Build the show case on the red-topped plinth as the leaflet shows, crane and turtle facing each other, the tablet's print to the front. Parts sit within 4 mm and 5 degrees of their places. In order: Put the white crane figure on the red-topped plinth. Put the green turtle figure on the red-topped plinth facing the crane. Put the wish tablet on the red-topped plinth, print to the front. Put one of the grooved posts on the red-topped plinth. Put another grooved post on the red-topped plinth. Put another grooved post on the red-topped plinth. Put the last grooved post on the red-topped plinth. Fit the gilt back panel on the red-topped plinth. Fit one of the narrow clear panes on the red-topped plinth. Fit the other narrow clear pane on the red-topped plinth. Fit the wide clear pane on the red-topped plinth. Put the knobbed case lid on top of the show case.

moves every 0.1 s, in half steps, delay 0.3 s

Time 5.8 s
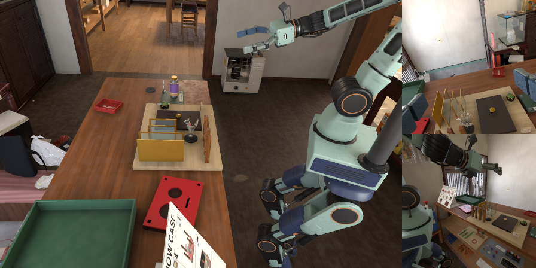C537 R541573495404528496495494600138e662511442

hold
B502499505
B508498517
B516496532
B524495548
B529494559
B532494566
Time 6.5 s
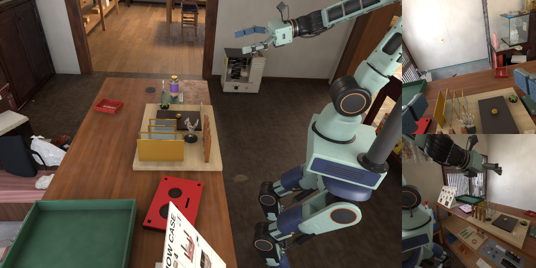C537 R534573491405528490488494599138e659511445

B534493570
B533493568
B531494563
B526495553
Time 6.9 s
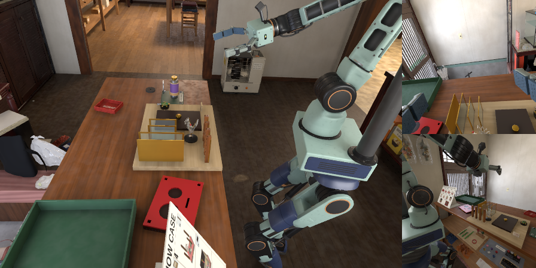C537 R513573476409528471469494595138e646511455

B519496540
B511497525
hold
hold
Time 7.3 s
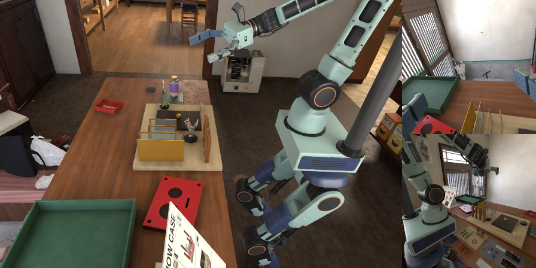C537 R500573463414529458455494589138e633511462

hold
hold
hold
R499508498504496499472
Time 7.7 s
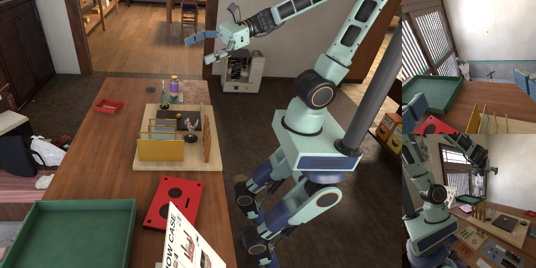C537 R500573462414528458454494589138e632511463

R496518498511492498500
R493534498523486496500
R492546499533478495500
R492554499539472493500
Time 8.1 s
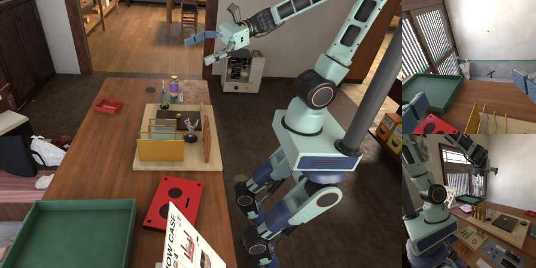C537 R500575462416532456451489586119e630510463

R494562500542468493500
R498560501543468495500
R501556504543466495500
R504552505544466493500
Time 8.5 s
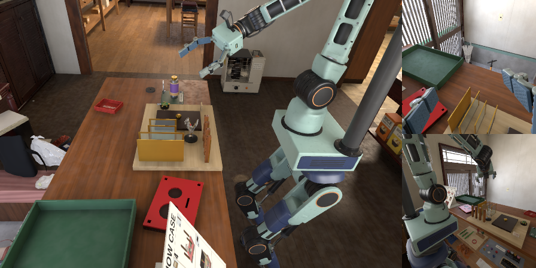C537 R498586462426547452435471570110e616507461

R505550506544464493500
R507548508543464495500
R507544508540464494500
R508542509540462494500
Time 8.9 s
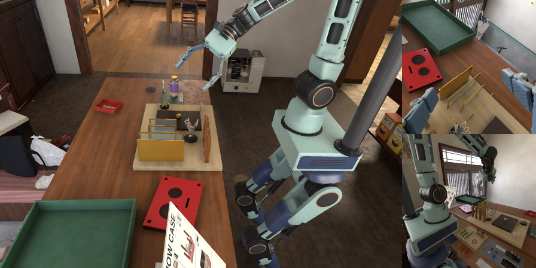C537 R499597463441566453419455538110e605506458

R508540509541462496500
R508542509541460496500
R508540509540460494500
R506542510539460493500
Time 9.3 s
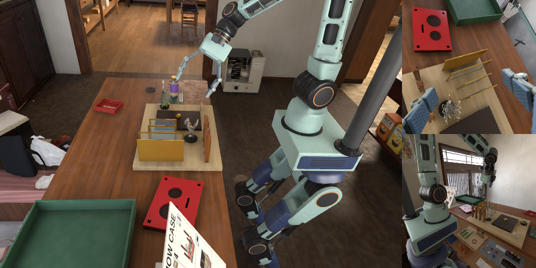C537 R500608465457583463412452494110e598506456

R508544509537460494500
R508546512536458496500
R509548513534456494500
R509548516533456493500
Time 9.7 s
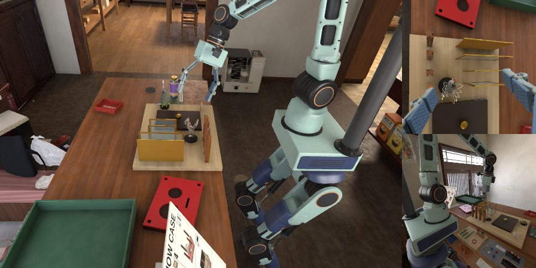C537 R502616467469592476417461460110e592506454

R507548515532454494500
R506548513529452494500
R503548513528452492500
R502544511523456493500
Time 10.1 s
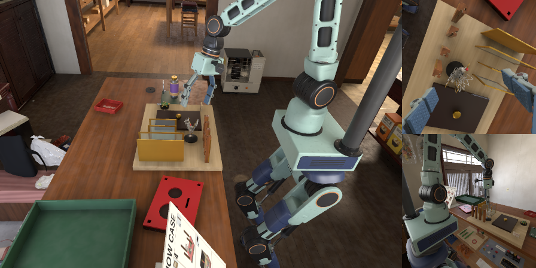C537 R503628470480598493439482423110e584507450

R502538509517462496500
R502526506510474496500
R501514502506484498500
R498506501504492499500
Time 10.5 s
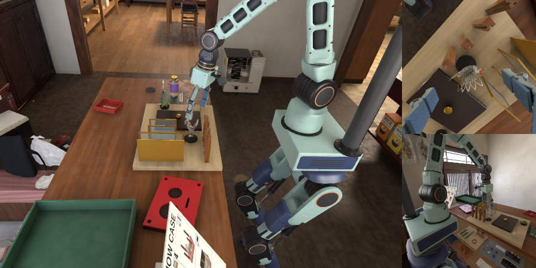C537 R504637472485599503465498406110e576510447

hold
hold
R500500500
hold
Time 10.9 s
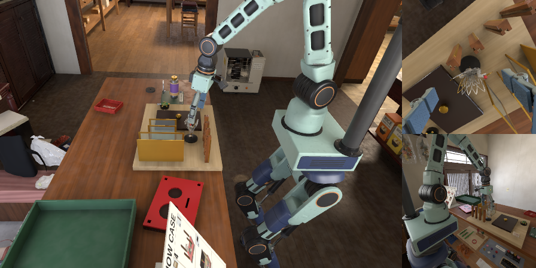C537 R504638472486599505471500404110e574510446

hold
R497502500500492500500
R493508498498486501500
R489518499500480503500
R486528502500478503500
R487538500498486501500
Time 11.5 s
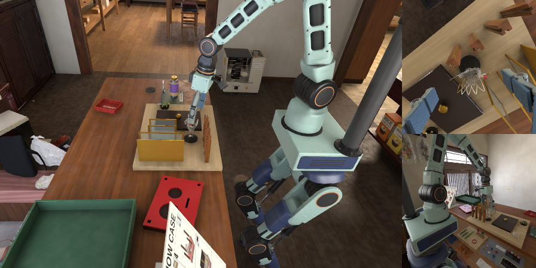C537 R503639472485599504475500403110e573510447

R490546501e458518497
R494542500
R497530500
R498514501
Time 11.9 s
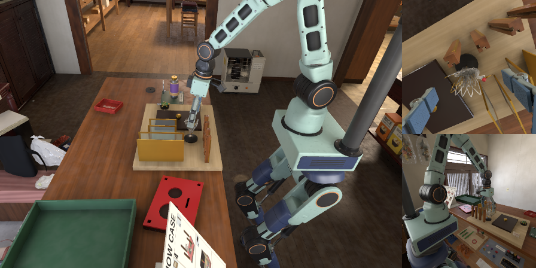C537 R500647472484599502486500401110e566514447

hold
R500500500
hold
R500500500500498500474
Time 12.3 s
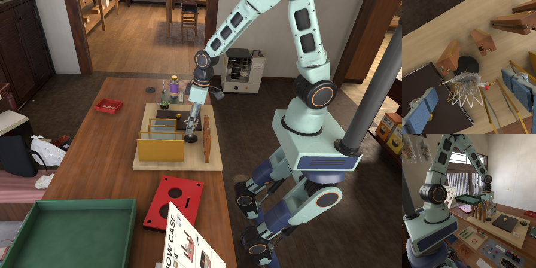C537 R500651472484599502486500401110e562515447

hold
R500500500500500500500
hold
hold
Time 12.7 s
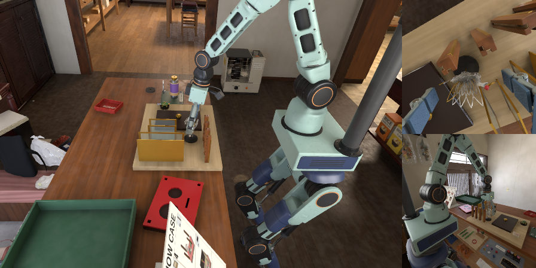C537 R500651472484599502486500401098e562515447

hold
hold
hold
R500482500
R500458500
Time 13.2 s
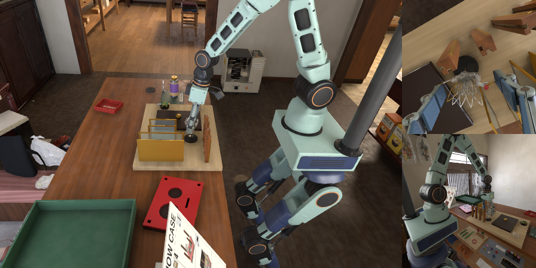C537 R500651472484599502486500401086e563515447

R497424497501498502500
R498402491500492500500
R495390476500476500500
R492396460502458499500
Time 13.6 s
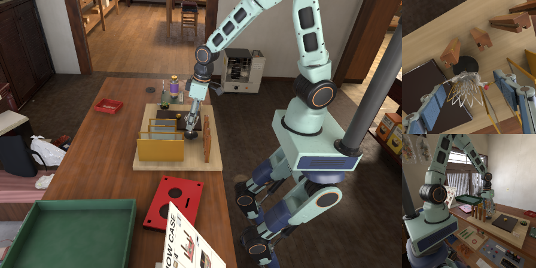C537 R499639472483599502488500401086e570512447

R489428441500444497500
R488464431499434498500
R488488425499428498500
R490496424499428498500
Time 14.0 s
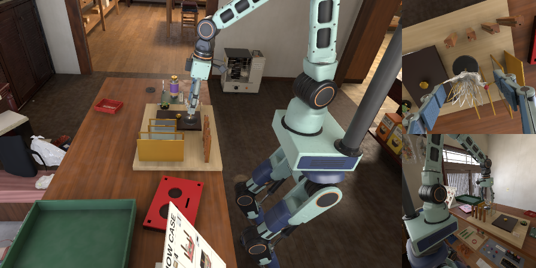C537 R498620462484599497520500402086e583508449

R490498427499430498500
R488500428499430498500
R490500427497428500500
R491500428497430500500
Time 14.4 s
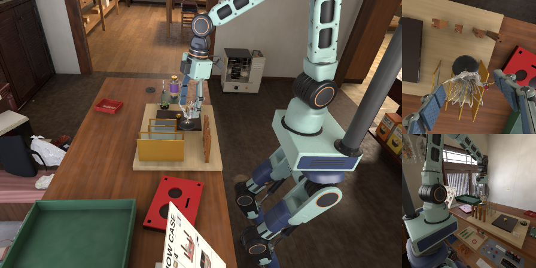C537 R496619446489599490568500427086e581508447

R490498430500430500500
R488498428500430500500
R490500427497430500500e469514476
R490500427497430500500
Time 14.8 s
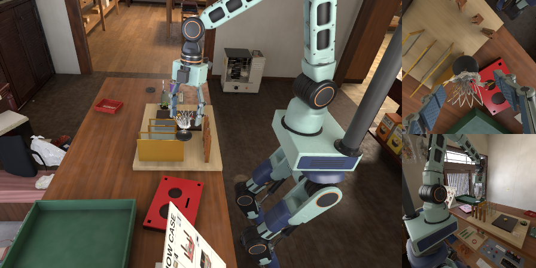C537 R494619432495599486594500466086e575510444

R490500427498430501500
R488500428498430501500
R490498430500430500500
R490498430500430500500
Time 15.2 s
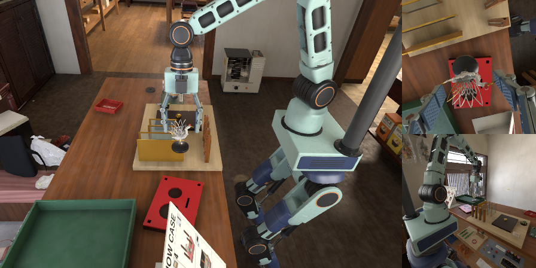C537 R492619416503599486598500518086e568513439

R488500428498430501500
R488502428497430500500
R488504428497432500500
R490514430498432501500
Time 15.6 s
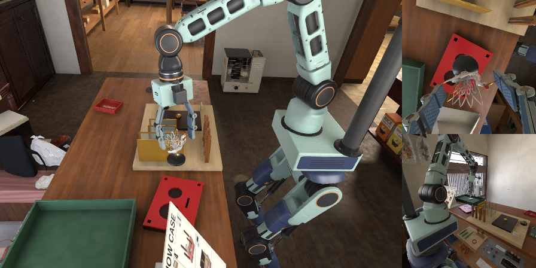C537 R490619400510599490575500566086e560518434

R492542436498438501500
R493570446498446501500e460542460
R493590464498464501500
R497594479498480501500
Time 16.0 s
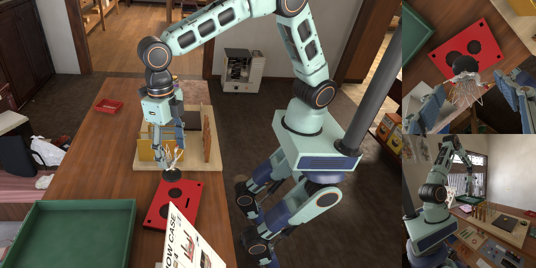C537 R488623385513599496534500594086e551526428

R499574493498492501500
R500548497
R500524500
R501510502
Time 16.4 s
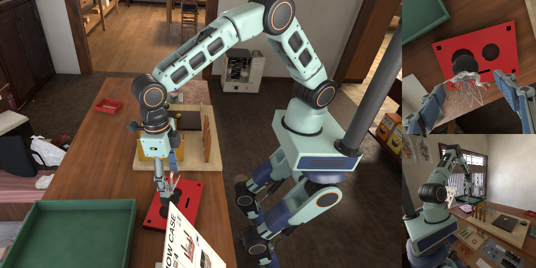C537 R487641380514599498515500599086e544534422

hold
R500500500
hold
hold
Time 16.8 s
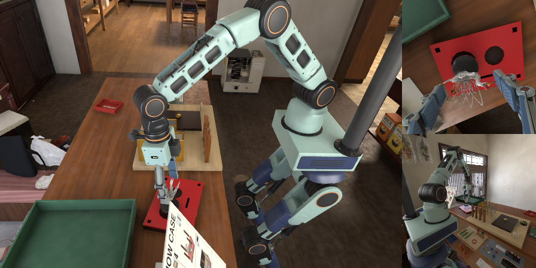C537 R487645380513599498515500599086e544535422

R499504498
R497508497
R497510497499498498500
R499510498
R497512500
R500514500
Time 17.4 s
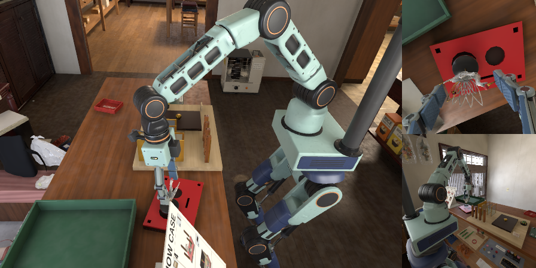C537 R487646379514599497515500599086e543536421

R500514500
R500510500
R500508500
R503508500
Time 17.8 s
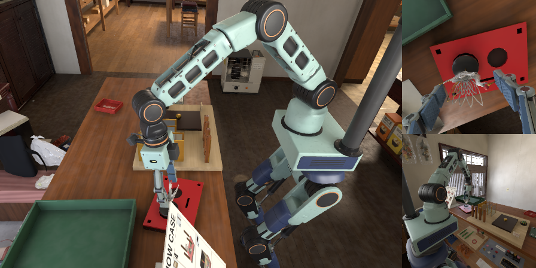C537 R486649379514599497514501599086e541537421

R503510500
R500508500
hold
hold
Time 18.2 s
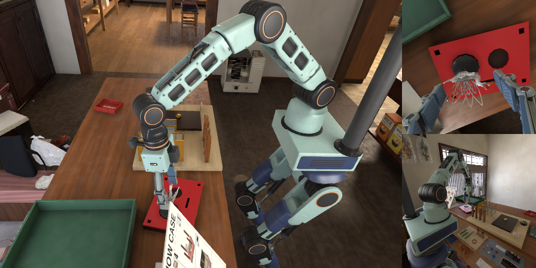C537 R487651379514599497514501599086e541538421

R498502501500500500523
hold
hold
hold
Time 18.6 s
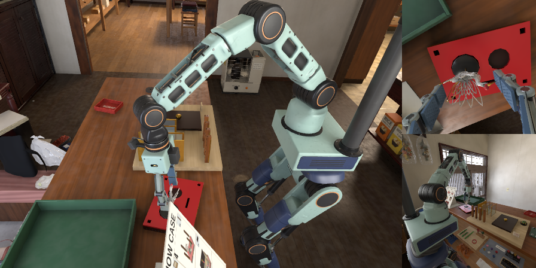C537 R487652379514599497514501599086e541538421

hold
hold
hold
hold
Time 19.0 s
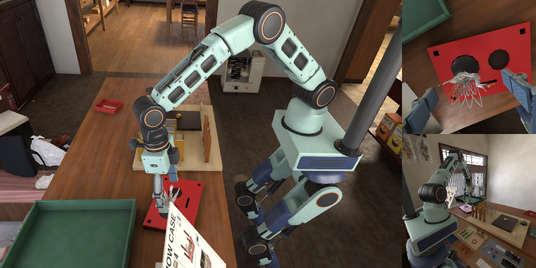C537 R486652379514599497514501599109e541538421

R497482500
R494458500500500500460
R490426501500500500460
R489406509500504500460e525470510
R490414540500522500460
R493442577500544497461
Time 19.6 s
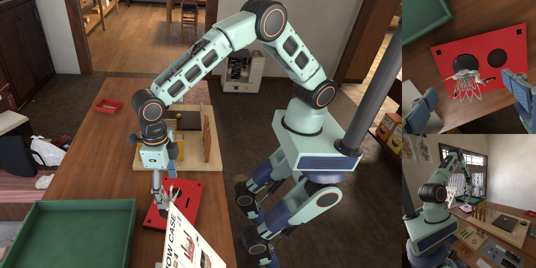C537 R485640379514599497515501599098e543535422

R492474607499560496500
R493492617499568496500
R494500622499570496500
R493502620500570497500
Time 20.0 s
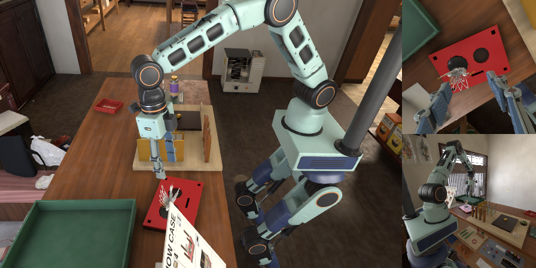C537 R483630397513599491548501588053e548527430

R493502620500568497500
R493500620497568497500e514486535
R491500621499570498500
R493502620499570498500
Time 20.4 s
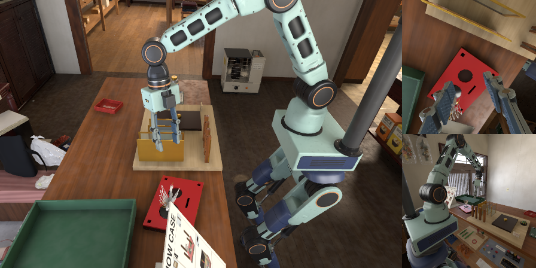C537 R481630420510598485582501557053e552522441

R493502620499568498500
R492502623499570498500
R490502620498570501500
R491502621498570501500
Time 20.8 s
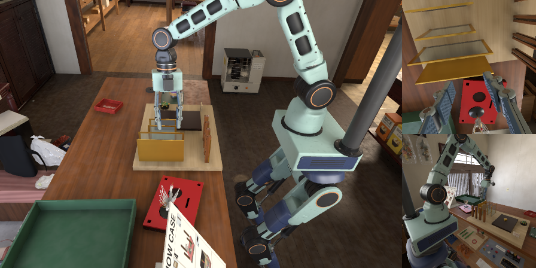C537 R480630447501598479600501507053e554520449

R493502620498568501500
R491502621498570501500e491506523
R491502624498570501500e487510522
R491502621498570501500
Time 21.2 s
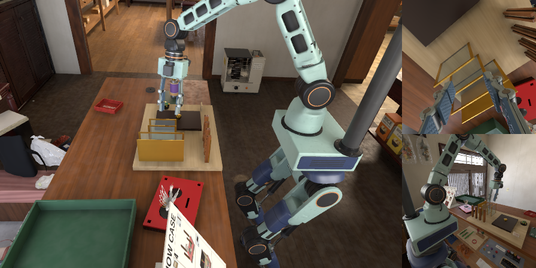C537 R477630473489597479590501456053e554520456

R491502621500570503500
R491502621500570503500
R491502624501570504500
R491506624503570503500
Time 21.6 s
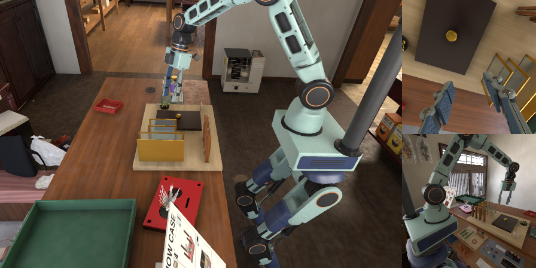C537 R475631500478597486555500416053e551523462

R492520613503564503500e463534521
R490542596503554503500
R485570556501532502500
R480588520
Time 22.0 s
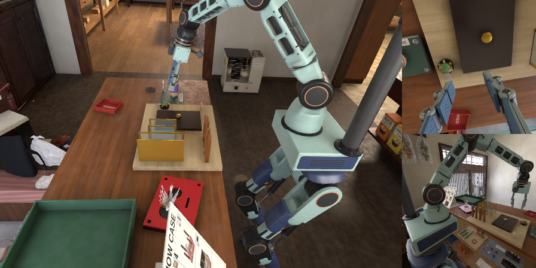C537 R473633529472596500502500400053e545529468

R482576500
R487548498
R493524498
R497510497
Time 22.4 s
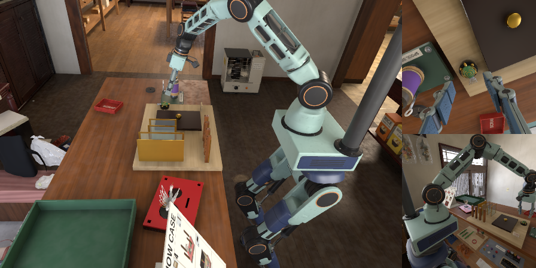C537 R469649535472596502492500400053e537538473

R499504498
R499500498
hold
hold
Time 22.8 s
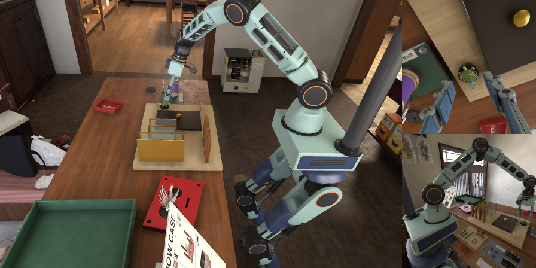C537 R469651534471596503492501400053e536540474

R497514503500496500500
R491528505500494500500
R488542505
R486548502
R487546500e481530506
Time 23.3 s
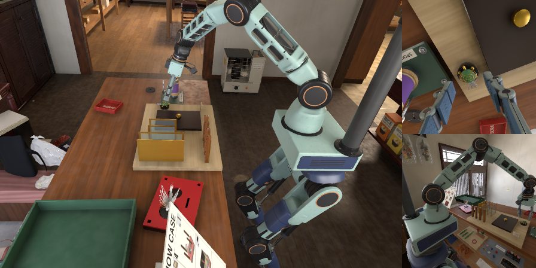C537 R468653535471596502494501400053e535542476

R491534502
R494518500501498502500
hold
hold
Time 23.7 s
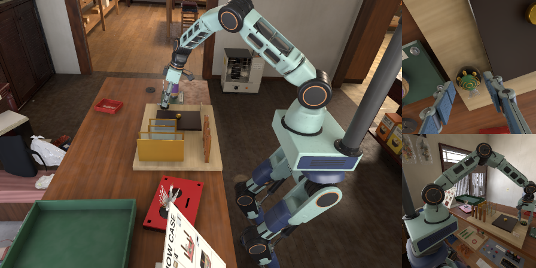C537 R465664535472596502495501400053e531548478

hold
R500500500500500500485
hold
hold
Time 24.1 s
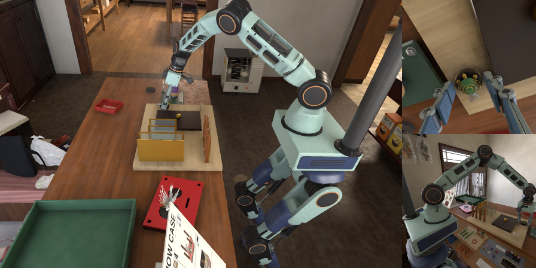C537 R465664535471596502496501400053e531548478

hold
hold
hold
R500482500500500500490
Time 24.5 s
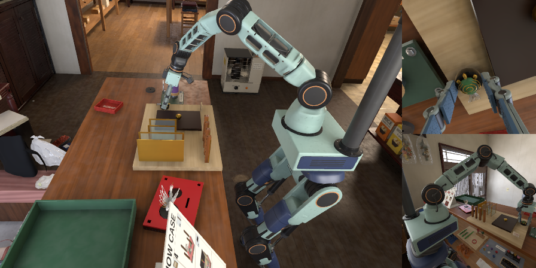C537 R465664535471596502496501400045e531548478

R500460500
R500428500
R498400501
R498384501
R501378502e526460475
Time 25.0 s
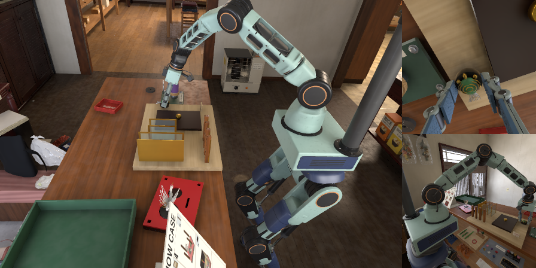C537 R465656535471596502496501400045e533544476

R500380500
R497376500
R500376497500502497500
R502380487500506497500
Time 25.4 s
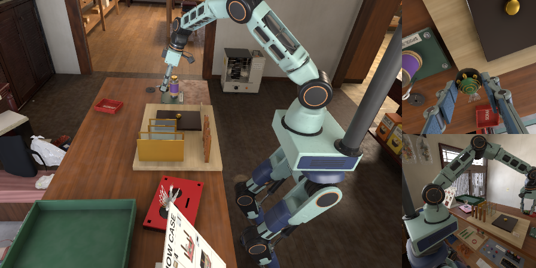C537 R465630535470596502496501400045e539535471

R507398459500516500500
R512420429500528500500
R519470402502536499500e541458412
R521512390500540497500e539466408
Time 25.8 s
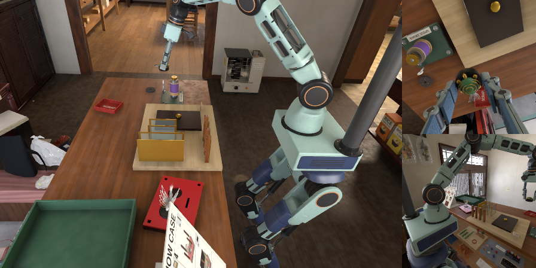C537 R465607533471596504492501400045e547527466

R521538384500544497500e539474414
R524542387500544497500e534484420
R522544388499542498500e530492424
R522546388499542498500e525500425
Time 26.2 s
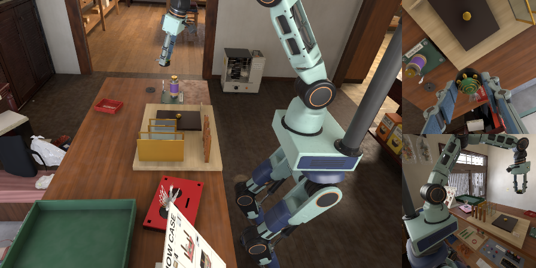C537 R470603511473596511465501406045e556519447

R524546387499544498500e520506422
R522544388500542500500
R522544388500542500500
R521544390499542498500
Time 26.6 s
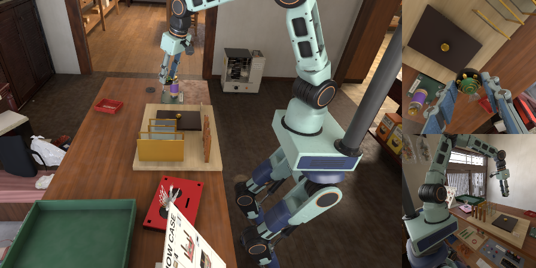C537 R475612487478596518437500422045e562518431

R522546388499544498500
R524546390500544500500e509544413
R522546388500544500500e512550413
R522544388500542500500e511552421
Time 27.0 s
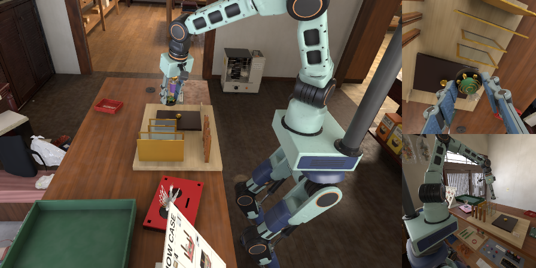C537 R480622462484596523416499446045e565523413

R521544390500542500500e512552429
R521544390498542501500e512554434
R521546390498542501500
R521548390498542501500
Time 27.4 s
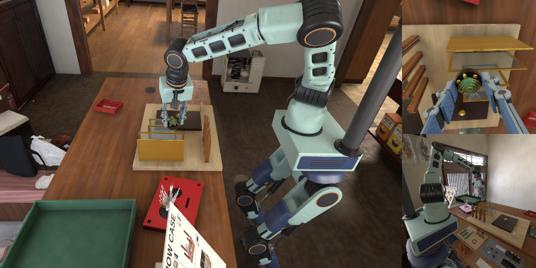C537 R485633435493596527402499479045e568535395

R519550394498540501500
R513556399498536501500
R503568415498526501500
R496576437499516498500
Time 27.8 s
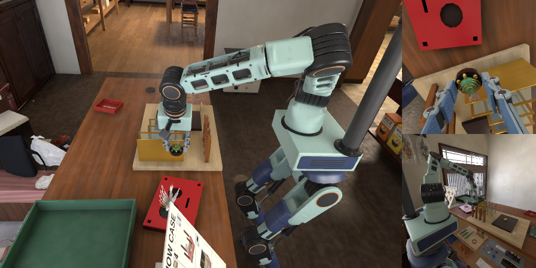C537 R490644411501596528401498510045e571547383

R493562461497508500500
R492544478498504501500e491532489
R495520491e496518493
R497508497
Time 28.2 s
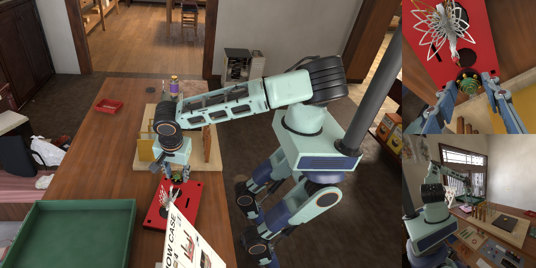C537 R490659396506596527403499524045e567559377

hold
hold
hold
R500506500
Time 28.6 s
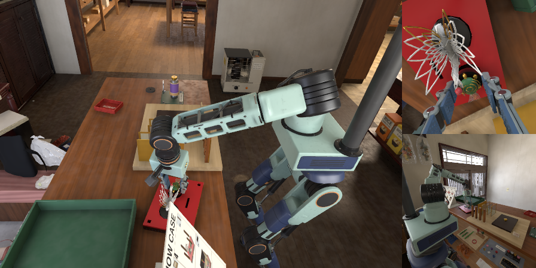C537 R490661395505596527403498525045e567562376

R499512498
R499512498
R500510500498500501500
R501508502
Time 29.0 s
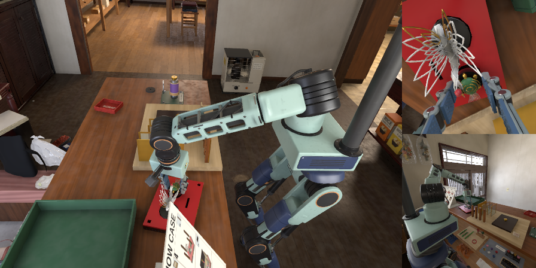C537 R489663394505596527403498525045e566562376

R503508503
R501510502
R499510498
hold
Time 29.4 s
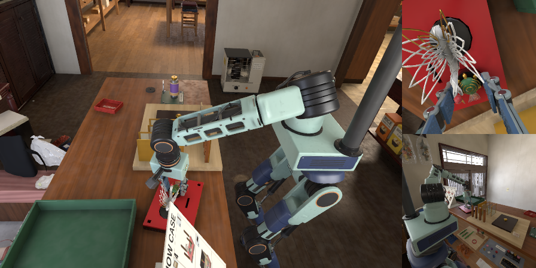C537 R490665395505596526403498525045e566563376

hold
R499502498500500500513
hold
hold
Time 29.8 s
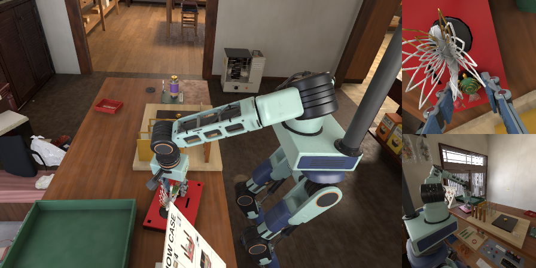C537 R490665395505596526403498525045e566563376

hold
R501500502
hold
R500500500
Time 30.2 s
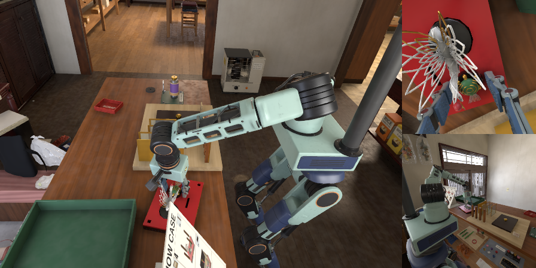C537 R490666395505596526403498525058e566564376

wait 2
R499482496
R498460489500500500496
R496428483
R496404483e518462511
R500388500500494500500e522450516
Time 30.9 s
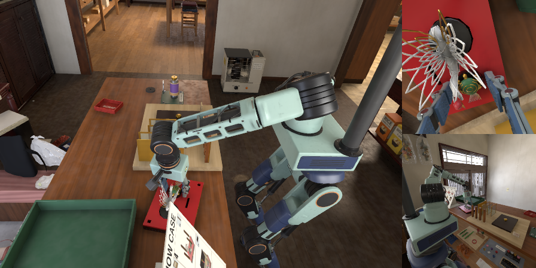C537 R489663394505596526403498525058e566562376

R506390529502486499500e528440523
R515416569502474499500e532432531
R524452601500464497500e536430535
R530478617500458497500
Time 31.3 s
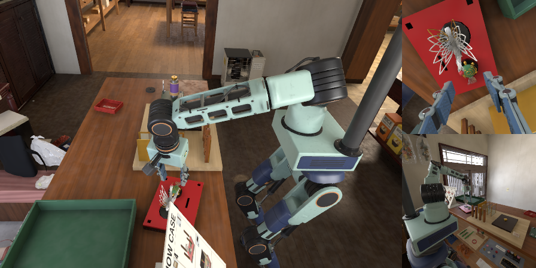C537 R489642393504596526402498522054e571551380

R529492623503454497500
R528498621504454499500
R528500621504454499500
R529500623503454500500
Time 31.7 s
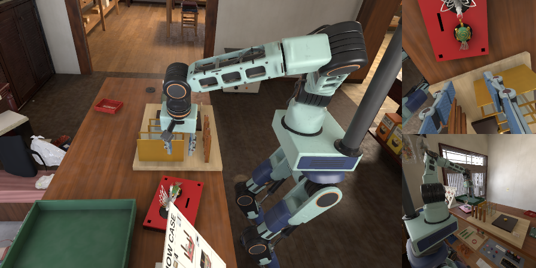C537 R495633418496596527401499490054e578535389

R528500621503456500500
R528500621503454500500
R527500620502454499500
R526498622503454500500
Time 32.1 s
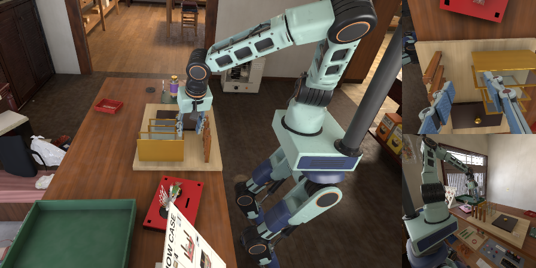C537 R500633441488596526408499461054e582521406

R525498621503456500500
R526500610503458500500
R522500602503462500500e508482583
R521500598501464502500e505490567
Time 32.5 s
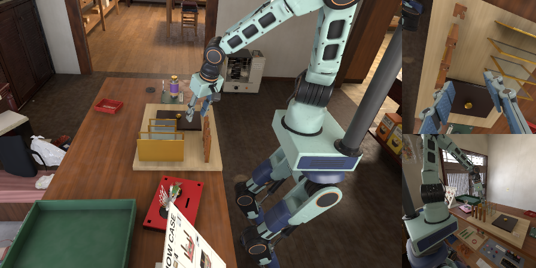C537 R506633468479595521427499432054e584510430

R519500589501468502500
R518502582503468500500
R517502583503468500500
R518502588501468502500
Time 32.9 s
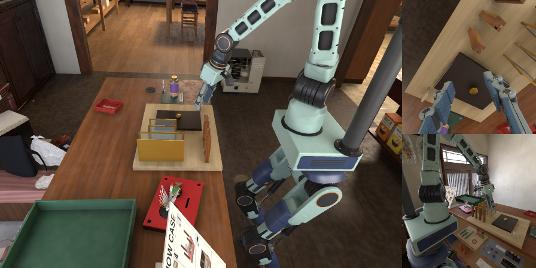C537 R511633490473595516448499414054e585507447

R520502591500466503500
R524500601501462502500
R524502611501458502500
R523518609500460503500
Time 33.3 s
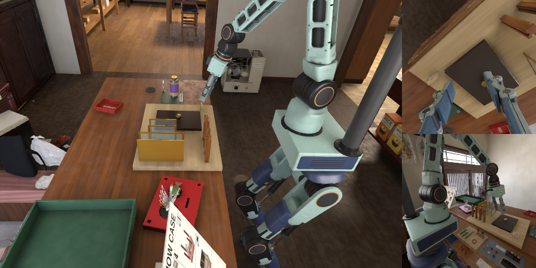C537 R515633511469595509473500404054e579509455

R520538596500464503500e432542580
R503566558503478503500e436546566
R483586520
R480574499503500500500
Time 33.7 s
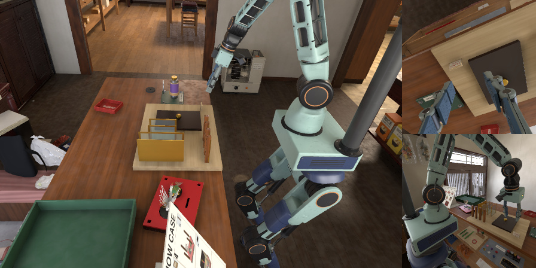C537 R520637534467594499503500400054e566516471

R485550497
R493524498
R496510498
hold
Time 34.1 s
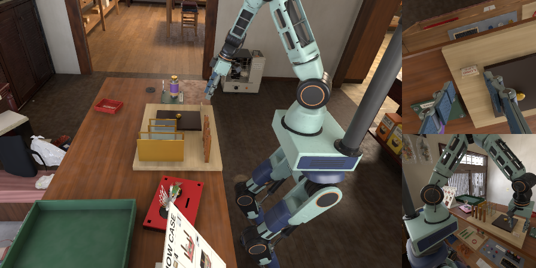C537 R516652537466594499506501400054e556523479

hold
hold
R496510498500498500500
R490522498
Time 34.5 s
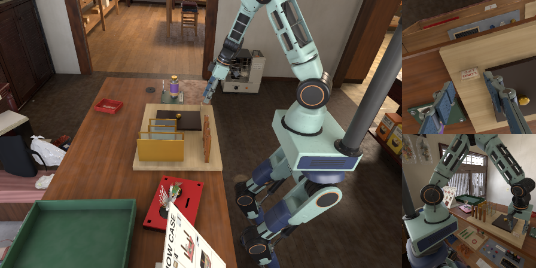C537 R516653537466594500506502400054e556524479

R485536497500498500500
R483542496
R486538499
R490526501
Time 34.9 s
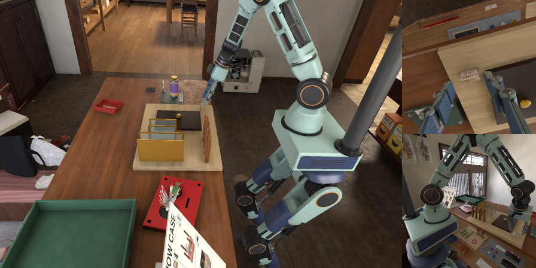C537 R514657536466594499507502400054e553526481

R494514500
hold
hold
R502500499500500500474
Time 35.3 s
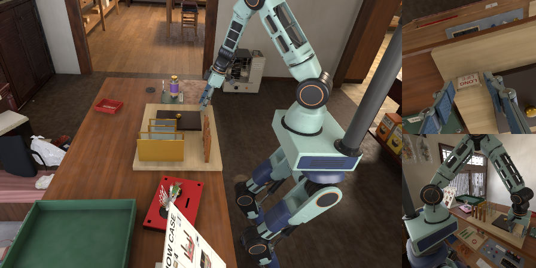C537 R511664536466594499508502400054e550530484

hold
R500500500
hold
hold
hold
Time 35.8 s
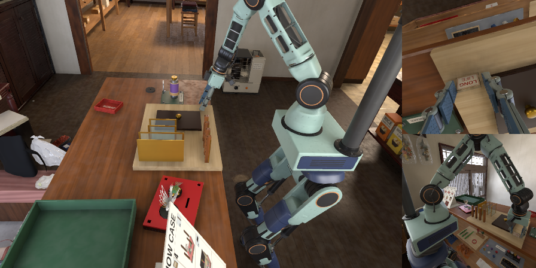C537 R512664536466594499507502400040e551530484

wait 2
R500482500
R500458500
R499426493
R499406480e537454442
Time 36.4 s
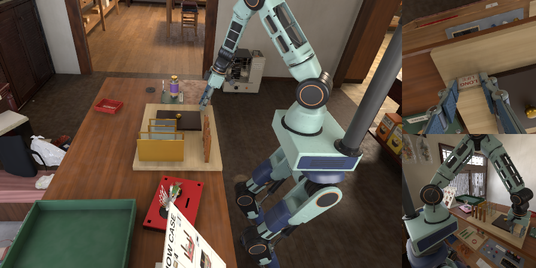C537 R512662536466594499507502400039e551529484

R497408450499502498500
R493426416499504498500
R492456390499506498500
R493480379499506498500
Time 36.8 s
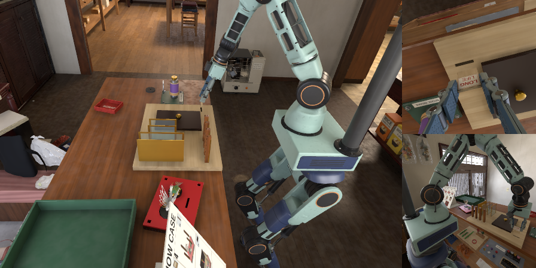C537 R511647533466594499507502400039e559520472

R492492375499504498500
R492494375499504498500
R494496376500504500500
R492496377500506500500
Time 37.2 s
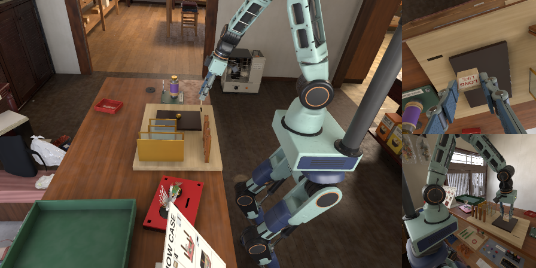C537 R510638509466594501503502400039e573511458

R492494377499506498500
R492494377499506498500
R492494377497506500500
R494494376497506500500
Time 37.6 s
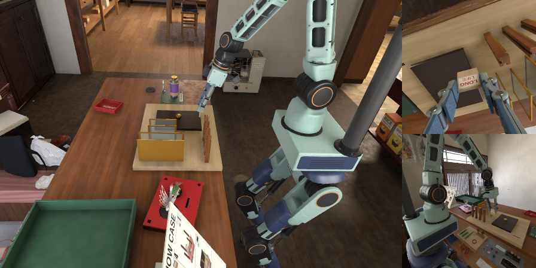C537 R508637482466594502499502400039e585507451

R492492377498506501500
R492492377500506500500
R492492377500506500500e499502459
R492494377497508500500e495506449
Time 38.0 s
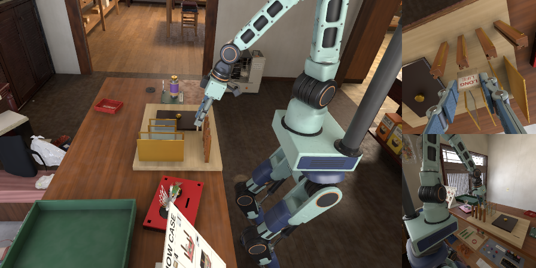C537 R507636455467594503495501400039e590507447

R491494376
R492496375498506501500
R492498375498506501500
R492506377498506501500
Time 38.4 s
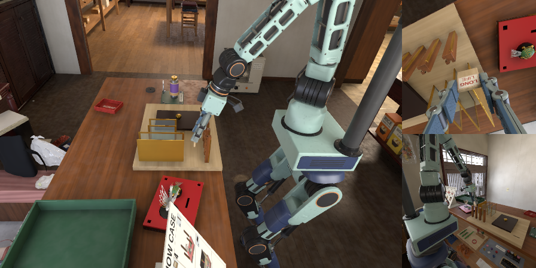C537 R505635425467594504490501401039e589508436

R492526390497504500500
R493548400497504500500
R494572429
R496586456498502501500
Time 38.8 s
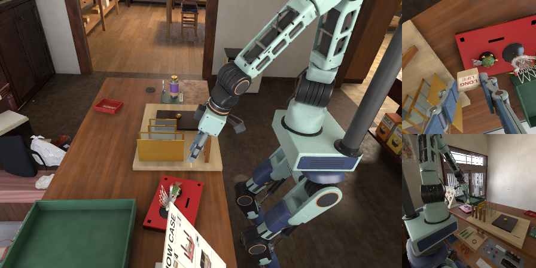C537 R503636401467594505486500401039e587513420

R499570480
R500548494
R501524502
R500510503
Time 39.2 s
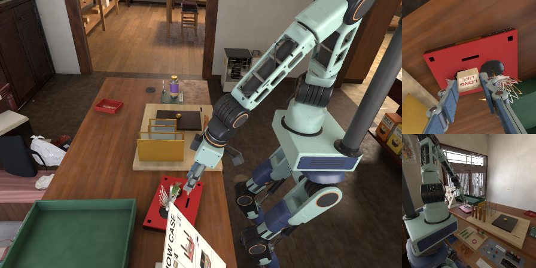C537 R502653387467594506483500401039e581522404

R498502501
hold
hold
hold
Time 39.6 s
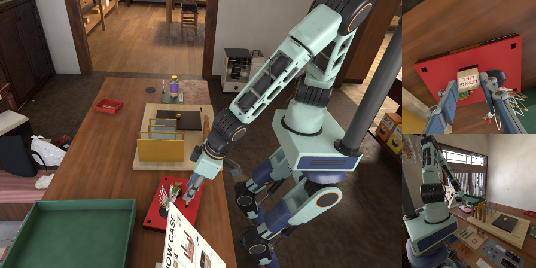C537 R502656387466594505483500401039e579524403

R502504499
R500506497
R500508497498498501500
R500508497
R500508497
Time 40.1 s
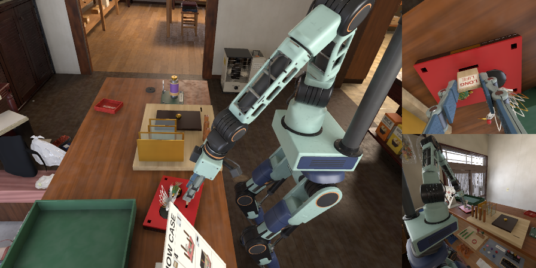C537 R502657386466594505484499401039e579524402

R499508498
R497508503
R495510504
R497512503
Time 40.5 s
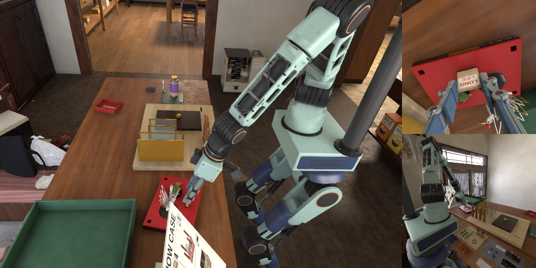C537 R502658386466594504484499401039e578525402

R500516500
R502518499
R502518499
R502512499
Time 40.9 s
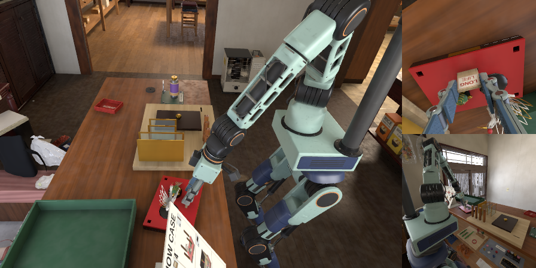C537 R502661386466594504484499401039e576526401

hold
hold
R500502500500500500514
hold
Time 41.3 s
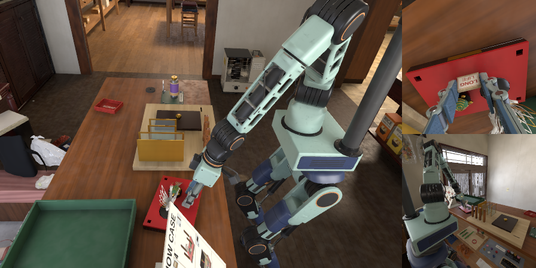C537 R502663386466594504484499401039e575527399

hold
hold
hold
hold
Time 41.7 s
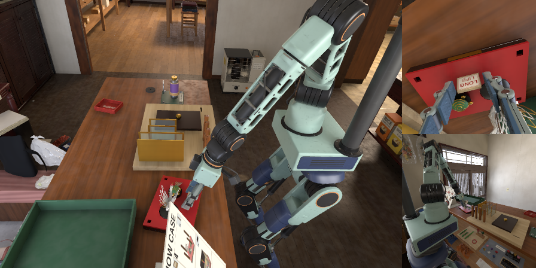C537 R502663386465594504484499401053e575528399

R507484499
R511470498
R509476498
Re493490517
R498500501
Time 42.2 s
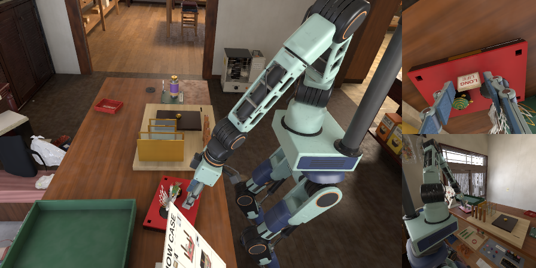C537 R504659386465594504484498401053e578525401

R498496501500500500475e484492519
R510464496
R521422497
R524404519500498497500
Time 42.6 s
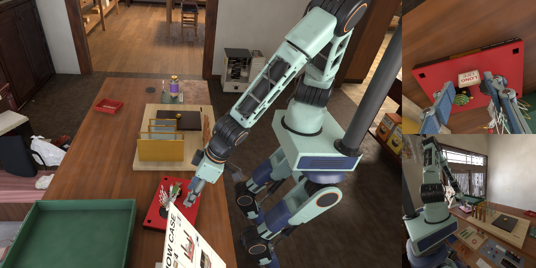C537 R504658386466594504484499401051e576524404

R516408549500496494500
R509436584500494494500
R512462606499492493500
R515478619501492492500
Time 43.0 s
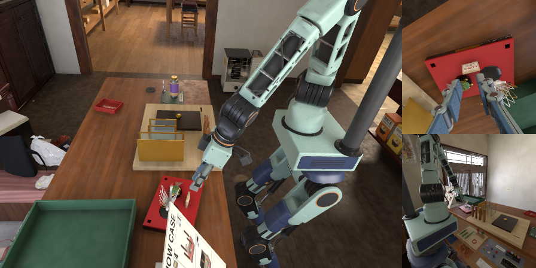C537 R508639392467594503486498401028e584513420

R514484620501492492500
R515486619502492490500
R515486619502492490500
R514486617501492492500
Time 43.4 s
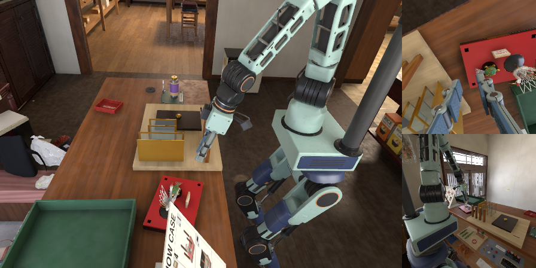C537 R510635415471596501492498400028e589507439

R514486620501492492500
R514486620501492492500
R514486620502492490500
R513486616502492490500
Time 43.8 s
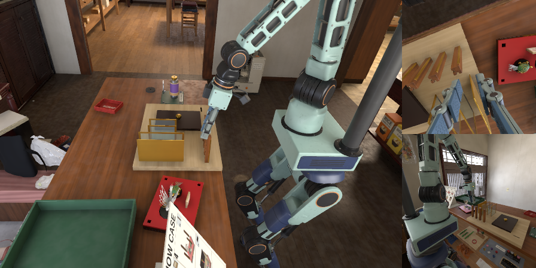C537 R513631441477597499499499400028e595506450

R511488607502492493500
R507498581503494495500
R504510547
R499512520503498497500
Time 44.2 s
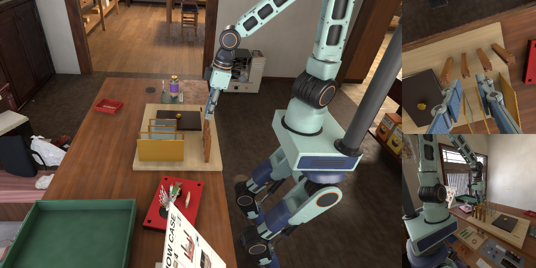C537 R516628469483599498505499400028e596506454

R499508508
hold
hold
hold
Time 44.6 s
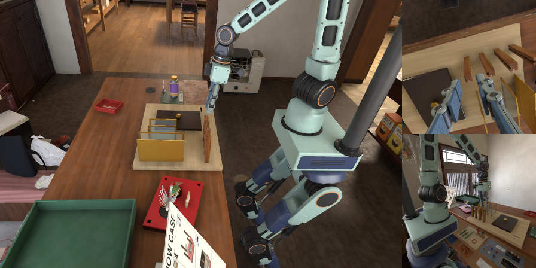C537 R516630473485599499507500400028e592506452

R497512500
R494526500
R492540499
R492546499
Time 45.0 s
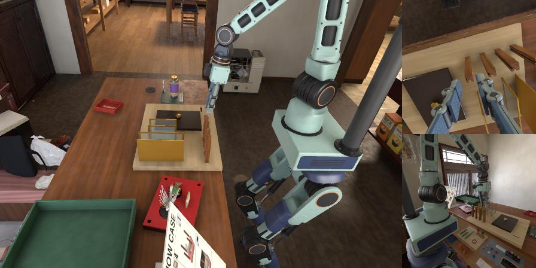C537 R516632473485599499507500400028e591506452

R494542500
R497532500
R500516500
R500504500
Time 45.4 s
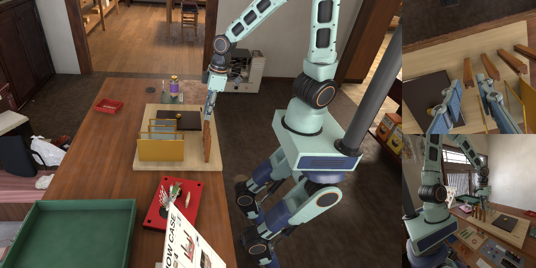C537 R514640473485599499507500400028e581508448

R500500500
R500500500500500500479
hold
R500500500
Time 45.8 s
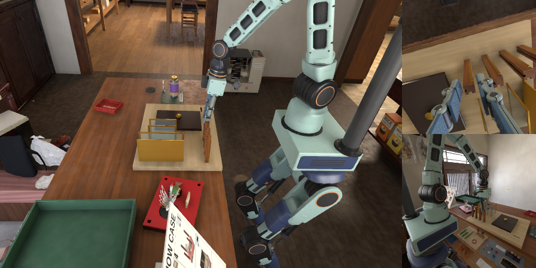C537 R514642473485599499507500400028e579509447

hold
hold
hold
hold
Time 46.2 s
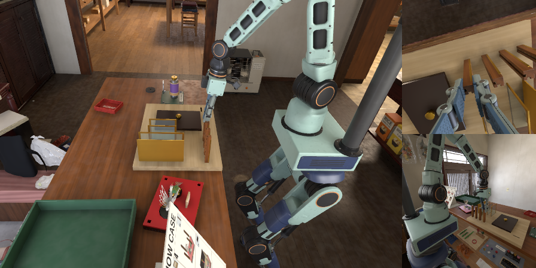C537 R514642473485599499507500400015e578509447

hold
R500482500
R500460500
R500428500
R497404500
R497386500500502500500
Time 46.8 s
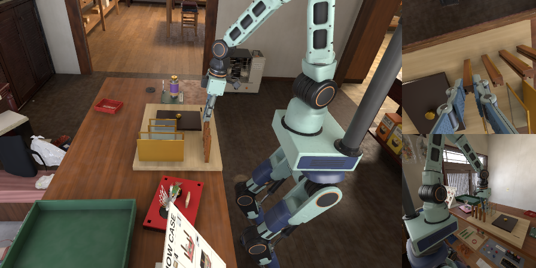C537 R514638473485599499507500400015e583508448

R496382495500504500500
R491384481502510499500
R482390460502520499500
R471416433500534497500
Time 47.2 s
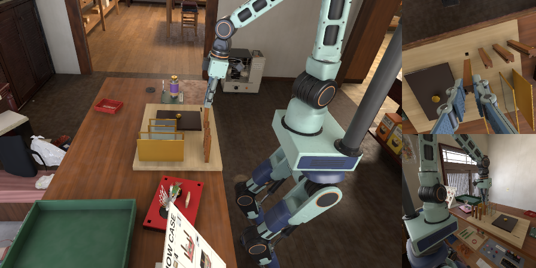C537 R514618473484599499506500400015e601505457

R463442408499544498500
R457470392500550500500
R455488386500554500500
R453498385499556498500
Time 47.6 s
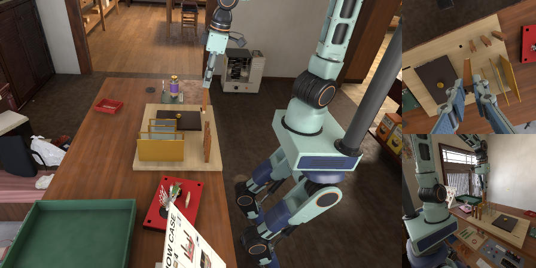C537 R509596459485599503482500402015e604505457

R453500387497556500500
R456498388498554501500
R455498386498556501500e439520429
R455498386498556501500
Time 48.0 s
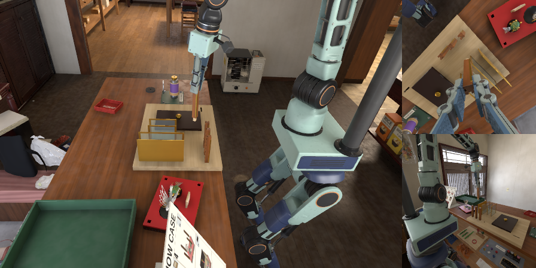C537 R499595435489599508444501417015e591506447

R455498386498554501500
R454498389500554503500
R456498390498554504500
R456500388497556503500
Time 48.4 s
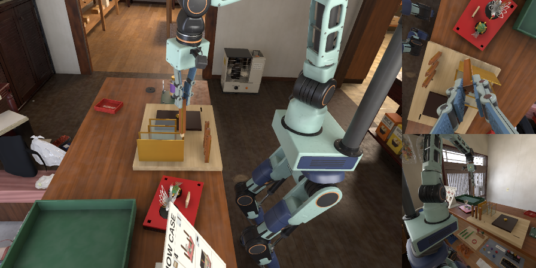C537 R490594409493599511416500446015e576512430

R456502390498554501500
R455520396498552501500
R459540406497546503500
R470566428497536503500
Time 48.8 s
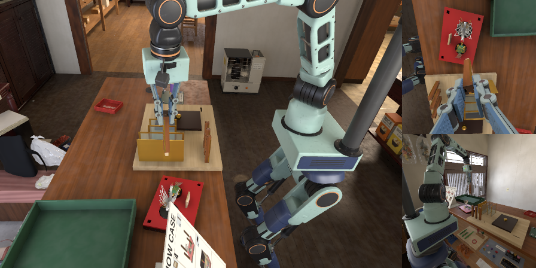C537 R480593385498599513401500485015e561526413

R479586452498524501500
R488598474498514501500
R494596490498508501500
R499596498
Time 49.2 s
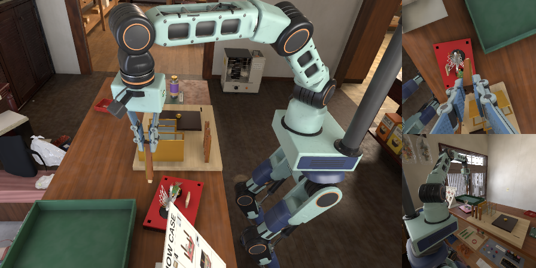C537 R475604369500599513401499511015e550542402

R500590500
R501570502
R500546503
R498520501
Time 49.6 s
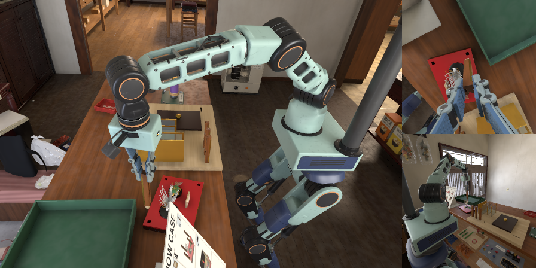C537 R473625367501599512401499516015e549546399

R500508500
R500502500
hold
hold
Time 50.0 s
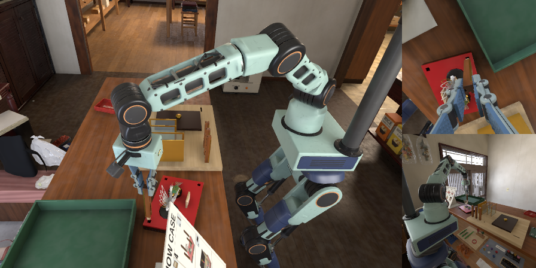C537 R473634367501599512401499516015e549547398

R498506501500498500500
R498512501502498499500
R498514501
R498510501
R501508502
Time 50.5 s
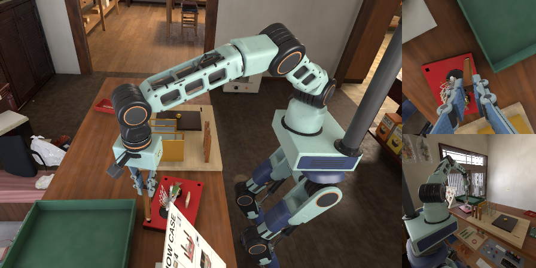C537 R473635367501599512401499515015e548548398

R501508502
R500512500
R500516500
R500520500
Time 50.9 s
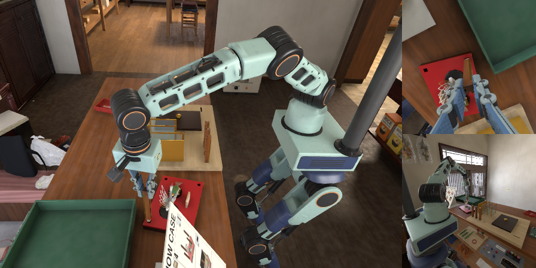C537 R473637367501599513401499515015e548549398

R500516500
R500510500
hold
hold
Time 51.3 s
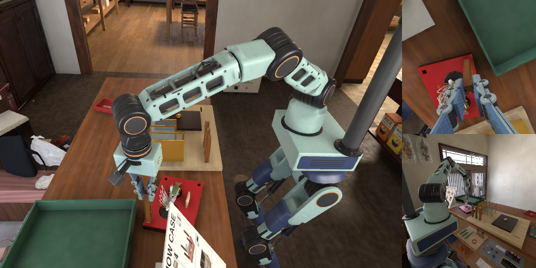C537 R473641367501599512401499515015e547550397

R500502500500498500513
hold
R499500498500500500500
hold
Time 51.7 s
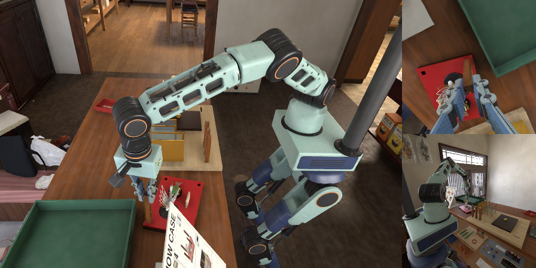C537 R473641367501599513401499515016e547550397

R500500500
hold
hold
R500482497
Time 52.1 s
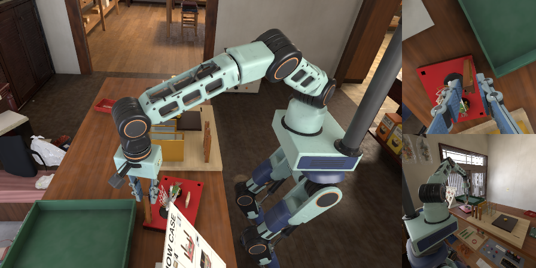C537 R473641367501599513401499514029e547550397

R502464499
R511448519500498500500
R523444549500496500500
R538460581500494500500
R549482603500494500500
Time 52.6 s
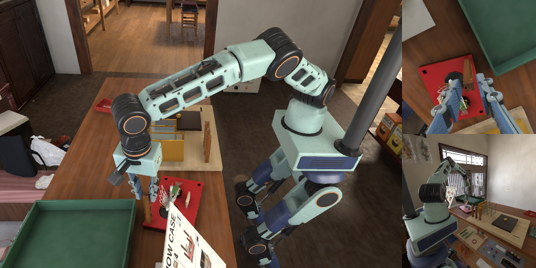C537 R473636367501599513401499514029e549546399

R554496609500494500500
R553496607502492499500
R552496609502492499500
R553496613502492499500
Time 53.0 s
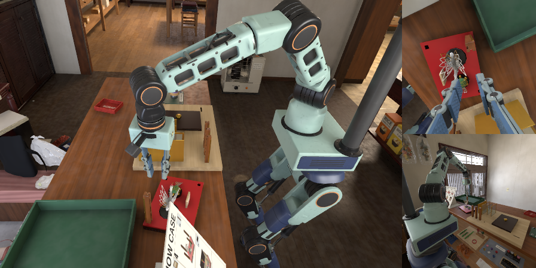C537 R482630386500599512401498510029e560529409

R553496613502492499500
R550494610502494499500
R550494610502494499500
R553496610502492499500
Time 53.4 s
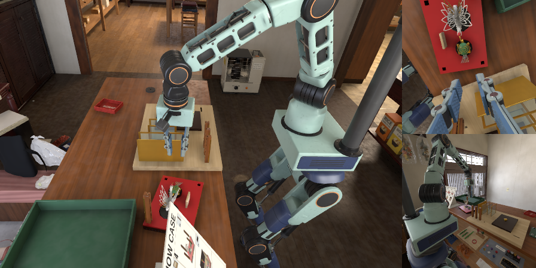C537 R494629413499599512400498503029e570517422

R553496610502492499500
R552496609502494499500
R549496606503494500500
R544498597503494500500
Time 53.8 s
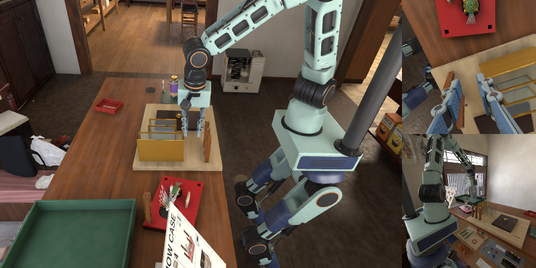C537 R504629434498599512400498498029e579510436

R532506568502496499500
R516514537502498499500
R505512515
R502506506
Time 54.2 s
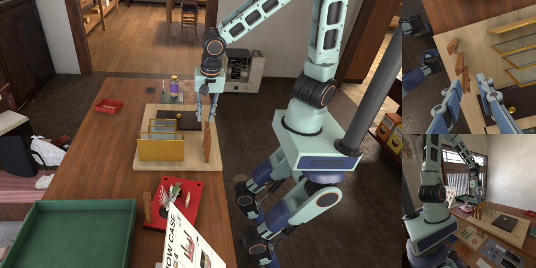C537 R514628456497599512400497494029e587507446

hold
hold
hold
R498512501
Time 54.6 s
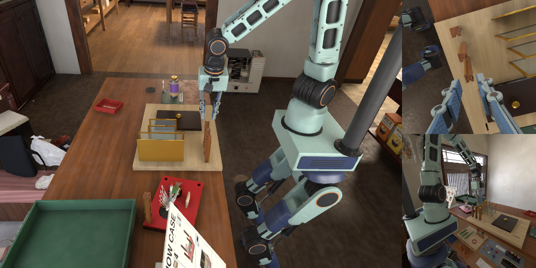C537 R515630459497599513400498493029e586507445

R498524504
R498538504
R500546506
R500540506500498500500
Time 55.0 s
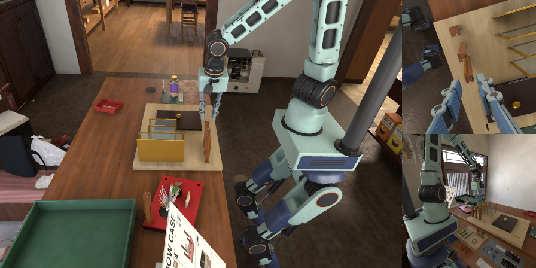C537 R515634460497599513400498493029e584508444

R501528504e476510481
R500516503e487506485
Re496502495
hold
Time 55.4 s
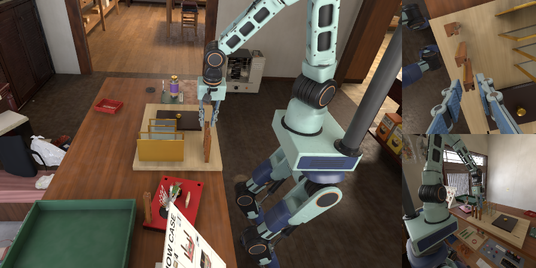C537 R515642461497599513400498493029e577510440

R500498500500500500479
hold
hold
hold
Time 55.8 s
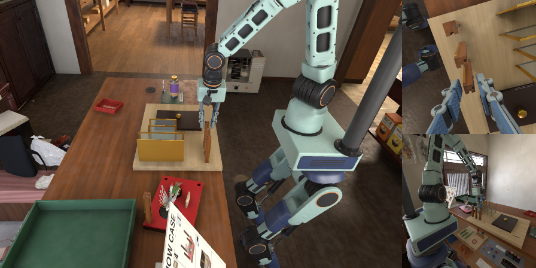C537 R515642461497599513400498493023e577510439

hold
hold
hold
hold
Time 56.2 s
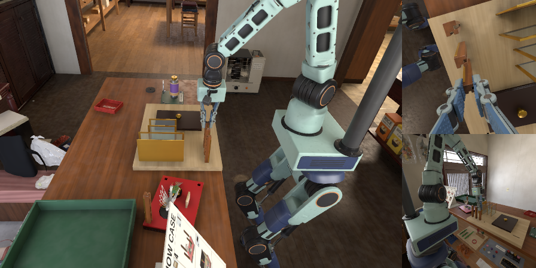C537 R515642461497599513400498493015e577510439

R499482498
R499460498
R500428500
R500402500
R497386497502492499500
R492384491502482499500
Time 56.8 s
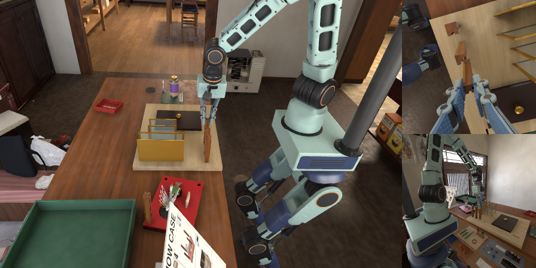C537 R515631461497599513400498493015e584508443

R482398479502462499500
R475424468500444497500
R469458461500434497500
R469486458500432497500
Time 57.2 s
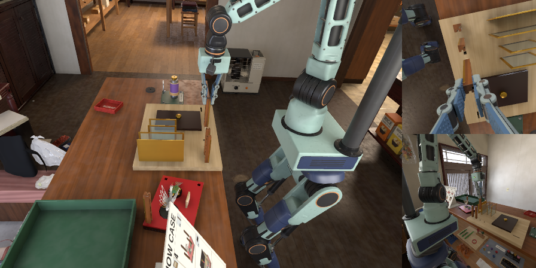C537 R513609458495599513403498478015e597506453

R470502460499432498500
R470504460499432498500
R472504461500430500500
R470506460500430500500
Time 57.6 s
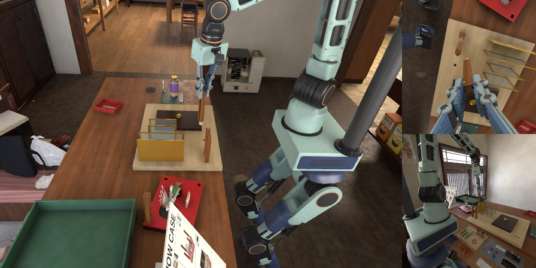C537 R507604450491599510425499433015e596506452

R470506460499430498500
R469504461497430500500
R470504460498430501500
R472504461500430500500
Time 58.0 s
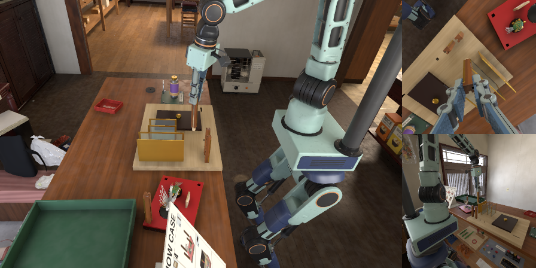C537 R501605441487599505468500405015e591506447

R472506461500432500500
R470504460500432500500
R472504461498432501500
R472504461497432500500e468512475
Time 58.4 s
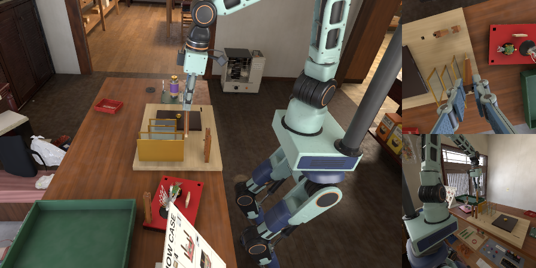C537 R493606431487599497526501403015e585508443

R472504461497432500500
R473506460500430500500
R473512463501432502500
R473522463498434501500
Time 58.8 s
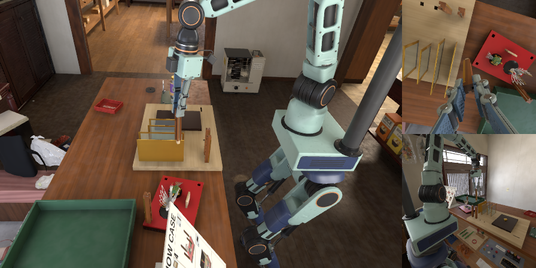C537 R487607422490599491571501429015e578510438

R474548464498438501500
R478576471498446501500
R486592481498464501500
R494594490498480501500
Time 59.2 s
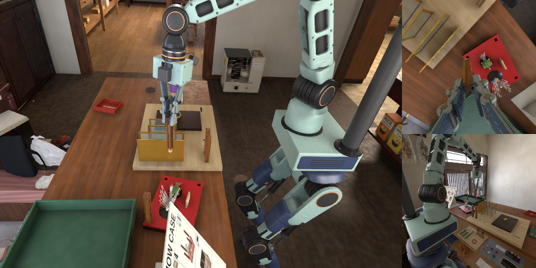C537 R482615414495599488595501470015e568514434

R499572496498492501500
R500546497
R500522500
R501510502
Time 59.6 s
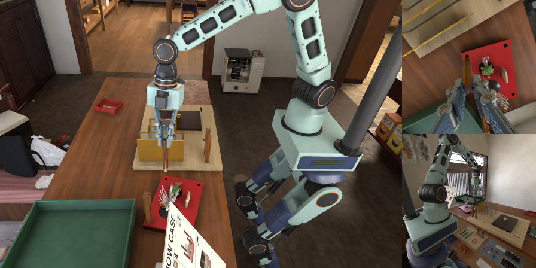C537 R480631412497599487599501484015e559520431

R501502502
hold
hold
R500506500
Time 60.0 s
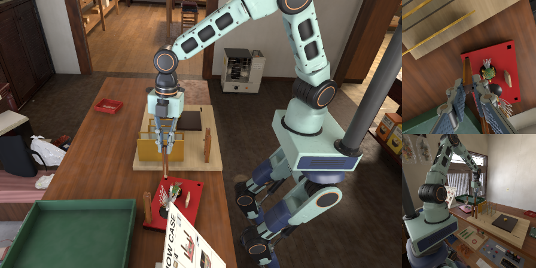C537 R480634412496599487599502483015e557521431

R498510501
R498512501
R500510500
R500508497e496504490
R500510497
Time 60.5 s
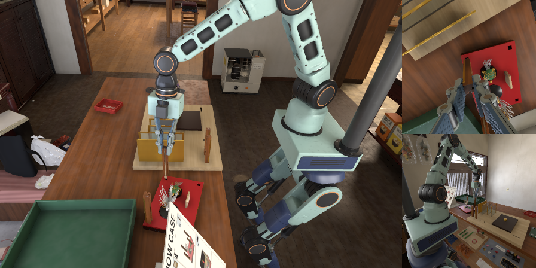C537 R480636412496599487599501483015e556521431

R499514498
R499516498
R500516500
R500516500
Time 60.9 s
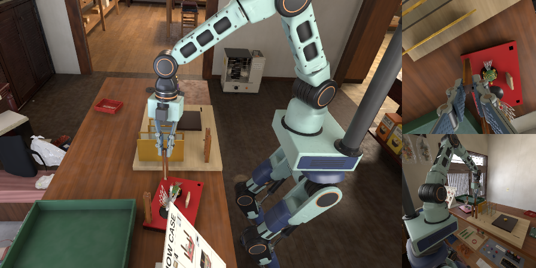C537 R480638412496599487599502483015e556522429

R500510500
hold
hold
R501504502500500500513
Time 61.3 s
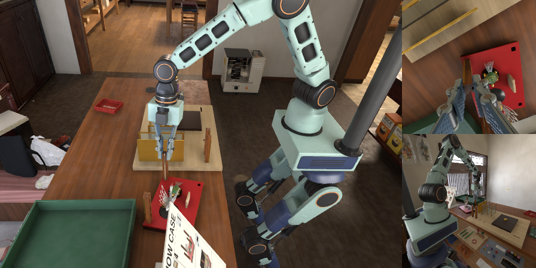C537 R480641412496599487599502483015e554523429

hold
hold
hold
R500500500
hold
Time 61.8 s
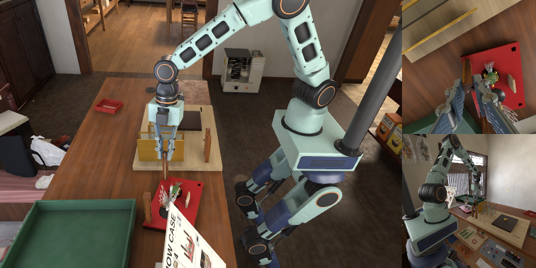C537 R480642412496599487599502483029e554523429

hold
hold
R500484503
R502468506500502500500
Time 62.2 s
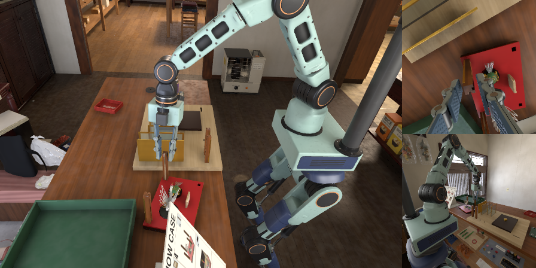C537 R480642412496599487599502483029e554523429

R514450517500512500500
R529442530499524498500
R545458546499542498500
R557482557500556500500
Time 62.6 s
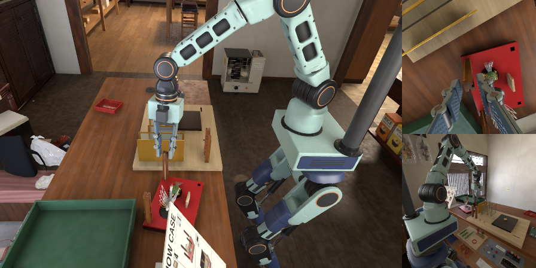C537 R481635414495599487598502479029e558520431

R564496559498562501500
R564496559497564500500
R564494559499564498500
R564496559500562500500
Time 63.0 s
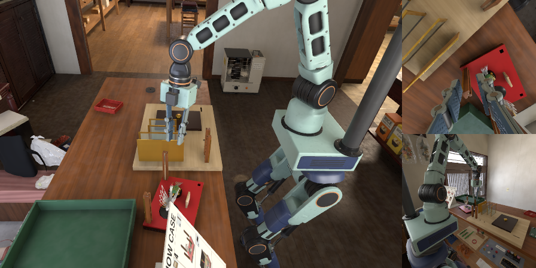C537 R491630424491599487586501449029e572512437

R565496560500562500500
R564494561500564500500
R560494557500562500500
R553498552501556502500
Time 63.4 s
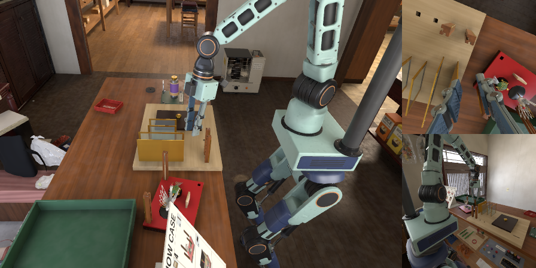C537 R505629437485598491553500415029e587507446

R536506535503538500500
R516514518502520499500
R505512506
R501506504
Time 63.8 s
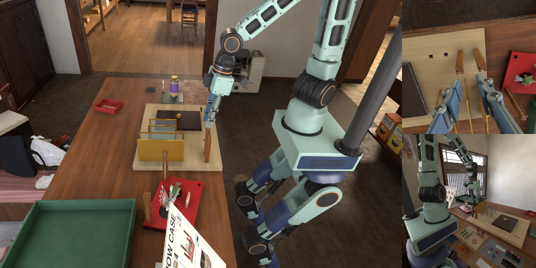C537 R518628449481598497511499401029e599505455

hold
R500500500500502500500
hold
hold
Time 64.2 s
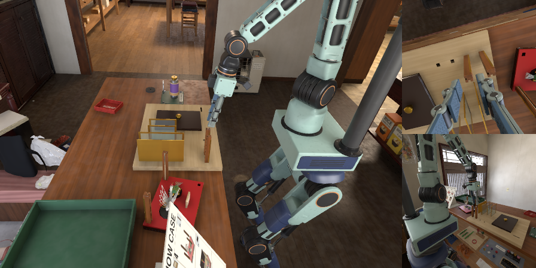C537 R518630450481598498507499400029e599505454

R497512500
R494526500
R492540499
R492546499
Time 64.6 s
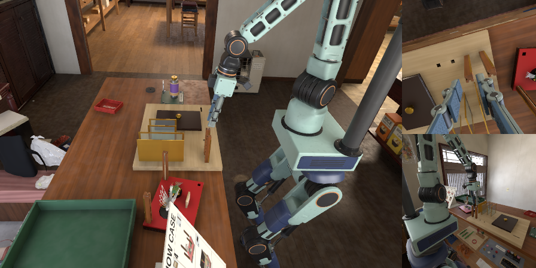C537 R518631450481598498506499400029e598505454

R494542500
R497530500
R497516500
hold
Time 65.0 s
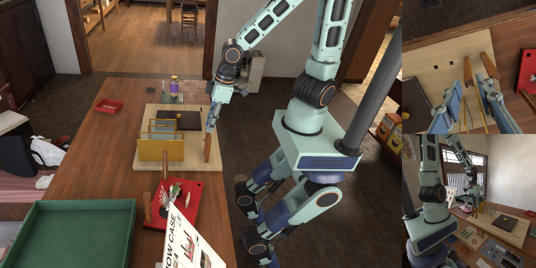C537 R516640450481598498506499400029e588507447

hold
R500498500500500500479
hold
hold
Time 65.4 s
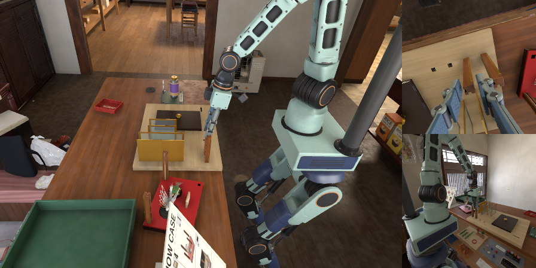C537 R516642450481598498506500400029e586507446

hold
hold
hold
hold
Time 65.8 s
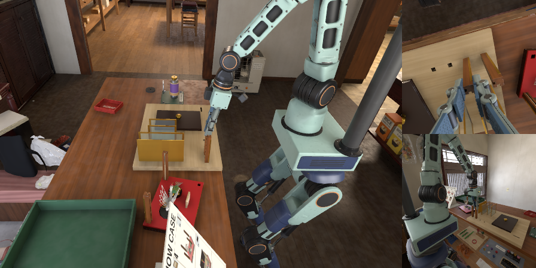C537 R516642450481598498506500400016e586507446

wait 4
Re499500508
hold
R501496502
R500480500
R500458500
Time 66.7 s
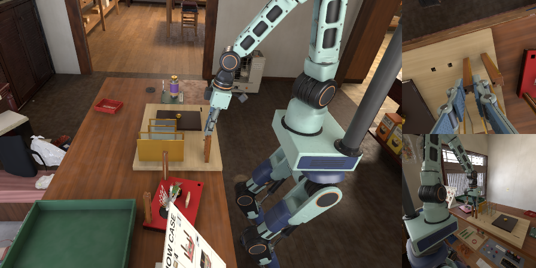C537 R516642450481598498506500400015e586507447

R498426501
R498402501
R500388500502500499500e577498534
R498384494
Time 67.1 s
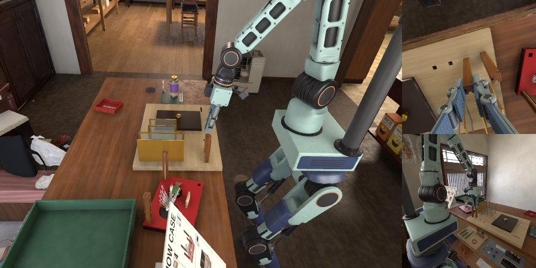C537 R516633450481598498506499400015e595506452

R495386478502502499500
R491402455502504499500
R486440422500506500500
R482480397499508498500
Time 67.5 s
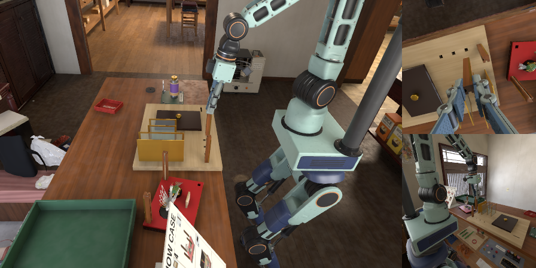C537 R516608448481598499506500400015e610506458

R481516389499508498500
R481538389500506500500
R484548390498506501500
R484550390497508500500
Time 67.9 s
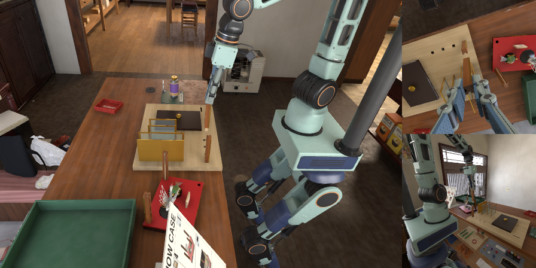C537 R513601428482598500500500400015e604505454

R483548391496508501500
R483548391497508503500
R484548390498508501500
R483550388497506500500
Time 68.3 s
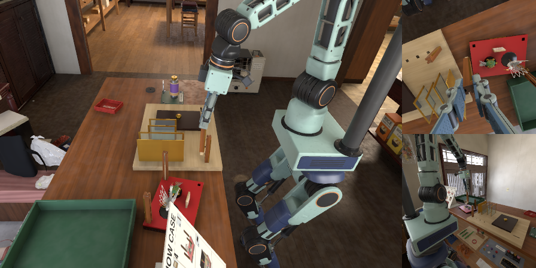C537 R509612405482598501494500400015e591507444

R481548392497506500500
R484548395498508501500
R485546400498508501500
R486546414497506503500
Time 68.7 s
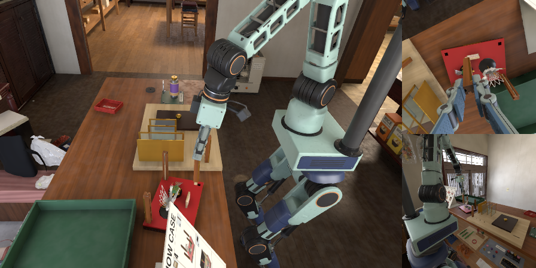C537 R505622381483598502489500401015e577512429

R491540447
R496530477
R498516494
R500508500
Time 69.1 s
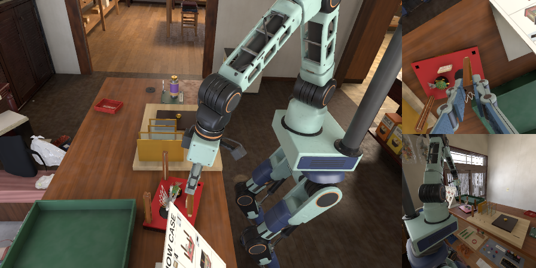C537 R503631364482598502484499401015e569520416

hold
hold
R500506500
R500512500
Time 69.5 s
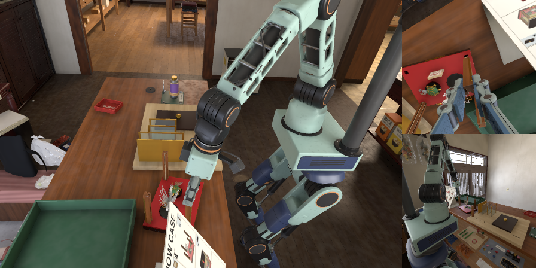C537 R503634362482598501484498401015e568521415

R500514500500498497500
R500510500
R498508501500500500500
R497508503
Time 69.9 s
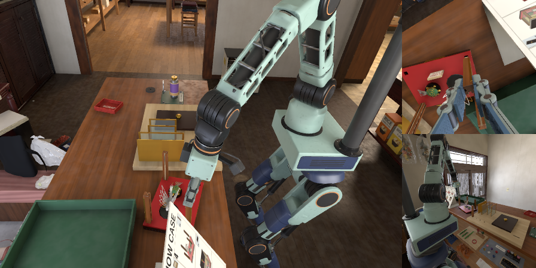C537 R503636362482598501485499401015e567521415

R498512501
R500518500
R500520500
R500516500
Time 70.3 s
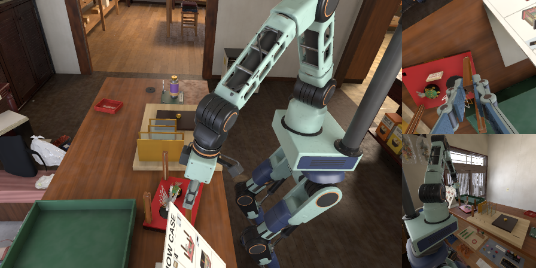C537 R503638362482598501485499401015e566522414

R501508502
hold
hold
R500502500
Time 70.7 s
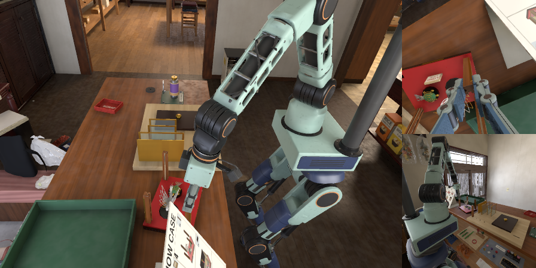C537 R503641362482598501485498401015e566523413

R500502500500500500513
hold
hold
hold
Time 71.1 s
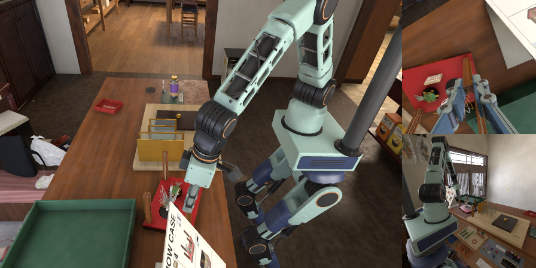C537 R503641362482598501485498401015e566523413

hold
hold
R504482499
R508462503
R516446528500498500500
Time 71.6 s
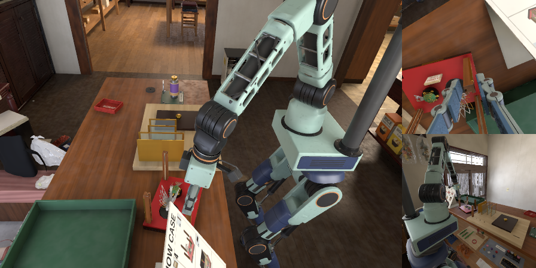C537 R503642363482598501485498401029e566523413

R521446561502494499500
R524462593502492499500
R524484611500492500500
R524496622500490500500
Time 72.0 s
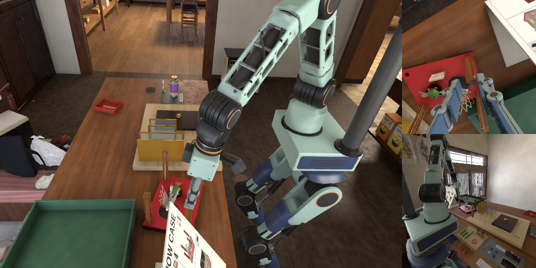C537 R505633367482598501486498401029e572517421

R524496622502490499500
R525494621502490499500
R526494622502490499500
R526496622503490500500
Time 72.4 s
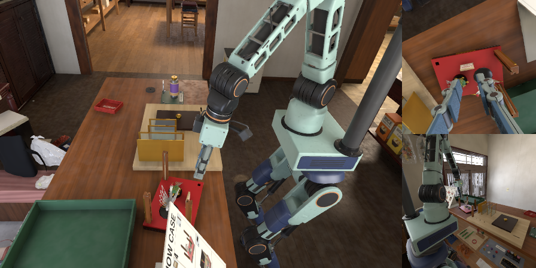C537 R511629394481598499494498400029e582509436

R524496619503492500500
R523496615502492499500
R522498605502492499500
R513506573502494499500
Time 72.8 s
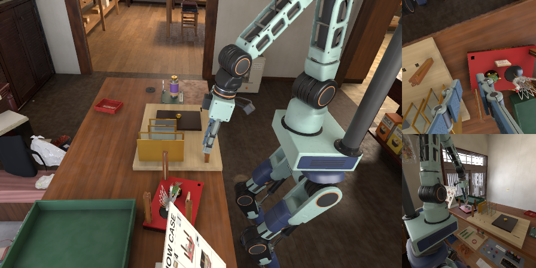C537 R516628421481598498502498400029e594506448

R506512540
R500512516504498499500
R498506507
R500502503
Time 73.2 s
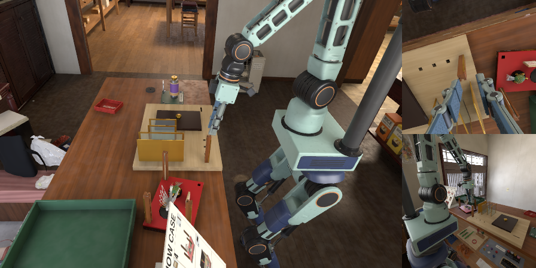C537 R519629437481598497506498400029e599505452

hold
hold
hold
R497512500500502500500
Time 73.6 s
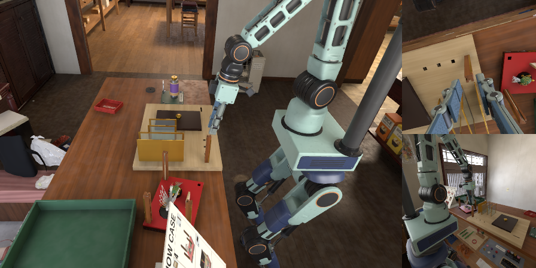C537 R519630439481598499507500400029e599505452

R494524500500504500500
R492538499
R492546499
R493542501
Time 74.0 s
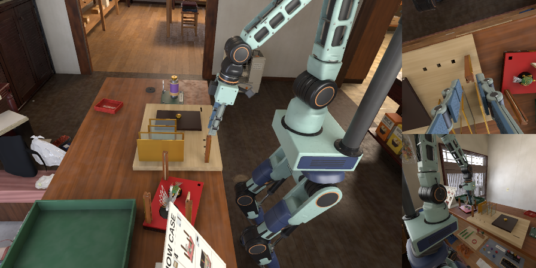C537 R518633439481598499505500400029e596506451

R494532500
R497516500
hold
hold
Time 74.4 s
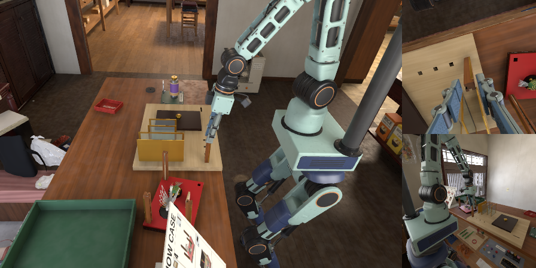C537 R517642439481598499505500400029e587507447

R500500500500500500479
hold
hold
hold
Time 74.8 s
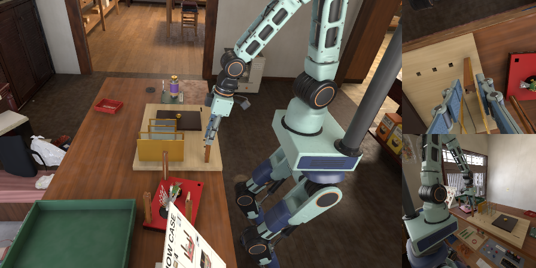C537 R517642439481598499505500400027e586507447

hold
hold
hold
hold
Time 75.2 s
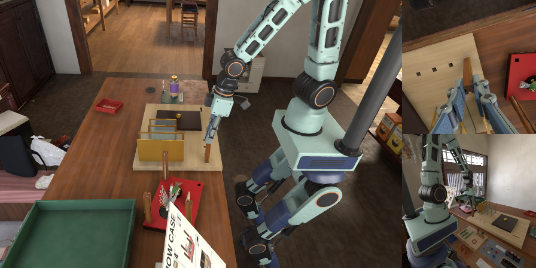C537 R517642439481598499505500400015e586507447

R500482500
R500460497
R498432491500492500500
R496418483500478500500
R491440468499458498500
R488476452499442498500
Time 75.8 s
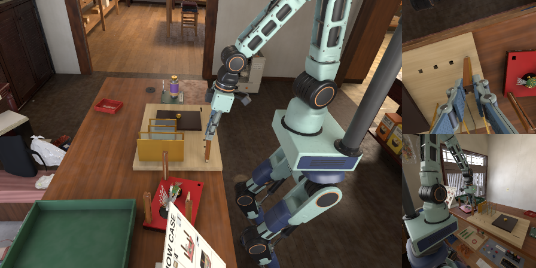C537 R516631438481598498509500400015e593506450

R484500445500434497500
R486504444500430500500
R487502445500430500500
R488502447500432500500
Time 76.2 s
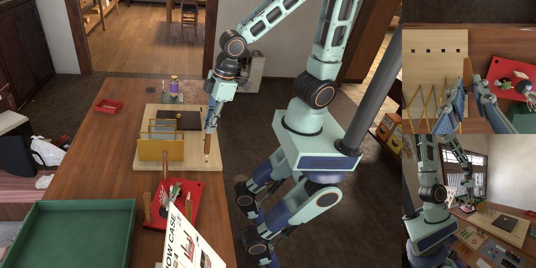C537 R514626427485598491551500414015e595506450

R487502445498432501500
R488506447497432500500
R488514449499436498500
R488526455500444500500e457512471
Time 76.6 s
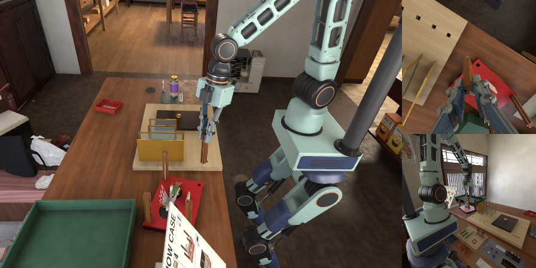C537 R512626417489598486583501445015e588507446

R492532472498464501500
R498532489498484501500
R500522500
R500510500
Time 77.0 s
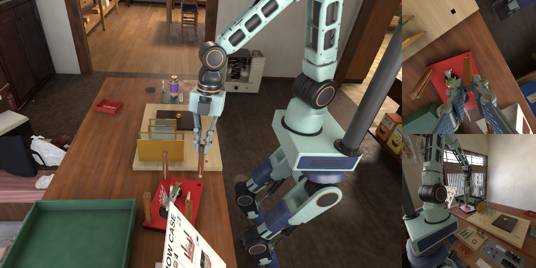C537 R509631408496599484598501482015e578509441

hold
hold
R503506500498500501500
R504512502500498503500
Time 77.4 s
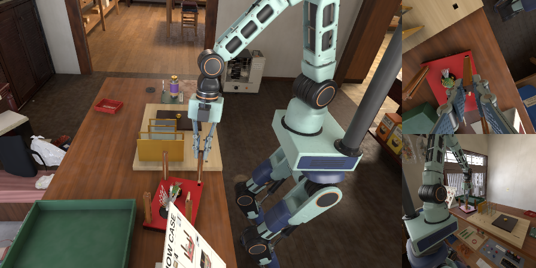C537 R509634408496598483599501483015e577510440

R501512502500498503500
R500508500
R499508498
R499510498
R499514498
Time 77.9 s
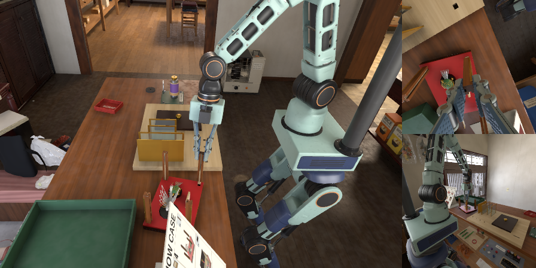C537 R510637408495598483599503484015e576510440

R500516500
R500516500
R501516502
R501510502
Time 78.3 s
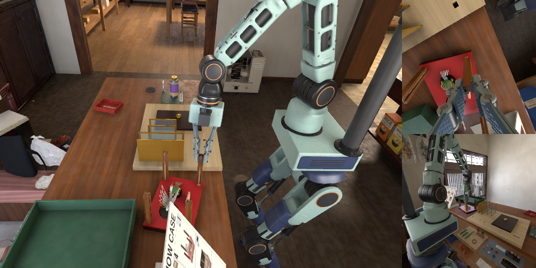C537 R509639408495598483599503484015e574511439

hold
hold
R500502500500500500513
hold
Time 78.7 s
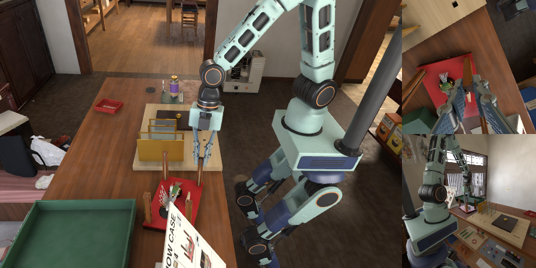C537 R510642408494598482599503484015e573511439

hold
hold
hold
hold
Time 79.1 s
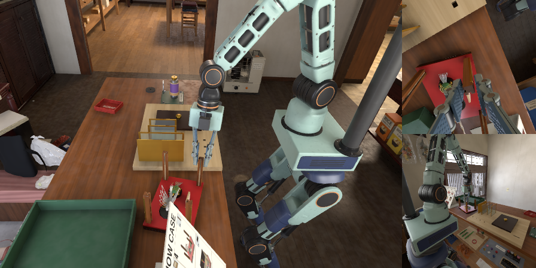C537 R510642408495598482599503484029e573512439

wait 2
R500484503
R499468508500502500493
R494452518500514500500
R482446528499528498500
R469464537499544498500
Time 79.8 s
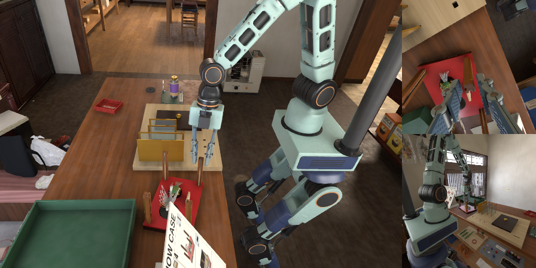C537 R509637409494598483598503482022e575511440

R457490542497556500500
R454504542497562500500
R453504543498566501500
R453504543498564501500
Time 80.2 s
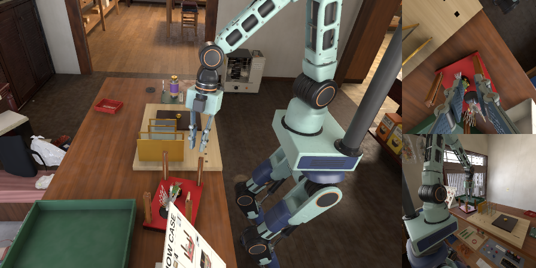C537 R502631417489598483586501449022e579509443

R453504543500564503500
R453504546500564503500
R454502545500562503500
R454502542500560503500
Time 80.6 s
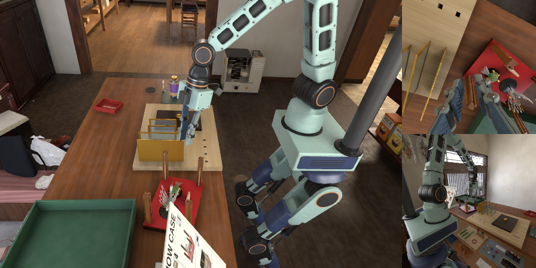C537 R493632426482598488557500418022e575510441

R460504537500556503500
R473512526500538503500
R483516514500520503500
R491514508500508500500
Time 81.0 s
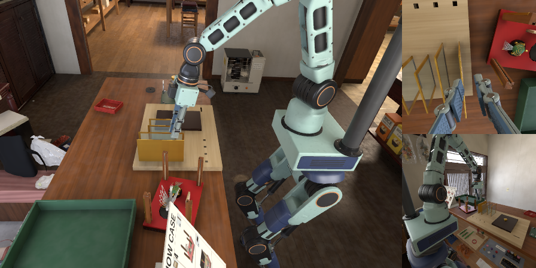C537 R483633435477597497513500401022e570513438

R496506501500504500500
hold
hold
hold
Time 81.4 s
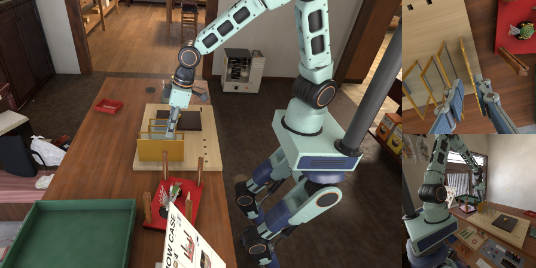C537 R481635436476597498506499400022e567514437

R498510501
R496522498
R493534498
R490540498
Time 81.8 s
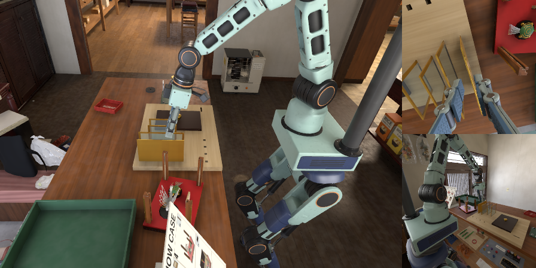C537 R481636436476597498506500400022e567514437

R492536499500498500500e474516485
R494526500e481512487
R497514500e490506495
Re497502500
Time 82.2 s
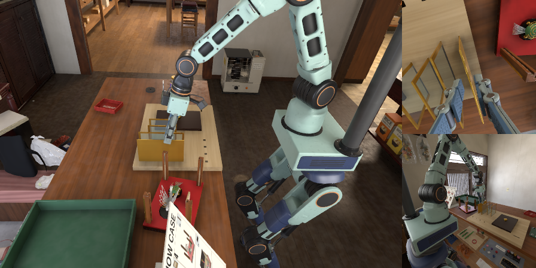C537 R479644436476597498507500400022e561517435

hold
R502500499500500500479
hold
R500500500
hold
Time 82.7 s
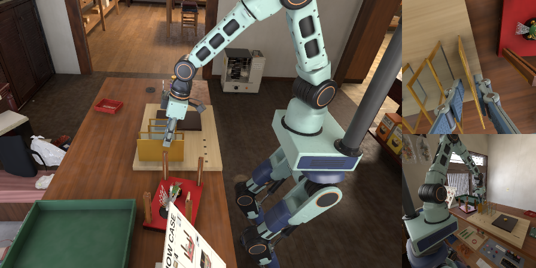C537 R479645436476597498507500400021e560518434

hold
hold
hold
hold
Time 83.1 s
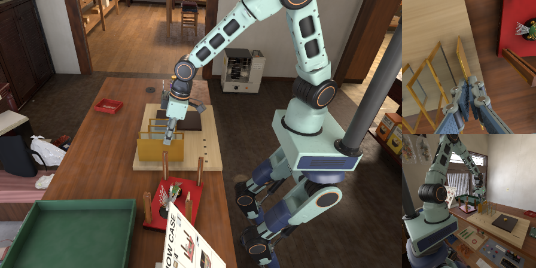C537 R479645436476597498507500400002e560518434

R499482498
R499462498
R500430500
R500404500500502500500
R499388496502506499500
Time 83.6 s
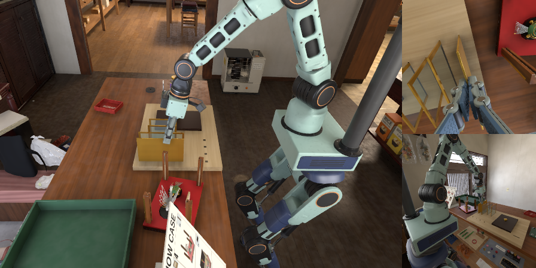C537 R479641436476597498507500400002e562517434

R497388487502514499500
R495396470502530499500
R495408454503548500500
R495440439503560500500
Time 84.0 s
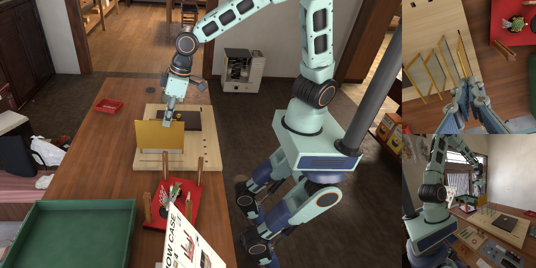C537 R479619434476597499502500400002e573512437

R494474434500566500500
R492492433500568500500
R494496431500566500500
R497496432500566500500
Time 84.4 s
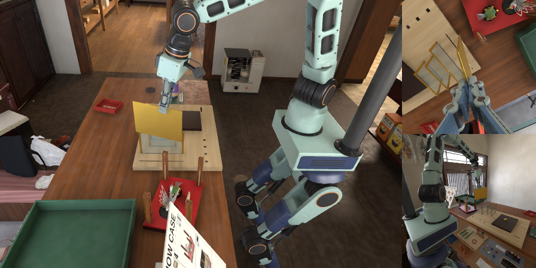C537 R478605421479597510455500411002e576512431

R497496432500566500500
R495496433498568501500
R494498431498568501500
R495498433498566501500
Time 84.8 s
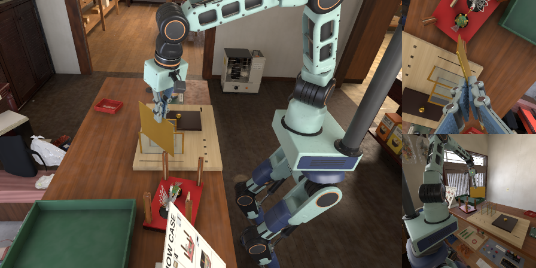C537 R477604408486597517422500438002e570519417

R497496432498568501500
R496496434498564501500
R494500441500558500500
R496512461500540500500
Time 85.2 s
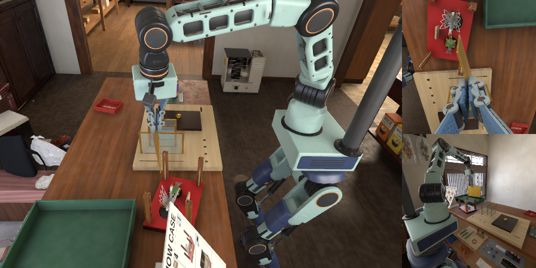C537 R477603391497598521401499490002e562529406

R498522483498520501500
R500518494
R500508497500502500500
hold
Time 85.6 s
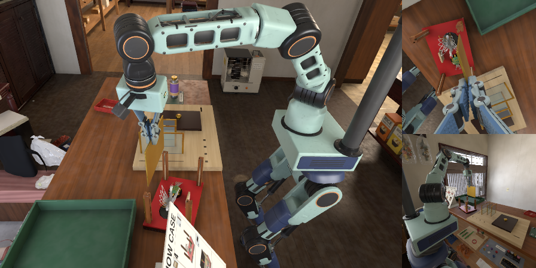C537 R476605384502598521401499515002e556538401

R500500500
hold
hold
R499506498
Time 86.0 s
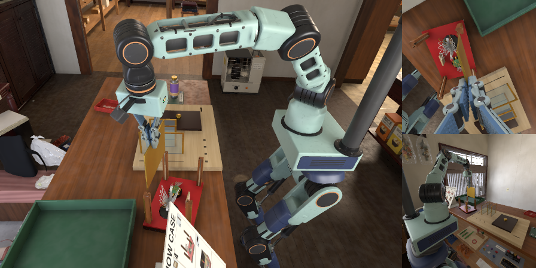C537 R476606383502598521401499516002e556538400

R499512498
R498514501
R500510500
R501508502
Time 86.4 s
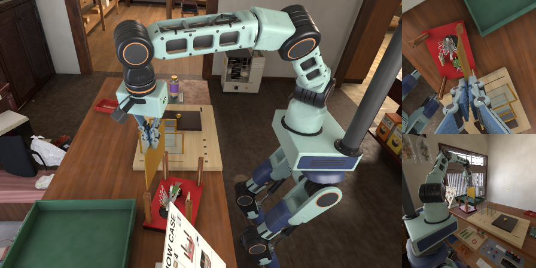C537 R476607383502598521401499515002e556538400

R501508502
R501512502
R500516500
R500524500
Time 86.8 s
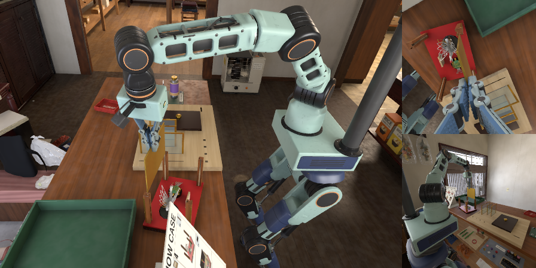C537 R476610384502598521401499515002e556538400

R500534500
R500550500e503514485
R500564500
R500574500
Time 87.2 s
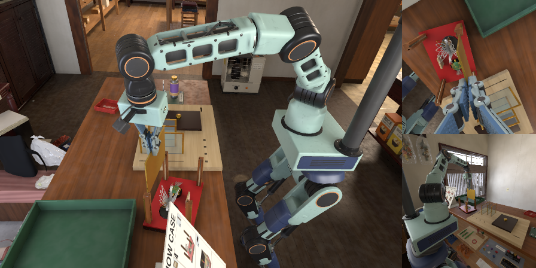C537 R476616384502598521401499515002e556539399

R499572498
R499568498
R500562500
R500546500
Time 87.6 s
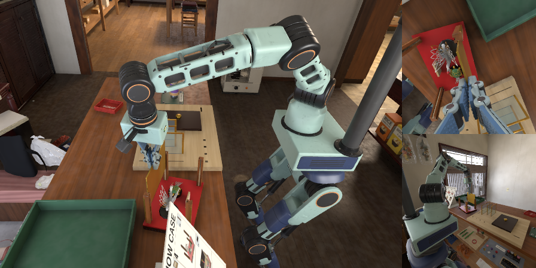C537 R476632383503598521401499516002e555544396

R500528500
R500512500
hold
hold
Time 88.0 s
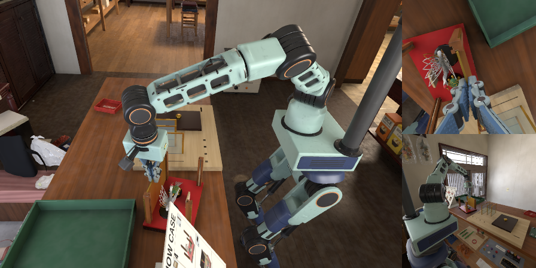C537 R475640383502598521401499515002e553547394

R501504502500500500513
hold
R500502500
hold
hold
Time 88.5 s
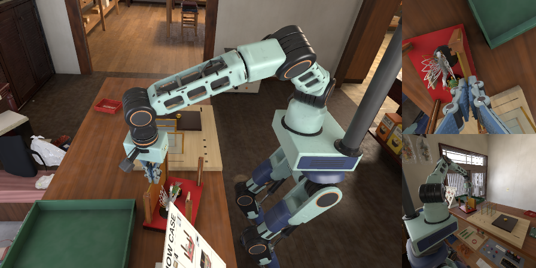C537 R476641384502598521401499515011e554547394

hold
R499482496
R500462497500498500503
R500448521502482499500
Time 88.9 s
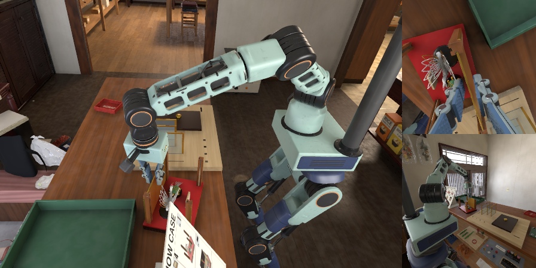C537 R475641383502598521401499515019e554547394

R500450552503464500500
R501470587504448499500
R503492611507434499500
R503504619507430499500
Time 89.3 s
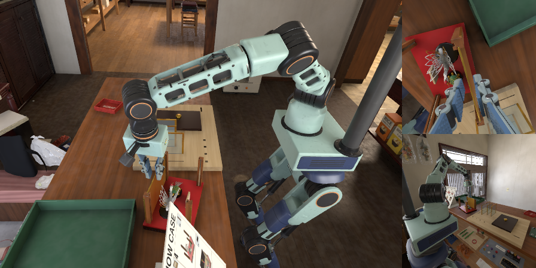C537 R475632388499598522400499502019e557541397

R505504622507428502500
R504502624505428503500
R504502621505430503500
R503504619505430503500
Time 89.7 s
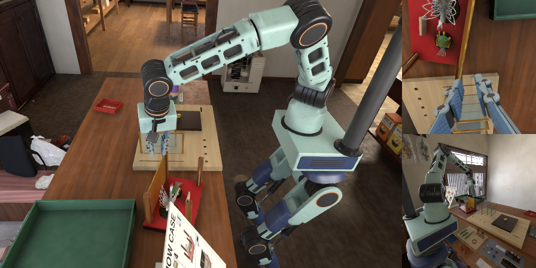C537 R475631410489596524409499459022e563527409

R503506619504430505500
R503504614504434505500
R504502602502438506500
R502504591501444504500
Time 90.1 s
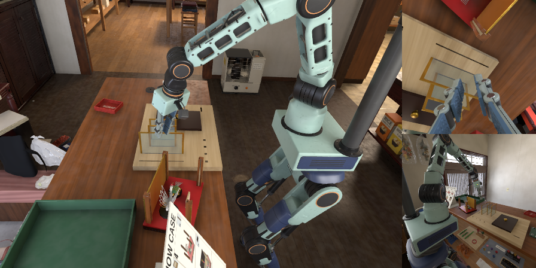C537 R476632440472595516447499415022e567516428

R502504585501448504500
R501504578500452506500
R498506559500464506500
R496514538500478503500
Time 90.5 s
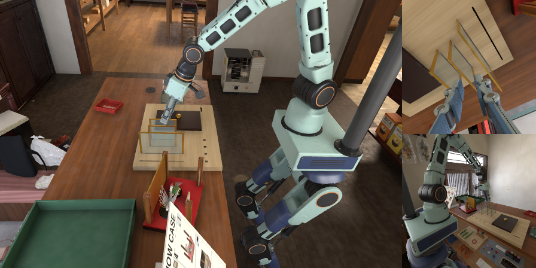C537 R476633461464593505487500401022e568512447

R496514517500490500500
R498508507500496500500
hold
hold
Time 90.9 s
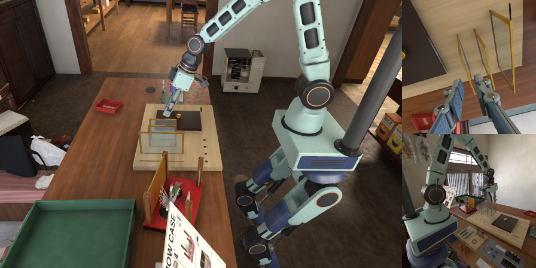C537 R476635470461592498506500400022e567513457

hold
R496510501
R492520499
R486532499
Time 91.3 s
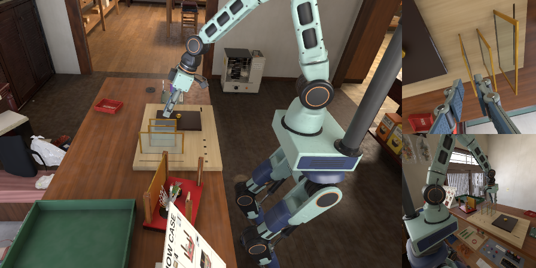C537 R476635470461592498506500400022e567513457

R485538497
R487536498
R489526499
R494512500501500502500
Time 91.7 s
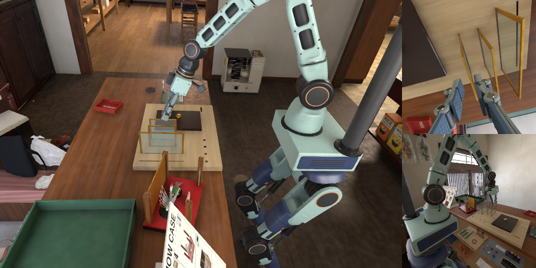C537 R473643470461592498506500400022e561516458

hold
hold
R500500500500500500478
R500500500
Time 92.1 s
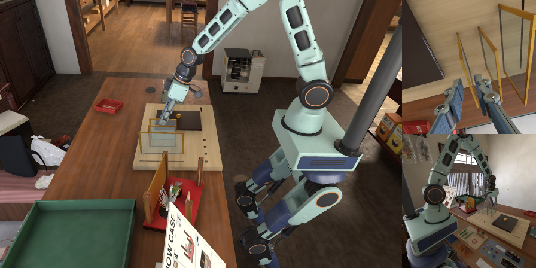C537 R472645470461592498506501400022e558518459

hold
hold
hold
hold
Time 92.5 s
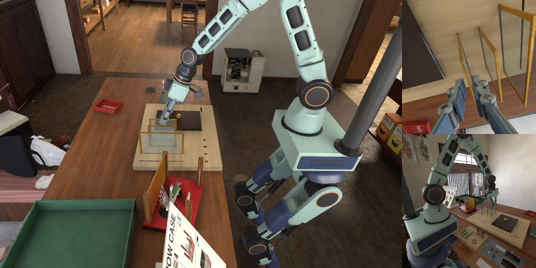C537 R472645470461592498506501400003e558518459

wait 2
R500482500
R500460500
R500428500
R499404498
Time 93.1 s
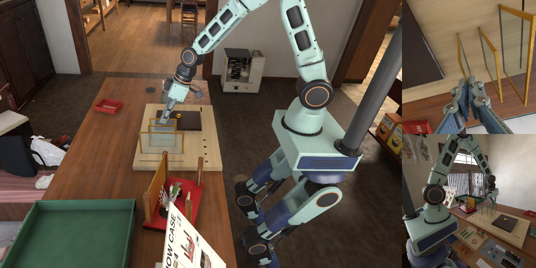C537 R472645470461592498506501400002e559517458

R501388489
R503386473502502499500
R507398447502504499500
R510418423502506499500
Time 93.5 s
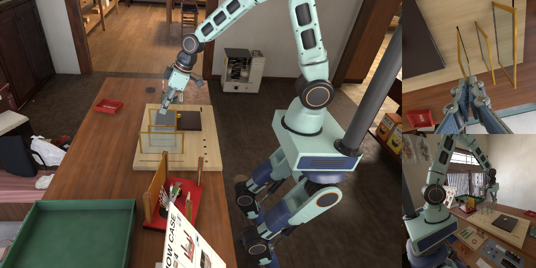C537 R472628469461592498506500400002e570512455

R514444400500506500500
R517470388500506500500
R519486381500506500500
R519494381499508498500
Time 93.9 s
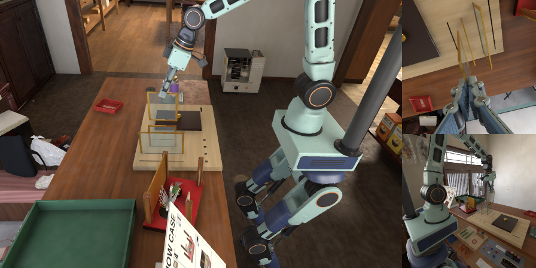C537 R474607453461592500503501400002e582508450

R517496382497508500500
R519496378497508500500
R519496381500506500500
R519496378498506501500
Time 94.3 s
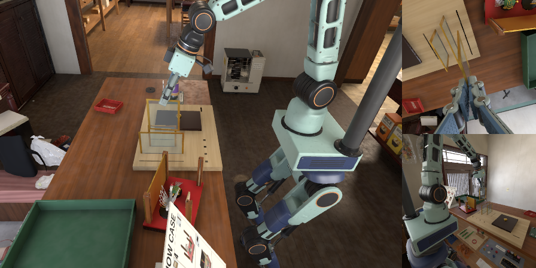C537 R479604427461592501497500400002e585508446

R517496382497508500500
R519496384497508500500
R520496380498506501500
R517496379498506501500
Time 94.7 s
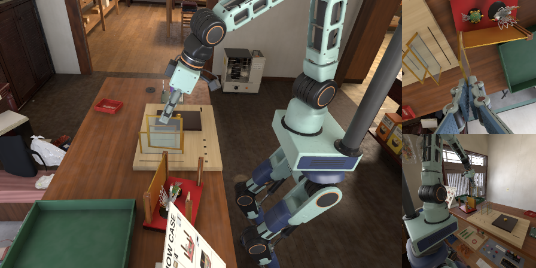C537 R483603401462592503491500400002e582509439

R517496385500506500500
R516502396500506500500
R512512431498504501500
R507520465
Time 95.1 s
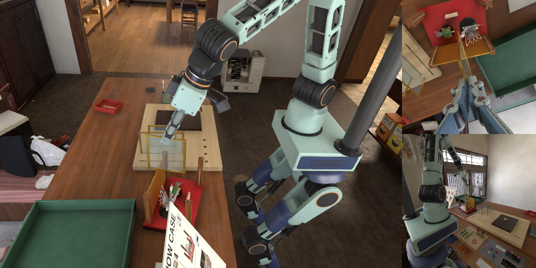C537 R487603378462592504487499401002e576513428

R501516489497500500500
R499508496
hold
hold
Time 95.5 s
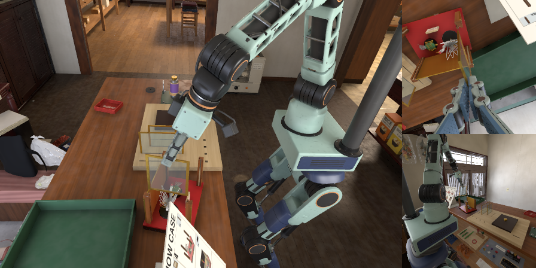C537 R489606365462592505484499401002e574516422

hold
R501508502
R503514500501502502500
R502514499
R500510500
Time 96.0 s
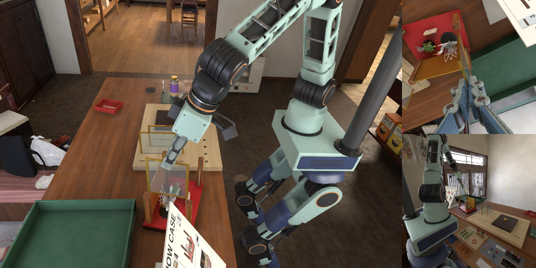C537 R489607365462592504484498401002e574516422

R498510501
R497510503
R498512501
R500514500
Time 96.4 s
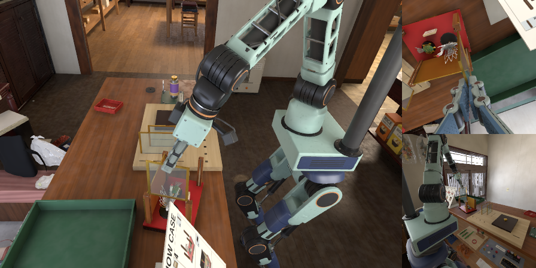C537 R489609365462592505483499401002e573516421

R500522500
R500534500
R500552500
R500566500
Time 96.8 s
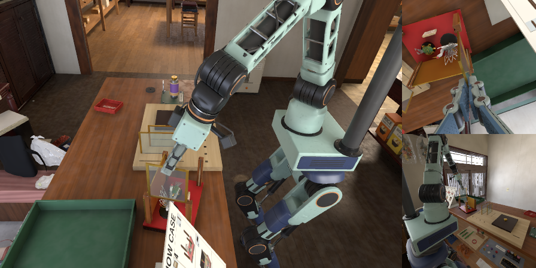C537 R489612365462592505483499401002e572517420

R500570500
R502572499e487520469
R502568499
R500562500
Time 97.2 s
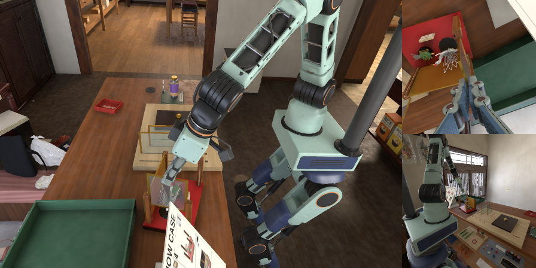C537 R489624365462592506483499401002e569520416

R500546500
R500528500
R501514502
hold
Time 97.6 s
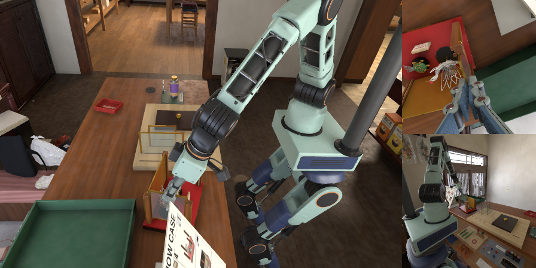C537 R489638365462592506483499401002e567524410

hold
R502504499502500499500
hold
hold
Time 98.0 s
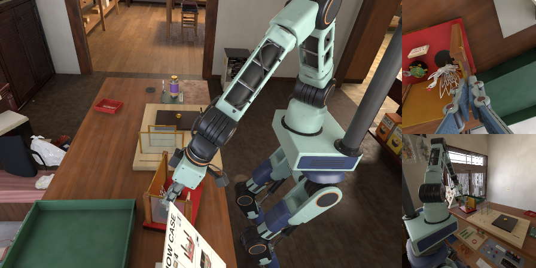C537 R489641365461592505483498401002e566524410

R501504502500500500513
hold
hold
hold
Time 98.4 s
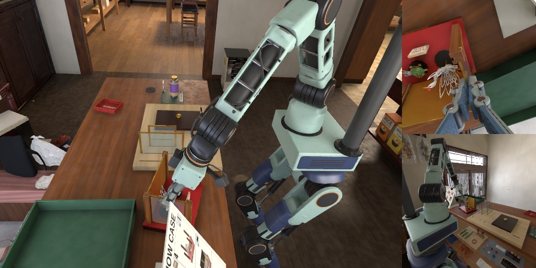C537 R489641365461592505483499401003e566524410

hold
hold
hold
hold
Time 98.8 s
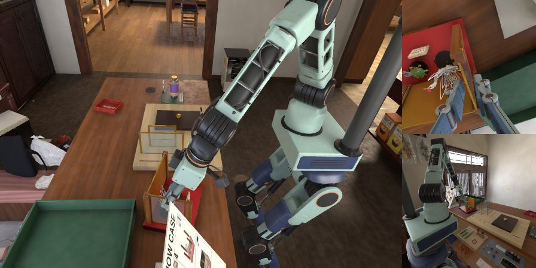C537 R489641365462592506483499401019e566525410

R507484499
R513468502500500500503
R515454521500498500500
R512452548502496499500
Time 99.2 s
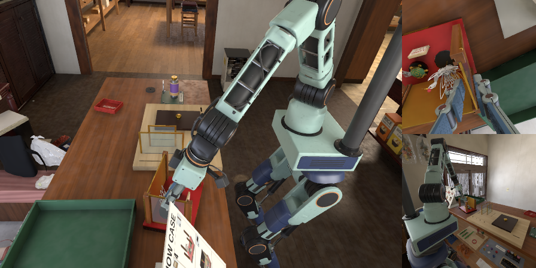C537 R489641365462592506483499401019e567524410

R500466582502494499500
R488490605500494500500
R483504615499492498500
R483504615500492497500
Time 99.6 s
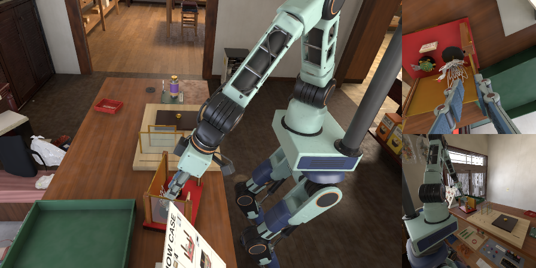C537 R492631372461592505486499401022e572517420

R482502614502492499500
R482504614502492499500
R483504612500492500500
R483504615500492500500
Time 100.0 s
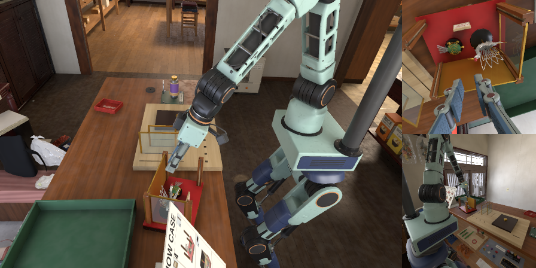C537 R488631397462592502491499400022e574513432

R482502614500492500500
R482502614502492499500
R482502614503492500500
R482504614501492502500
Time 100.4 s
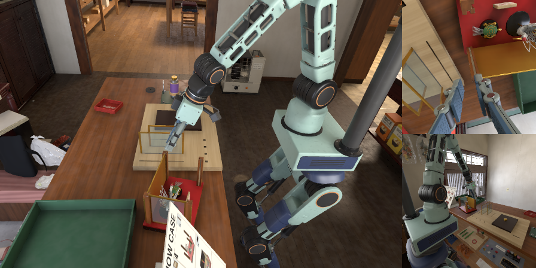C537 R484632422461592500498499400022e574511443

R484504607500492500500
R484504598500494500500
R485510568500496500500
R488516535
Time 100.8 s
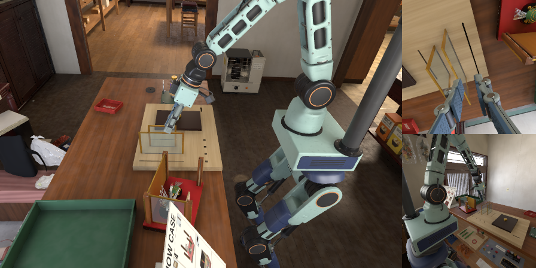C537 R479633446461592499503500400022e572511453

R492512512
R498504504
hold
R500500500
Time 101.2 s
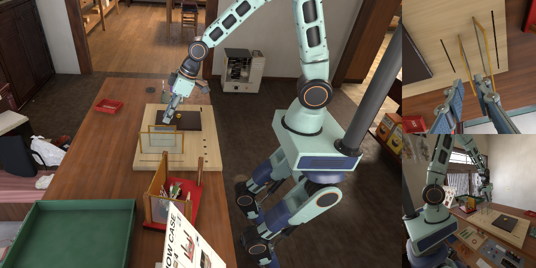C537 R476636459461592497506500400022e569513458

R499502498
R496510498
R493520498
R487532498
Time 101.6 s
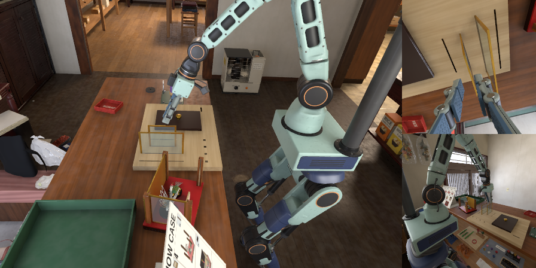C537 R476636459461592498506500400022e568513458

R485538497
R485534497
R490524498501498502500
R497512500
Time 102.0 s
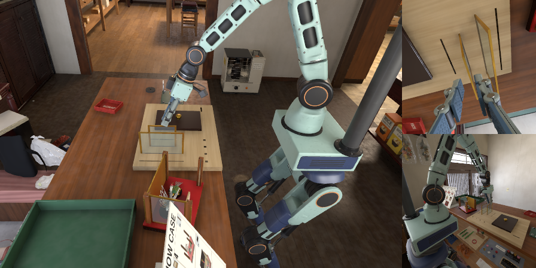C537 R474642459461592498506500400022e563515459

R500504500500500500500
hold
R500500500500500500478
hold
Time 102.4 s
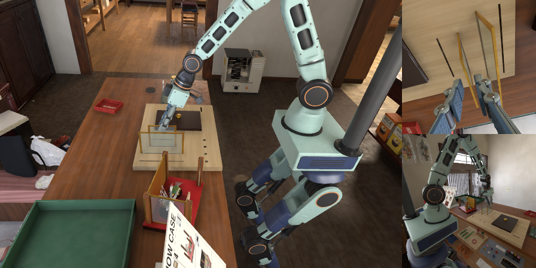C537 R472645459461592498507501400022e560517459

hold
hold
hold
hold
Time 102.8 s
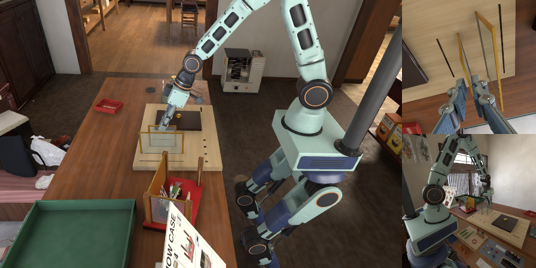C537 R472645459461592498507501400003e560517459

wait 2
R500482500
R498458501
R500426500
R500402497
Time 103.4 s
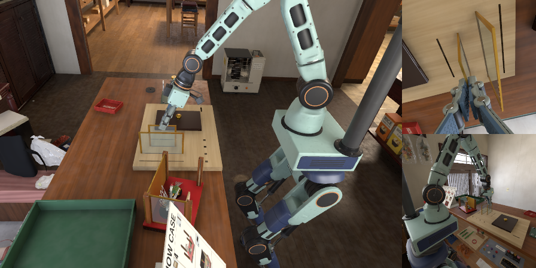C537 R472643459461592498507501400002e561516459

R505386488500502500500
R512384474500504500500
R523400451500506500500
R532418427502510499500
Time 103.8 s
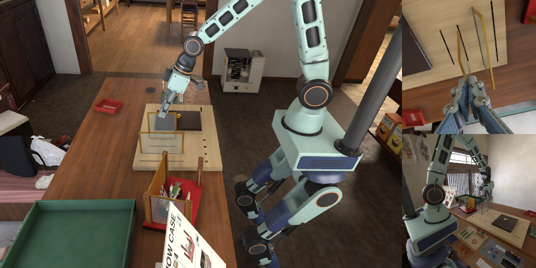C537 R473624457461592498506500400002e573511456

R542444408500514497500
R549466394499514498500
R552484389498514501500
R552492392500514500500
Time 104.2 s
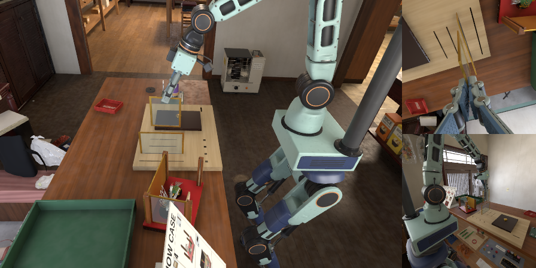C537 R480606443461592501499501400002e587507451

R550494396499514498500
R544496404497514500500
R530508434
R517522467499504498500
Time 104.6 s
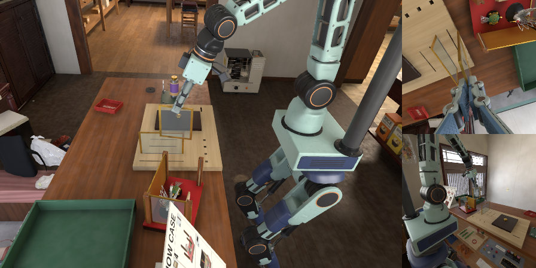C537 R493603417461592505487500401002e593506448

R505520488
R502508496
R502502499
hold
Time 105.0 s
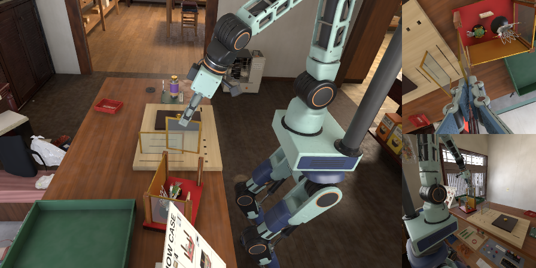C537 R496606409462592505484499401002e592506446

hold
hold
R500506500
R500514500501502502500
R499514498
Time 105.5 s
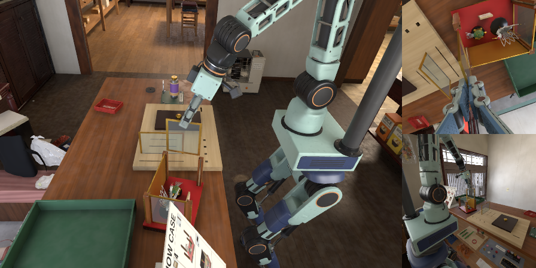C537 R496606409462592505484499401002e592506446

R499510498500500500500
R498508501
R498508501
R500510500
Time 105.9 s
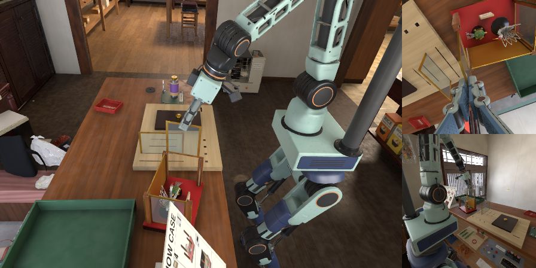C537 R496609409462592506483499401002e590506446

R500516500
R500526500
R500534500
R500550500
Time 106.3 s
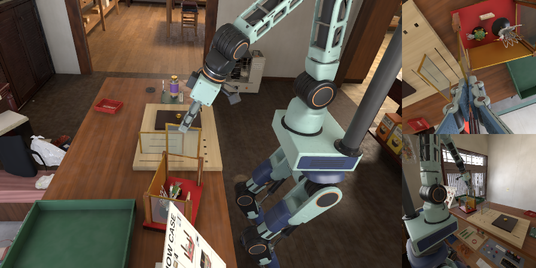C537 R496612409462592506483499401002e589507446

R500564500
R500572500
R502572499
R502568499
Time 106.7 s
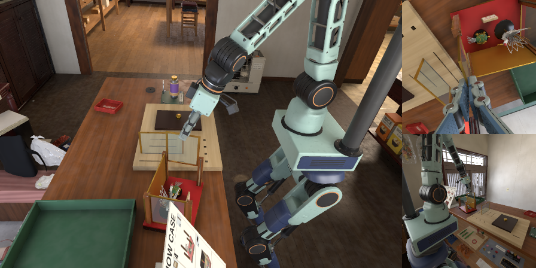C537 R496622409462592506483499401002e583508444

R503564500
R500546500
R500528500e478508496
R501512502
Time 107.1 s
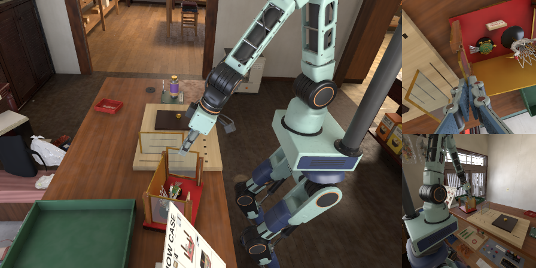C537 R496638409462592506483499401002e574511440

hold
R500506500
hold
R500506500500500500513
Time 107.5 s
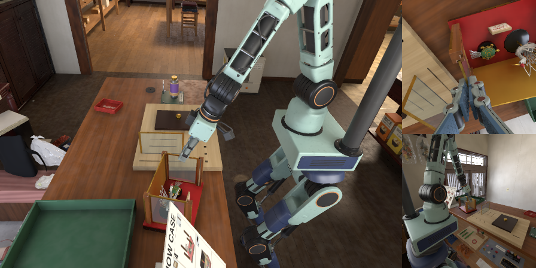C537 R496641409462592506484499401002e571512440

hold
hold
hold
hold
hold
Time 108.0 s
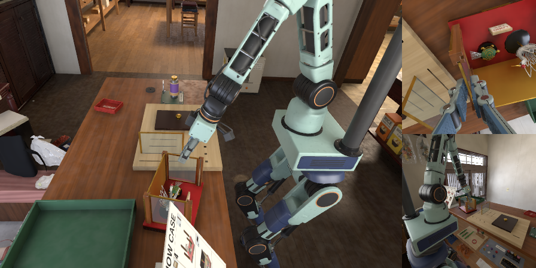C537 R496642409462592506483499401019e571512439

R506486500
R510470502500500500503
R510454518500498500500
R504450541500492497500
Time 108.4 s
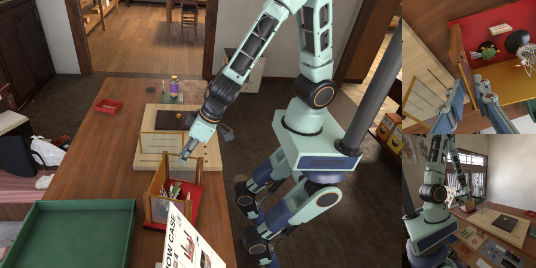C537 R497640409462592506484499401019e572512440

R485470568500488497500
R466494590500484497500
R457506600500482497500
R457506603500482497500
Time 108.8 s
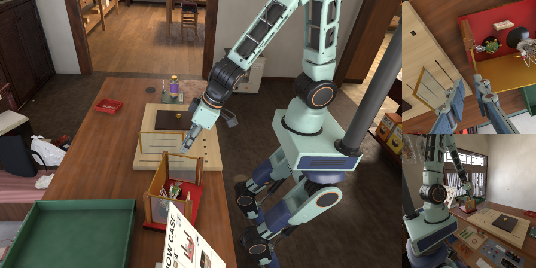C537 R495632420462592503490500400019e580508446

R460506598500484497500
R463506585500486497500
R473510558500490500500
R482514528501494502500
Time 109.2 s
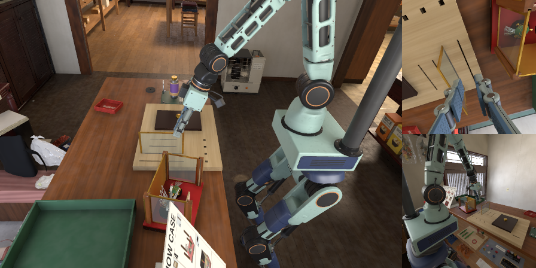C537 R486633442464593499502500400022e576509454

R491512511
hold
hold
R500500500
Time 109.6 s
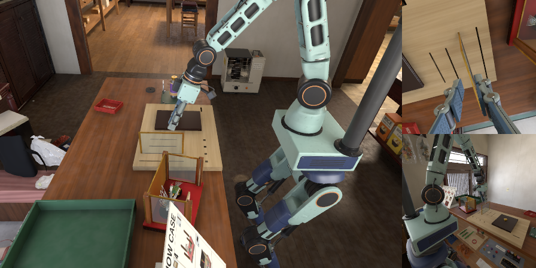C537 R482635448464593498506500400022e572511459

hold
hold
R497510497
R495520497
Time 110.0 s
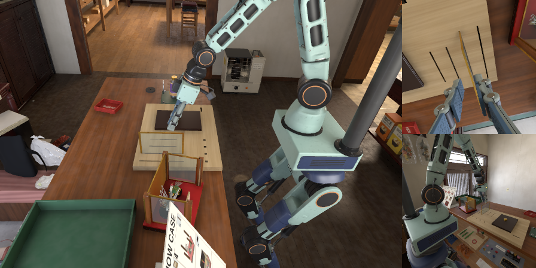C537 R482635448464593498506500400022e572511459

R489532496
R485538497
R486536499
R492524499
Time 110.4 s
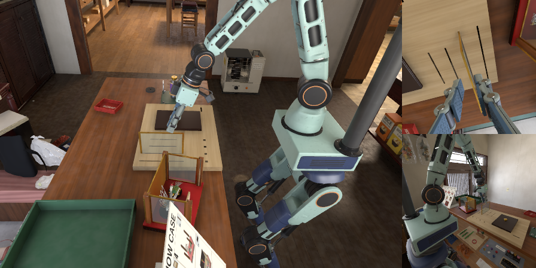C537 R480641447464593498506500400022e568513459

R497512500
R500504500500498500500
hold
R500500500500500500478
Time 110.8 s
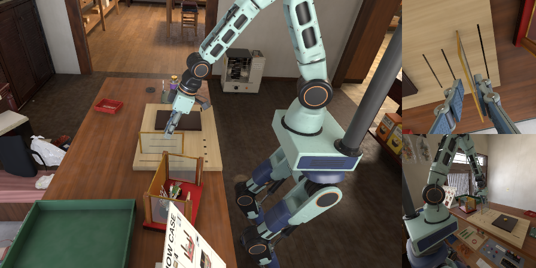C537 R479645447464593498506500400022e562515458

hold
hold
hold
hold
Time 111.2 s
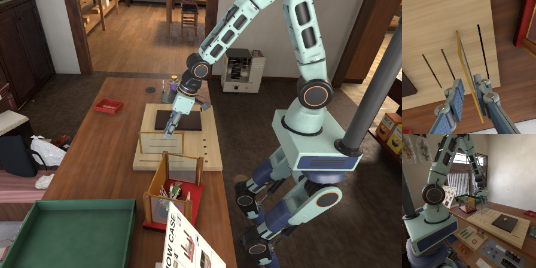C537 R479645447464593498507500400012e562515459

hold
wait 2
R500480500
R500458500
R500424500
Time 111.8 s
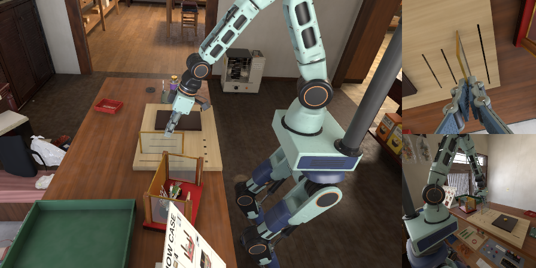C537 R479645447464593498507500400002e562515458

R500400500
R503384492500494500500
R510382478500484500500
R522396455499468498500
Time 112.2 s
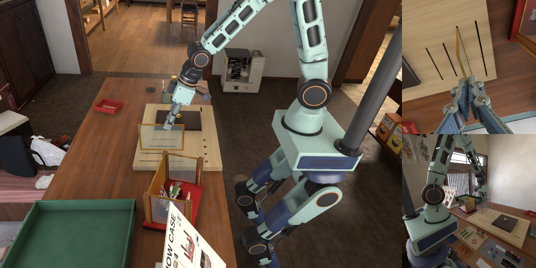C537 R479630447464593498507500400002e572511458

R532414430499454498500
R542446411500440500500
R548476400500432500500
R550492399499428498500
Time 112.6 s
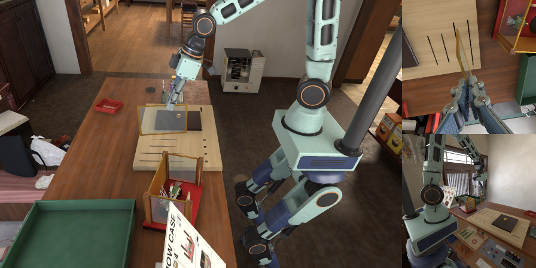C537 R485606436466593488534501406002e587507454

R552494397499428498500
R552494397499428498500
R552494395499428498500
R550496402499432498500
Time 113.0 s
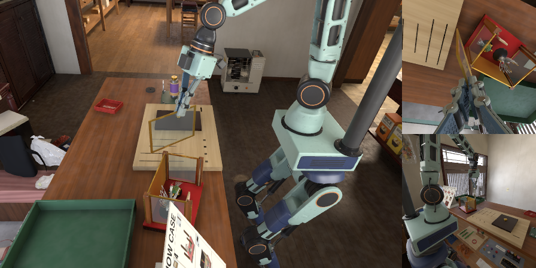C537 R494604417475594476571501430002e591506451

R545498411498438501500
R530508443498460501500
R513518473497482500500
R505516490497492500500
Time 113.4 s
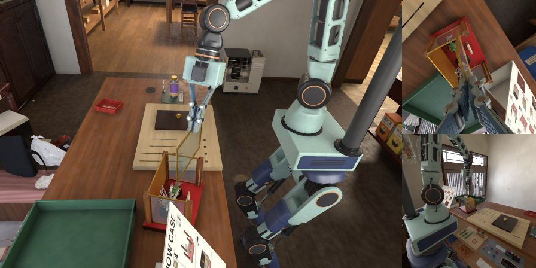C537 R505603396490594467597502474002e588507451

R502510496
R502504499
hold
R500500500
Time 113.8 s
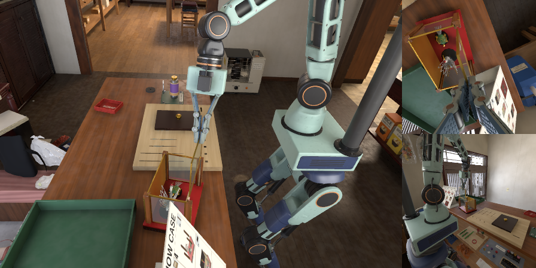C537 R507607392493594465599501483002e585507451

hold
hold
R498506501500498500500
R500512503
R500512500
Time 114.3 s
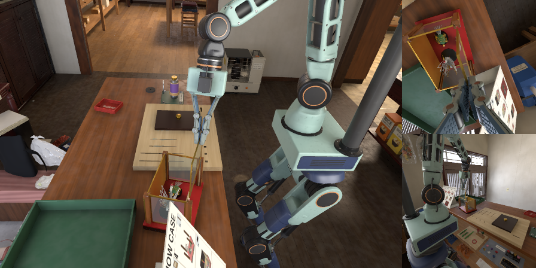C537 R507607391493594466599502483002e585507451

R500508500
R499508498
R499510498
R500512497
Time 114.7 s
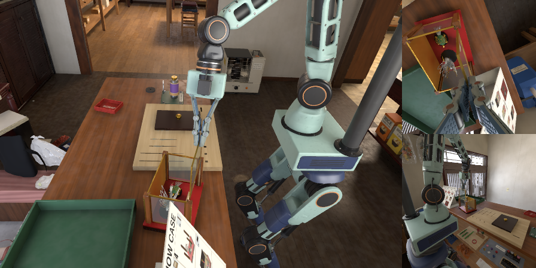C537 R507609392493594466599501484002e583507452

R502514499
R500522500
R500534500
R500552500e463512516
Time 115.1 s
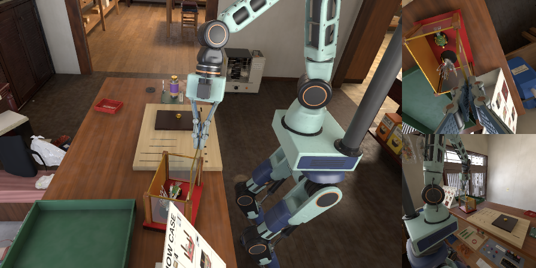C537 R507612391493594466599501484002e582508452

R498566501e453516516
R500570503499500498500
R502570499
R501568502
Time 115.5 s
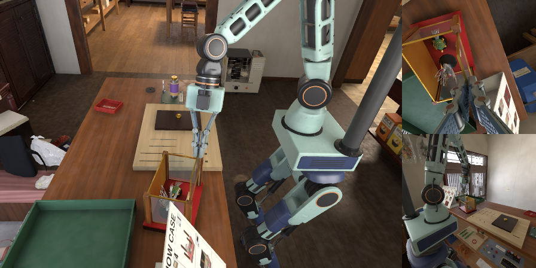C537 R507623392493594466599501484002e574510455

R500562500
R501546502
R500530500
R500512500
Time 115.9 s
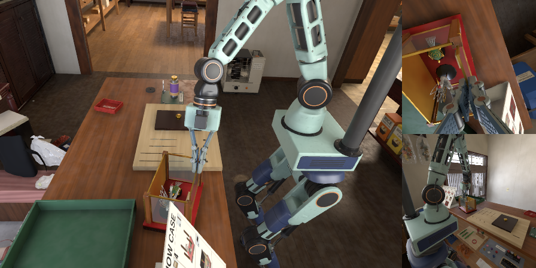C537 R507639392494594465599500484002e564514456

hold
hold
R501506502502500499513
hold
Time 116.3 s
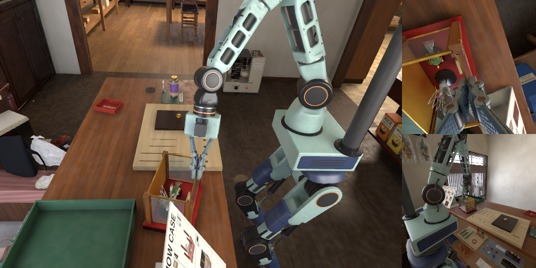C537 R507641391493594465599501484002e561516456

R500502500500500500500
hold
hold
hold
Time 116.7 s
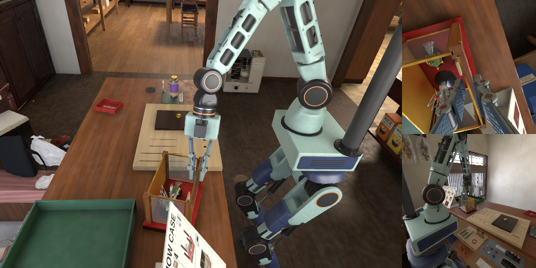C537 R507642392494594466599501484019e561516456

hold
R502484506
R502466514500502500526
R502444536500508500500
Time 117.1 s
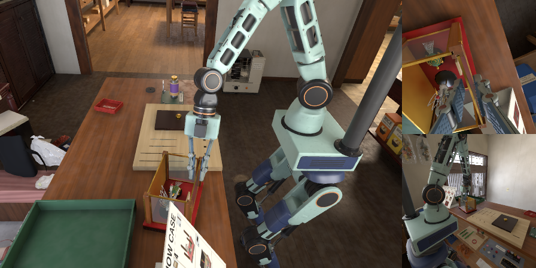C537 R507642392494594466599501484019e561516456

R500436558500516500500
R492464586500532500500
R485500605500550500500
R479520616500558497500
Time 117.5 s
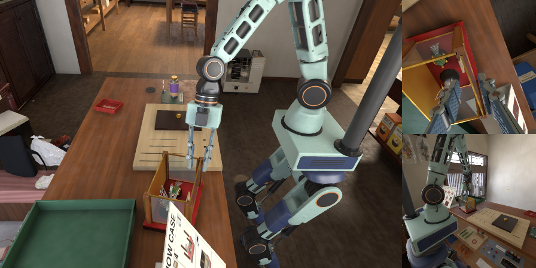C537 R507631399491594466597501477045e573511457

R480522618502558499500
R479524616500558500500
R480524615500560500500
R480524618502560499500
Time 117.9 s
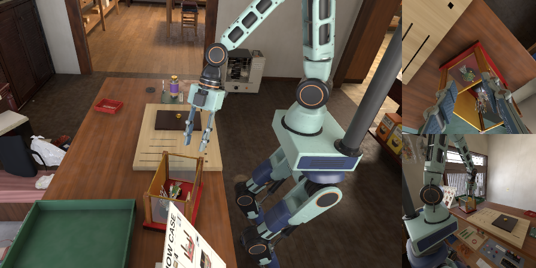C537 R502633427477594473578500437045e581508458

R480524618503558500500
R480524618503558500500
R480524618503560500500
R479522616503560500500
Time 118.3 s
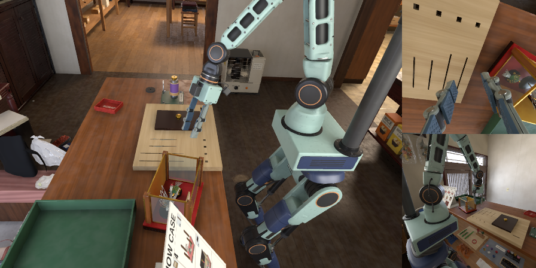C537 R498639452468593484543500410045e580509462

R480522618503558500500
R481524619502558499500
R481524616502558499500
R480522612503558500500
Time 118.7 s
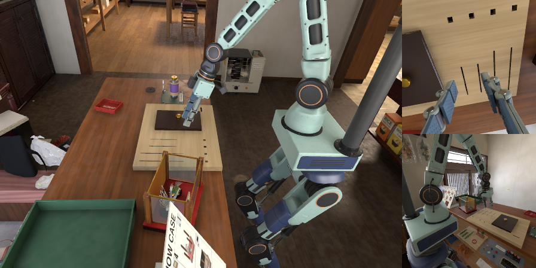C537 R494643475464593498505499400045e575511465

R483520602503552500500
R485522571503536500500
R487524540503520500500
R493516517
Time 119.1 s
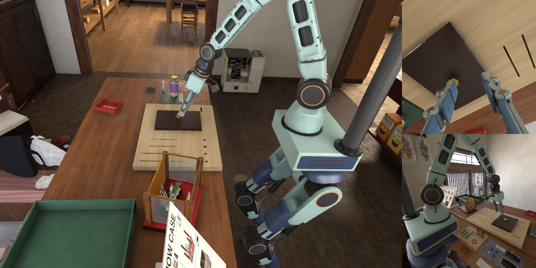C537 R490648501467594513461499408045e565515467

hold
hold
hold
R496512501
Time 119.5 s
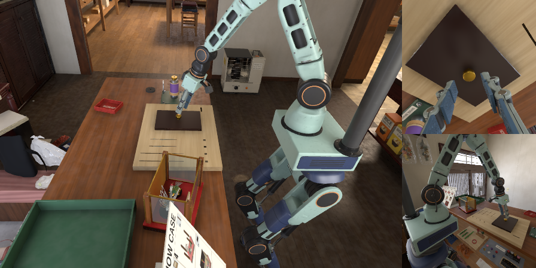C537 R488651504468593515456500410045e560518468

R491526502
R487538503
R487544506
R487542506
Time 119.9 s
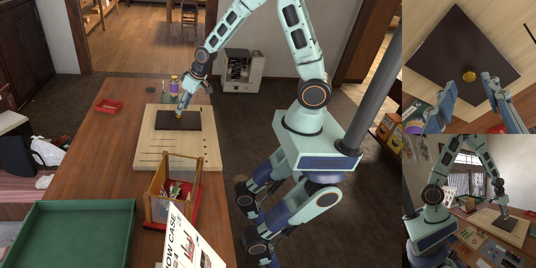C537 R487654505468593515456500410045e558520469

R488530505
R494516502
hold
hold
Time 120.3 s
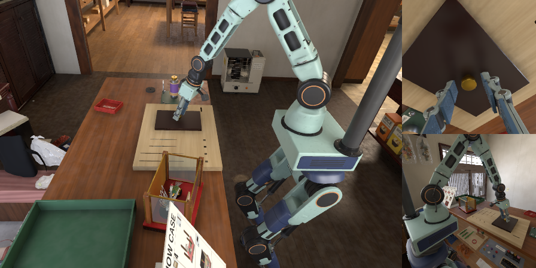C537 R484662506468593515456500410045e551525472

hold
R500500500500500500469
hold
hold
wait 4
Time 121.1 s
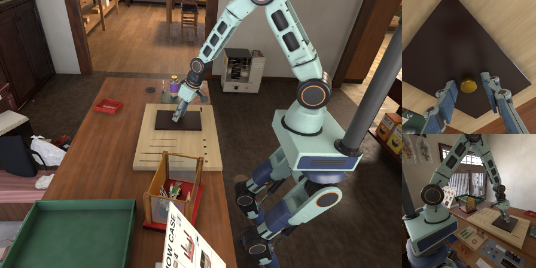C537 R484663506468593516456500410045e551525473

hold
hold
hold
hold
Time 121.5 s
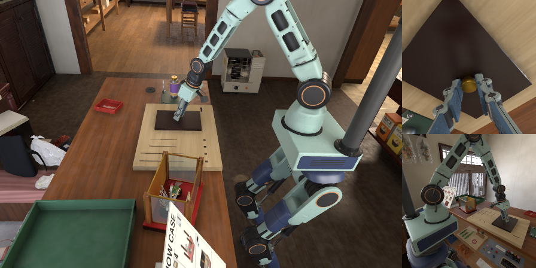C537 R484663506468593516456500410024e551525473

hold
R500482500
R502458499
R502424496
R501400489502496499500
R500390466502488499500
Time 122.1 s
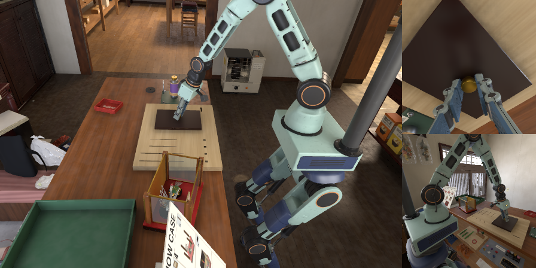C537 R484658506468593515456500410024e553523471

R502396441500480500500
R503422415500472500500
R505450393500466500500
R505474380500460500500
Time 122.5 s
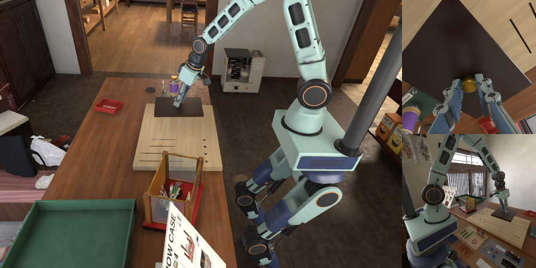C537 R485634496466593512466500406024e568513462

R507486373500458500500
R507490373499458498500
R508492374499458498500
R506492376497458500500
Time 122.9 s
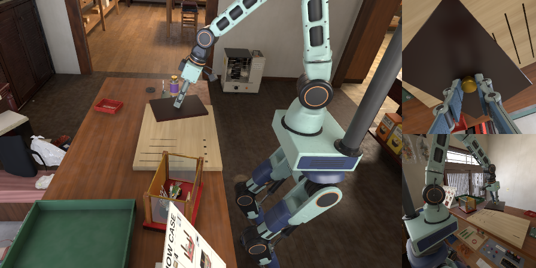C537 R486629474464593504491501400024e578509456

R505492374497458500500
R505490374498458501500
R506492376498460501500
R508492374499458498500
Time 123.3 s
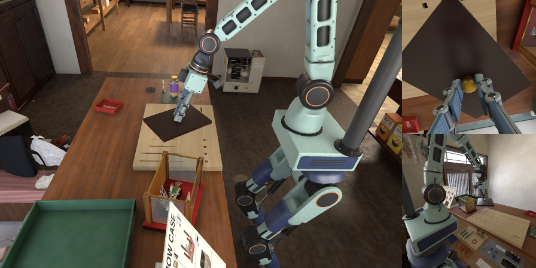C537 R488628443466594492526501403024e581508453

R508492374499458498500
R506492376498460501500
R506492376498460501500
R506492381497460500500
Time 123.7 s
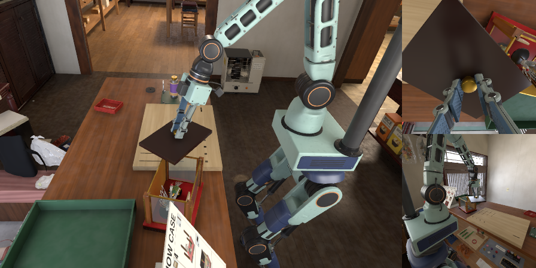C537 R490626419470594483551501414024e579509449

R507494391499462498500
R504506428498476501500
R503520463498488501500
R500518487
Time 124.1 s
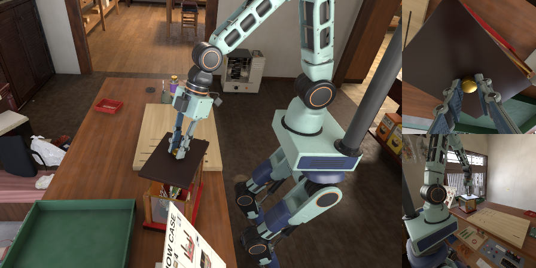C537 R491625393476594475574501433024e573511445

R499506498
R500500500
hold
hold
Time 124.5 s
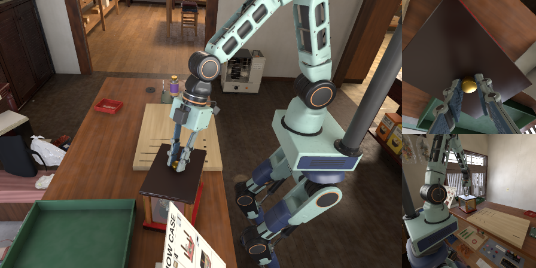C537 R492628388477594473577501437024e569512444

hold
R501506502
R500512500
R500512500
R500508500
R501506502
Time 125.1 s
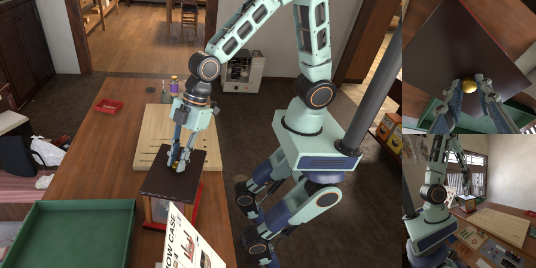C537 R492629388477594473577501437024e568513444

R501508502
R500512500
R500514500
R500510500
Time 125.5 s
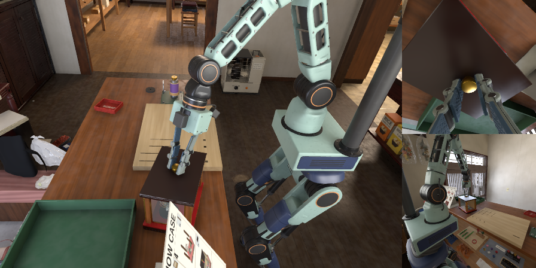C537 R492631388477594473577501437024e567513444

hold
hold
hold
R500504500500500500521
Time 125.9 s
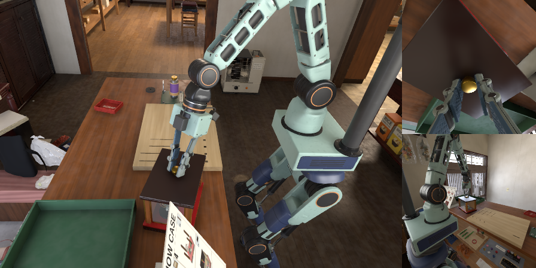C537 R492633388477594473577501437024e566514443

hold
hold
hold
hold
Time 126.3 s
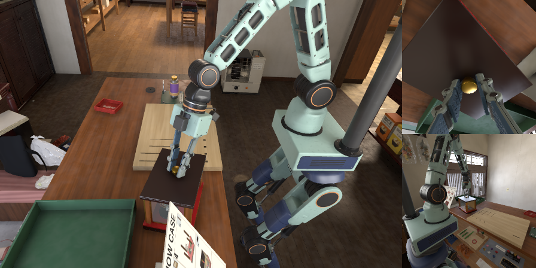C537 R492633388477594473577501437044e566514443

hold
R504486505
R509470508
R526450512
R545442512
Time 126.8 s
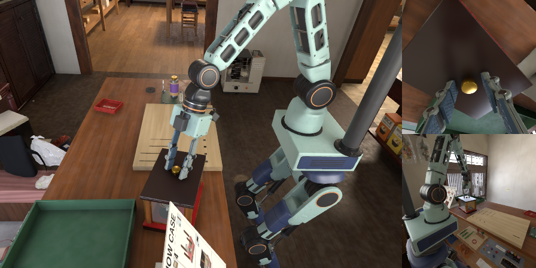C537 R492633389477594473577501437045e567513444

R569454504
R578474496
R566490494
R543496495
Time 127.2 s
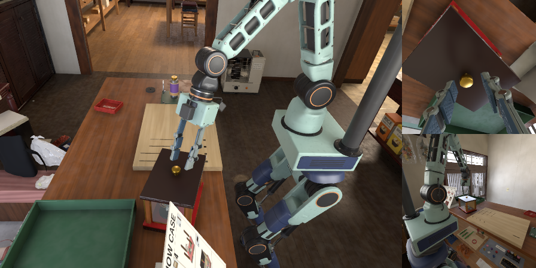C537 R499623391476593473577501436045e581508446

R520500499
hold
R500500500
hold
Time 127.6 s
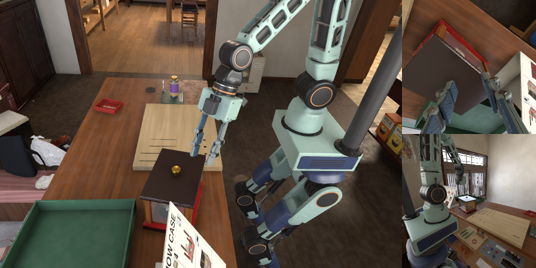C537 R511620390476593473577501436045e590506447

hold
hold
hold
hold
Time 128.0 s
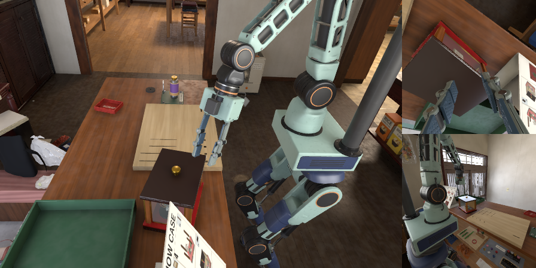C537 R512620390477593473577501437045e590506447

hold
hold
hold
hold
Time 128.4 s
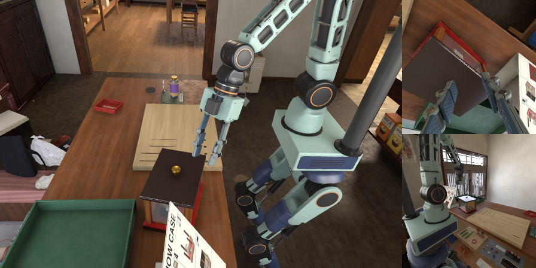C537 R512620390477593473577501437045e590506447

hold
hold
hold
hold
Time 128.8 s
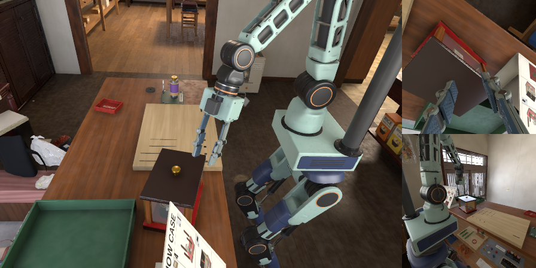C537 R512620390477593473577501437045e590506447

done
